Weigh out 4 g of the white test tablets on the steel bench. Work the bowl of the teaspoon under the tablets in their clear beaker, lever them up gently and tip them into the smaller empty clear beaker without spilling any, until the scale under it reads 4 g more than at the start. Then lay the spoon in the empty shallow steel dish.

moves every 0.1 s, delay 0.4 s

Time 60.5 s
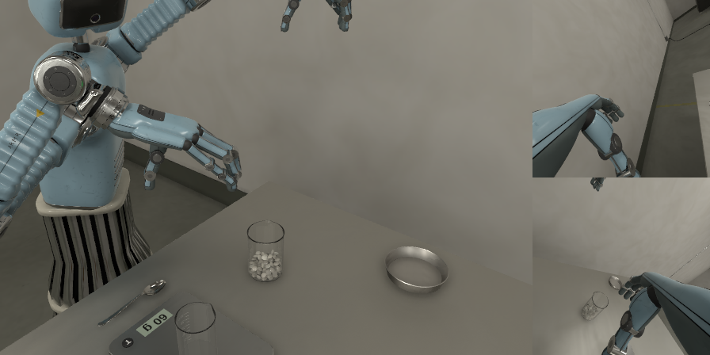C530 R467599414500600500599500512108t516523626i525655627m507655627r489656622l472656603e383609394 L524557512500600500401500488108t516477626i525345627m506345627r489344622l472344603e452545567

hold
L499499500
L499498500
Re498499500 L499496501e498495500
Re496498501 L499494501e497492501
R499500501e496497501 L499492501e497491500
Re495497501 L500491500e497490499
Re495497501 L500490500e497489499
Re494496502 L499488500e496488499
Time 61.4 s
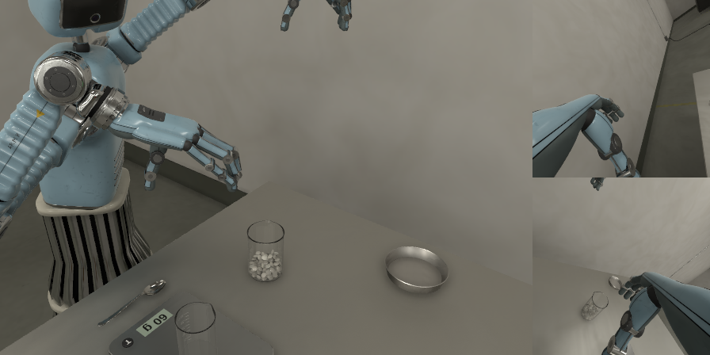C530 R467599414500600500599500512108t516523626i525655627m507655627r489656622l472656603e383609394 L524556512500600500401500488108t516477626i525345627m507345627r489344622l472344603e452544567

Re493495502 L499487501e496486499
Re493495502 L500486501e496485499
Re493494503 L500485500e496484499
R500501500e492494503 L500483500e496483498
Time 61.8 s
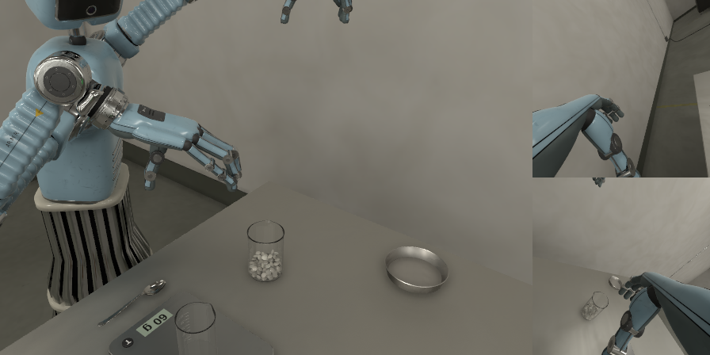C530 R467599414500600500599500512108t516523626i525655627m507655627r489656622l472656603e381608394 L524552512500600500401500488108t516477626i525345627m506345627r489344622l472344603e450539566

Re491493503 L499482501e495482499
Re492493503 L499482501e495481499
Re492492504 L500480500e496480498
Re491491505 L500480500e496479498
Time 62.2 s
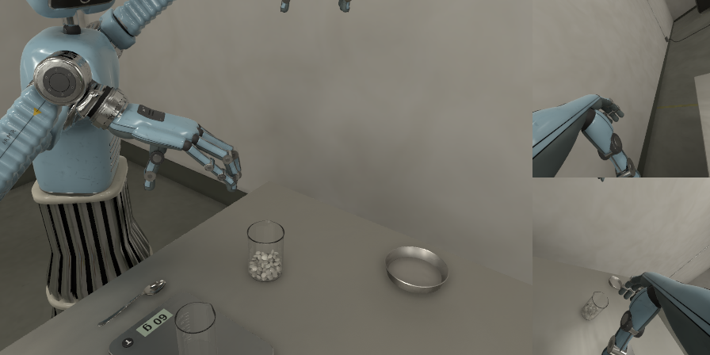C530 R467599414500600500599500512108t516523626i525655627m507655627r489656622l472656603e378605395 L524545512500600500401500488108t516477626i525345627m506345627r489344622l472344603e448532565

Re491491505 L500479500e496479499
Re491491505 L500478501e496478498
Re492491505 L500478501e496478498
Re492491506 L500478501e496478498
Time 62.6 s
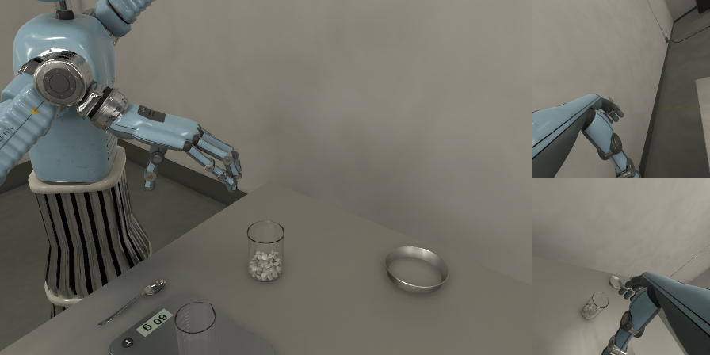C530 R467600414500600500599500512108t516523626i525655627m507655627r489656622l472656603e374602397 L524537512500600500401500488108t516477626i525345627m506345627r489344622l472344603e446524564

Re492491506 L500478500e496478498
Re492491506 L500477500e497478498
Re493490507 L500477500e497478498
Re493490507 L500478501e497478499
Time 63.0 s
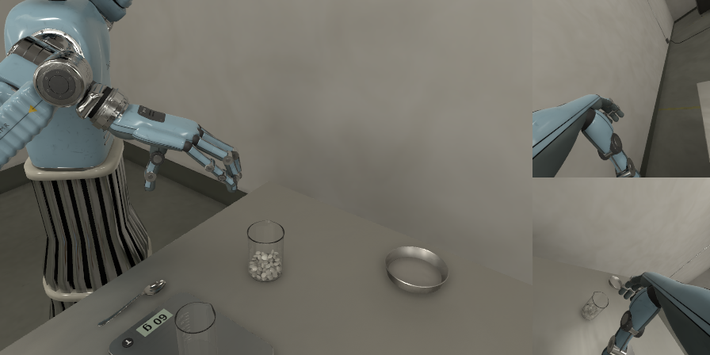C530 R467600414500600500599500512108t516523626i525655627m507655627r489656622l472656603e370598399 L524527512500600500401500488108t516477626i525345627m506345627r489344622l472344603e445514563

R499499501e493490507 L500479501e497479499
Re493490507 L500479501e497479499
Re494490507 L499479501e498479499
Re494490507 L499479500e498480499
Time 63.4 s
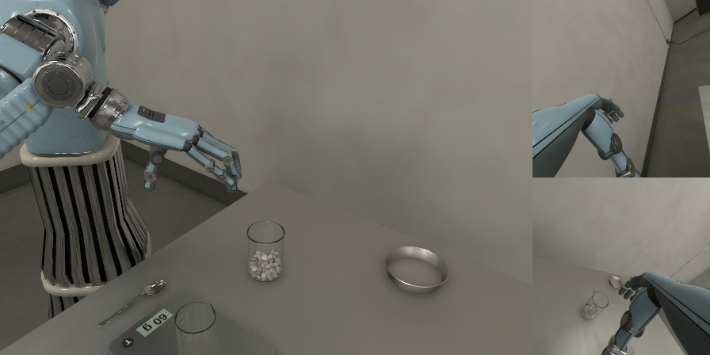C530 R467600414500600500599500512108t516523626i525655627m507655627r489656622l472656603e367593402 L524517512500600500401500488108t516477626i525345627m506345627r489344622l472344603e443504562

Re494489507 L500480500e498480499
Re495489507 L500482501e499480500
Re495490508 L500483501e499481501
Re496490507 L500484501e499482501
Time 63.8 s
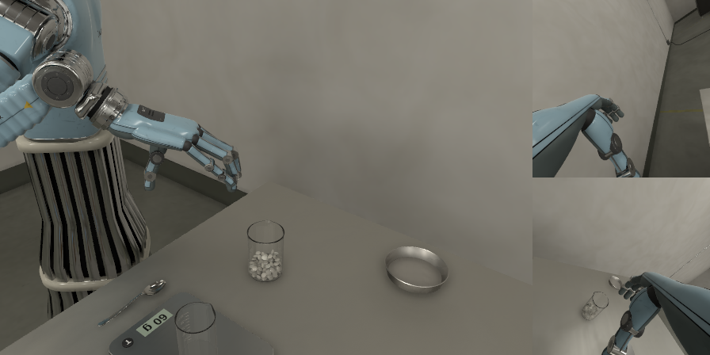C530 R467599414500600500599500512108t516523626i525655627m507655627r489656622l472656603e364589405 L524508512500600500401500488108t516477626i525345627m506345627r489344622l472344603e442494561

Re496491506 L500485500e499483500
Re497492506 L500486500e499485500
R500499500e497493505 L500487500e499487500
Re498493504 L500489501e499489500
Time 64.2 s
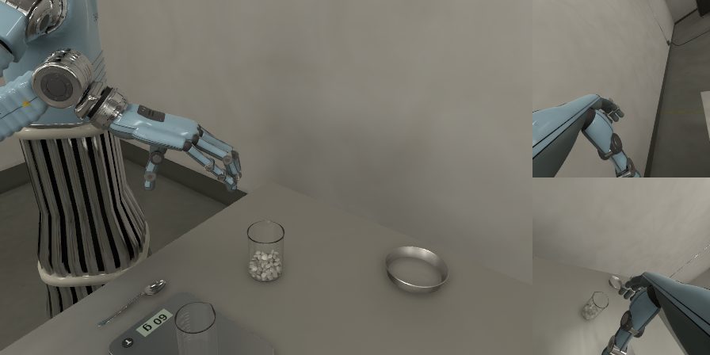C530 R467599414500600500599500512108t516523626i525655627m507655627r489656622l472656603e362584408 L524499512500600500401500488108t516477626i525345627m506345627r489344622l472344603e441485561

Re498494503 L499490501e499491500
Re498495503 L499491501e499492500
L500493501e499494499
L500495500e499495499
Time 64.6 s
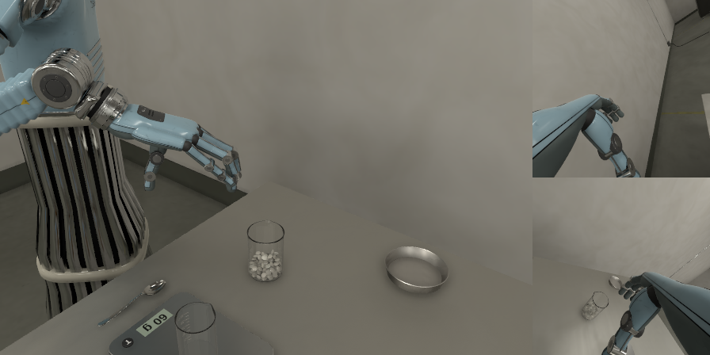C530 R467599414500600500599500512108t516523626i525655627m507655627r489656622l472656603e360580411 L524493512500600500401500488108t516477626i525345627m506345627r489344622l472344603e441479561

L500497500e500497500
hold
hold
hold
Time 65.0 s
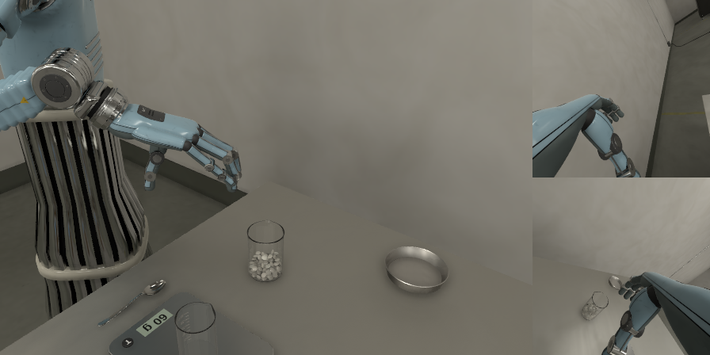C530 R467599414500600500599500512108t516523626i525655627m507655627r489656622l472656603e360578412 L524490512500600500401500488108t516477626i525345627m506345627r489344622l472344603e441475561

hold
Rr500490503l500498502
Rr499458502l502475514
Ri501500500r500424481l507432510
Rr501425454l509413476
Rr501457455l505439447
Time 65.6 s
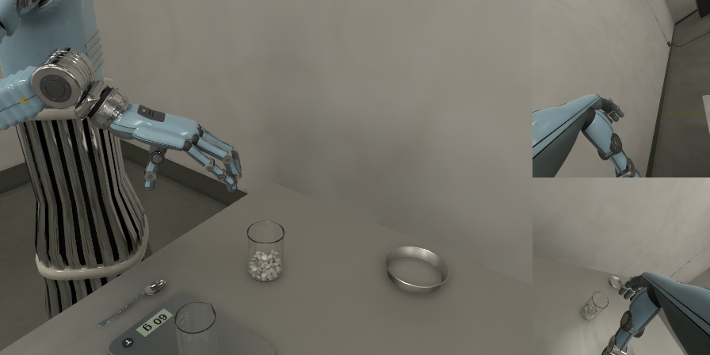C530 R467599414500600500599500512108t516523626i525655627m507655627r489656622l472656603e360578413 L524489512500600500401500488108t516477626i525345627m506345627r489344622l472344603e441474561

Rr501486471l502476457
Rl501497480
Rt500499499r501498496l501501494
Rt500500499r501499498l501501495
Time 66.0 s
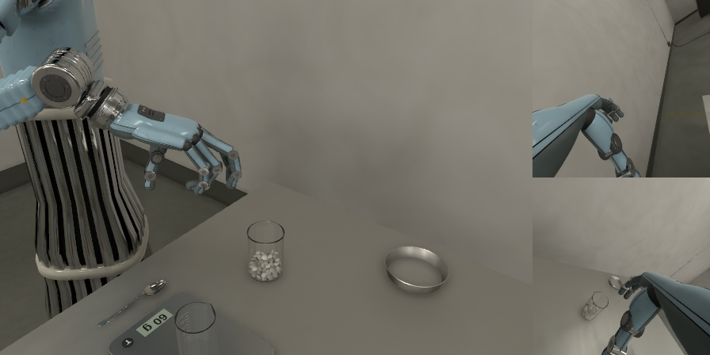C530 R467599414500600500599500512108t516523626i526655627m507655627r489577603l478584611e360577413 L524489512500600500401500488108t516477626i525345627m506345627r489344622l472344603e441474561

R496500499500494500500t500508501i500488500m500488500
R489502497500483500500t500509502r500500499l501500498
R485505494500475500500t500511500i500488500m500488500 L499499500
R484506493500473500500t500513500i500488500m500488500
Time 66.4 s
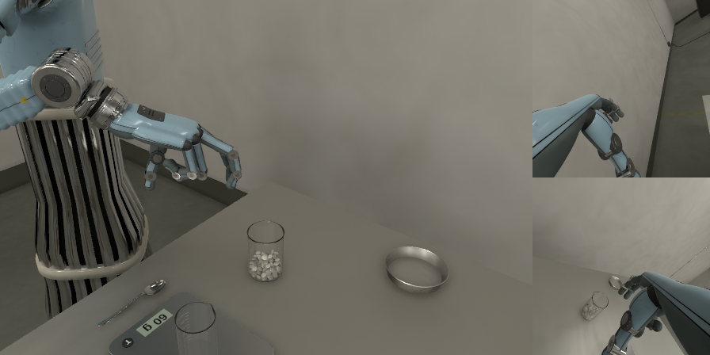C530 R467599414500600500599500512108t516523626i526655627m507655627r490564573l479560567e360577413 L524489512500600500401500488108t516477626i525345627m506345627r489344622l472344603e441474561

R485507494500474500500t500510500i500488500m500488500
R485508494500474500500i500488500m500488500
R484510494500473501500i500488500m500488500
R484512494500473501500t500504498i500488500m500488500
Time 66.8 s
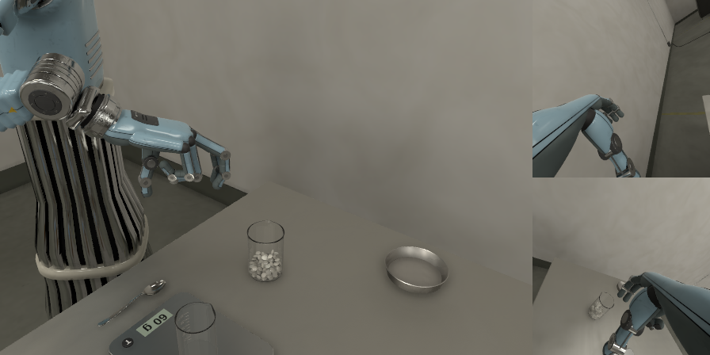C530 R463601413500600500594500534093t516533628i526643627m506643627r491563572l479561563e358573410 L524489512500600500401500488108t516477626i525345627m506345627r489344622l472344603e441474561

R485514494500473500500t500506500i500488500m500488500
R485516495499473500500t500512500i500488500m500488500
R484518495499473501500t500512500i500495500m500494500
R484520494499473501500t500512499i500495500m500495500
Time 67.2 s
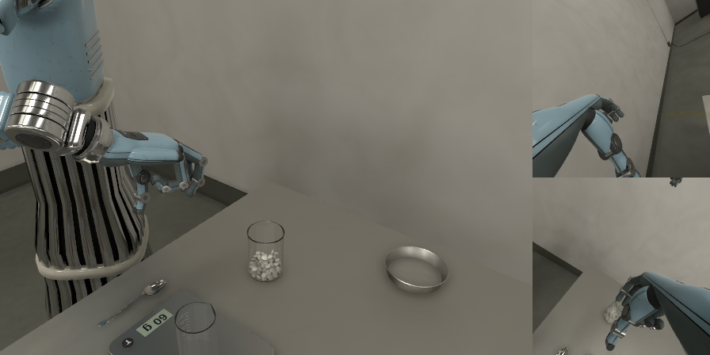C530 R456604410500600500572500569068t516542628i526626627m506627627r490563572l479561563e363570406 L524489512500600500401500488108t516477626i525345627m506345627r489344622l472344603e441474560

R484523494499473501500t500512499i500496500m500496500
R484527494499473501500t500512499i500497500e526490492
R485529494499475501500t500501500i500498500l501500499e525485491
R486529495499478501500t500505500i499496499m500496499r500500497l501500497e525488494
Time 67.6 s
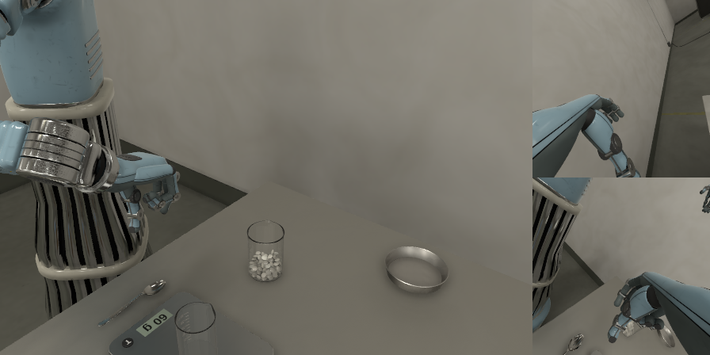C530 R449611407501600501538499592043t516553628i526612627m506612627r490563572l479561563e373568402 L524489512500600500401500488108t516477626i525345627m506345627r489344622l472344603e441474561

R489530496499481500500t500502500i500499500m500499500r500500499l501500500e524497499
R491530496499484500500t500505499i500498499m500498499r500500498l501500499e522506504
R493530497499487500500t500502500i500502500m500502500r500500502l501500501e520511507
R494531498499490500500t500502501
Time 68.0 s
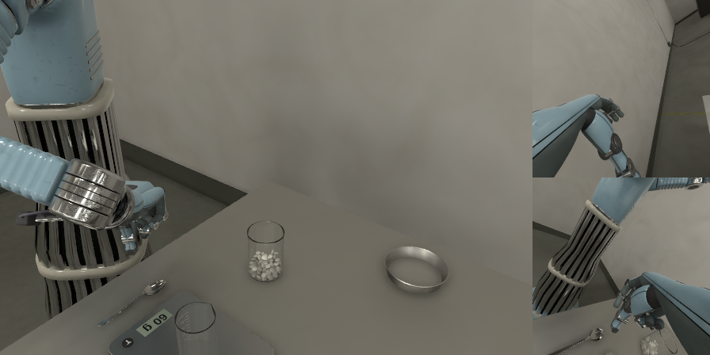C530 R442623404500600501499499600027t516565627i526609627m506609627r490563572l479561563e384565399 L524489512500600500401500488108t516477626i525345627m506345627r489344622l472344603e441474560

R495524500499493500500
R498510501
hold
R500499500500500500500
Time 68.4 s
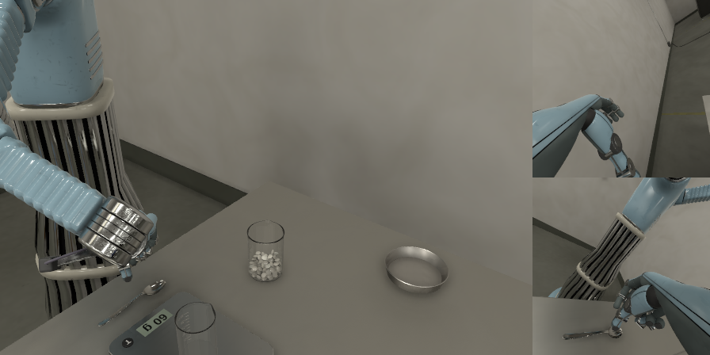C530 R438637402500600500474500596021t516569627i525607627m506607627r491563570l480561562e394566401 L524489512500600500401500488108t516477626i525345627m506345627r489344622l472344603e441474560

hold
hold
hold
R501509498i500500501
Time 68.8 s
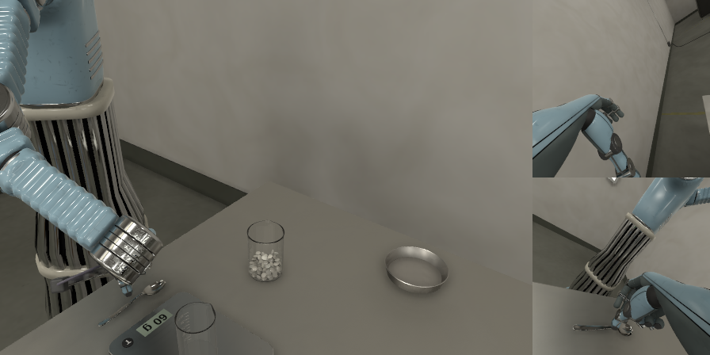C530 R437643402500600500468500595022t516570628i525608627m506608627r491563572l480561563e398569403 L524489512500600500401500488108t516477626i525345627m506345627r489344622l472344603e441474560

R502518496
R502519498i500499500
R501516500
R499512501
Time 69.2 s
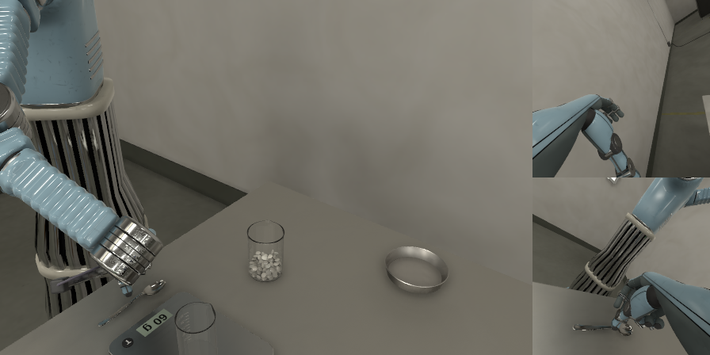C530 R437643402500600500468500595022t516569628i525608627m506608627r491563572l480561563e398569403 L524489512500600500401500488108t516477626i525345627m506345627r489344622l472344603e441474560

R499508501
R500504500
Rt499499501
hold
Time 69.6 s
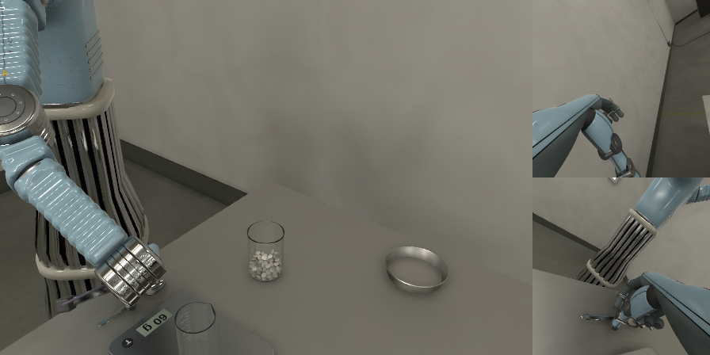C530 R438651401500600501468499595022t516569628i525608627m506608627r491563572l480561563e406572406 L524489512500600500401500488108t516477626i525345627m506345627r489344622l472344603e441474560

Rt499499500
Rt500504497i500496500m500496500
R500502500
R500500500t500504498m500496500
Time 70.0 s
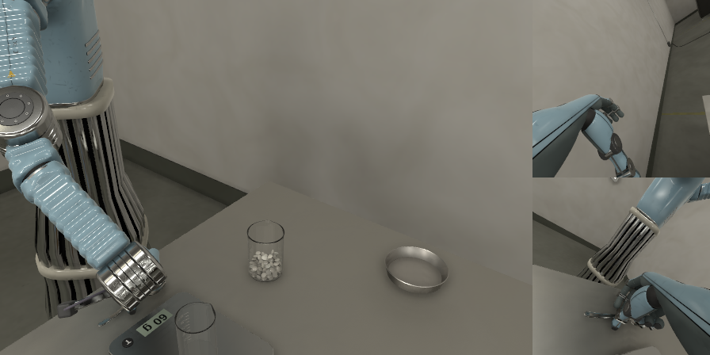C530 R437653401500600500468500595022t516570628i525608627m506608627r491563572l480561563e407573407 L524489512500600500401500488108t516477626i525345627m506345627r489344622l472344603e441474560

R499499500t500502500
R499498501500502500500
R497498502500510500500
R496499504500518500500t500500499
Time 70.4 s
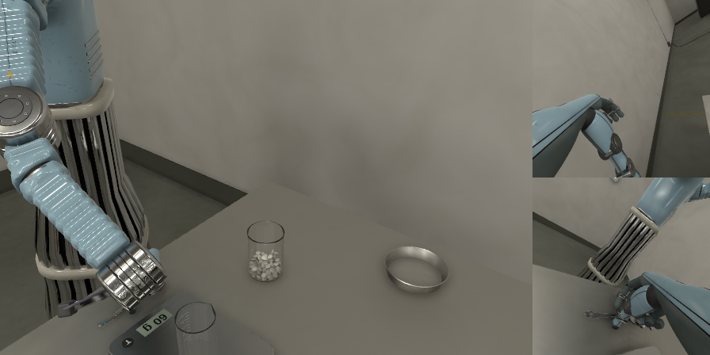C530 R438653401500600500468500595017t516572627i525605627m506605627r491563572l480561563e407573407 L524489512500600500401500488108t516477626i525345627m507345627r489344622l472344603e441474560

R494500504500521500500t500503499i500499500m500499500r500500497l500500498
R494500504500522500500t500504499r500499496l501500496
R495499504500522500500t500502499
R495499505500522499500r500500496l501500497
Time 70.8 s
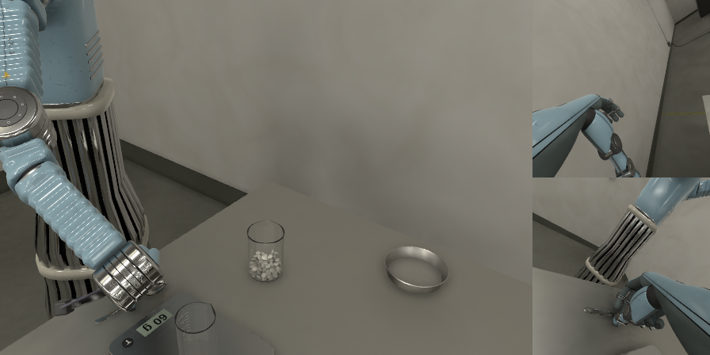C530 R437653401500600500474500597012t516575627i525604627m506604627r491563572l480561563e403573406 L524489512500600500401500488108t516477626i525345627m506345627r489344622l472344603e441474560

R494499505500522499500t500499500l500500497
R494499504501522499500t500498501i500501500m500501500e461498503
R494500504500522499500r499501499l501500500
R494500505500522500500r499501501l501500501
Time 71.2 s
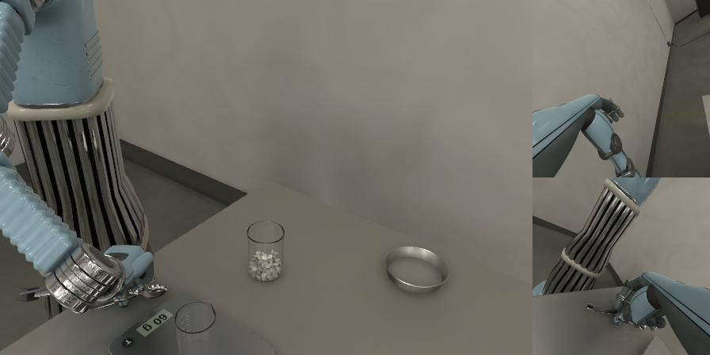C530 R435653403499600500507501600008t516578625i525603627m506603627r491562568l480561559e387574405 L524489512500600500401500488108t516477626i525345627m506345627r489344622l472344603e441474560

R494500505500522500500l501500502
R495500504500521499500r500501502
R495500504500521499500
R495500505501522499500r500501500
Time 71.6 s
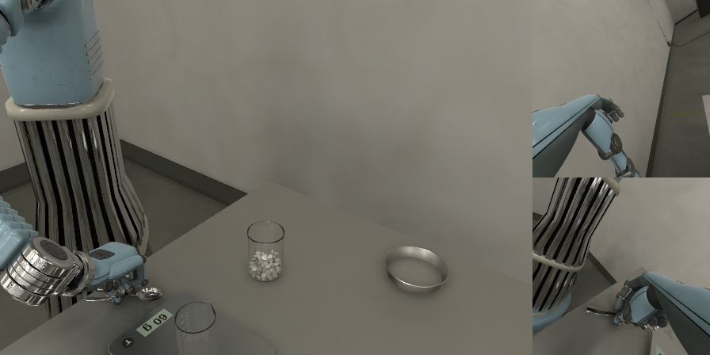C530 R433652405500600499540501592011t516576626i525604627m506604627r491562565l479561557e370573406 L524489512500600500401500488108t516477626i525345627m506345627r489344622l472344603e441474560

R494499505501522499500
R494499504500521500500r499500498l500500499
R495500504500521500500
R495501504500522500500e474495518
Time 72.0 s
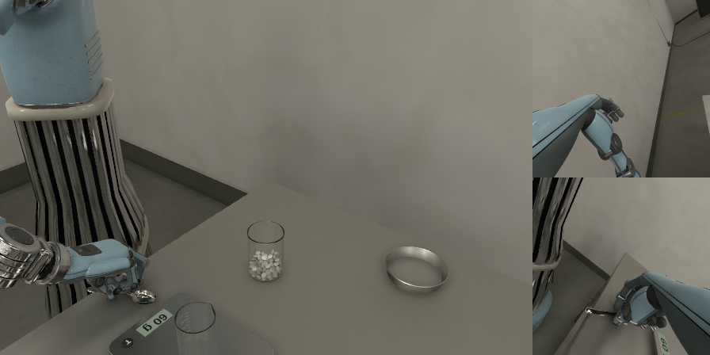C530 R431652406499600499567501574011t516576626i525604627m506604627r491563568l479561559e354574412 L524489512500600500401500488108t516477626i525345627m506345627r489344622l472344603e441474560

R494500505500522500500
R494500505500521499500t500502500
R495500505499521499500t500501500
R495500504499521500500
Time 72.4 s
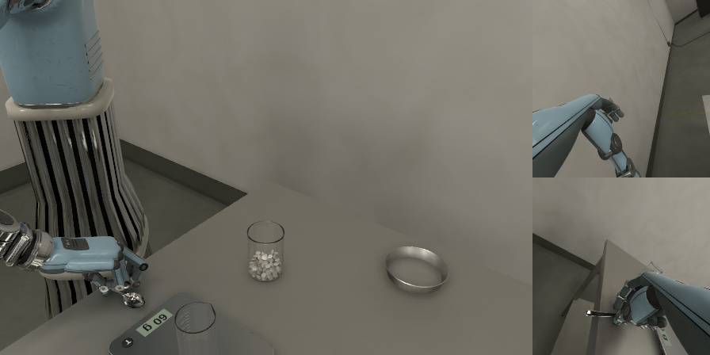C530 R428652408499600500588500547011t516576626i525604627m506604627r490563566l479561558e341573420 L524489512500600500401500488108t516477626i525345627m506345627r489344622l472344603e441474560

R495500504500522500500t500502500
R496499505501520499500t500499500
R498499504500512499500t500502500l501500500
Rt500500499i500499500m500499500
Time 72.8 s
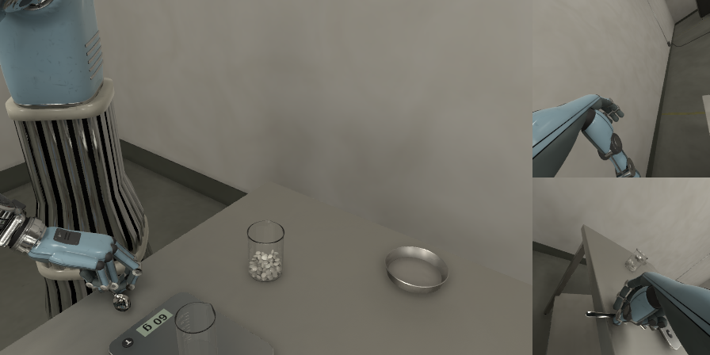C530 R426653410500600500599500515010t516577626i525604627m506604627r490563566l479561558e331570428 L524489512500600500401500488108t516477626i525345627m506345627r489344622l472344603e441474560

Rt500497500r500500505l501499504
hold
R499500499r500500503
Rr500501502l501500502
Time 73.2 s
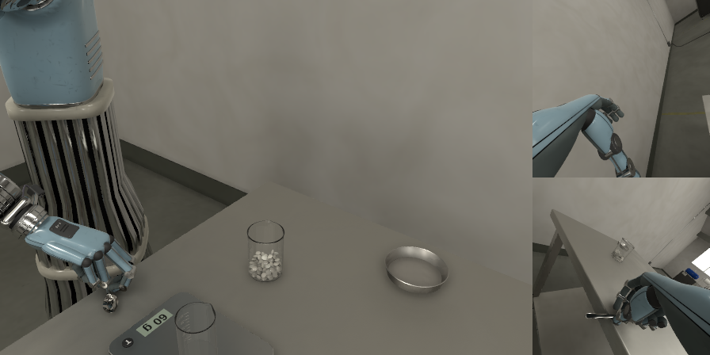C530 R424652412500600500599500488010t516577626i525604627m506604627r490563566l479561558e325571437 L524489512500600500401500488108t516477626i525345627m506345627r489344622l472344603e441474560

hold
hold
R500500500
Rt500496502i500506501m500506501
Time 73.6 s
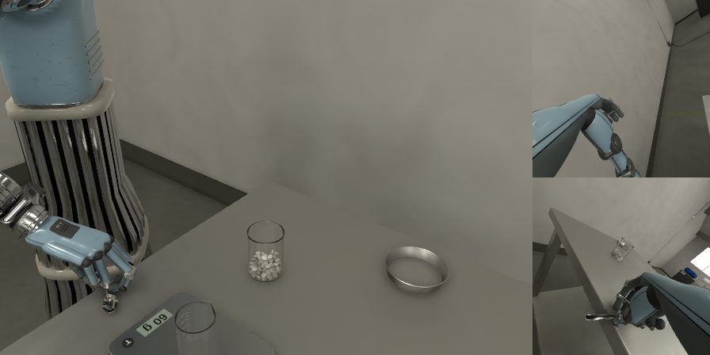C530 R424652411500600500599500488012t516575626i525603627m506603627r490562571l479560562e325571437 L524489512500600500401500488108t516477626i525345627m506345627r489344622l472344603e441474560

Rt500497501i500506500
R500496501499500499500
R499487501497498498500t501501500
R499481501493495499500
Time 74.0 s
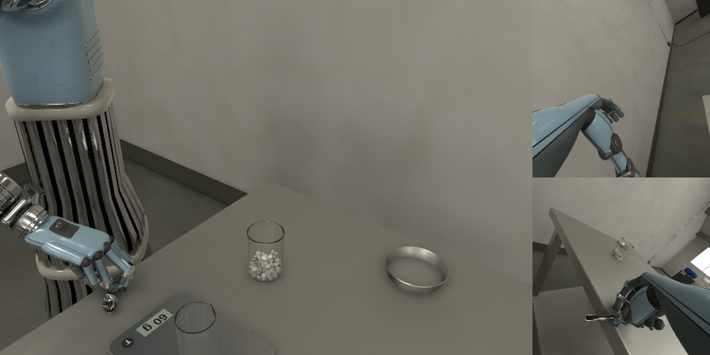C530 R424652411500600500599500488012t516575626i525603627m506603627r491563572l479560563e325571437 L524489512500600500401500488108t516477626i525345627m506345627r489344622l472344603e441474560

R501482502487490502500
R501487502482486506500
R501491500478485508500
R500494498475486506500
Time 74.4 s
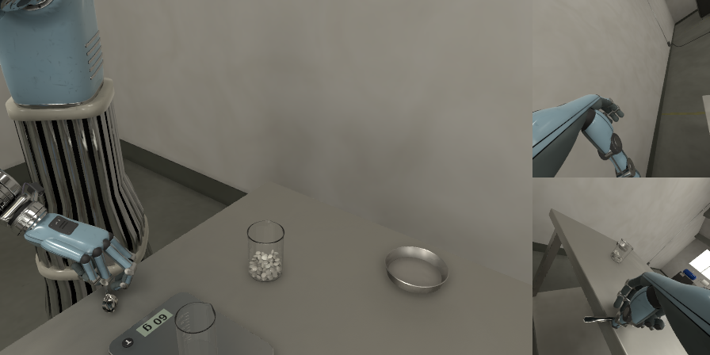C530 R424650411501600497599498489020t516572627i525609627m506609628r491563572l479560563e324570437 L524489512500600500401500488108t516477626i525345627m506345627r489344622l472344603e441474560

R499497498473488501500
R497499499471489497500
R496501499471488496500
R496503501472488496500
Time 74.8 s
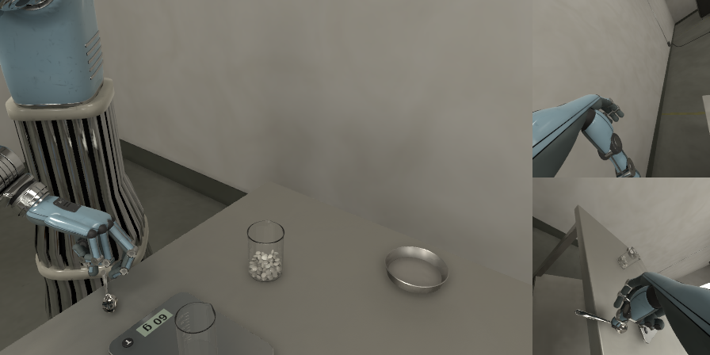C530 R424644411497596471600505508020t517572628i525609627m506609628r491563572l479560563e323569440 L524489512500600500401500488108t516477626i525345627m506345627r489344622l472344603e441474560

R495504503472488497500
R492506506472487499500
R488508510472486500500
R485509512473485501500
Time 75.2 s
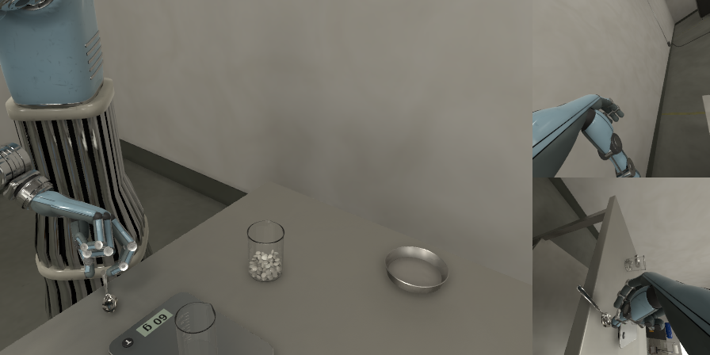C530 R424642408507575434597511522020t517573628i525609627m506609628r491563572l479560563e320572450 L524489513500600500401500488108t516477626i525345627m506345627r489344622l472344603e441474560

R484510512473484502500
R485511511474483502500
R485511511475483502500e500500500
R484510510475482503500e500500497
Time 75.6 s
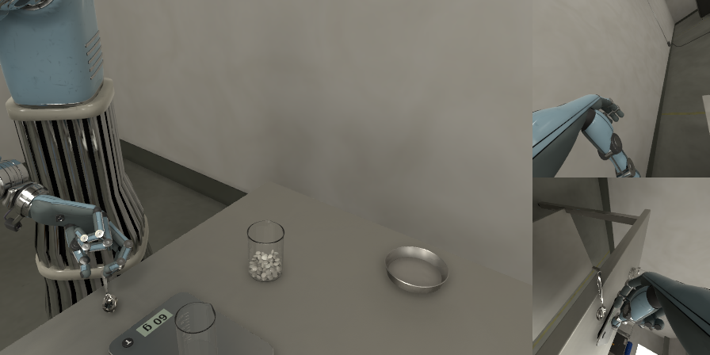C530 R421643409525540412591521535020t517573628i525609627m506609628r491563572l479560563e319574461 L524489512500600500401500488108t516477626i525345627m506345627r489344622l472344603e441474560

R484510509475481504500e501501496
R485510508476481504500e502501493
R486510506476481504500e502501490
R488510505477481504500
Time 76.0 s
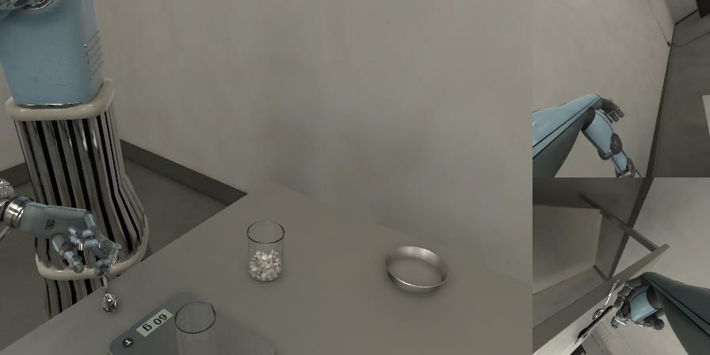C530 R415646415548504412580540545020t517573628i525609627m506609628r490563572l479560563e319574464 L524489512500600500401500488108t516477626i525345627m506345627r489344622l472344603e441474560

R489509504477480505500
R491508502477480506500
R494508499477480506500
R497508496478480506500
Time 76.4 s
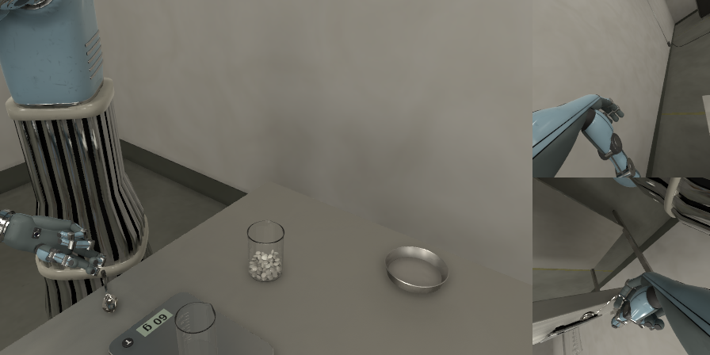C530 R409649420572477434563562547020t517573628i525609627m506609628r491563572l479560563e319574462 L524489512500600500401500488108t516477626i525345627m506345627r489344622l472344603e441474560

R501507495478479506500
R504506494478479505500
R506507493478479505500
R508507493478479505500
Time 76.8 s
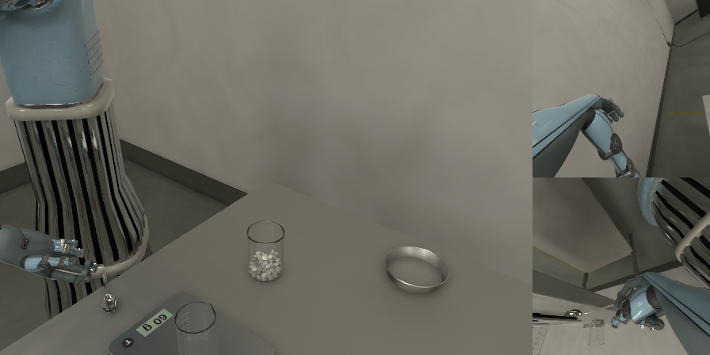C530 R406653423589466471543582538020t517573628i525609627m506609628r491563572l479560563e320574455 L524489512500600500401500488108t516477626i525345627m506345627r489344622l472344603e441474560

R510506493478480505500
R510504493480482505500
R505502496489490503500
R501500500497498501500
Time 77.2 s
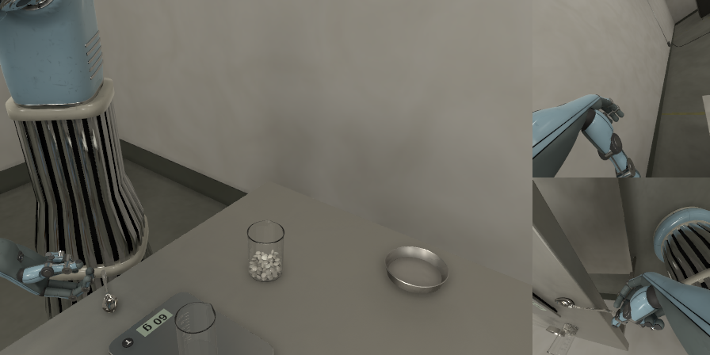C530 R408656422595471513527595518020t517573628i525609627m506609628r490563572l479560563e323573445 L524489512500600500401500488108t516477626i525345627m506345627r489344622l472344603e441474560

R500500501
hold
hold
R500500500500500500500
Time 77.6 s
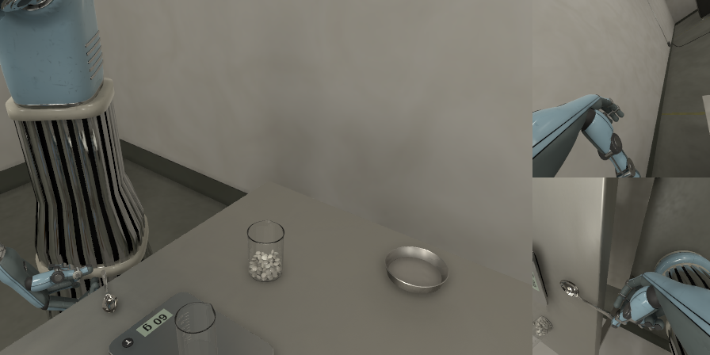C530 R411659421589484542519598498020t517573628i525609627m506609628r490563572l479560563e326571436 L524489512500600500401500488108t516477626i525345627m507345627r489344622l472344603e441474560

hold
hold
hold
hold
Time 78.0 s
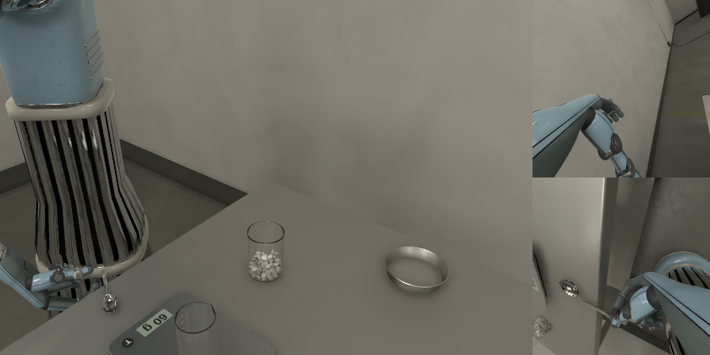C530 R411659421589484542518598497020t517573628i525609627m506609628r491563572l479560563e326571436 L524489512500600500401500488108t516477626i525345627m506345627r489344622l472344603e441474560

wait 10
Re499507511
Re499514523
Re501517527
Re504519528
Re506520528
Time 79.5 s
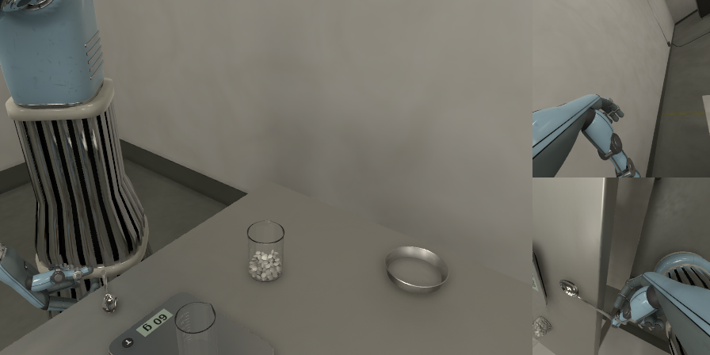C530 R411659421589484542518598497020t517573628i525609627m506609628r490563572l479560563e326571436 L524489512500600500401500488108t516477626i525345627m506345627r489344622l472344603e441474560

Re509520528
Re510517523
hold
hold
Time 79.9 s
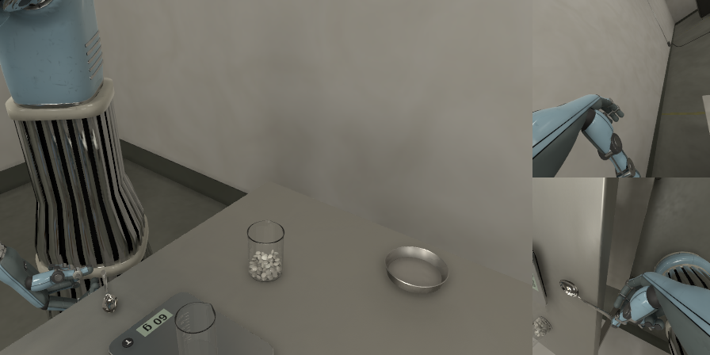C530 R411659421589484542518598497020t517573628i525609627m506609628r490563572l479560563e326578447 L524489512500600500401500488108t516477626i525345627m506345627r489344622l472344603e441474560

hold
hold
hold
hold
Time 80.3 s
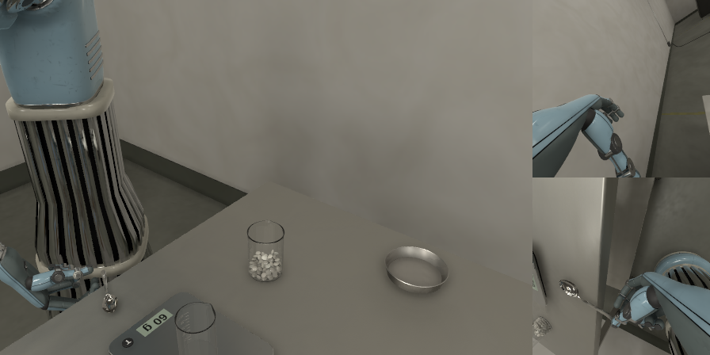C530 R411659421589485542518598497020t517573628i525609627m506609628r490563572l479560563e330585456 L524489512500600500401500488108t516477626i525345627m506345627r489344622l472344603e441474560

R503499501t499501499i500495500m500495499
R506499501500501499500t499503498i500499500m500499499r500500499l501500499
R508499501t499501499i500496500m500496500
R509498501500501499500t500499500
R509498501500501499500
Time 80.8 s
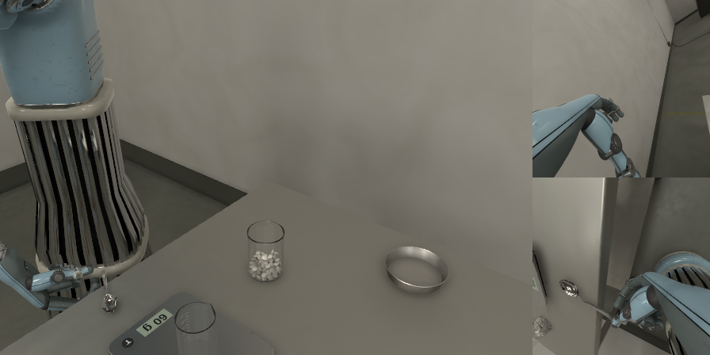C530 R411659421589484542518598497019t517573628i525609627m506609628r491563572l479560563e330585456 L524489512500600500401500488108t516477626i525345627m506345627r489344622l472344603e441474560

R507499501500501499500t500499500
R504499500
hold
R500500500
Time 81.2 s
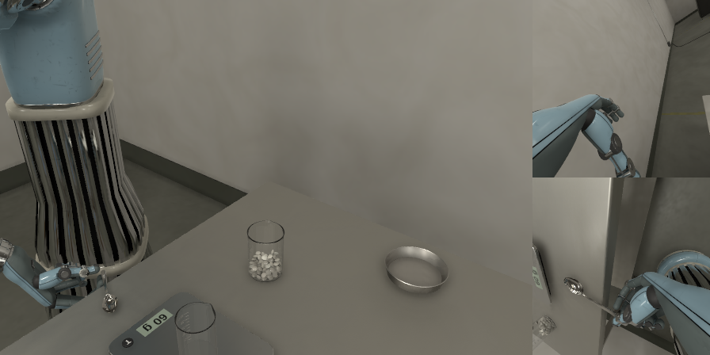C530 R415658421590483541520598497013t516574626i525604627m506604627r491563571l480560562e330586456 L524489512500600500401500488108t516477626i525345627m506345627r489344622l472344603e441474560

hold
Rt500504500i500495500m500495500
Rt500506500
Ri500495500m500495500
Rt501500500i500496500m500495500
Rt500499500i500496500m500495500
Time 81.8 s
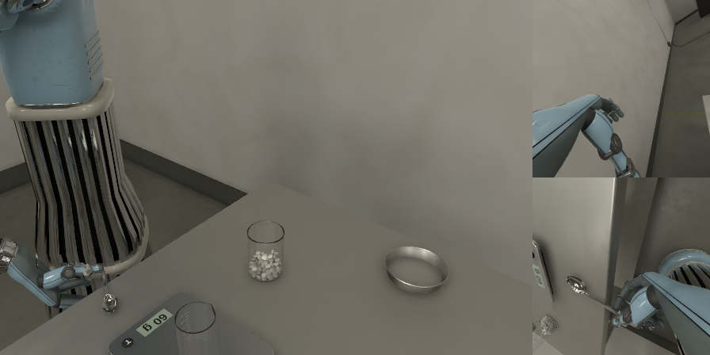C530 R417658421590482540520598497014t516574626i525604627m506604627r491563571l480560562e331586456 L524489512500600500401500488108t516477626i525345627m506345627r489344622l472344603e441474560

Rt500505499i500495500m500496500
Rt500498500i500497500
Rt500493502i500501500m501500500
Rt500495501i499499499m500499499r500500499l501500499
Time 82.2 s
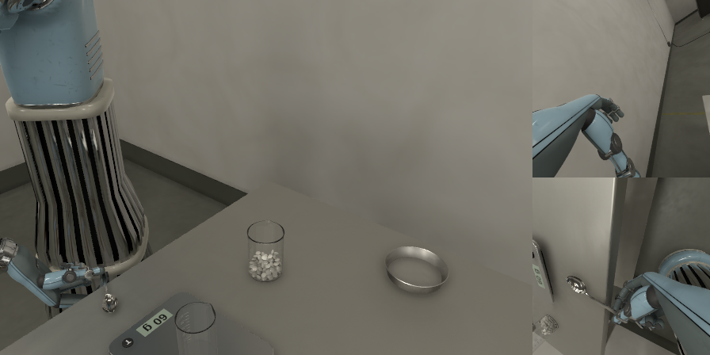C530 R417658421590482540520598497002t516578626i525598627m506598627r491563571l480560562e331586456 L524489512500600500401500488108t516477626i525345627m506345627r489344622l472344603e441474560

Rt500501499i499497499m500497499r500500496l501500497
Rt500505497i499496499m500496499l501500496
Rt500500499i501499501m500500501r500500502l500500502
Rt500496501i501502500m500501500l500500503
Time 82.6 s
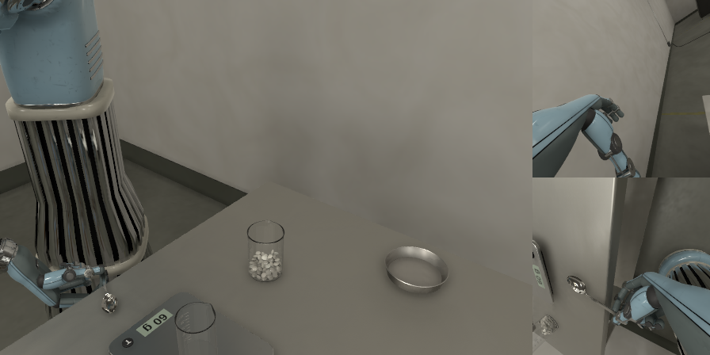C530 R417658421590482540520598497002t516576627i526595627m507594627r491563571l480560562e331586456 L524489512500600500401500488108t516477626i525345627m506345627r489344622l472344603e441474560

Rt500499501i500501500m500499500r499500500l501500500
Rt500505498i499496499m500497499r500500496l501500496
Rt500507497
Ri499496499m499495499r500500496l501500496
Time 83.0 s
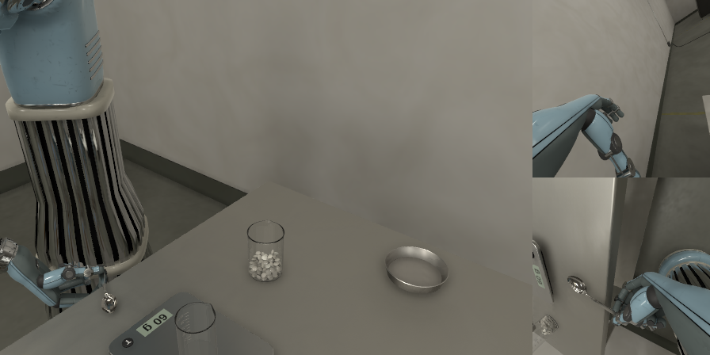C530 R417658421590482540520598497000t516576626i525593627m507592627r491563569l480560560e331586456 L524489512500600500401500488108t516477626i525345627m506345627r489344622l472344603e441474560

Rr499500496l501500497
Rr499500496l501500497
Rt501504498r499500496l500500497
Rm500497499r500500496l500500497
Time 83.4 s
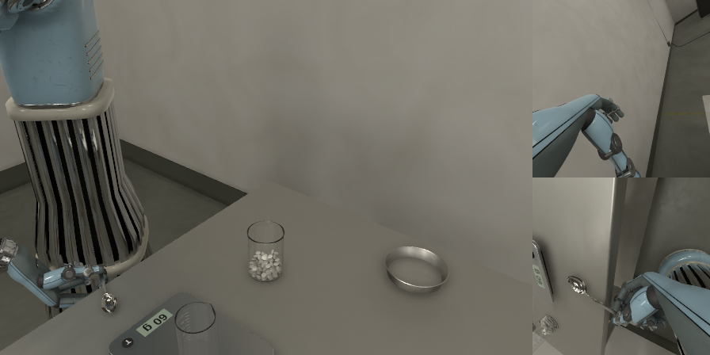C530 R417658421590482540520598497000t516576626i525592627m507591627r491562568l479560559e331586456 L524489512500600500401500488108t516477626i525345627m506345627r489344622l472344603e441474560

Rl500501497
hold
Rr499501498l500501498
hold
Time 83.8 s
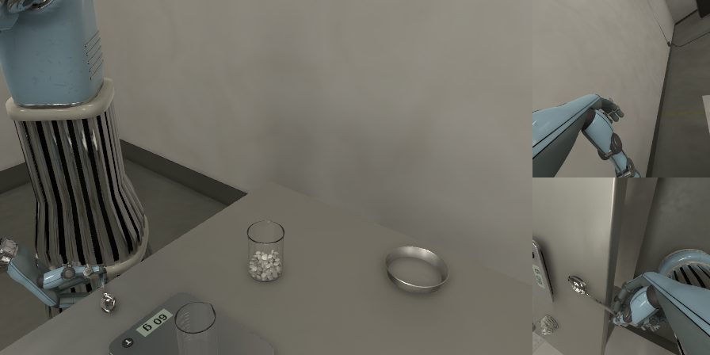C530 R417658421590482540520598497000t516576626i525591626m506589627r491562563l479561555e331586456 L524489512500600500401500488108t516477626i525345627m506345627r489344622l472344603e441474560

hold
Rr500502499
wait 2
R500487501501500500500
R501474501502500501500e489490502
R505466503504501503500
R511461507507501504500
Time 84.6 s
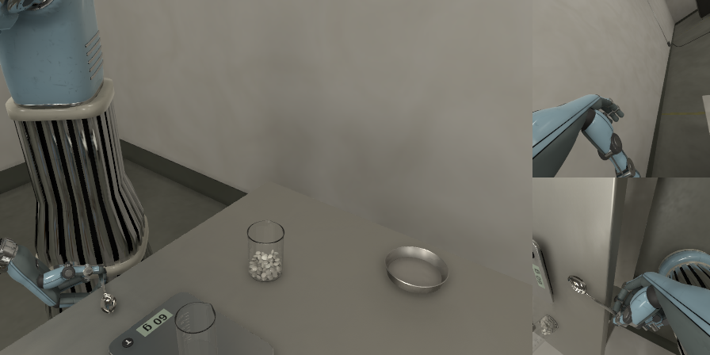C530 R417658421590482540520598497000t516576625i525591626m506589627r491564558l478562551e331586456 L524489512500600500401500488108t516477626i525345627m506345627r489344622l472344603e441474560

R521460511509502506500
R529463514509503507500
R534465516509503508500t499503499r499501499
R537467517510503508500e510500475
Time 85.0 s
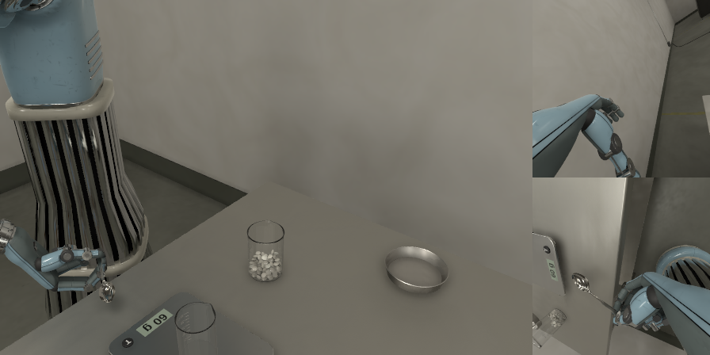C530 R418646422591484538517599501000t517576625i525591626m506589627r491564558l478562551e327582456 L524489512500600500401500488108t516477626i525345627m506345627r489344622l472344603e441474560

R540469517510504508500
R541472516511504508500
R542475516512504508500
R544477515513503508500
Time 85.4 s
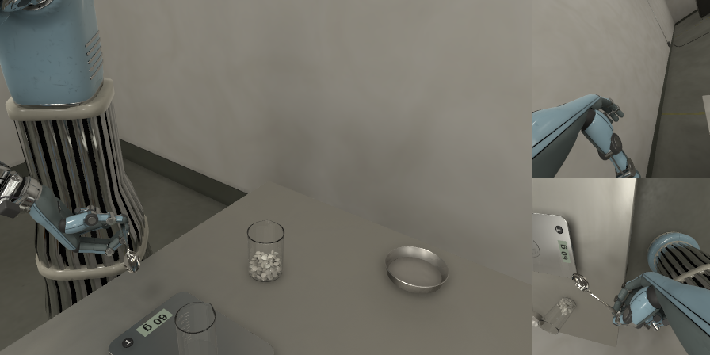C530 R432630428594490533505599514000t516576625i525591626m506589627r490564558l478562551e324576448 L524489512500600500401500488108t516477626i525345627m506345627r489344622l472344603e441474560

R544480514513503508500
R544483513513503508500
R544485512514502508500
R544486511514502507500e555512483
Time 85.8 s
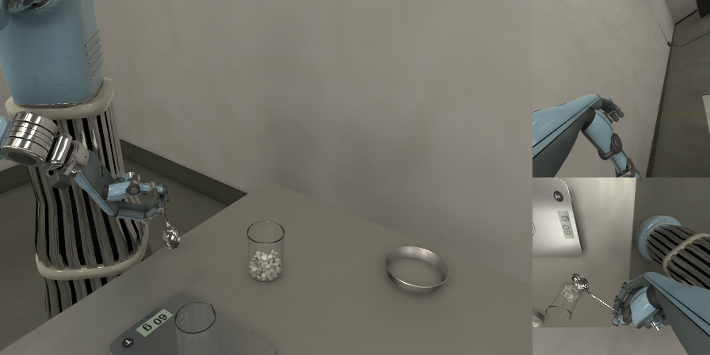C530 R450618435597498526494595531000t516575625i525591626m506589627r490564557l478562551e335580434 L524489512500600500401500488108t516477626i525345627m506345627r489344622l472344603e441474561

R544487510514502507500e554510489
R544488509515502506500
R543490508515501506500
R539492506513501505500
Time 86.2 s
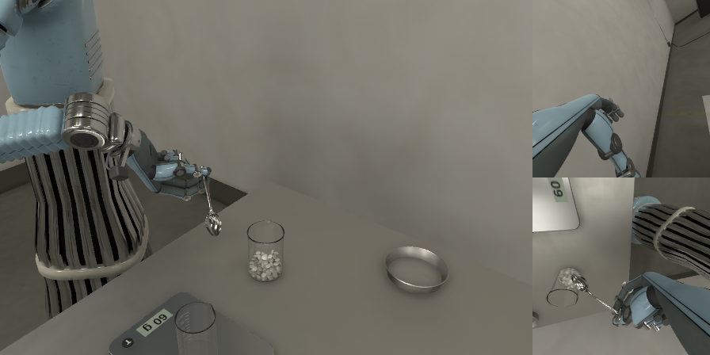C530 R470611440597505523484585550000t516575625i525591626m506589627r490564557l478562551e357585421 L524489512500600500401500488108t516477626i525345627m506345627r489344622l472344603e441474560

R524495503508501503500
hold
R498499501
hold
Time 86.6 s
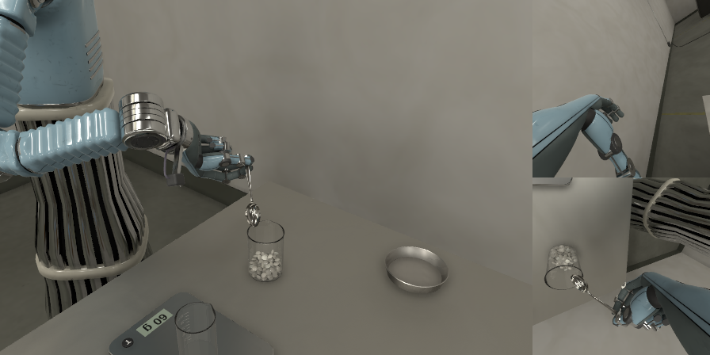C530 R490607444597510522477570568000t516575625i525591626m506589627r490564557l478562551e381588418 L524489512500600500401500488108t516477626i525345627m506345627r489344622l472344603e441474560

hold
hold
hold
hold
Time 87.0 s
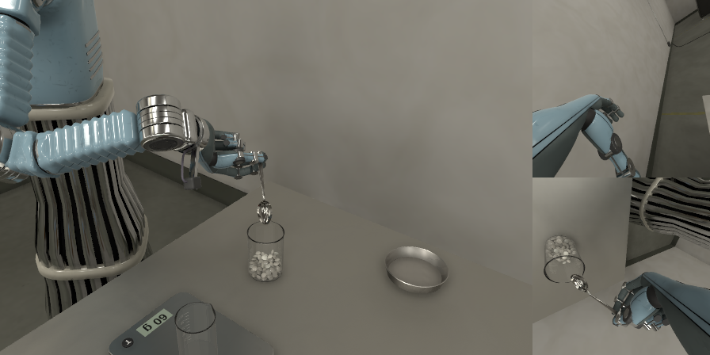C530 R494606445597510522477566572000t516575625i525591626m506589627r490564557l478562551e388588417 L524489512500600500401500488108t516477626i525345627m506345627r489344622l472344603e441474560

hold
hold
R501506492508500500500
R501512484515500501500
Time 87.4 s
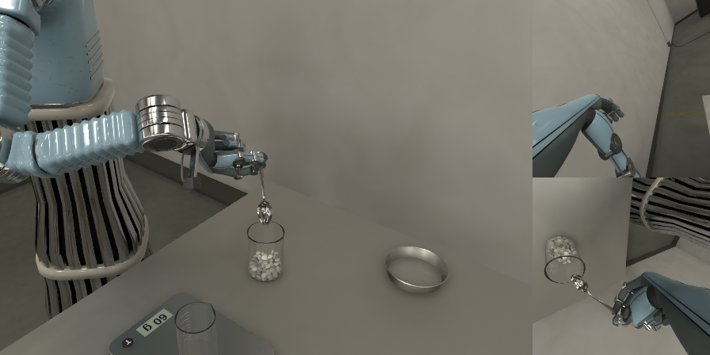C530 R494606445597510522477566572000t516575625i525591626m506589627r490564557l478562551e388588417 L524489512500600500401500488108t516477626i525345627m506345627r489344622l472344603e441474560

R501516481517500502500
R501518482516500502500
R501519488512500501500
R501520493507501500500
R500518497
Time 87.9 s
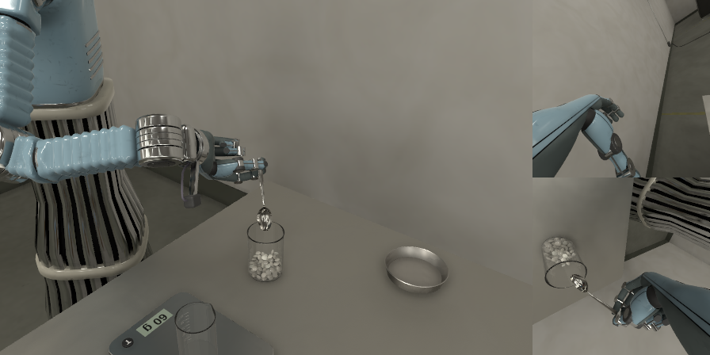C530 R494609441597508523476557579000t516575625i525591626m506589627r490564557l478562551e389589419 L524489512500600500401500488108t516477626i525345627m506345627r489344622l472344603e441474560

R499516500t500503499i500497499m500497498e504504506
R500514501e504504506
R500514500
R500514500499500501500
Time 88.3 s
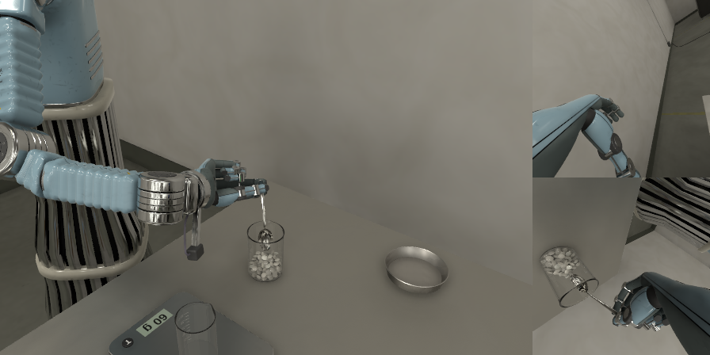C530 R495617435597505525476540588000t516575625i525591626m506589627r490564557l478562551e394591421 L524489512500600500401500488108t516477626i525345627m506345627r489344622l472344603e441474560

R499513500497500501500
R499509501493500500500
R500505501488500499500
R499503501486500498500
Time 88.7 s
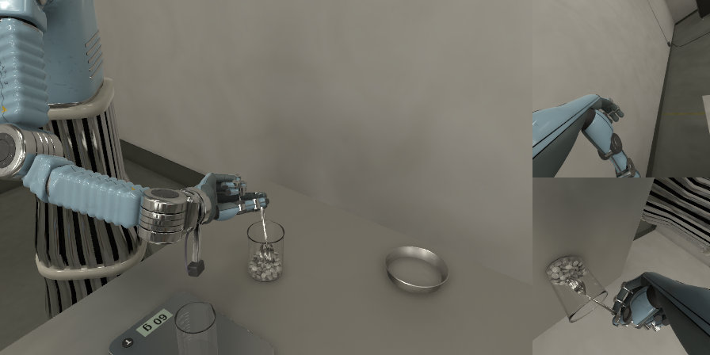C530 R495624435597505524476540588000t516575626i525590626m507589626r490564557l478562551e396592423 L524489512500600500401500488108t516477626i525345627m506345627r489344622l472344603e441474560

R499501502486500498500
R499501503486500499500
R499500504486500499500
R499499507485500498500e489501500
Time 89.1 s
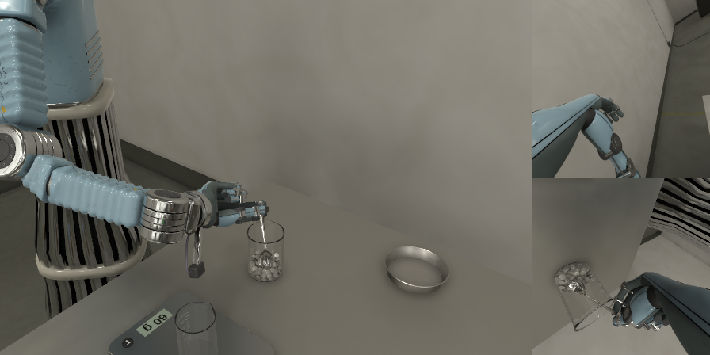C530 R495628435597507524476550583000t516575626i525590626m507589626r490564557l478562551e394592423 L524489512500600500401500488108t516477626i525345627m506345627r489344622l472344603e441474560

R499498510484500498500
R498497511484500498500
R498497510484500498500
R498499510484500498500
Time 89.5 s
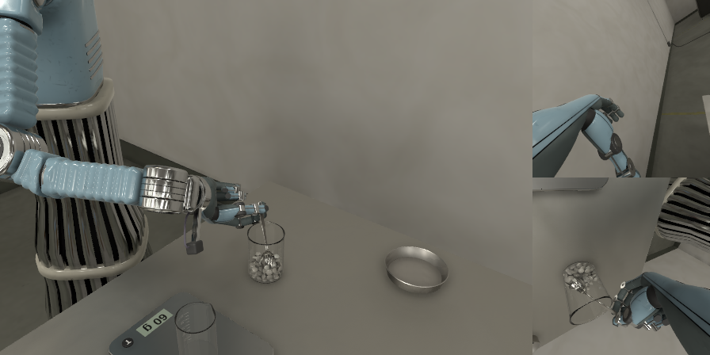C530 R494629436597510522477567571000t516575626i525590626m507588626r490564557l478562551e389592422 L524489512500600500401500488108t516477626i525345627m507345627r489344622l472344603e441474560

R499501511484499498500
R498503511483500498500
R498504509482500498500
R499505509482500498500e499507509
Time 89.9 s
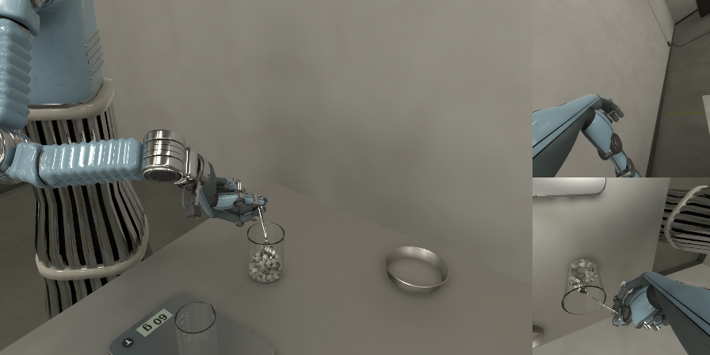C530 R494628440597512519480583551000t516575626i525590626m507588626r490564557l478562551e385592421 L524489512500600500401500488108t516477626i525345627m506345627r489344622l472344603e441474560

R499506509483500498500
R499503509487500498500
R499498510491500499500
R498493510495500500500
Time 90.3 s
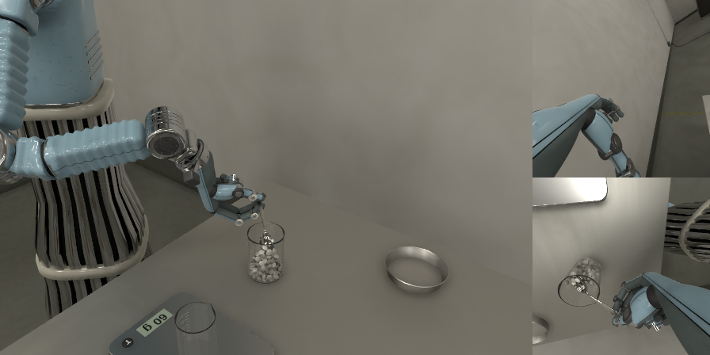C530 R493630445598513516483595527000t516575626i525590626m507588626r490564557l478562551e383592422 L524489512500600500401500488108t516477626i525345627m506345627r489344622l472344603e441474560

R498490510
R499486509502500500500
R500482506503500500500
R500488503502500500500
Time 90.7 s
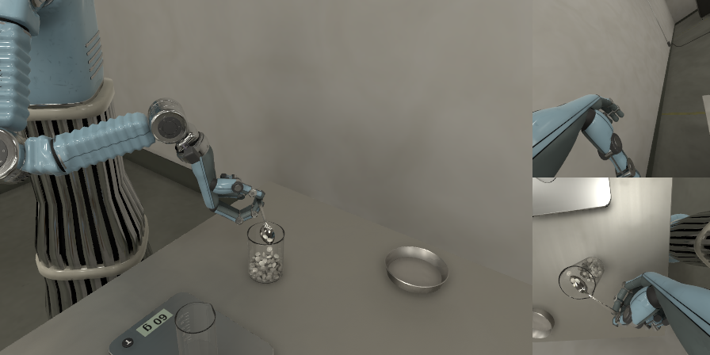C530 R493631449598514513485599507000t516575626i525590626m507588626r490564557l478562551e384595426 L524489512500600500401500488108t516477626i525345627m506345627r489344622l472344603e441474560

R499496501
hold
hold
R500500500
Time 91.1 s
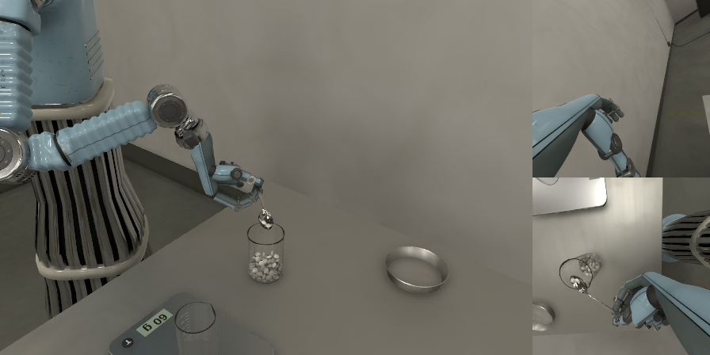C530 R493625452598514513485599508000t516575626i525590626m507588626r490564557l478562551e386595426 L524489512500600500401500488108t516477626i525345627m506345627r489344622l472344603e441474560

hold
hold
hold
R497499496496500498500
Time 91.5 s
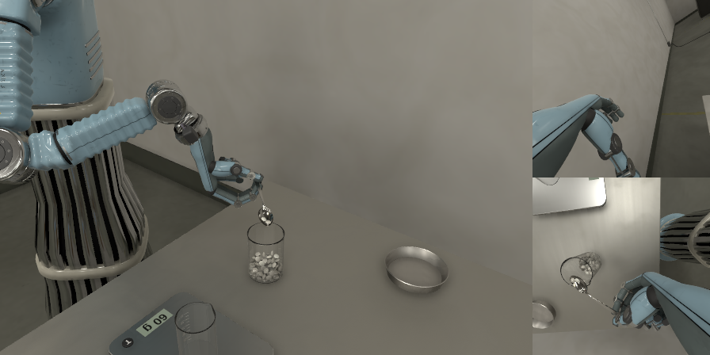C530 R492624453598513513485599509000t516575626i525590626m507588626r490564557l478562551e386595426 L524489512500600500401500488108t516477626i525345627m506345627r489344622l472344603e441474560

R495498492493501496500
R493496487494501497500
R492496483497502500500
R492496480498503501500
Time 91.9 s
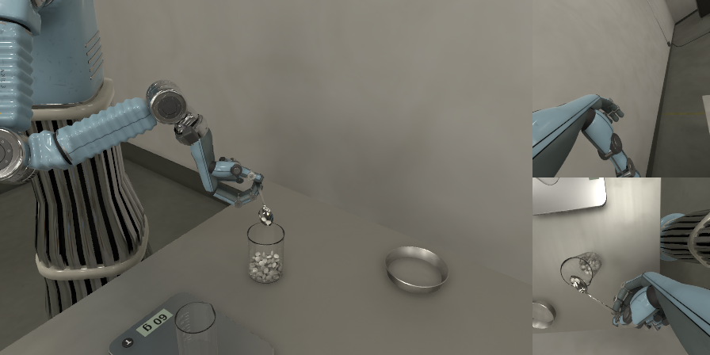C530 R492624452598513513485599509000t516575626i525590626m507588626r490564557l478562551e386595426 L524489512500600500401500488108t516477626i525345627m506345627r489344622l472344603e441474560

R493497479499504501500
R492498478499505500500
R491499476499505500500
R489499472500505500500
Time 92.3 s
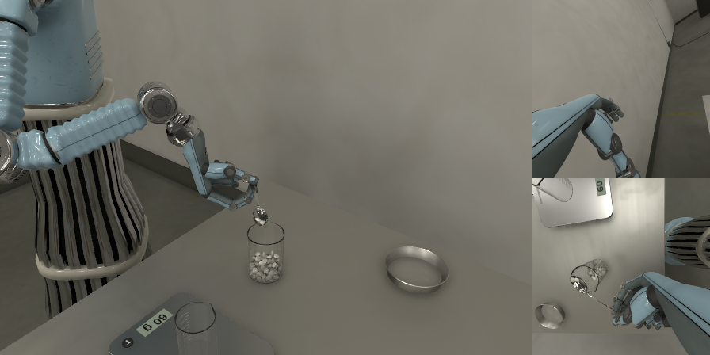C530 R490622447599511510489599501000t516575626i525590626m507588626r490564557l478562551e381594424 L524489512500600500401500488108t516477626i525345627m506345627r489344622l472344603e441474560

R488500470500505500500
R487500469500505500500
R487500469501505499500
R487500469501504499500
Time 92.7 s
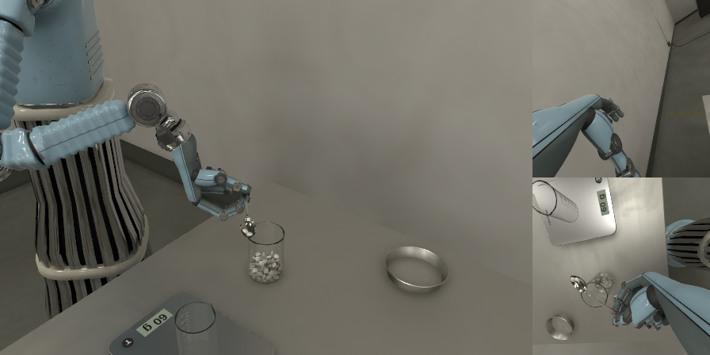C530 R486621436599512503488599500000t516575626i525590626m507588626r490564557l478562551e377591422 L524489512500600500401500488108t516477626i525345627m506345627r489344622l472344603e441474560

R487500469500504499500t501504499i499497499
R487499468501505499500
R488499468502506500500
R492499471504505500500
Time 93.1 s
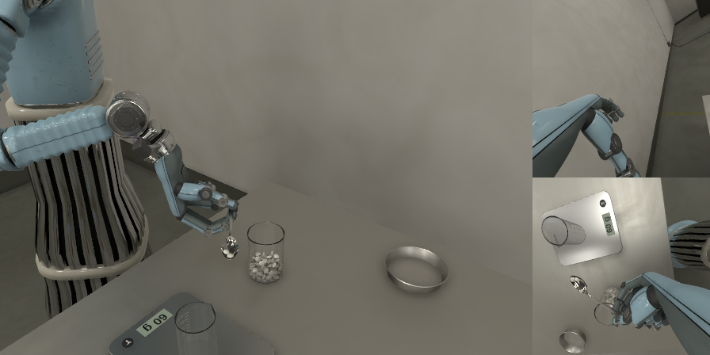C530 R481622422599512496488599503000t516575626i525590626m507588626r490564557l478562551e369587419 L524489512500600500401500488108t516477626i525345627m506345627r489344622l472344603e441474560

R496499474507505499500
R498498481512504498500
R500496488516503498500
R501494490517503498500e505499497
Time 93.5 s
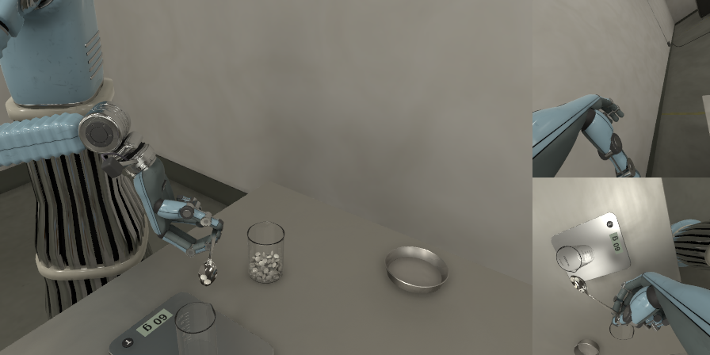C530 R475621407599511489489599506000t517575626i525590626m507588626r490564557l478562551e362583416 L524489512500600500401500488108t516477626i525345627m506345627r489344622l472344603e441474560

R501494490518503498500
R501495490518504497500
R502494490517505497500
R502494489516505497500
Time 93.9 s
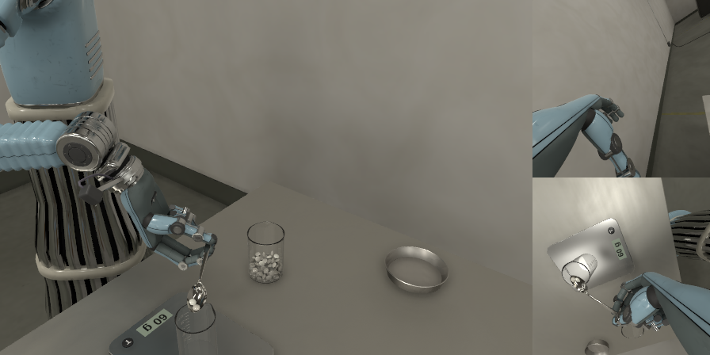C530 R474620398598511485492597524000t517575626i525590626m507588626r490564557l478562551e362580414 L524489512500600500401500488108t516477626i525345627m506345627r489344622l472344603e441474560

R502494488516505496500
R502495488516506496500
R501496488516506496500
R500496488516506495500
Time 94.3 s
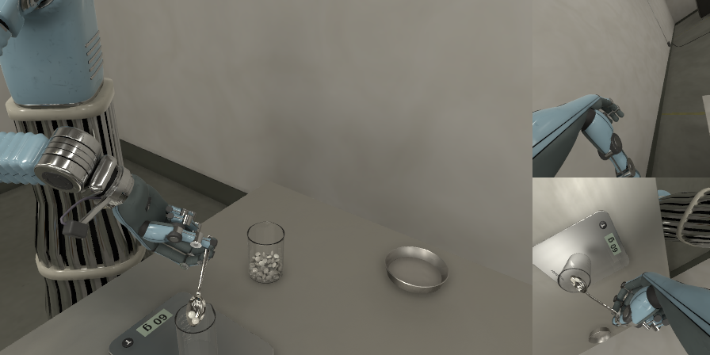C530 R475618393598512483498587550000t517575626i525590626m507588626r490564557l478562551e365581413 L524489512500600500401500488108t516477626i525345627m506345627r489344622l472344603e441474560

R499497488516506495500
R499497488516506494500
R498497487516506494500
R497496487516506494500
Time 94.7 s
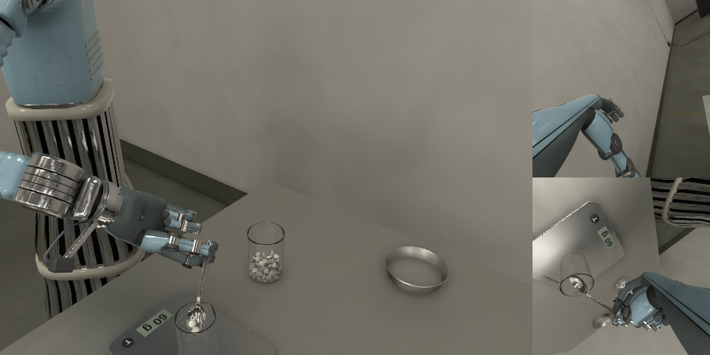C530 R476616388597511477508571570000t517575626i525590626m507588626r490564557l478562551e369582413 L524489512500600500401500488108t516477626i525345627m506345627r489344622l472344603e441474560

R496496486516505494500
R495497486516505493500
R495497487514505493500
R497498493508503496500
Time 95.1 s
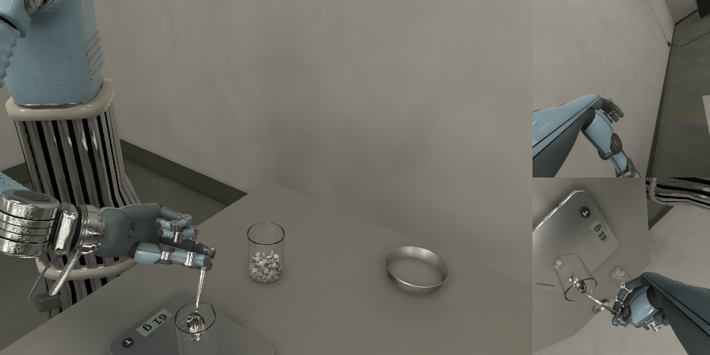C530 R475614382595509471521549584000t517575626i525590626m507588626r490564557l478562551e373584414 L524489512500600500401500488108t516477626i525345627m506345627r489344622l472344603e441474560

R499499498
R500500500500501500500
hold
R499500501500500500500
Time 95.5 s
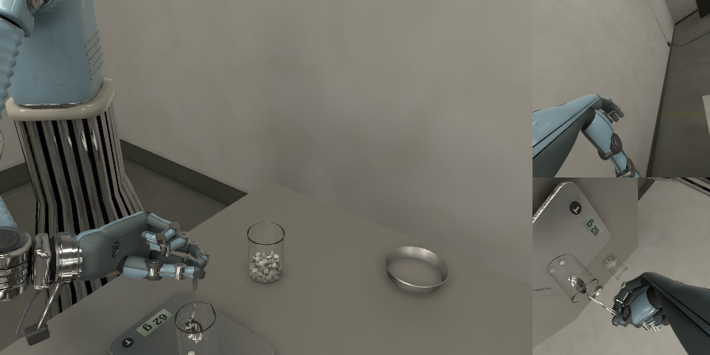C530 R473613375594507466531525592000t517575626i525590626m507588626r490564557l478562551e377585414 L524489512500600500401500488108t516477626i525345627m506345627r489344622l472344603e441474560

hold
hold
hold
R502485505495500502500e492501502
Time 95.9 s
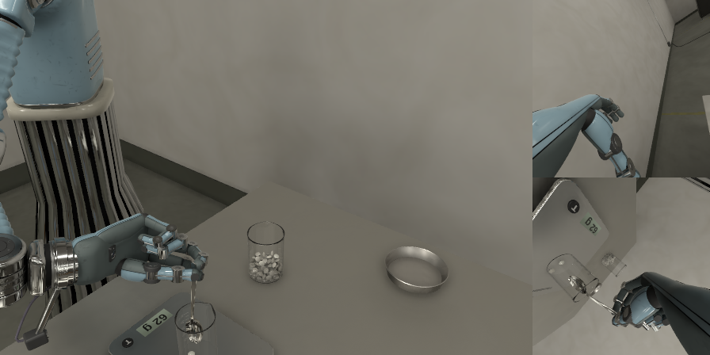C530 R473613375593507465533522592000t517575626i525590626m507588626r490564557l478562551e378585414 L524489512500600500401500488108t516477626i525345627m506345627r489344622l472344603e441474560

R503472511491500503500
R503469516489500503500
R505473521489498503500
R509484532491492502500
R513496543494486501500
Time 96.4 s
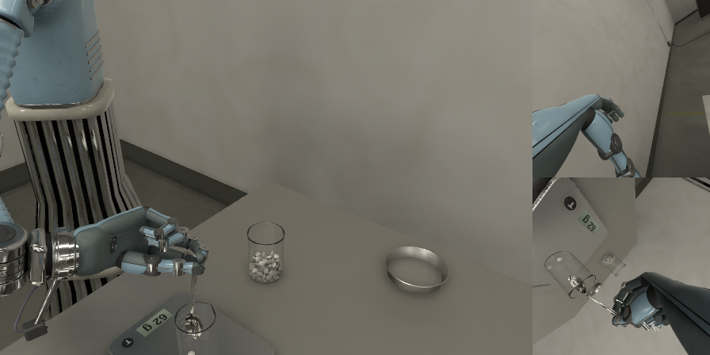C530 R474608376593507465532528591000t517575626i525590626m507588626r490564557l478562551e376585415 L524489512500600500401500488108t516477626i525345627m507345627r489344622l472344603e441474560

R515501548496483501500
R515501549497481500500
R514501547498481500500e521503499
R514501546498481500500
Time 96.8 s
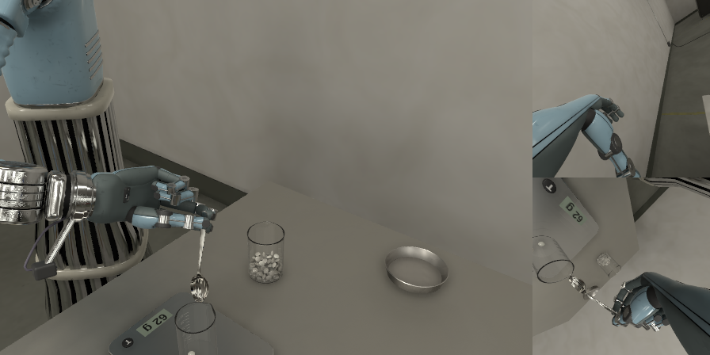C530 R477600388595506471524542587000t517575626i525590626m507588626r490564557l478562551e369584415 L524489512500600500401500488108t516477626i525345627m506345627r489344622l472344603e441474560

R514500545498481500500
R514500544499481500500
R514500543499481500500
R513502539499482500500
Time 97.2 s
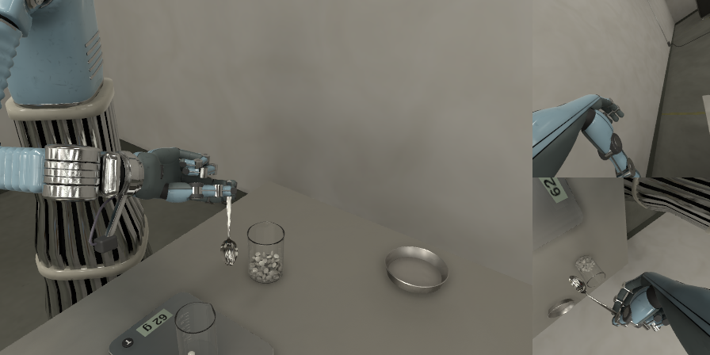C530 R483600411600506498499546589000t517575626i525590626m507588626r490564557l478562551e375584414 L524489512500600500401500488108t516477626i525345627m506345627r489344622l472344603e441474560

R510510524502488501500
R506518507504495502500
R502523498505499502500
R501525496505500502500e510507509
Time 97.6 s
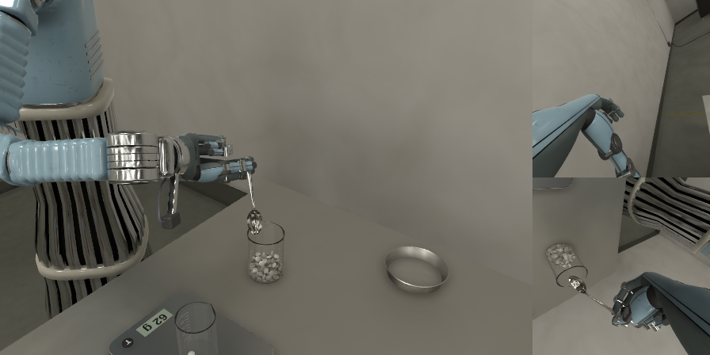C530 R490601431596506526474549584000t517575626i525590626m507588626r490564557l478562551e387584413 L524489512500600500401500488108t516477626i525345627m506345627r489344622l472344603e441474560

R501525496504500502500
R501523498502500501500
R500521499
R500517499
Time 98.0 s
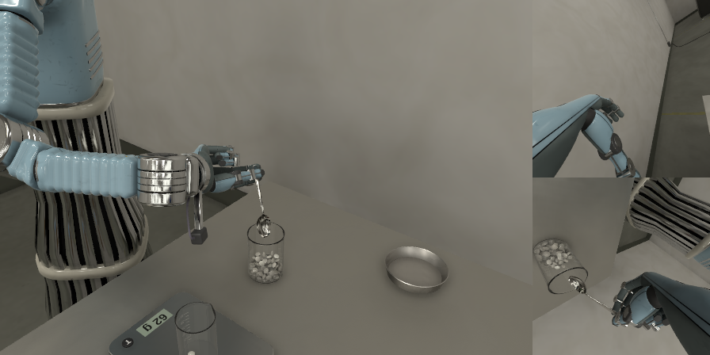C530 R492609435594506534466543584000t517575626i525590626m507588626r490564557l478562551e395585415 L524489512500600500401500488108t516477626i525345627m506345627r489344622l472344603e441474560

R500515500
R499515500
R499515500
R500514501
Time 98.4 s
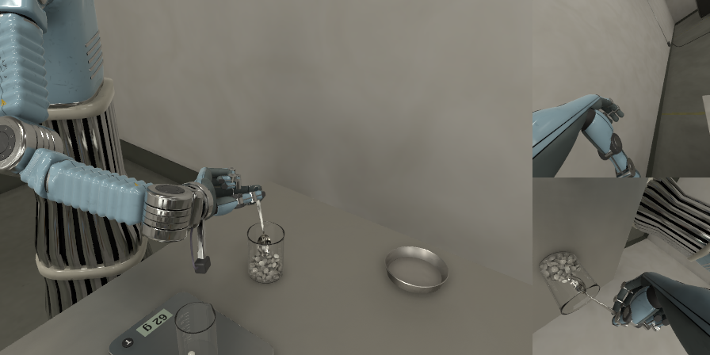C530 R492619434594506535466539585000t517575626i525590626m507588626r490564557l478562551e399587418 L524489512500600500401500488108t516477626i525345627m506345627r489344622l472344603e441474560

R500510501495501498500
R499506500490501496500
R498503501487500496500
R499502502486500495500
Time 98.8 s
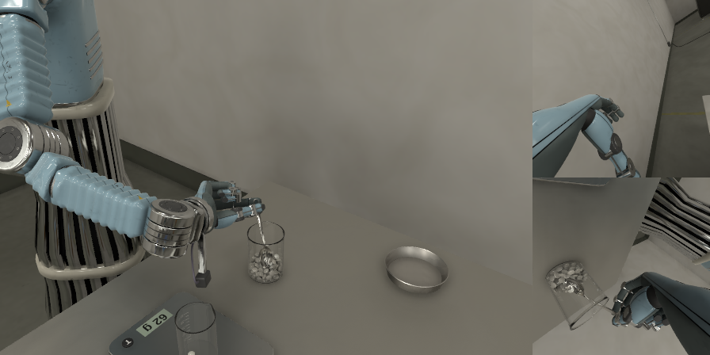C530 R492626434594506535466540585000t517575626i525589626m507589626r490564557l478562551e400588419 L524489512500600500401500488108t516477626i525345627m506345627r489344622l472344603e441474560

R499501502486500494500
R499501503487500495500e485504502
R497500506486500495500t499504498
R496499508485500494500
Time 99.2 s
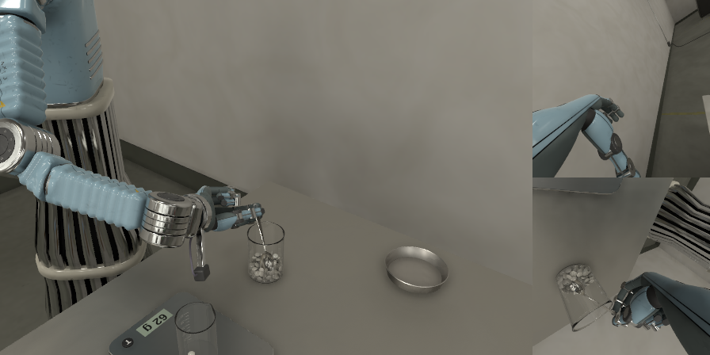C530 R492628434594506533469554578000t517575626i525590626m507588626r490564557l478562551e397589419 L524489512500600500401500488108t516477626i525345627m506345627r489344622l472344603e441474560

R496498510485500493500
R496498510485500494500
R495499510485500494500
R495501510484500493500
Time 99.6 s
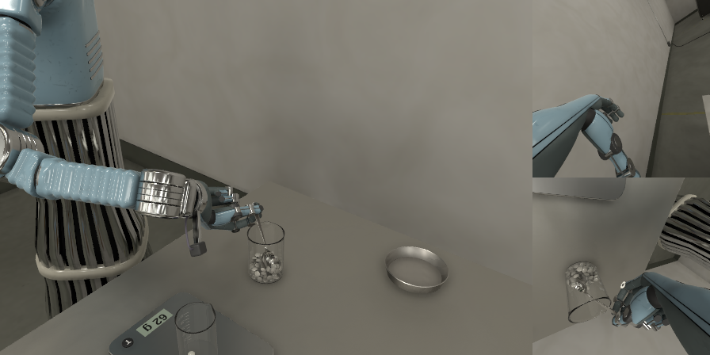C530 R492629436595505532475573564000t516575626i525590626m507588626r490564557l478562551e389590420 L524489512500600500401500488108t516477626i525345627m506345627r489344622l472344603e441474560

R496503509484500493500
R496504509484499493500e487505508
R497506508483499493500e488506511
R497507507484500494500
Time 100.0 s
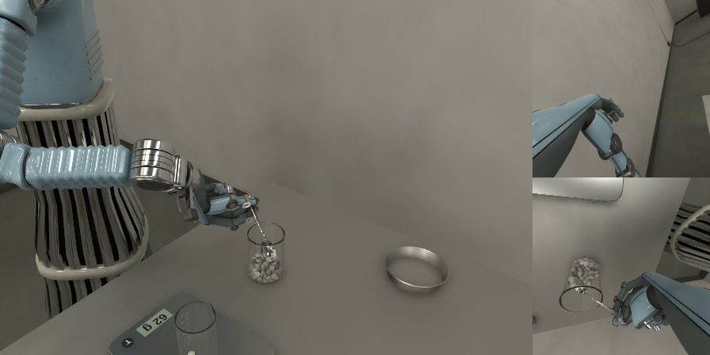C530 R490629440595503531483588544000t516575626i525590626m507588626r490564557l478562551e381590420 L524489512500600500401500488108t516477626i525345627m506345627r489344622l472344603e441474560

R496503508487500495500
R496498509491500496500
R496494510495501498500
R496491510
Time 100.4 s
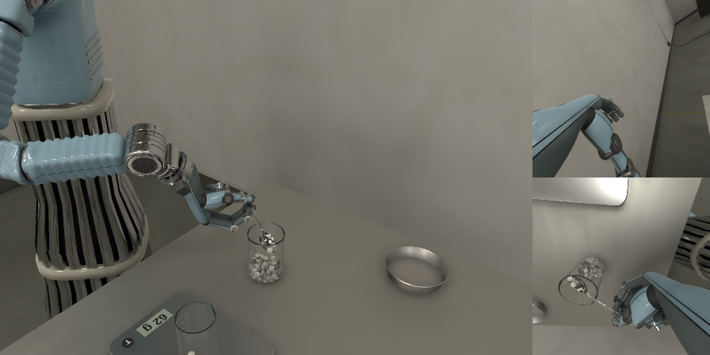C530 R488631444595501531493598520000t516575626i525590626m507588626r490564557l478562551e375592423 L524489512500600500401500488108t516477626i525345627m506345627r489344622l472344603e441474560

R496486508501500501500
R497482506503500501500
R499487503
R500496501501499500500
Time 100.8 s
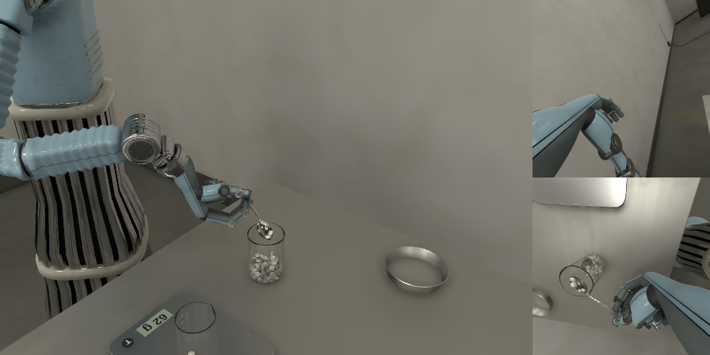C530 R487629448595500531497600508000t516575626i525590626m507588626r490564557l478562551e371594427 L524489512500600500401500488108t516477626i525345627m506345627r489344622l472344603e441474560

hold
hold
hold
hold
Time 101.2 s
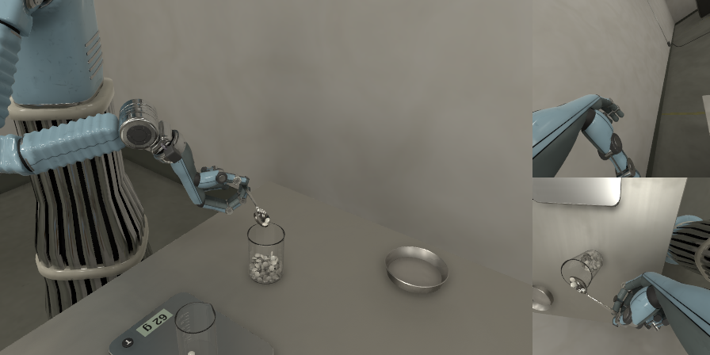C530 R486624450595500531496599511000t516575626i525590626m507588626r490564557l478562551e371594426 L524489512500600500401500488108t516477626i525345627m506345627r489344622l472344603e441474560

hold
R498503498494501495500
R496506494489501491500
R493504490490501493500
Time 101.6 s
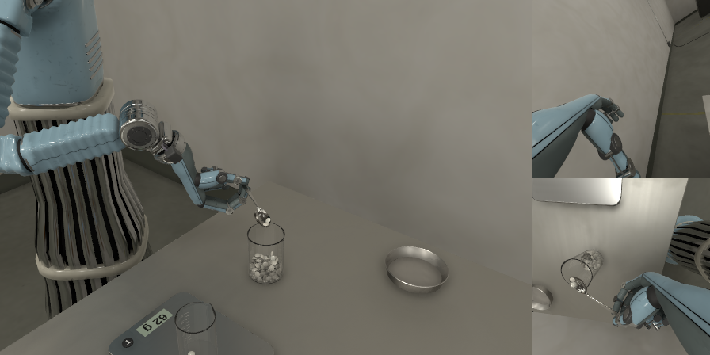C530 R486624450595500531496599511000t516575626i525590626m507588626r490564557l478562551e371594426 L524489512500600500401500488108t516477626i525345627m506345627r489344622l472344603e441474560

R492500486494502496500
R492497482497503499500t500504499m500498500
R492497480498504501500
R492497480498505502500
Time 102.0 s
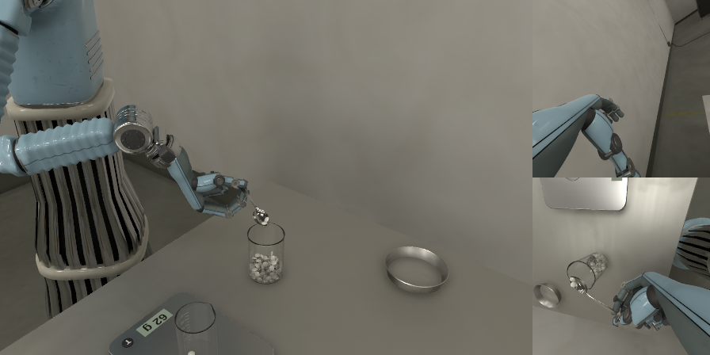C530 R485625448595496531504600501000t516575626i525590626m507588626r490564557l478562551e368594428 L524489512500600500401500488108t516477626i525345627m506345627r489344622l472344603e441474560

R491498479499505501500
R490499476500505500500
R488500472500505500500
R487500470500505499500
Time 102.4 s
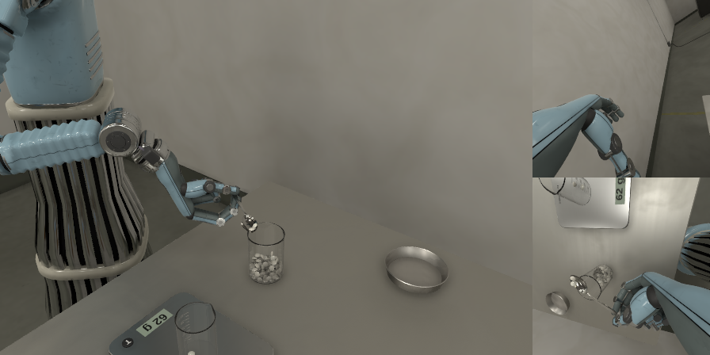C530 R481625439596496526505600496000t516575626i525590626m507588626r490564557l478562551e362592428 L524489512500600500401500488108t516477626i525345627m506345627r489344622l472344603e441474560

R486500471501505499500
R487500471501504499500
R487500471501504499500
R487500470501505499500
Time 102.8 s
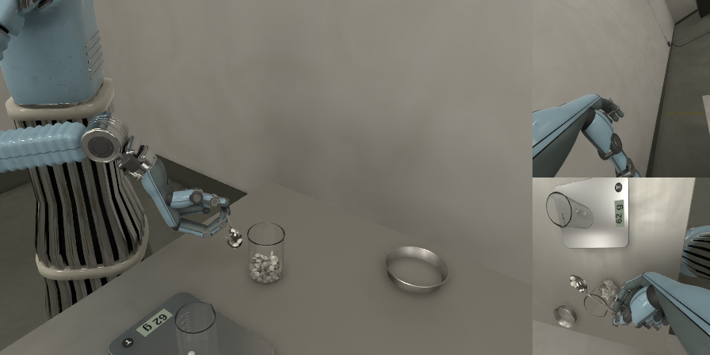C530 R477624427598497519504600495000t516575626i525590626m507588626r490564557l478562551e358589426 L524489512500600500401500488108t516477626i525345627m506345627r489344622l472344603e441474560

R488500470501505499500
R491499471503505500500
R494498473505506500500
R498496481510505501500
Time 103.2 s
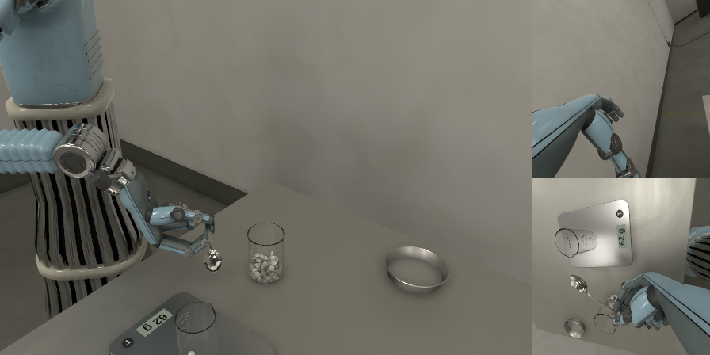C530 R471624414599495512505600497000t516575626i525590626m507588626r490564557l478562551e352584423 L524489512500600500401500488108t516477626i525345627m506345627r489344622l472344603e441474560

R500493489515503502500
R502492493517501502500
R503491493518501502500
R503491493518502501500
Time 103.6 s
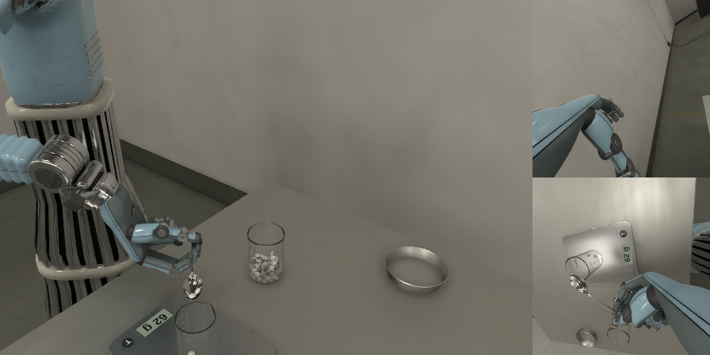C530 R467624401600494504506600503000t516575626i525590626m507588626r490564557l478562551e349580420 L524489512500600500401500488108t516477626i525345627m506345627r489344622l472344603e441474560

R503492492517503501500
R504493491517504501500
R505493491517505501500
R505494490517505501500
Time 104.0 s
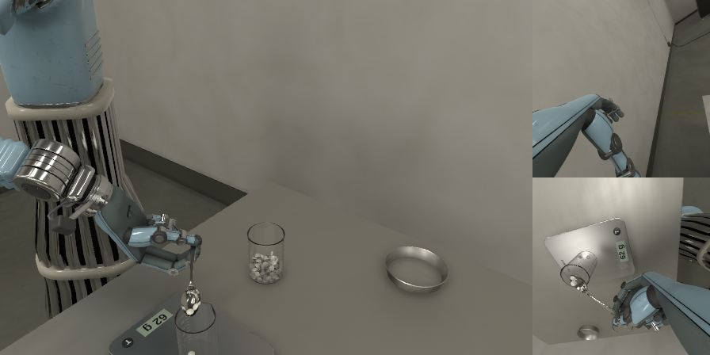C530 R468620397600497500503595530000t516575626i525590626m507588626r490564557l478562551e353576414 L524489512500600500401500488108t516477626i525345627m506345627r489344622l472344603e441474560

R504495490517506500500
R504495489516506499500t501505499
R503495489516505499500
R503496489516506499500
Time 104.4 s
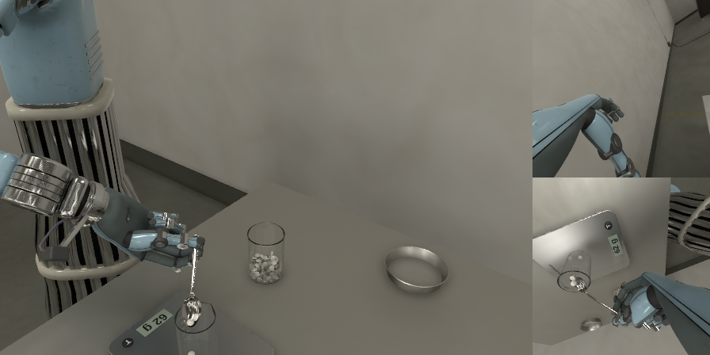C530 R470617393600500493504584554000t516575626i525590626m507588626r490564557l478562551e358576412 L524489512500600500401500488108t516477626i525345627m506345627r489344622l472344603e441474560

R503497488516506499500
R502497488517506498500
R501496487517506498500
R499496487516505497500
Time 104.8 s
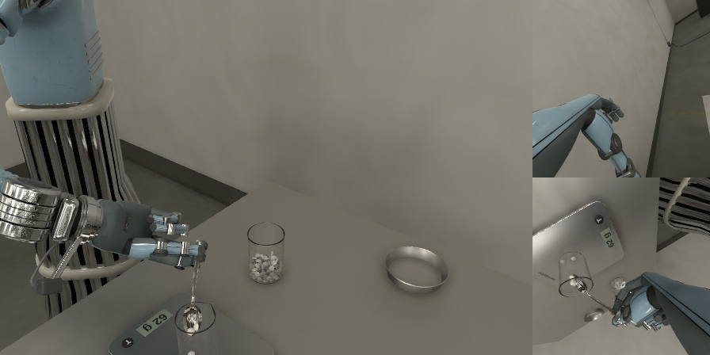C530 R472615387599502484510567573000t517575626i525590626m507588627r490564557l478562551e364577411 L524489512500600500401500488108t516477626i525345627m506345627r489344622l472344603e441474560

R499495486516505497500
R499496486517505497500
R499496487515505497500
R499498492509503498500
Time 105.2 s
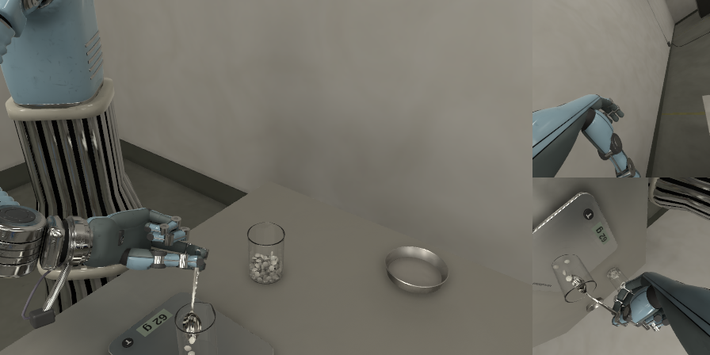C530 R473614381597504476519545587000t517575626i525590626m507588627r490564557l478562551e370579410 L524489512500600500401500488108t516477626i525345627m506345627r489344622l472344603e441474560

hold
hold
hold
hold
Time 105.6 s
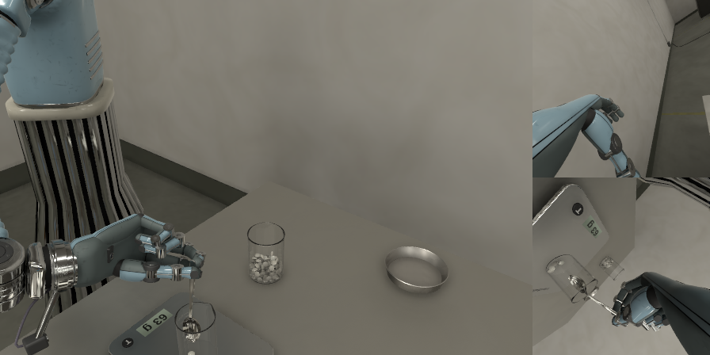C530 R472613375595506471527523594000t517575626i525590626m507589627r490564557l478562551e377579409 L524489512500600500401500488108t516477626i525345627m506345627r489344622l472344603e441474560

R501486505495501501500
R503472511490500503500m499497498e474497501
R503469517488499503500e474493500
R505473521488499503500e479492499
R510485532491493502500e491494498
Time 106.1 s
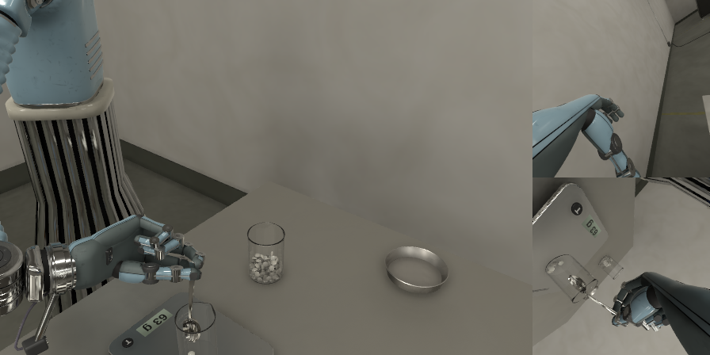C530 R472613375595506471527522594000t517575626i525590626m507589627r490564557l478562551e378579409 L524489512500600500401500488108t516477626i525345627m506345627r489344622l472344603e441474560

R515497543494487500500
R517501548496484500500
R516501549497483500500
R515500548498482500500
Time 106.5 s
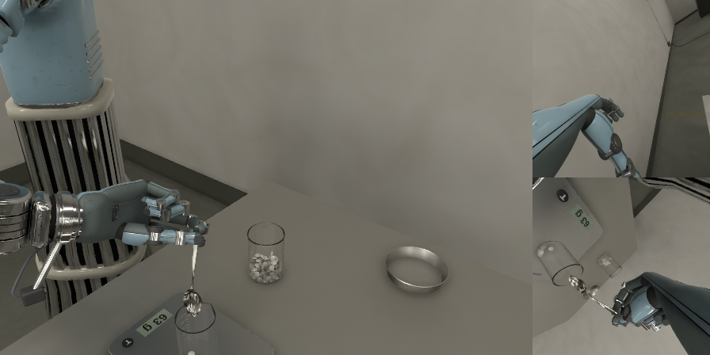C530 R474601381595506470526539589000t517575626i525590626m507588626r490564557l478562551e367576409 L524489512500600500401500488108t516477626i525345627m506345627r489344622l472344603e441474560

R515500547498482500500
R515500545498483500500
R515501544499483500500
R515500544499483500500e532505502
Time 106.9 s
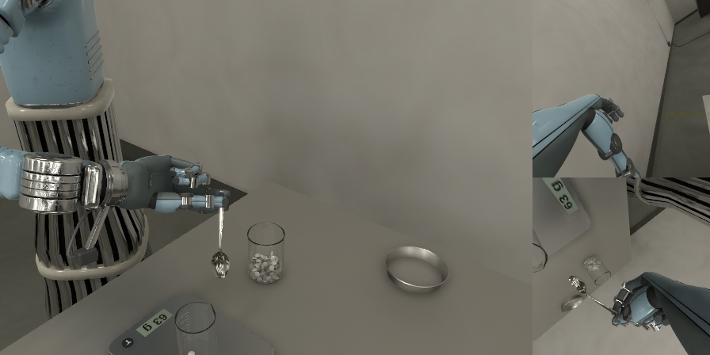C530 R481600402599505491506546589000t517575626i525590626m507588626r490564557l478562551e370576408 L524489512500600500401500488108t516477626i525345627m506345627r489344622l472344603e441474560

R515502539499484500500
R510511522502490500500
R504520503505497501500
R501525495506500502500
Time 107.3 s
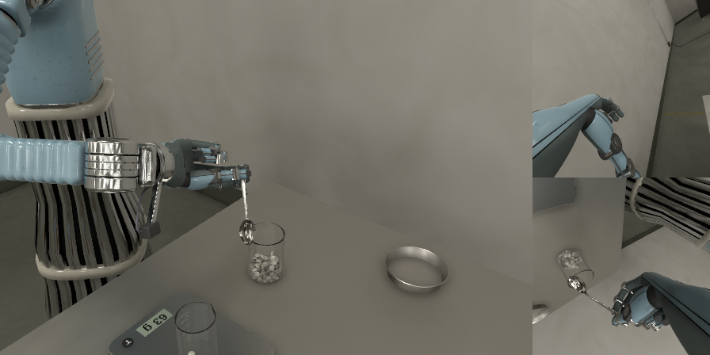C530 R488601424598505517483548586000t517575626i525590626m507588626r490564557l478562551e381577407 L524489512500600500401500488108t516477626i525345627m507345627r489344622l472344603e441474560

R501526495505500502500
R501525497503500502500
R500523499502500502500
R500519499
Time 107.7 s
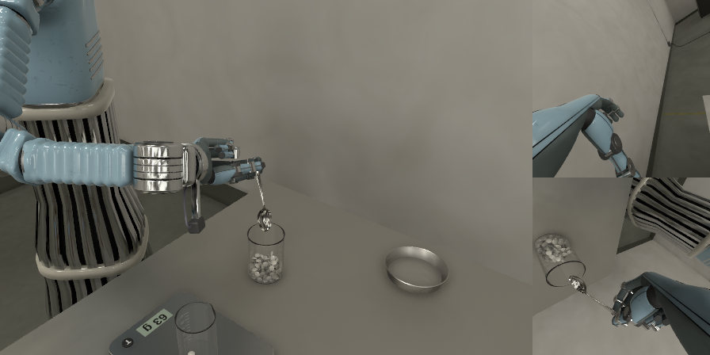C530 R492605435595504532469545584000t517575626i525590626m507588626r490564557l478562551e391580410 L524489513500600500401500488108t516477626i525345627m506345627r489344622l472344603e441474560

R500516499
R500515500
R500515501
R500514501499500500500
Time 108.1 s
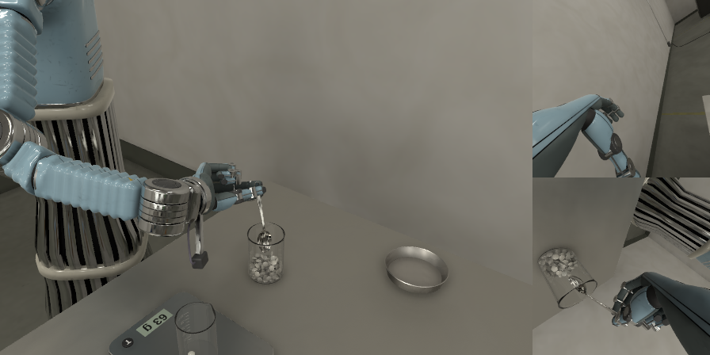C530 R493617433594505533468539586000t517575626i525590626m507588626r490564557l478562551e396583413 L524489512500600500401500488108t516477626i525345627m506345627r489344622l472344603e441474560

R499513500497500499500
R499509500493501497500
R499505501489501496500
R499503501487500495500
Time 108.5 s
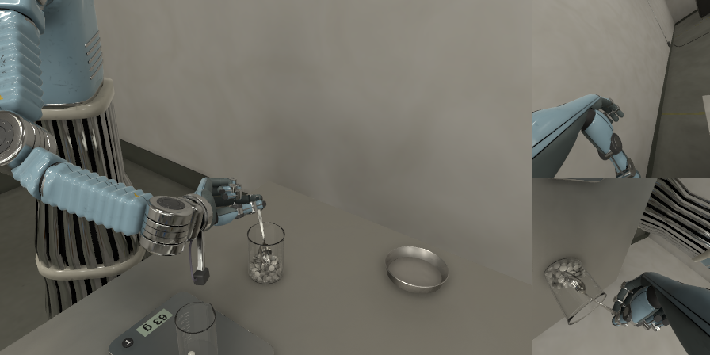C530 R493624433594505533468539586000t517575626i525590626m507589626r490564557l478562551e398585415 L524489512500600500401500488108t516477626i525345627m507345627r489344622l472344603e441474560

R499502502486500495500
R498502503486500495500
R498501504486500495500e484501499
R496499508486500494500
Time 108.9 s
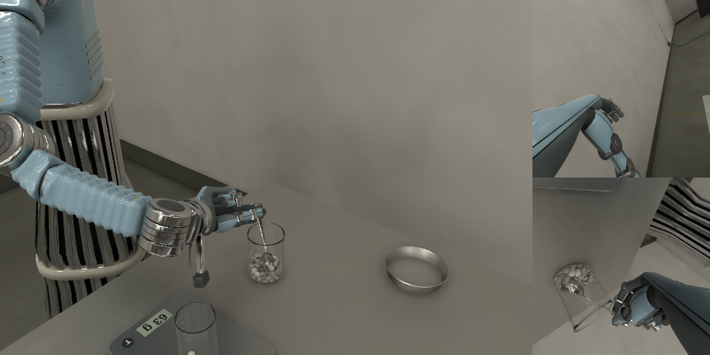C530 R493628433595504532470549582000t516575626i525590626m507589626r490564557l478562551e396585415 L524489512500600500401500488108t516477626i525345627m506345627r489344622l472344603e441474560

R495498511485500494500
R495497511486500494500
R496495510487500495500
R496494509489500496500
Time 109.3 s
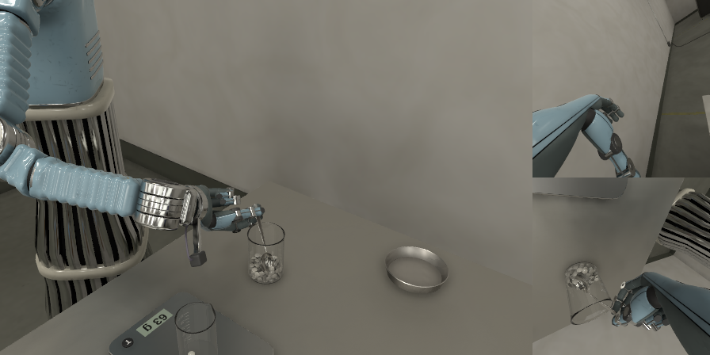C530 R492629434595504531475568569000t517575627i525590626m507588626r490564557l478562551e389585414 L524489512500600500401500488108t516477626i525345627m506345627r489344622l472344603e441474560

R496494508491499496500
R496494509492499496500
R496493510493500497500
R496491511495500498500
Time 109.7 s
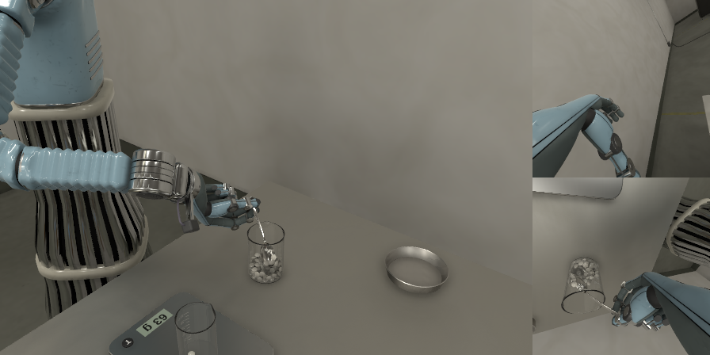C530 R490628439595502530482583553000t517575627i525590626m507588626r490564557l478562551e381584413 L524489512500600500401500488108t516477626i525345627m506345627r489344622l472344603e441474560

R496492510497500499500
R497495506
hold
hold
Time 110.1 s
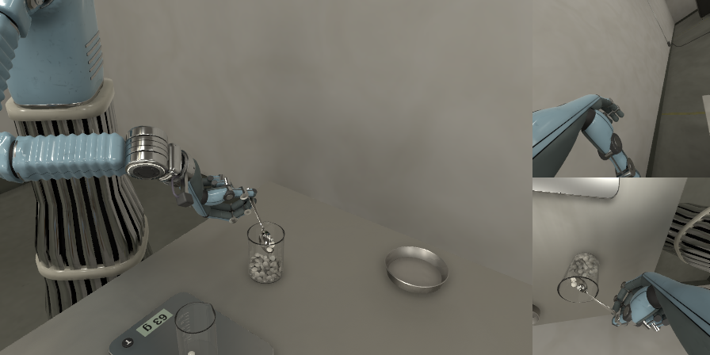C530 R489625443595501531486590541000t517575627i525590626m507588626r490564557l478562551e377582412 L524489512500600500401500488108t516477626i525345627m506345627r489344622l472344603e441475560

hold
hold
hold
R499499500497496505500
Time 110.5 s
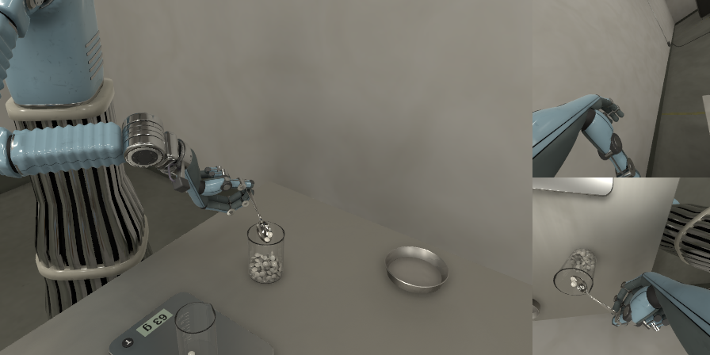C530 R488623446595501530487591539000t517575627i525590626m507588626r490564557l478562551e376582411 L524489512500600500401500488108t516477626i525345627m506345627r489344622l472344603e441475560

R498498499495492511500
R499497499495491513500
R499497499495491513500
R498497499494491513500
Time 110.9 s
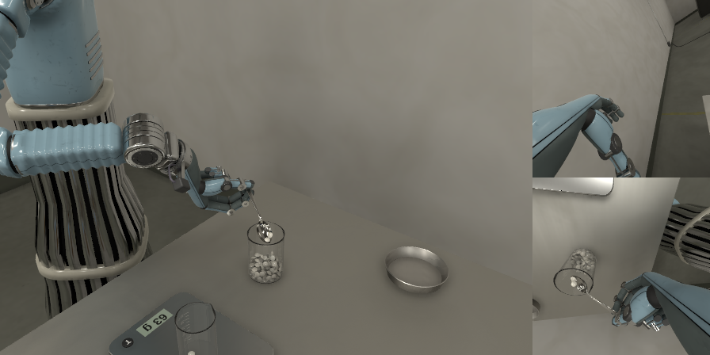C530 R488623445595501531487591539000t517575627i525590626m507588626r490564557l478562551e376582411 L524489512500600500401500488108t516477626i525345627m506345627r489344622l472344603e441475560

R498496499495491512500
R500497499497495507500
hold
hold
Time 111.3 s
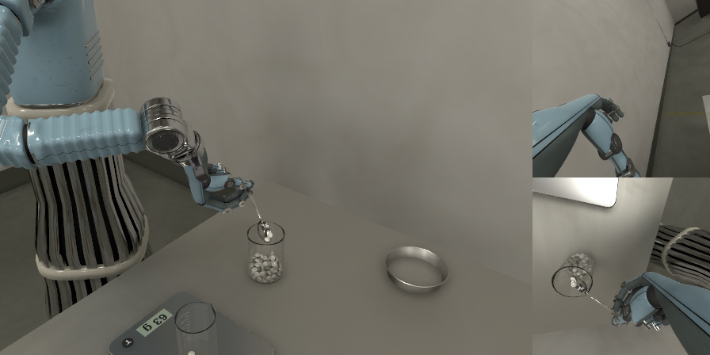C530 R487623445589520542466590529000t517575627i525590626m507588626r490565557l478562551e387575405 L524489512500600500401500488108t516477626i525345627m506345627r489344622l472344603e441474560

hold
hold
hold
Rt499505498m499498500
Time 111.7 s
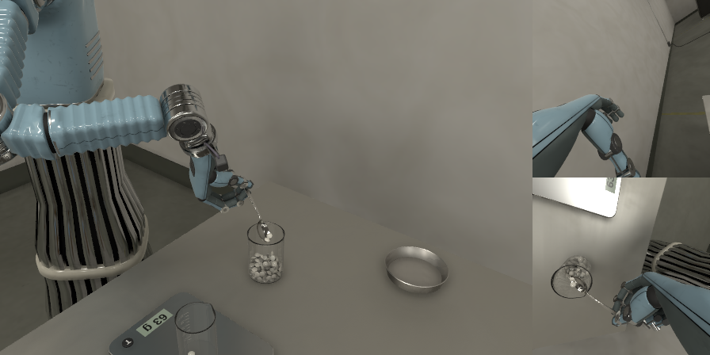C530 R486622445582532547454586521000t517575627i525590626m507588626r490565557l478562551e395571403 L524489512500600500401500488108t516477626i525345627m506345627r489344622l472344603e441474560

hold
R499500501500499500500
R499499500498497504500
R500497499496494509500
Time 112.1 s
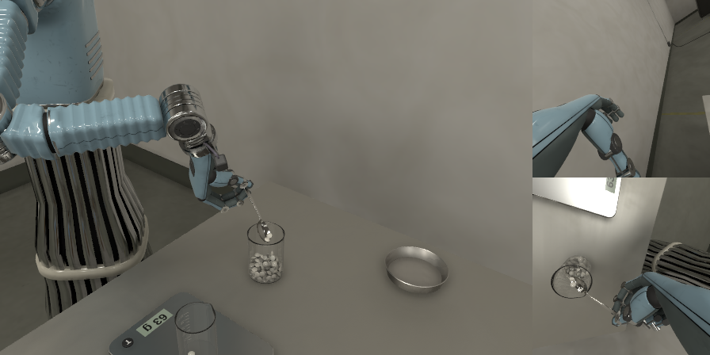C530 R486622445582532547454586521000t517575627i525590626m507588626r490565557l478562551e395571403 L524489512500600500401500488108t516477626i525345627m506345627r489344622l472344603e441474560

R501497498495492512500
R501497498495491512500
R501497499497494509500
R500498500
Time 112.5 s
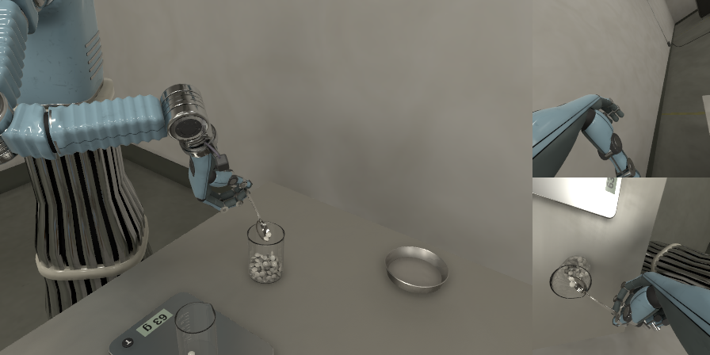C530 R486622445580534549452585520000t516575626i525590626m506589627r490565557l478562551e396571403 L524489512500600500401500488108t516477626i525345627m506345627r489344622l472344603e441475560

hold
hold
hold
hold
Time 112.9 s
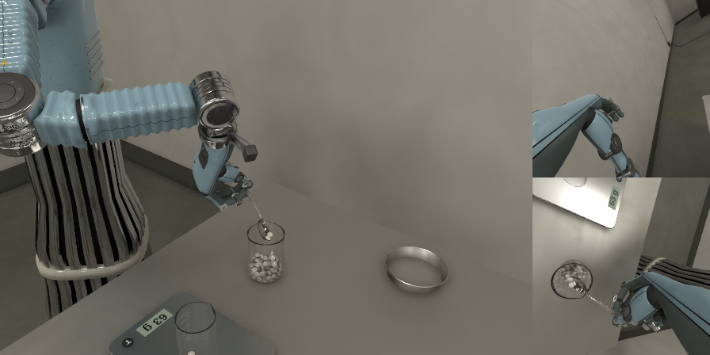C530 R486622445568550554437577508000t516575626i525590626m506589627r490565557l478562551e408566404 L524489512500600500401500488108t516477626i525345627m506345627r489344622l472344603e441474560

R500498500498497504500
R501496499496494508500
R502495499496493509500
R501496499496493509500
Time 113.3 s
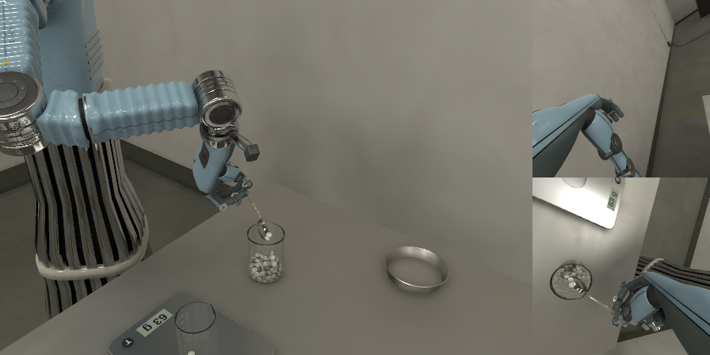C530 R486622445567550554436577508000t516575626i525590626m506589627r490565557l478562551e408566404 L524489512500600500401500488108t516477626i525345627m506345627r489344622l472344603e441474560

R500498499497496506500
R500499500
hold
hold
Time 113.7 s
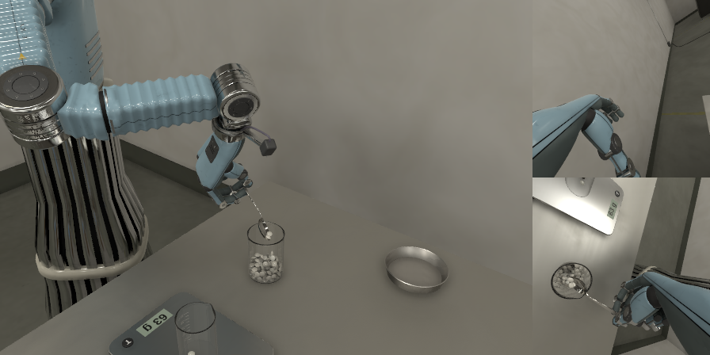C530 R486621444556560557428569499000t516575626i525590626m506589627r490565557l478562551e415564405 L524489512500600500401500488108t516477626i525345627m507345627r489344622l472344603e441474560

hold
hold
hold
R500497498504500501500
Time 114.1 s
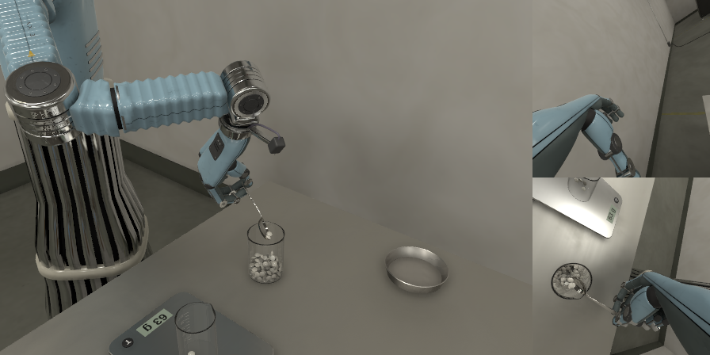C530 R486621444553563557426567496000t516575626i525590626m506589627r490565557l478562551e419564406 L524489512500600500401500488108t516477626i525345627m506345627r489344622l472344603e441474560

R501495496508500503500
R502495496510500504500
R502495496509500503500
R501497498505500502500
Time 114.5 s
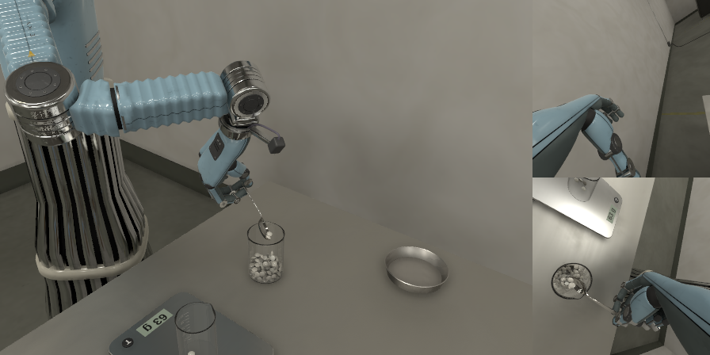C530 R486620444553562558425567496000t516575626i525590626m506589627r490565557l478562551e419564406 L524489512500600500401500488108t516477626i525345627m507345627r489344622l472344603e441474560

R500498500
hold
Rt500504498i499496498m500497498
hold
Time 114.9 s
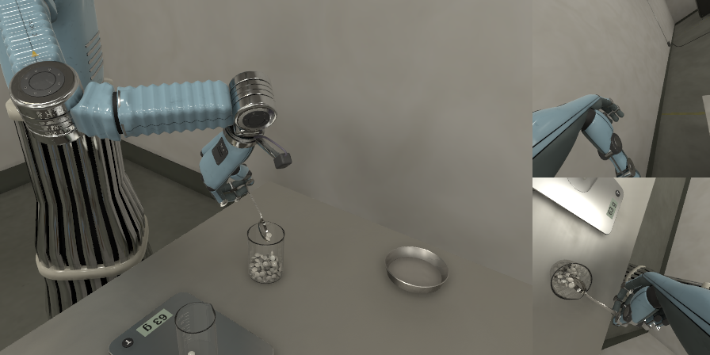C530 R486618442550557566422563505000t516575626i525590626m506589627r490565557l478562551e421564407 L524489512500600500401500488108t516477626i525345627m506345627r489344622l472344603e441475560

hold
R501499497505500502500
R502497494510500504500e509495502
R503497493511500504500e512491502
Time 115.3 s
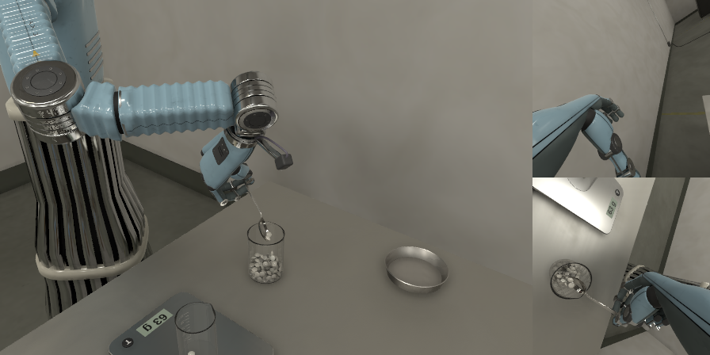C530 R486618442549557566422562505000t516575626i525590626m506588626r490565557l478562551e421563407 L524489512500600500401500488108t516477626i525345627m506345627r489344622l472344603e441474560

R503497492510500504500e513491503
R501497496506500502500
R500498499
R499499500500500500500
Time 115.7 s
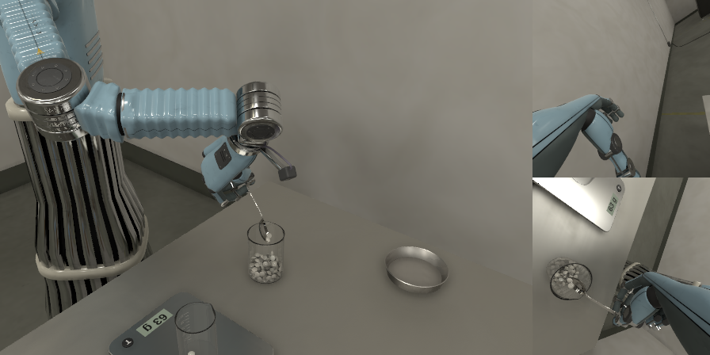C530 R487617441547552571419558511000t516575626i525589626m506588626r490565557l478562551e423563408 L524489512500600500401500488108t516477626i525345627m506345627r489344622l472344603e441475560

hold
hold
hold
R500500501
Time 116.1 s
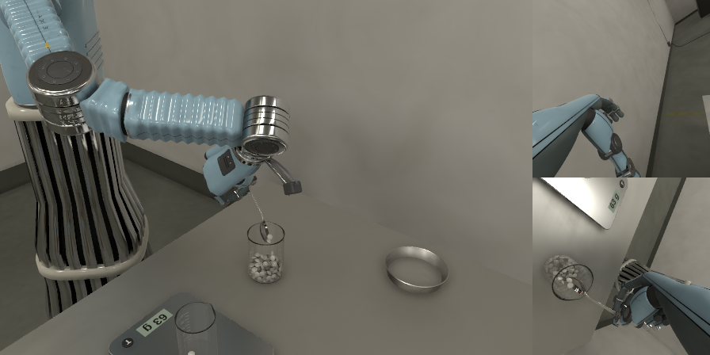C530 R487616439546547575418555516000t516575626i525589626m506588626r490565557l478562551e426560409 L524489512500600500401500488108t516477626i525345627m506345627r489344622l472344603e441474560

hold
hold
R501500503496500503500e505494501
R503500506492501505500
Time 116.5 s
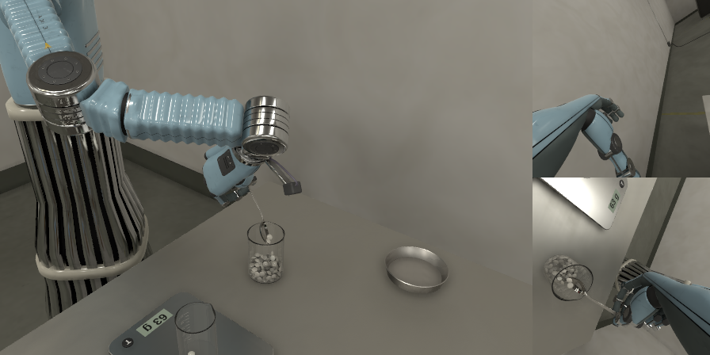C530 R487616439546547575418555516000t516575626i525589626m506588626r490565557l478562551e426560409 L524489512500600500401500488108t516477626i525345627m506345627r489344622l472344603e441474560

R505499507491501506500e513493505
R504499507492501506500e514494506
R502499504495501504500
hold
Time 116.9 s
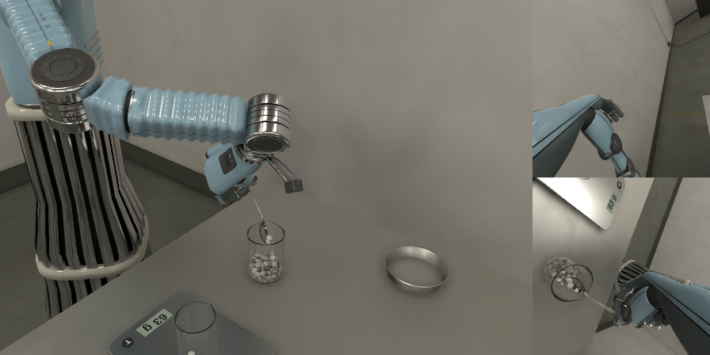C530 R488616440545552573416553514000t516575626i525589626m506588626r490565557l478562551e427560409 L524489512500600500401500488108t516477626i525345627m506345627r489344622l472344603e441474560

R500500500
hold
hold
hold
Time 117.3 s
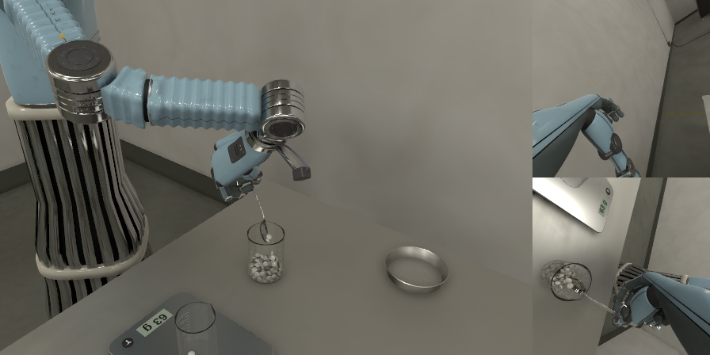C530 R489617442541562567413548510000t516575626i525589626m506588626r490565557l478562551e432557411 L524489513500600500401500488108t516477626i525345627m506345627r489344622l472344603e441474561

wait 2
R499499501
hold
R499500500
R499500500
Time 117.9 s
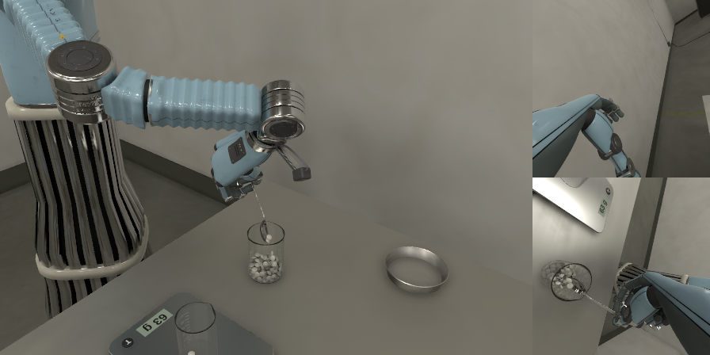C530 R489617442542561567413548510000t516575626i525589626m506588626r490565557l478562551e432557411 L524489512500600500401500488108t516477626i525345627m506345627r489344622l472344603e441474560

hold
R500499501499500501500
R503499503498501503500e508495503
R506499505496503505500
R507499505495504507500
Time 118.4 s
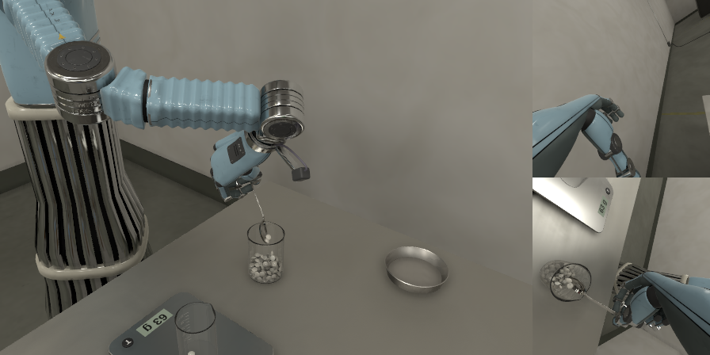C530 R489617442542561567413548510000t516575626i525589626m506588626r490565557l478562551e432557411 L524489512500600500401500488108t516477626i525345627m506345627r489344622l472344603e441474560

R507499505495504507500
R508499505496504507500e518493513
R507499504496503507500e518490513
R505499503498502504500
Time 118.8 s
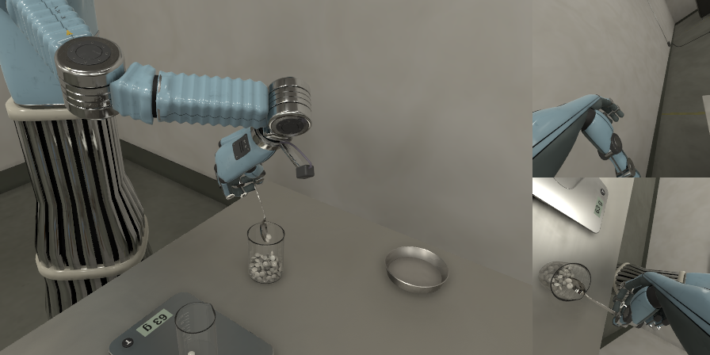C530 R491617443540567563411543511000t516575626i525589626m506588626r490565557l478562551e435556413 L524489512500600500401500488108t516477626i525345627m506345627r489344622l472344603e441474560

R501500501499501501500
hold
hold
hold
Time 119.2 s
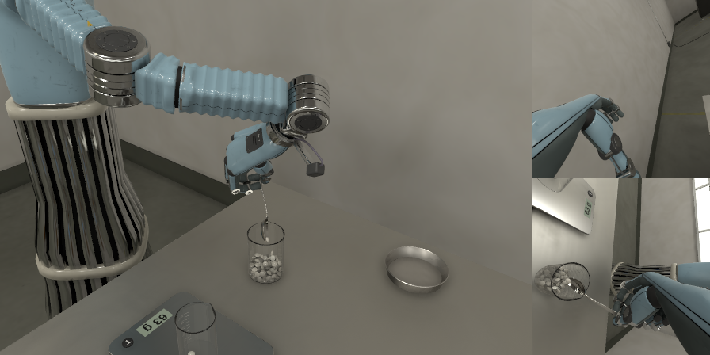C530 R494617445535574557407534513000t516575626i525589626m506588626r490565557l478562551e443553418 L524489512500600500401500488108t516477626i525345627m506345627r489344622l472344603e441474560

hold
hold
hold
R497500500502504493500
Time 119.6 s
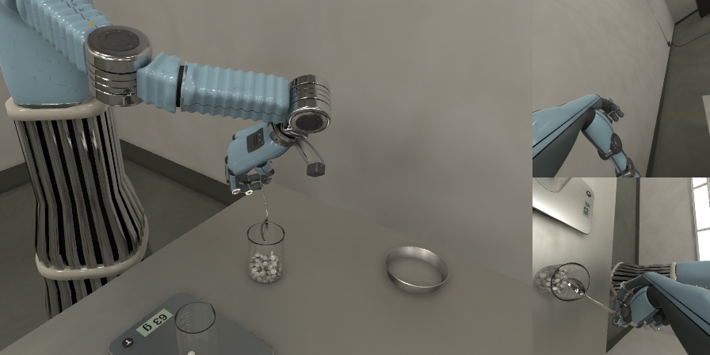C530 R494617445535574557407534513000t516575626i525589626m506588626r490565557l478562551e443553419 L524489512500600500401500488108t516477626i525345627m506345627r489344622l472344603e441474560

R495501499503508487500
R493500498504509485500
R494499498506510485500
R495498499507510486500
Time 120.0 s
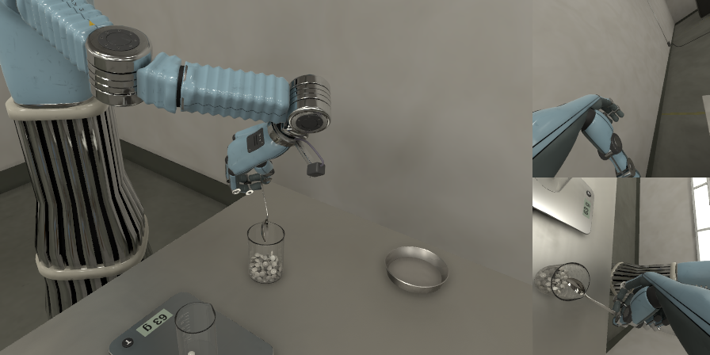C530 R494617445537573557408536514000t516575626i525589626m506588626r490565557l478562551e443553419 L524489512500600500401500488108t516477626i525345627m507345627r489344622l472344603e441474560

R495498498508510486500
R496499497509510487500
R496499496509511488500
R497499496510511489500
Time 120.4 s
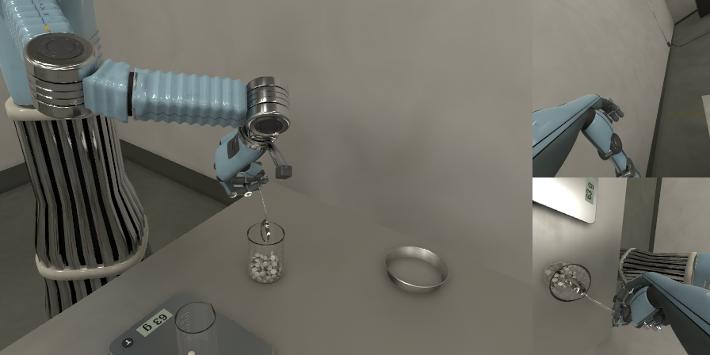C530 R493617444560559554421553530000t516575626i525589626m506588626r490565557l478562551e427553406 L524489512500600500401500488108t516477626i525345627m507345627r489344622l472344603e441474560

R497499496511511490500
R498499496511512491500
R499498495511512492500
R499499493512512493500
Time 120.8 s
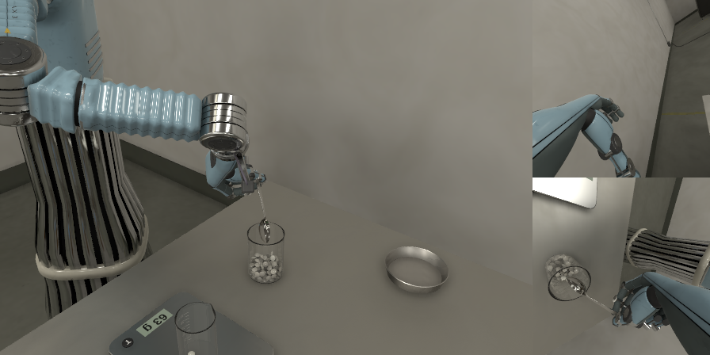C530 R492616442578539549438562549000t516575626i525589626m506588626r490565557l478562551e412553399 L524489512500600500401500488108t516477626i525345627m506345627r489344622l472344603e441474560

R500501492513512494500
R501502492513512496500
R502503492513511498500
R502508493512509499500
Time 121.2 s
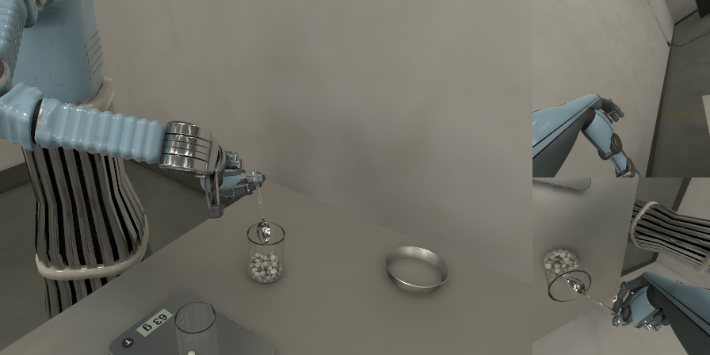C530 R492614440590521539457558569000t516575626i525589626m506588626r490565557l478562551e400557397 L524489512500600500401500488108t516477626i525345627m506345627r489344622l472344603e441474560

R501512495509507499500
R501514498504504499500
R500514500
R500514501500501500500
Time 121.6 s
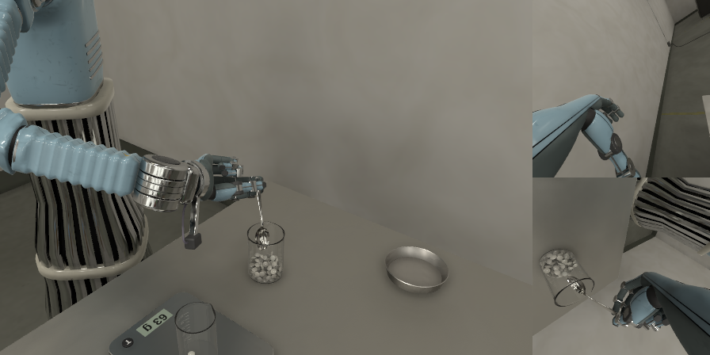C530 R493615435596510525473544586000t516575626i525589626m506588626r490565557l478562551e392565400 L524489512500600500401500488108t516477626i525345627m506345627r489344622l472344603e441474560

R500515501
R499515501
R499513501498500500500
R499508501493500498500
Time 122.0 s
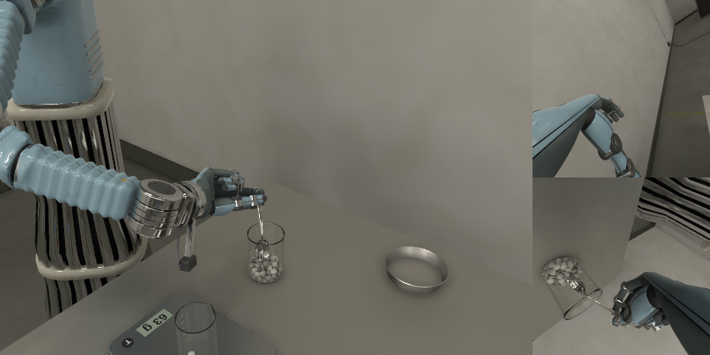C530 R494621434598507521478539589000t516575626i525589625m506588626r490565557l478562551e391571403 L524489512500600500401500488108t516477626i525345627m506345627r489344622l472344603e441474560

R499504502488500497500
R499502503486500496500
R499502503485500496500
R498502502486500496500
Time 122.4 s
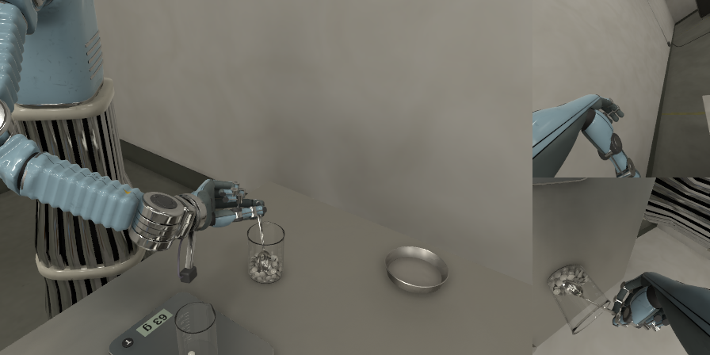C530 R494627434598507520479541589000t516575626i525589625m506589626r490565557l478562551e392575406 L524489512500600500401500488108t516477626i525345627m506345627r489344622l472344603e441474560

R498501503486500496500
R498500507485500496500
R496499511484500496500
R496497511485500495500
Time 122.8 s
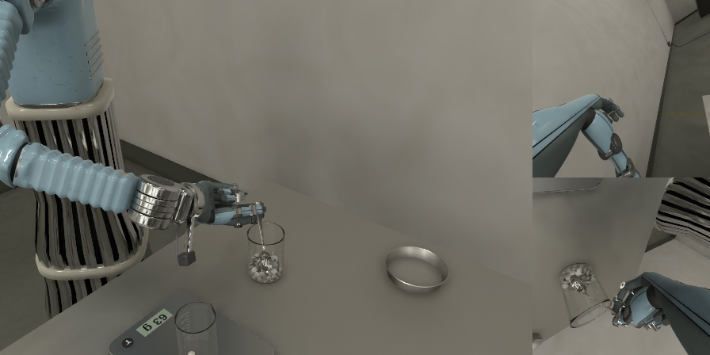C530 R493628435598505519482561577000t516575626i525589625m506588626r490565557l478562551e389571403 L524489512500600500401500488108t516477626i525345627m506345627r489344622l472344603e441474560

R496497510487499496500
R497496509489499497500
R497494508490500497500e516468490
R496494509491500498500e514474493
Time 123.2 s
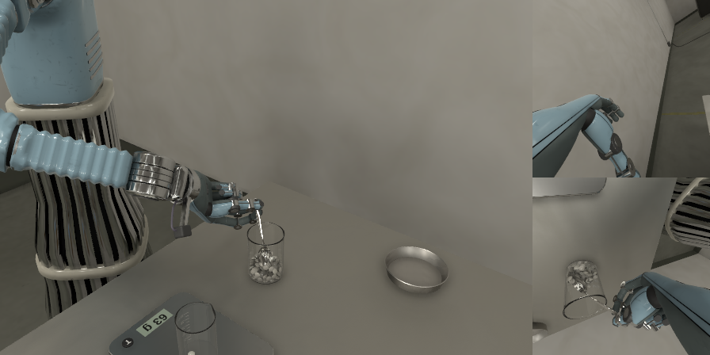C530 R492628438598503517487578561000t516575626i525589625m506588626r490565557l478562551e387564399 L524489512500600500401500488108t516477626i525345627m506345627r489344622l472344603e441474560

R496492511493499498500e507487497
R497491513496499499500e498501500
R497492511497500499500e491510502
R499494505e492508502
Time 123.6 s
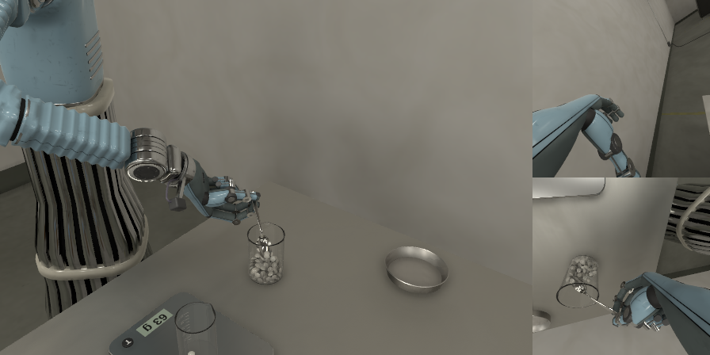C530 R491626442598500517491588547000t516575626i525589625m506588626r490565557l478562551e392552394 L524489512500600500401500488108t516477626i525345627m506345627r489344622l472344603e441474560

R499498501e497503501
R500500500
hold
hold
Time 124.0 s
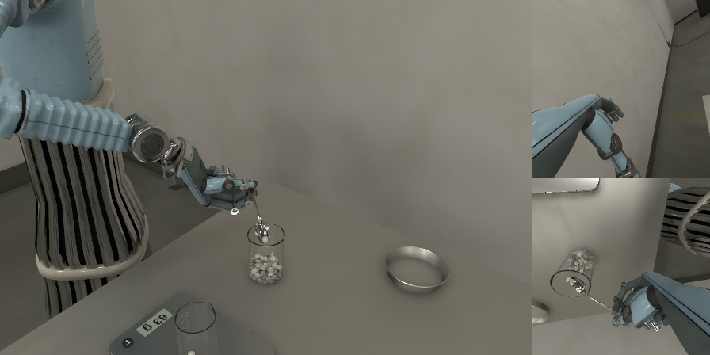C530 R490623447598499518493591541000t516575626i525589625m506588626r490565557l478562551e391551394 L524489512500600500401500488108t516477626i525345627m506345627r489344622l472344603e441474560

hold
hold
hold
R500498500503500501500
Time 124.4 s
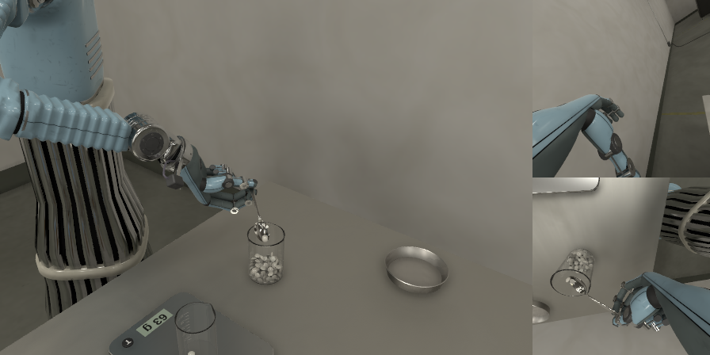C530 R490623447598499518493591541000t516575626i525589625m506588626r490565557l478562551e390551394 L524489512500600500401500488108t516477626i525345627m506345627r489344622l472344603e441474560

R500496500506499502500
R500494499507499502500
R502494493508501502500
R503494491509502503500e483516501
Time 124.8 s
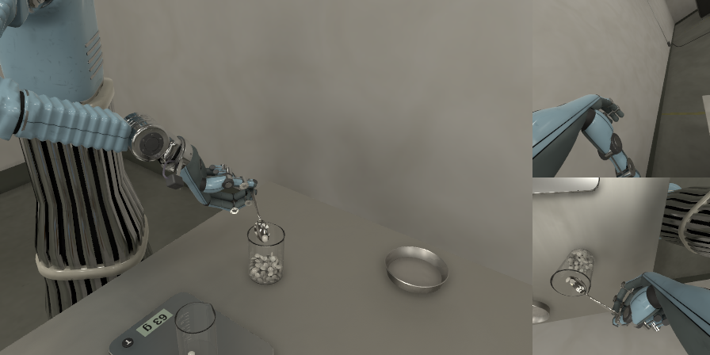C530 R490623447598500518493591542000t516575626i525589625m506588626r490565557l478562551e390551394 L524489512500600500401500488108t516477626i525345627m506345627r489344622l472344603e441474560

R501492494512500503500e478527504
R502491493513500503500t501505499i499497500
R502493494510500502500
R501497498
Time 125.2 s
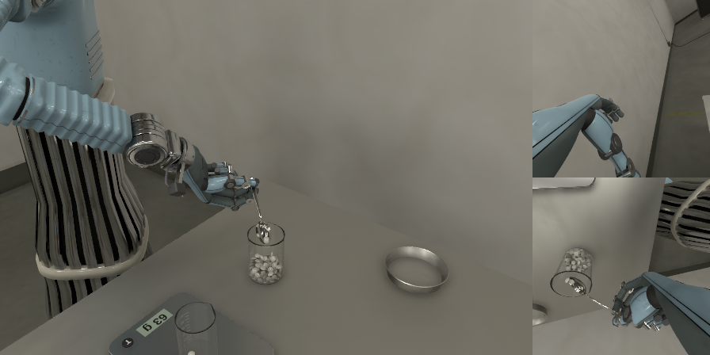C530 R490621445598501518490585552000t516575626i525589625m506588626r490565557l478562551e395543393 L525489513500600500401500488108t516477626i525345627m506345627r489344622l472344603e441474560

hold
hold
hold
hold
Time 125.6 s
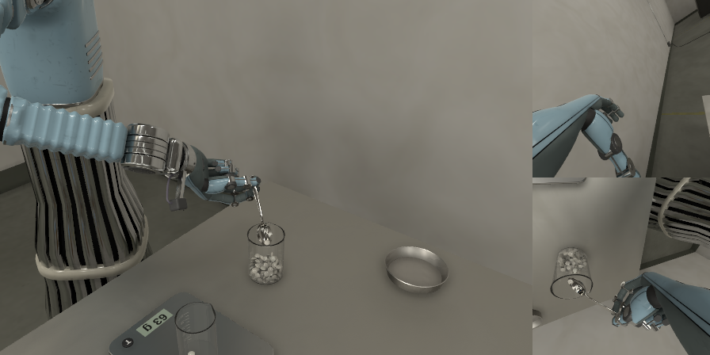C530 R491618442598502518486575565000t516575626i525590626m506588626r490565557l478562551e387553395 L524489512500600500401500488108t516477626i525345627m506345627r489344622l472344603e441474560

hold
hold
hold
R500499501501500500500e495509503
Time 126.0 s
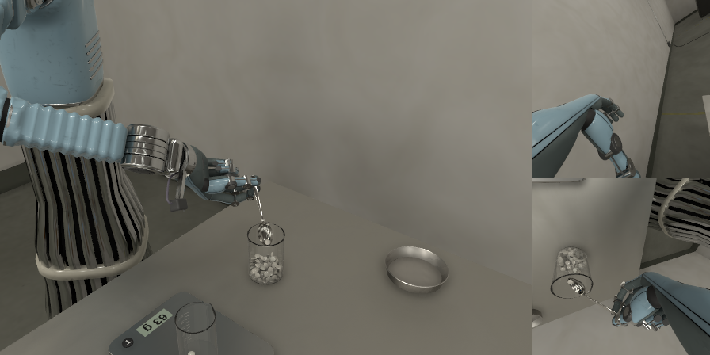C530 R491618442598502518487575565000t516575627i525590626m506588626r490565557l478562551e387554395 L524489512500600500401500488108t516477626i525345627m506345627r489344622l472344603e441474560

Re489522508
Re486529512
Re487532515
R500500500e488534518
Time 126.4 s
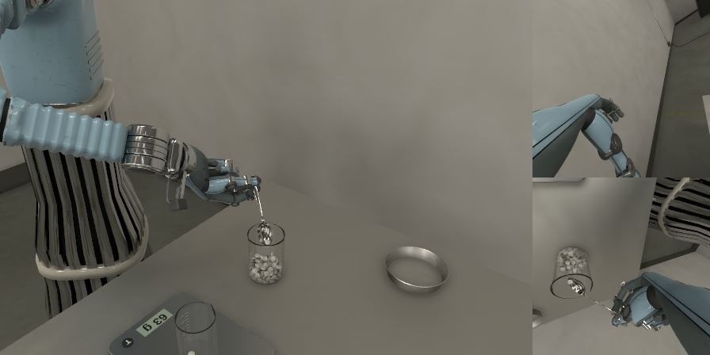C530 R491618442598502518487575565000t516575627i525590626m506588626r490565557l478562551e387554395 L524489512500600500401500488108t516477626i525345627m506345627r489344622l472344603e441474560

Re490535521
Rt501505498m500498500e493535524
Re495535528
Re498527523
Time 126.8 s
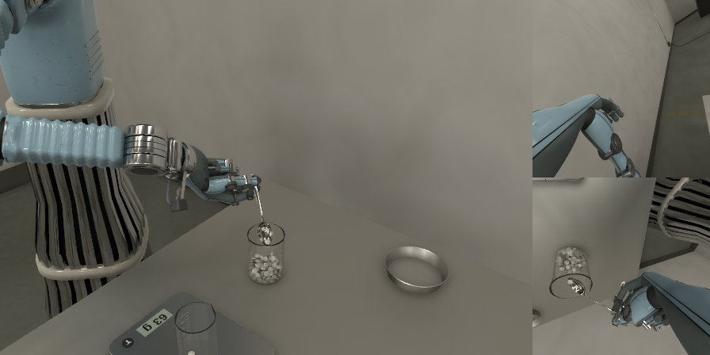C530 R491618442598502518486575565000t516575627i525590626m506588626r490565557l478562551e382565400 L524489512500600500401500488108t516477626i525345627m506345627r489344622l472344603e441474560

hold
hold
hold
hold
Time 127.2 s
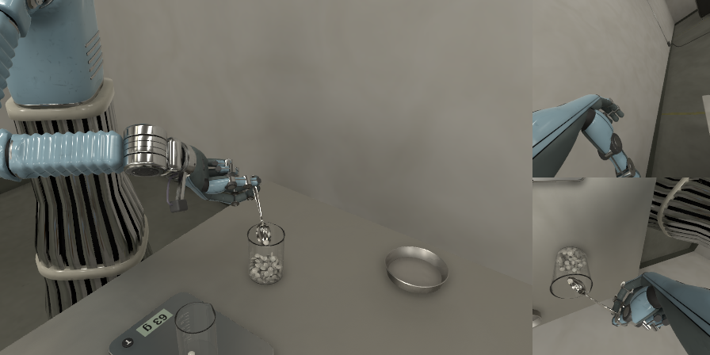C530 R491618442598502518486574565000t517575626i525590626m507589627r490565557l478562551e378581410 L524489512500600500401500488108t516477626i525345627m506345627r489344622l472344603e441474560

R498502505492500498500
R496505510484499496500
R495505511482499495500
R495506510483499496500e494502503
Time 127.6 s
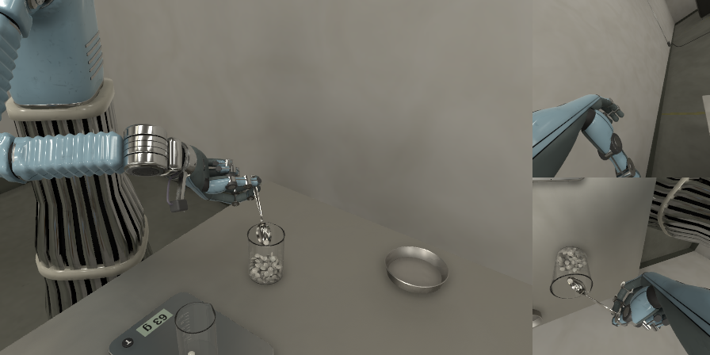C530 R491618442598502518487575565000t517575626i525590626m507589627r490565557l478562551e378584413 L524489512500600500401500488108t516477626i525345627m506345627r489344622l472344603e441474560

R496506509483499496500
R496506508483499496500
R496505507483499495500
R496505505483500495500
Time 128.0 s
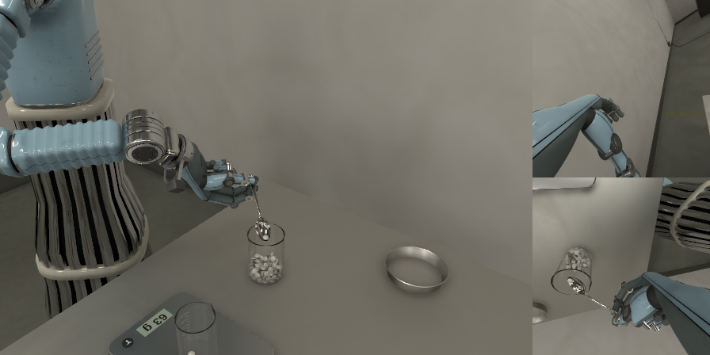C530 R490620446598500519491588547000t517575626i525590626m507589627r490565557l478562551e376583412 L524489512500600500401500488108t516477626i525345627m506345627r489344622l472344603e441474560

R496504500485500496500
R495502494487500496500
R493499488492501497500
R492497484496502499500
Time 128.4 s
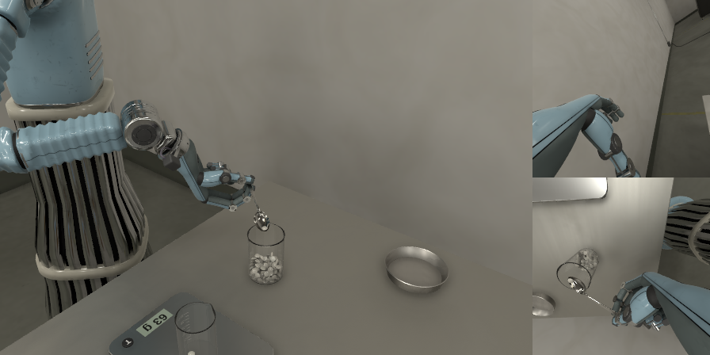C530 R488622449598498520497597522000t517575626i525590627m507589627r490565557l478562551e374585415 L524489512500600500401500488108t516477626i525345627m506345627r489344622l472344603e441474560

R492497481498504499500
R493497480499505499500
R492497478499505500500
R491498477500505500500t500504498
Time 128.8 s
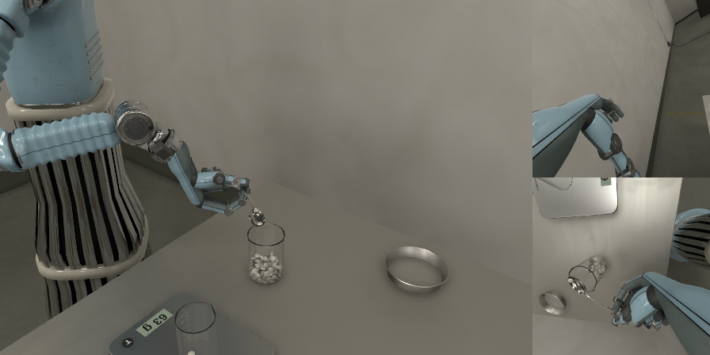C530 R485623445598497520502600506000t517575626i525590627m507589627r490565557l478562551e370587418 L524489512500600500401500488108t516477626i525345627m506345627r489344622l472344603e441474560

R490500474500505500500
R488500471500505500500
R487500470500505500500
R487500470501504500500
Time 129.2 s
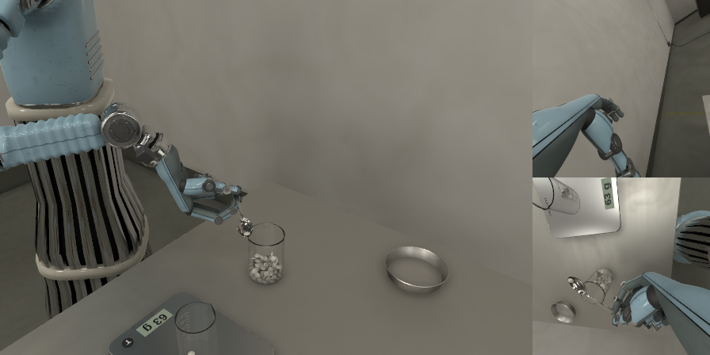C530 R482622436599497513503600504000t517575626i525590627m507589627r490565557l478562551e365584417 L524489512500600500401500488108t516477626i525345627m506345627r489344622l472344603e441474560

R487499470501504500500e487482491
R487499470501505500500
R488500470501505500500
R489500470502505500500
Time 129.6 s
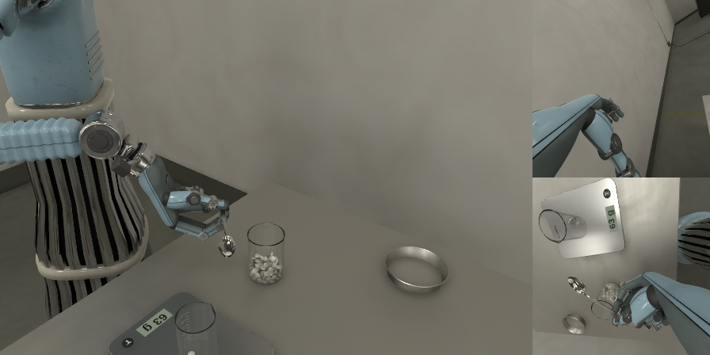C530 R477622422600497506503600505000t517575626i525590626m507588627r490565557l478562551e359579415 L524489512500600500401500488108t516477626i525345627m506345627r489344622l472344603e441474560

R494499473505505501500
R498498477509505501500
R500497484513504501500
R502495489516503500500
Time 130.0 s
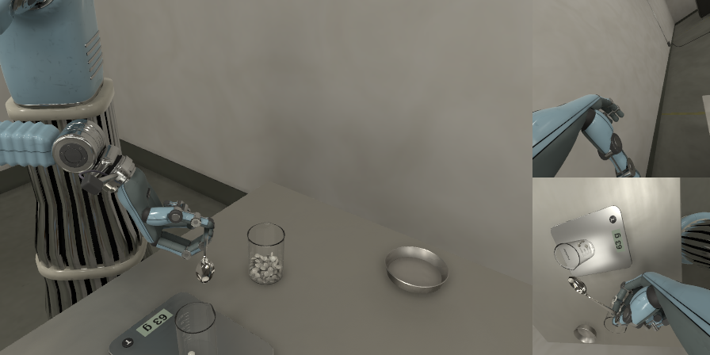C530 R471622408600497499503600507000t517575626i525589626m506588627r490565557l478562551e353572411 L524489512500600500401500488108t516477626i525345627m506345627r489344622l472344603e441474560

R503494491517503500500
R503494491518503500500
R504494491518504500500
R504493490517505500500
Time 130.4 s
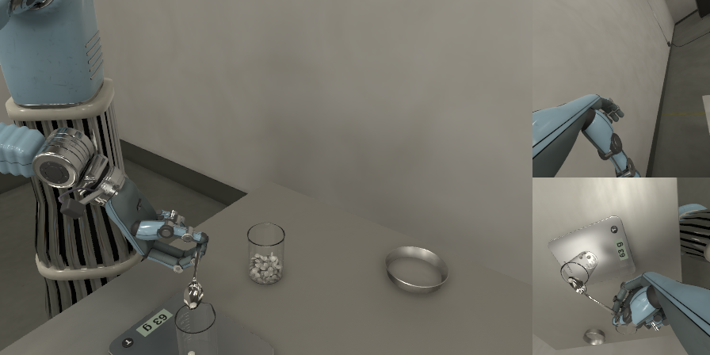C530 R471621399600499492503597523000t517575626i525589626m506588627r490565557l478562551e354566407 L524489512500600500401500488108t516477626i525345627m506345627r489344622l472344603e441474560

R504493490517505499500
R504494489517505499500
R503495489516506499500
R503495489516506498500
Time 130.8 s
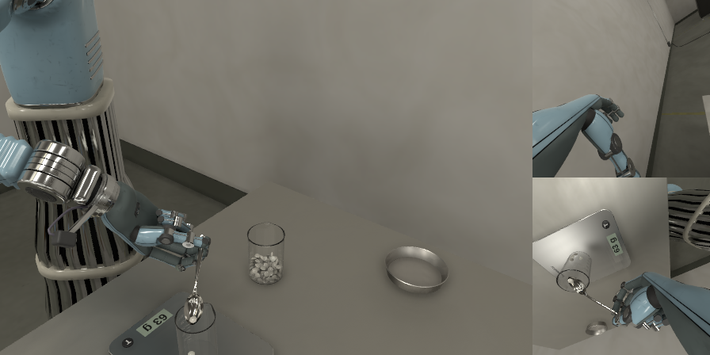C530 R472618394599502486505587549000t517575626i525589626m506588627r490565557l478562551e357565405 L524489512500600500401500488108t516477626i525345627m506345627r489344622l472344603e441474560

R502496488517506497500
R502497488517506497500
R501496488516506497500
R500496487516506497500
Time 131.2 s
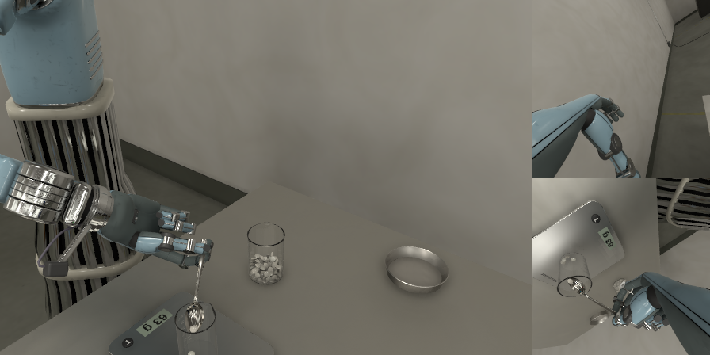C530 R474616389598505479511572569000t517575626i525589626m506588627r490565557l478562551e361569406 L524489512500600500401500488108t516477626i525345627m506345627r489344622l472344603e441474560

R498496487516505496500
R498495487516505496500
R498496486516505496500
R498497486515505496500
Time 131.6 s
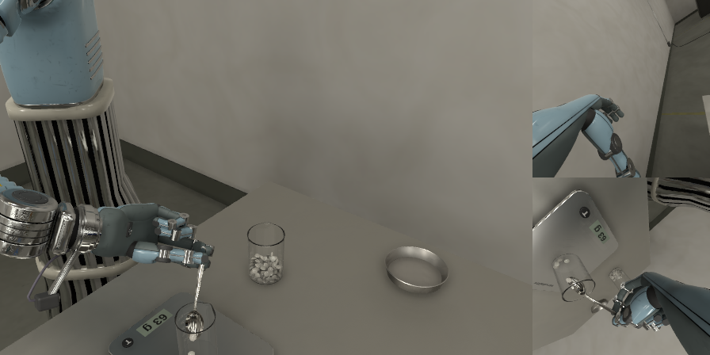C530 R474614383596507472521550584000t517575626i525589626m507588627r490565557l478562551e366573407 L524489512500600500401500488108t516477626i525345627m506345627r489344622l472344603e441474560

R498498492509503497500
R499499498
R499500500500501500500
hold
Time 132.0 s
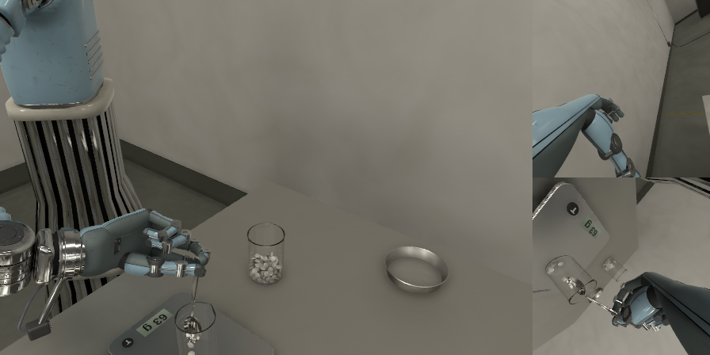C530 R473613376594509467530526592000t517575626i525589626m507588627r490565557l478562551e371576408 L524489512500600500401500488108t516477626i525345627m506345627r489344622l472344603e441474560

hold
hold
R501486506495500501500
R503473512490499502500
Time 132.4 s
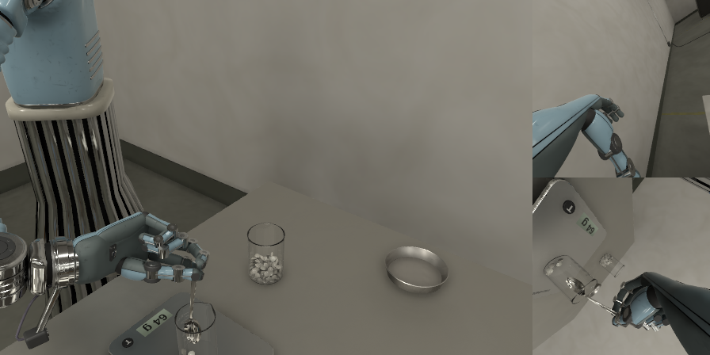C530 R473613375593510465532521592000t517575626i525589626m507588627r490565557l478562551e373577408 L524489512500600500401500488108t516477626i525345627m506345627r489344622l472344603e441474560

R505468516488499503500
R509469517487500503500
R522474522488499503500
R534480526489497503500
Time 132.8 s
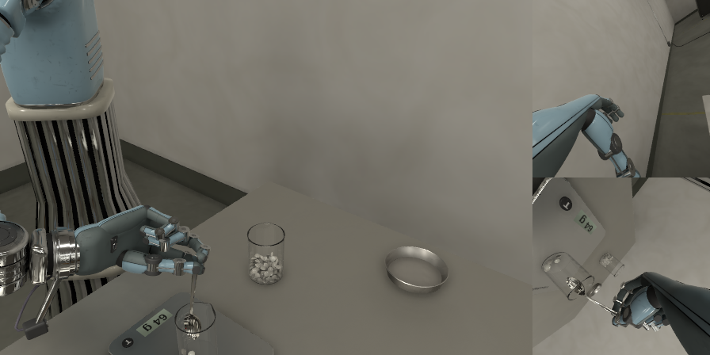C530 R474609376593509465532526591000t517575626i525589626m507588627r490565557l478562551e371576408 L524489512500600500401500488108t516477626i525345627m506345627r489344622l472344603e441474560

R541485527491496503500
R544489527492495503500
R545491526493495502500e539490489
R545493525494495502500
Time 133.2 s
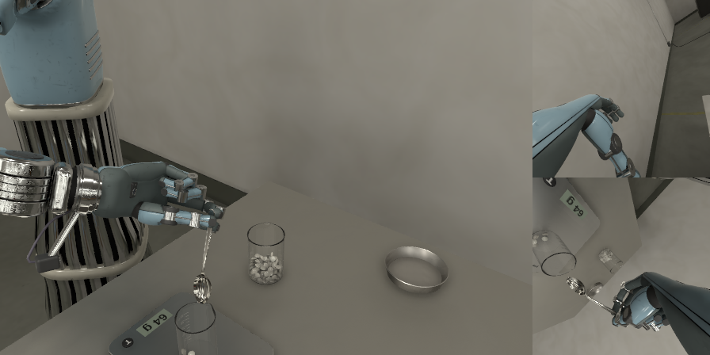C530 R481596385593507464529544585000t517575626i525589626m507588627r490565557l478562551e363568404 L524489512500600500401500488108t516477626i525345627m506345627r489344622l472344603e441474560

R545496525494495502500
R545498525494496502500
R545500526493496502500
R544503526492496502500
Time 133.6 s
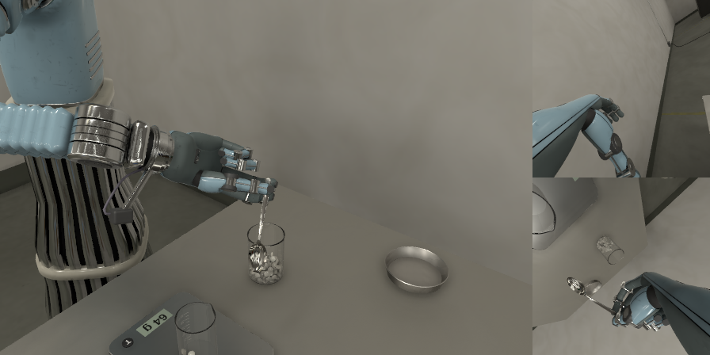C530 R501592397595506470522555581000t517575626i525589626m507588627r490565557l478562551e376561398 L524489512500600500401500488108t516477626i525345627m506345627r489344622l472344603e441474560

R543505525492496502500
R542505525492496502500
R541506526492496502500e547506519
R541506525492496502500
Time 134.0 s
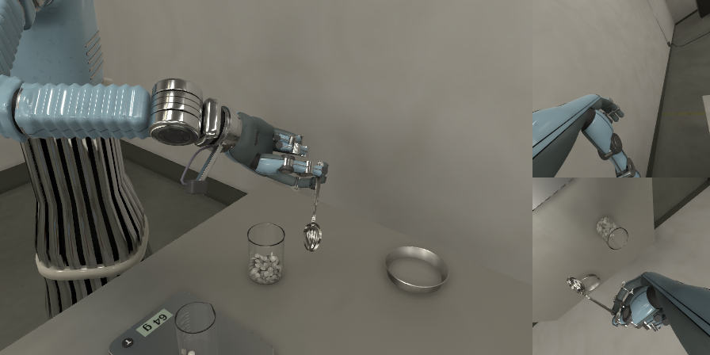C530 R521592408597506476515564576000t517575626i525589626m507588627r490565557l478562551e396557397 L524489512500600500401500488108t516477626i525345627m506345627r489344622l472344603e441474560

R542506525492496502500
R542506525492496502500
R541507525491496502500
R541507525491496502500
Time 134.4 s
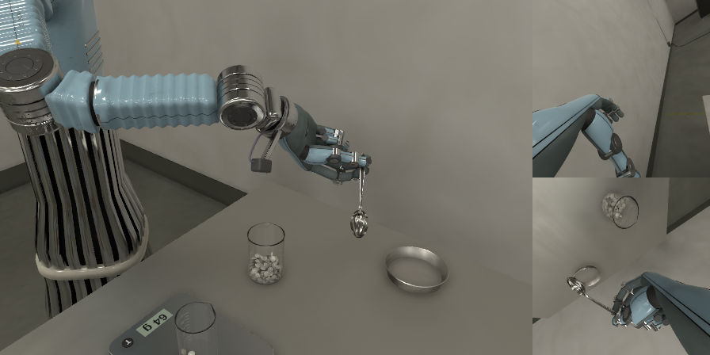C530 R539594420598506481509573568000t517575626i525589626m507588627r490565557l478562551e417558403 L524489512500600500401500488108t516477626i525345627m507345627r489344622l472344603e441474560

R541507525492496502500
R538507523492497502500
R522504515495498501500
R506501506
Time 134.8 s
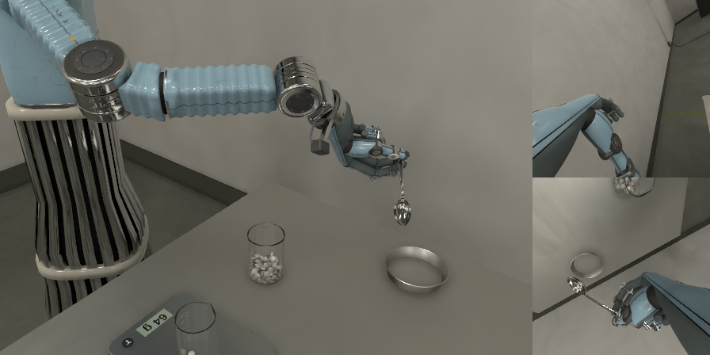C530 R558597431599506486503581558000t517575626i525589626m507588627r490565557l478562551e437558415 L524489512500600500401500488108t516477626i525345627m506345627r489344622l472344603e441474560

hold
R499500499 L498499498
hold
hold
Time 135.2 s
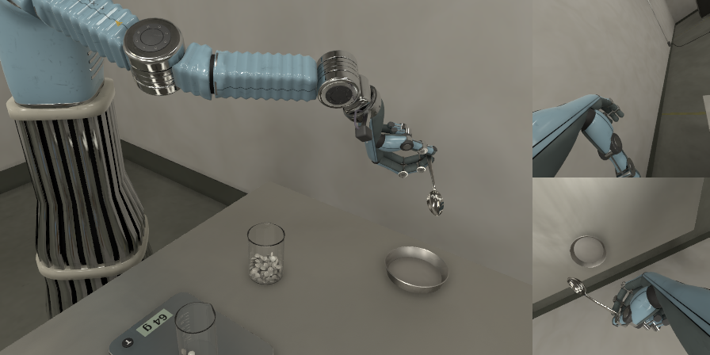C530 R571599439599506490500586551000t517575626i525589626m507588627r490565557l478562551e454554433 L525489513500600500401500488108t516477626i525345627m506345627r489344622l472344603e441474560

hold
R499499501
R499501500 L499501500
R500507500e500505499 L500507500e500506500
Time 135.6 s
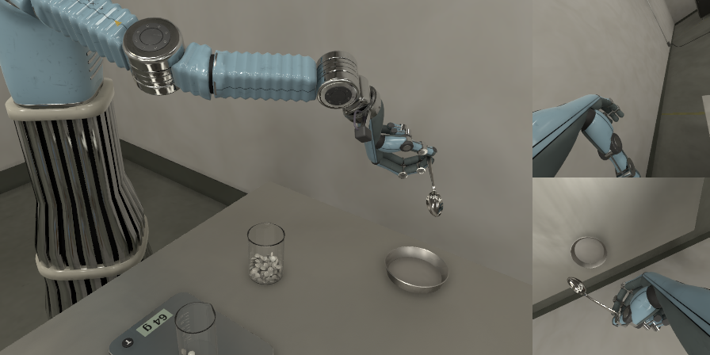C530 R571599438599506490500586551000t517575626i525589626m507588627r490565557l478562551e454554433 L524489512500600500401500488108t516477626i525345627m506345627r489344622l472344603e441474560

R500514501e500512497 L500514501e499513500
R500520500e500517497 L500520501e500519501
R500524500e501519498 L499524500e501521503
R500525500e500521499 L499525500e502521504
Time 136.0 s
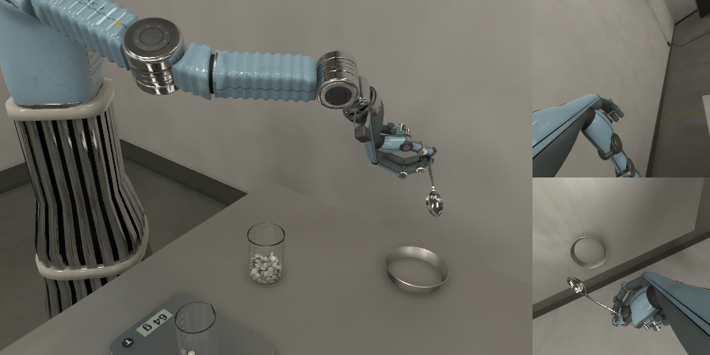C530 R571600438599506490500586551000t517575626i525589626m507588627r490565557l478562551e454554433 L524490512500600500401500488108t516477626i525345627m507345627r489344622l472344603e441474560

R499521500e500520498 L500522501e501520502
R499519500e500518497 L500520501e501519501
R499519500e500518497 L499519500e501519501
R500518501e500518498 L499519500e501518501
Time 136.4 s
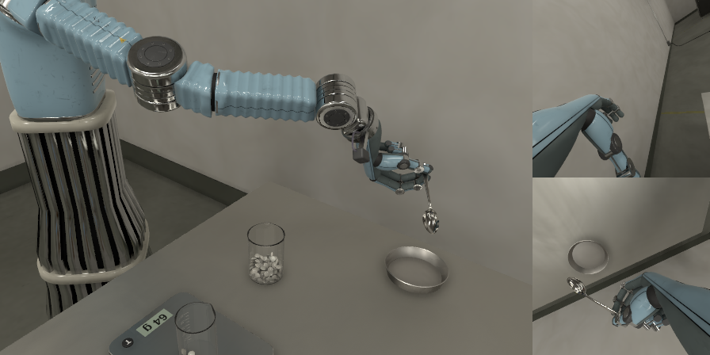C530 R571610438599506490500586551000t517575626i525589626m507588627r490565557l478562551e454561433 L524500512500600500401500488108t516477626i525345627m507345627r489344622l472344603e441482561

R500518500e500518497 L499518501e501518501
R500518500e500518496 L499519501e501519501
R499519501e500519496 L499519501e501519500
R499519501e500519496 L500518500e501519500
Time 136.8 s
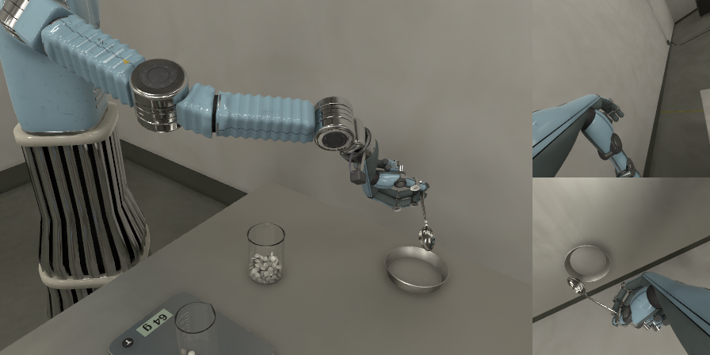C530 R571619438599506490500586551000t517575626i525589626m507588627r490565557l478562551e454569432 L525509512500600500401500488108t516477626i525345627m506345627r489344622l472344603e441491562

R499516500e500517495 L499516500e501518500
R500510499e500514493 L498511500e500516498
R500503500e500506495 Le499508498
hold
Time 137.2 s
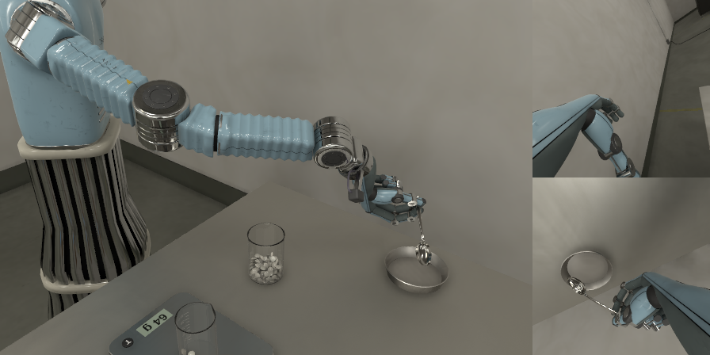C530 R571628439599506490500586551000t517575626i525589626m507588627r490565557l478562551e454578430 L525518512500600500401500488108t516477626i525345627m506345627r489344622l472344603e442499563

L499499501
hold
hold
R498507502499499502500
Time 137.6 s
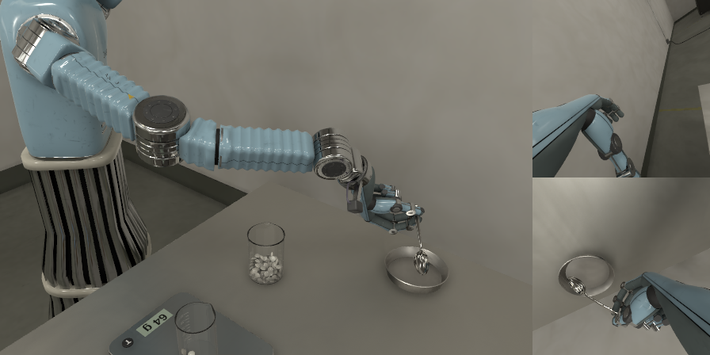C530 R571632438599506490500586551000t517575626i525589626m507588627r490565557l478562551e454583428 L524521512500600500401500488108t516477626i525345627m506345627r489344622l472344603e442506562

R497513504499498503500
R498514505499498503500
R498514504
R499513502499500501500
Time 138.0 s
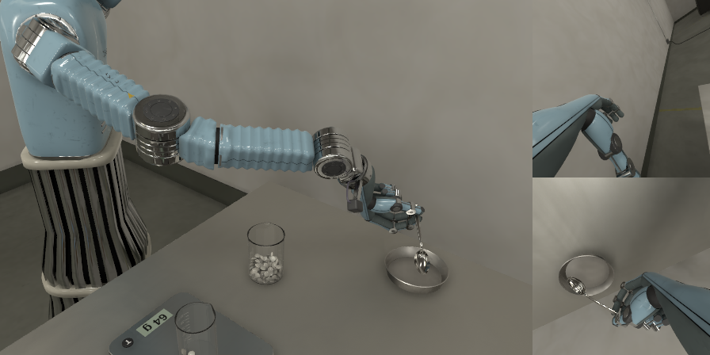C530 R571632438599507490499586551000t517575626i525589626m507588627r490565557l478562551e454583428 L524521512500600500401500488108t516477626i525345627m506345627r489344622l472344603e442505563

R499510501498500501500
R500505501
hold
hold
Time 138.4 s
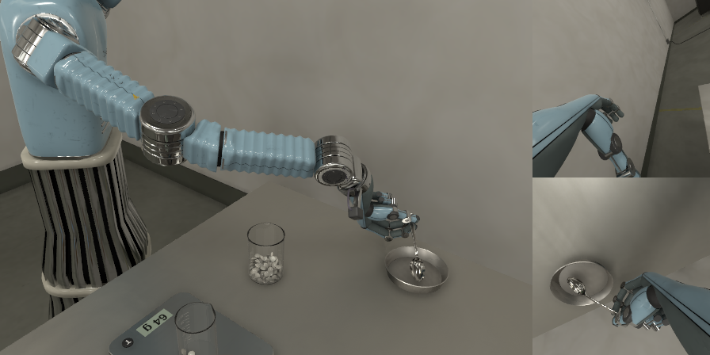C530 R570639440599510492495587550000t517575626i525589626m507588627r490565557l478562551e455585431 L524521512500600500401500488108t516477626i525345627m506345627r489344622l472344603e442505563

hold
Rt500502499i499499499m500499499
Rt501500500i500499500m500499500
Rt500499501i500502500m500502500
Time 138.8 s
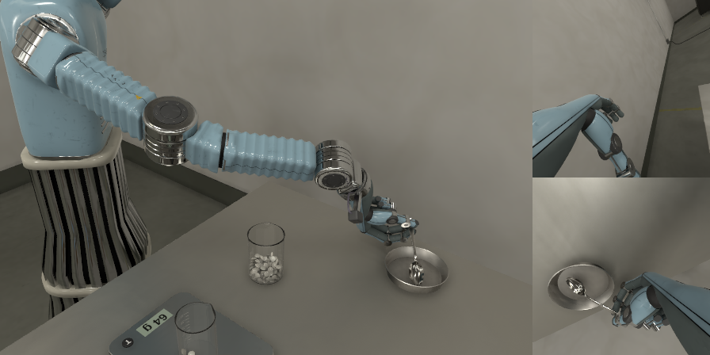C530 R570641440599511492494587549000t516575626i525589626m507588627r490565557l478562551e456586433 L524521512500600500401500488108t516477626i525345627m506345627r489344622l472344603e442505563

Rt500495500i501504500m500504500
Rt499488501i500516500m501516500r500500502l500500502
Rt500477501i500530501m500529501r501496505l500500504
Rt500469500i501531502m500533501r500499508l501499504
Rt500472501i499533502m499532501r500500505l502499507
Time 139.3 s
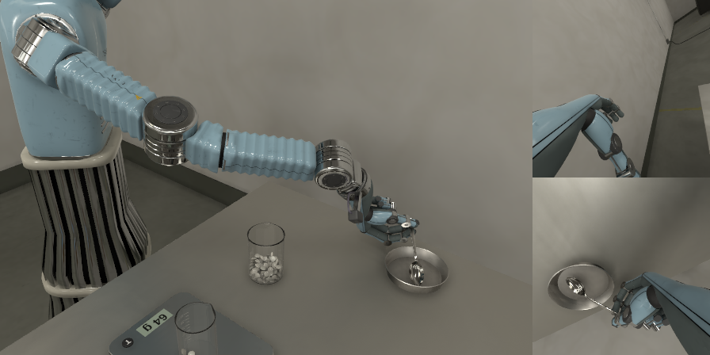C530 R570641440599511492494587549001t517573627i525591627m507590627r490565557l478562551e456585433 L524521512500600500401500488108t516477626i525345627m506345627r489344622l472344603e442505563

Rt500475499i499533499m500532499r500500503l501500504
Rt500483497m500525498r500500503l501501503
Ri500513498m500517499l501500502
Ri501512497r500500503l501500502
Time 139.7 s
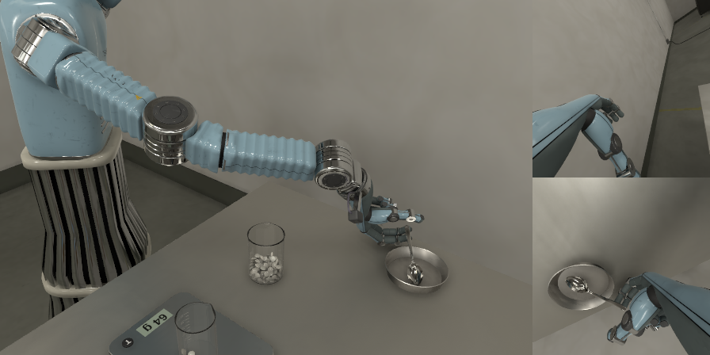C530 R570641440599511492494587548062t516545628i526624629m507623628r490562564l478561556e456585433 L524521512500600500401500488108t516477626i525345627m506345627r489344622l472344603e442505563

Ri501512497m500506499r500500503l501500502
Ri501511497r500500503
Ri501510496m500504499r500500503l501500501
Ri502510496
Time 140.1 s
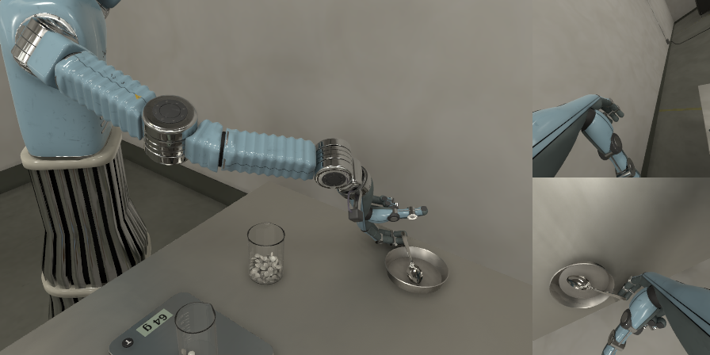C530 R570640440599510492495587549108t516524626i525649629m507652628r491563567l479561560e456585433 L524521512500600500401500488108t516477626i525345627m506345627r489344622l472344603e442505563

Ri502511495r500501501
hold
Ri502511495m501502499
Ri502512494m501501499
hold
Ri502512494
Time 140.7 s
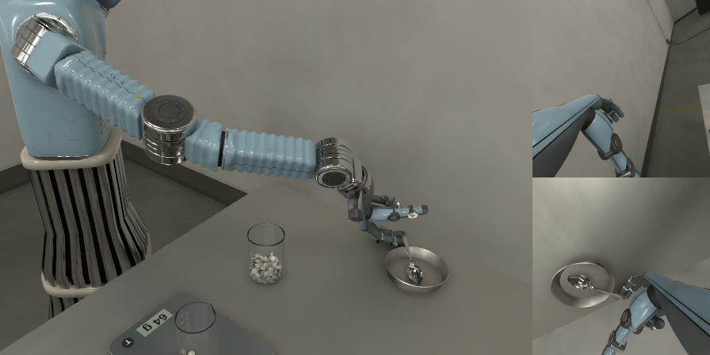C530 R570639440599510492495587549108t516523626i525653629m506656628r491563572l479561562e456585432 L524521512500600500401500488108t516477626i525345627m506345627r489344622l472344603e442505562

hold
R498505501i502513494
R498504501
R499504501498500501500i502513493m500499500
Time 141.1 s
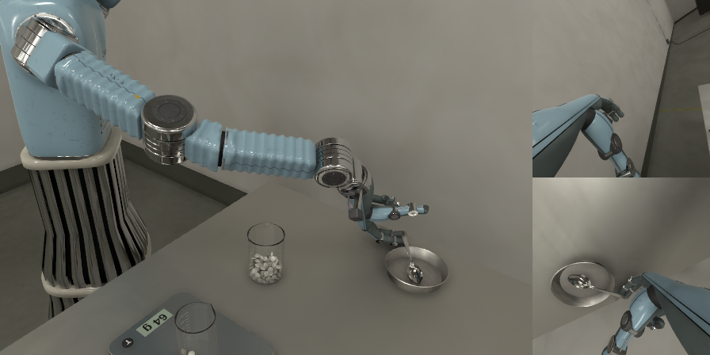C530 R571639440599510492496587549108t516523626i526653628m507656627r491563572l479561562e456585432 L524521512500600500401500488108t516477626i525345627m506345627r489344622l472344603e442505563

R499505501497500501500
R498505500
R498505500498499501500
R498505500497499502500
R499505499497500502500i502510495
R498504499i502510496
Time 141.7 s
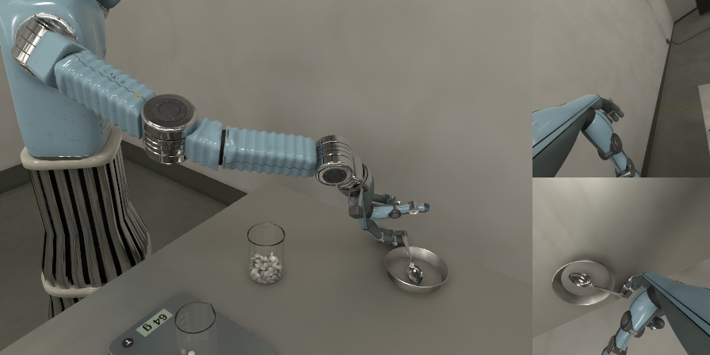C530 R571639440599509492496588547108t516523626i525656627m507656627r491563572l480561562e456585432 L524521513500600500401500488108t516477626i525345627m506345627r489344622l472344603e442505563

R498504498i503509496
R498504498498500501500i503508497
R498503498i503507497
R498502497498500501500i504506497
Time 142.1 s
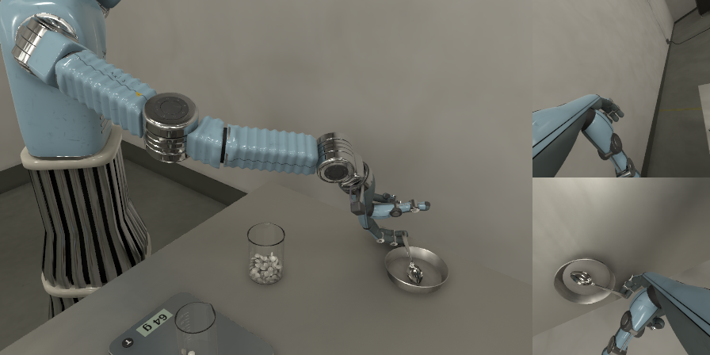C530 R571638440599510492495589545108t516523626i525657626m507656627r491563572l479561562e457584433 L524521513500600500401500488108t516477626i525345627m507345627r489344622l472344603e442505563

R499502497498500501500i504504498
R499503498497500501500i504503499
R500503499497500501500i503502499
R500502499497500501500i503501499
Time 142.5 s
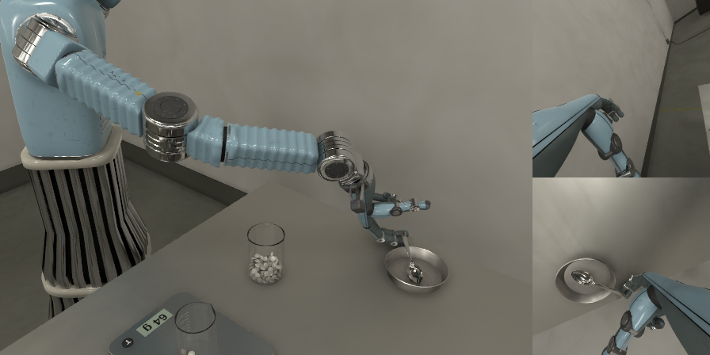C530 R571638440599509491495590544108t516523626i525660626m507656627r491563572l479561562e457583432 L524521513500600500401500488108t516477626i525345627m506345627r489344622l472344603e442505562

R500501499497500501500i502501499
R500500498i501500500
R500500499498500500500
R500499500498500500500i500499500
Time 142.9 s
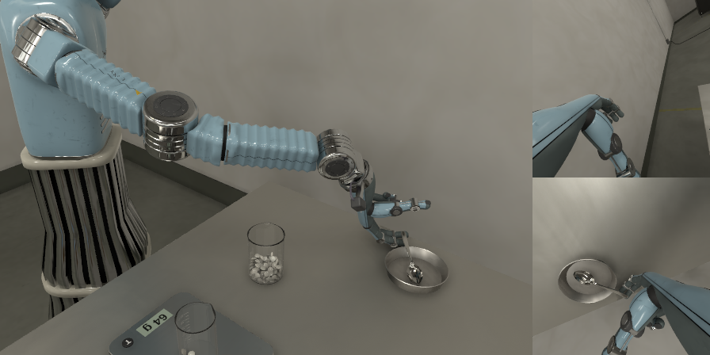C530 R571638439599510491495591542108t516523626i526659626m507656627r491563572l479561562e457583432 L524521512500600500401500488108t516477626i525345627m506345627r489344622l472344603e442505562

R501499500498500500500i500499500
R501499500498500500500i499498501
R500498501497500500500i499498501
Ri499498501
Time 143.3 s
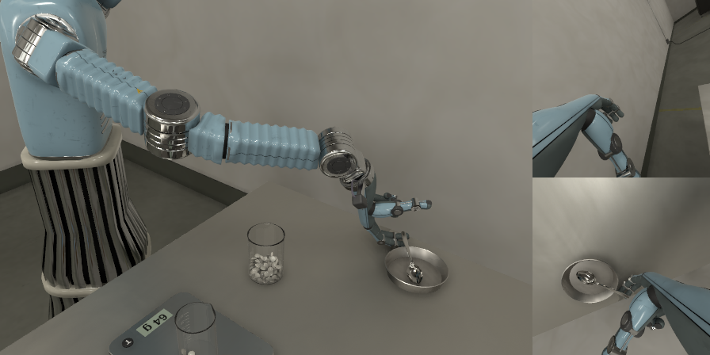C530 R571638439599510491494592539108t516523626i527658626m507656627r491563572l480561562e457582432 L524521512500600500401500488108t516477626i525345627m506345627r489344622l472344603e442505562

R500498500499500500500
R501497500
R501497500499500500500
R500498500498500500500
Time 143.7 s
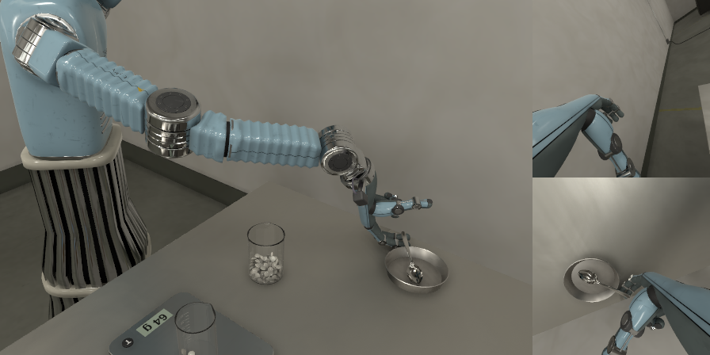C530 R572637438599510490494593536108t516523626i527656627m507656627r491563572l479561562e458582432 L524522512500600500401500488108t516477626i525345627m506345627r489344622l472344603e442505563

R500498500498500500500
R500498501498500500500
R500499501498500500500
R500499500497500500500
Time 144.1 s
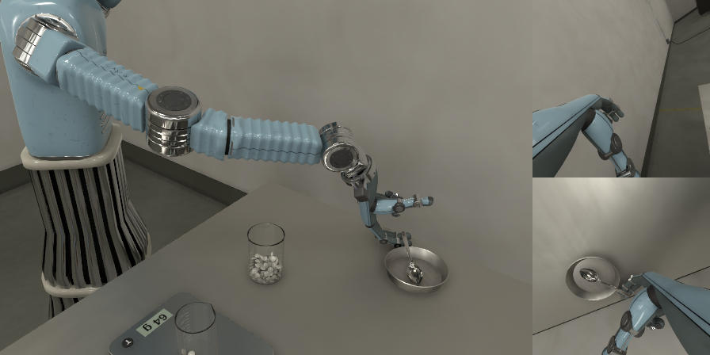C530 R572636438599510490494594534108t516523626i526655627m507656627r491563572l480561562e458581433 L524521512500600500401500488108t516477626i525345627m506345627r489344622l472344603e442505563

R500498500
R500497500
R500497500499500500500
hold
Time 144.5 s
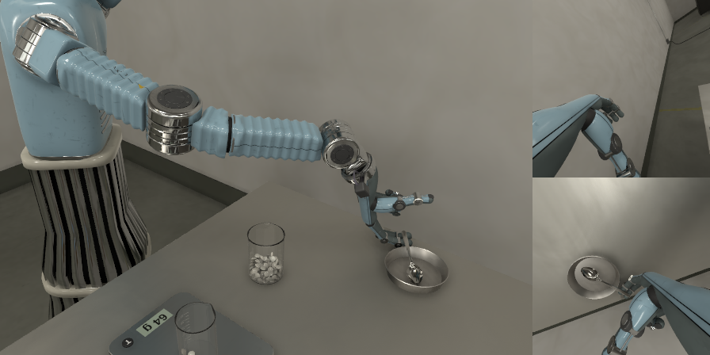C530 R572636439599510490494595531108t516523626i526655627m507656627r491563572l480561562e458580433 L524521512500600500401500488108t516477626i525345627m506345627r489344622l472344603e442505563

R500498501498500500500
R501498501497500500500
hold
hold
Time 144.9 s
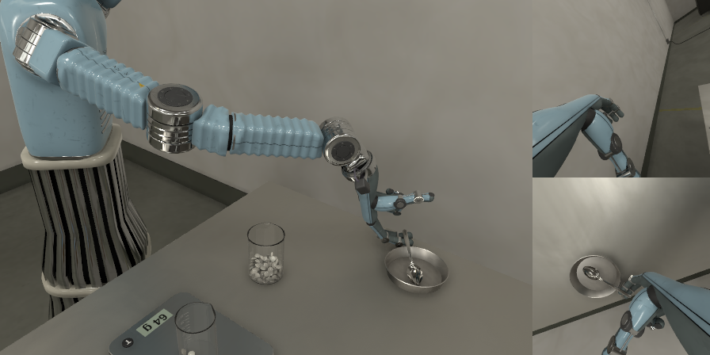C530 R572635439599510490494595529108t516523626i526655627m507656627r491563572l480561562e458580433 L524521512500600500401500488108t516477626i525345627m506345627r489344622l472344603e442505563

hold
hold
hold
hold
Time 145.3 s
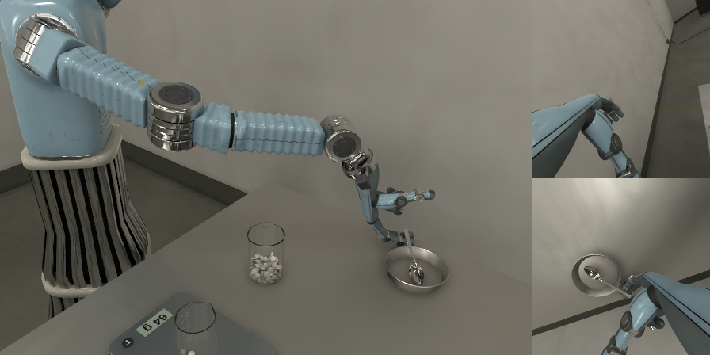C530 R573634439599509490494596526108t516523626i526655627m507656627r491563572l480561562e459579433 L524521512500600500401500488108t516477626i525345627m506345627r489344622l472344603e442505563

R495499503
R490499506
R487499507
R487499507
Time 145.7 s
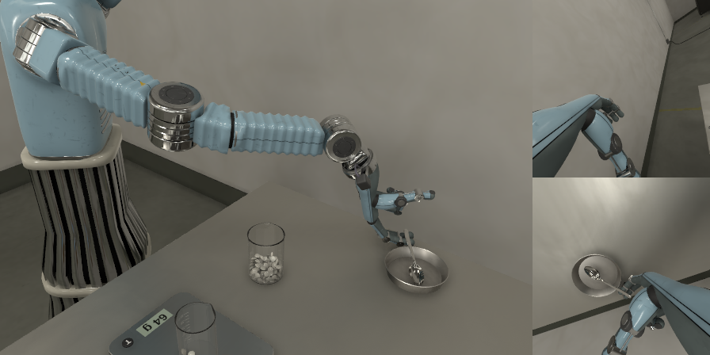C530 R573634439599509489494596526108t516523626i526655627m507656627r491563572l480561562e459579433 L524522512500600500401500488108t516477626i525345627m506345627r489344622l472344603e442505563

R485497507
R483494507
R482489506
R481483506
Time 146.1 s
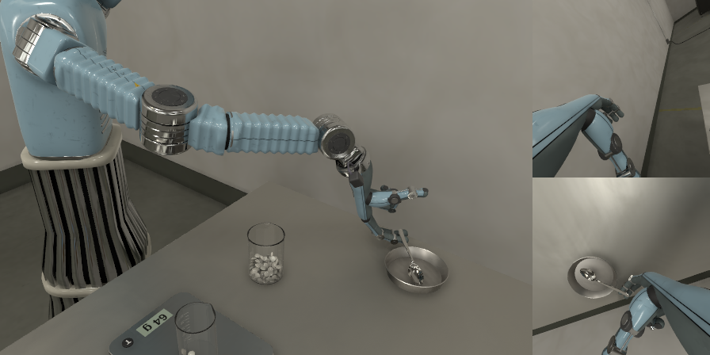C530 R569634441599509489494596526108t516523626i526655627m507656627r491563572l480561562e456579429 L524521512500600500401500488108t516477626i525345627m506345627r489344622l472344603e442505563

R480479505
R478476504
R478472504
R478469503
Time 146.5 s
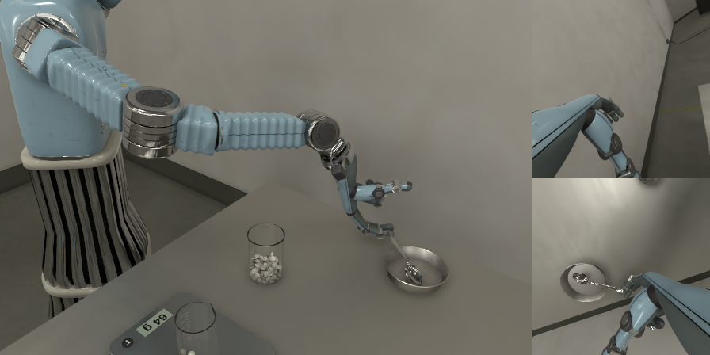C530 R562632444599509489494596526108t516523626i526655627m507656627r491563572l480561562e451577421 L524522512500600500401500488108t516477626i525345627m506345627r489344622l472344603e442505563

R478468503
R480469503
R488480502
hold
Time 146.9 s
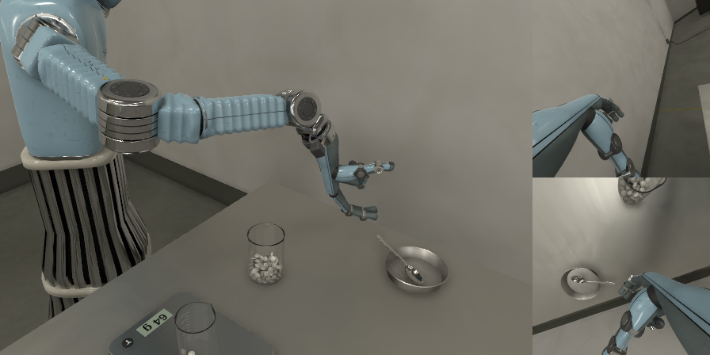C530 R553621446599509489494596526108t516523626i526655627m507656627r491563572l480561562e445570413 L524522512500600500401500488108t516477626i525345627m506345627r489344622l472344603e442505563

hold
hold
hold
hold
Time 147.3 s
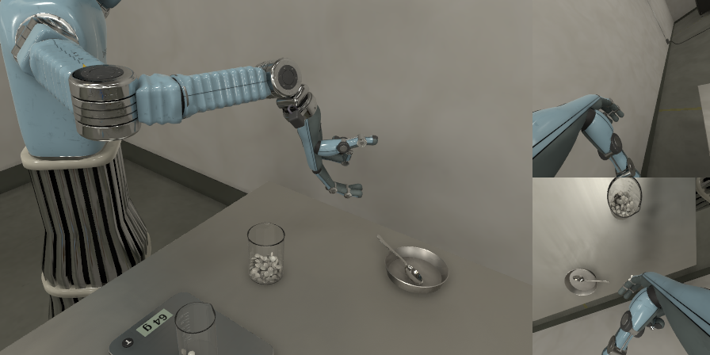C530 R544610447599509489494596526108t516523626i526655627m507656627r491563572l480561562e439563408 L524521512500600500401500488108t516477626i525345627m506345627r489344622l472344603e442505562

hold
hold
hold
hold
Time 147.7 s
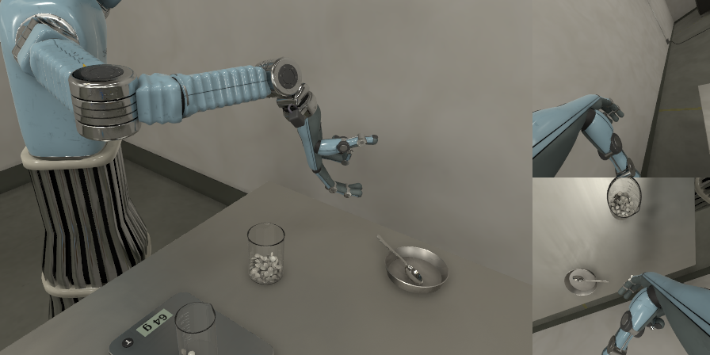C530 R544609447599509490494596526108t516523626i526655627m507656627r491563572l480561562e440563408 L524522512500600500401500488108t516477626i525345627m506345627r489344622l472344603e442505563

hold
hold
hold
hold
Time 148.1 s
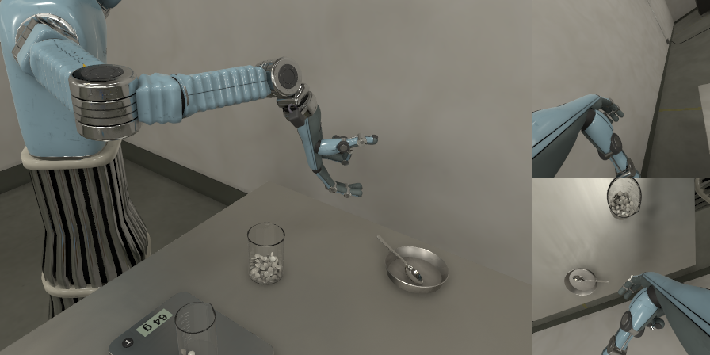C530 R545609447599509490494596526108t516523626i526655627m507656627r491563572l480561562e440563408 L524522512500600500401500488108t516477626i525345627m506345627r489344622l472344603e442505563

hold
hold
hold
hold
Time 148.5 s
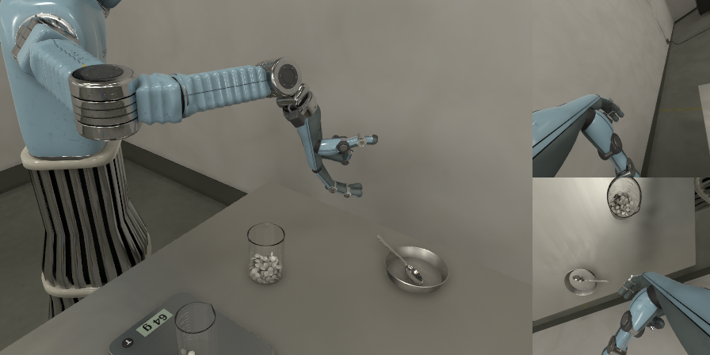C530 R545609447599509490494596526108t516523626i526655627m507656627r491563572l480561562e440563408 L524521512500600500401500488108t516477626i525345627m506345627r489344622l472344603e442505563

done
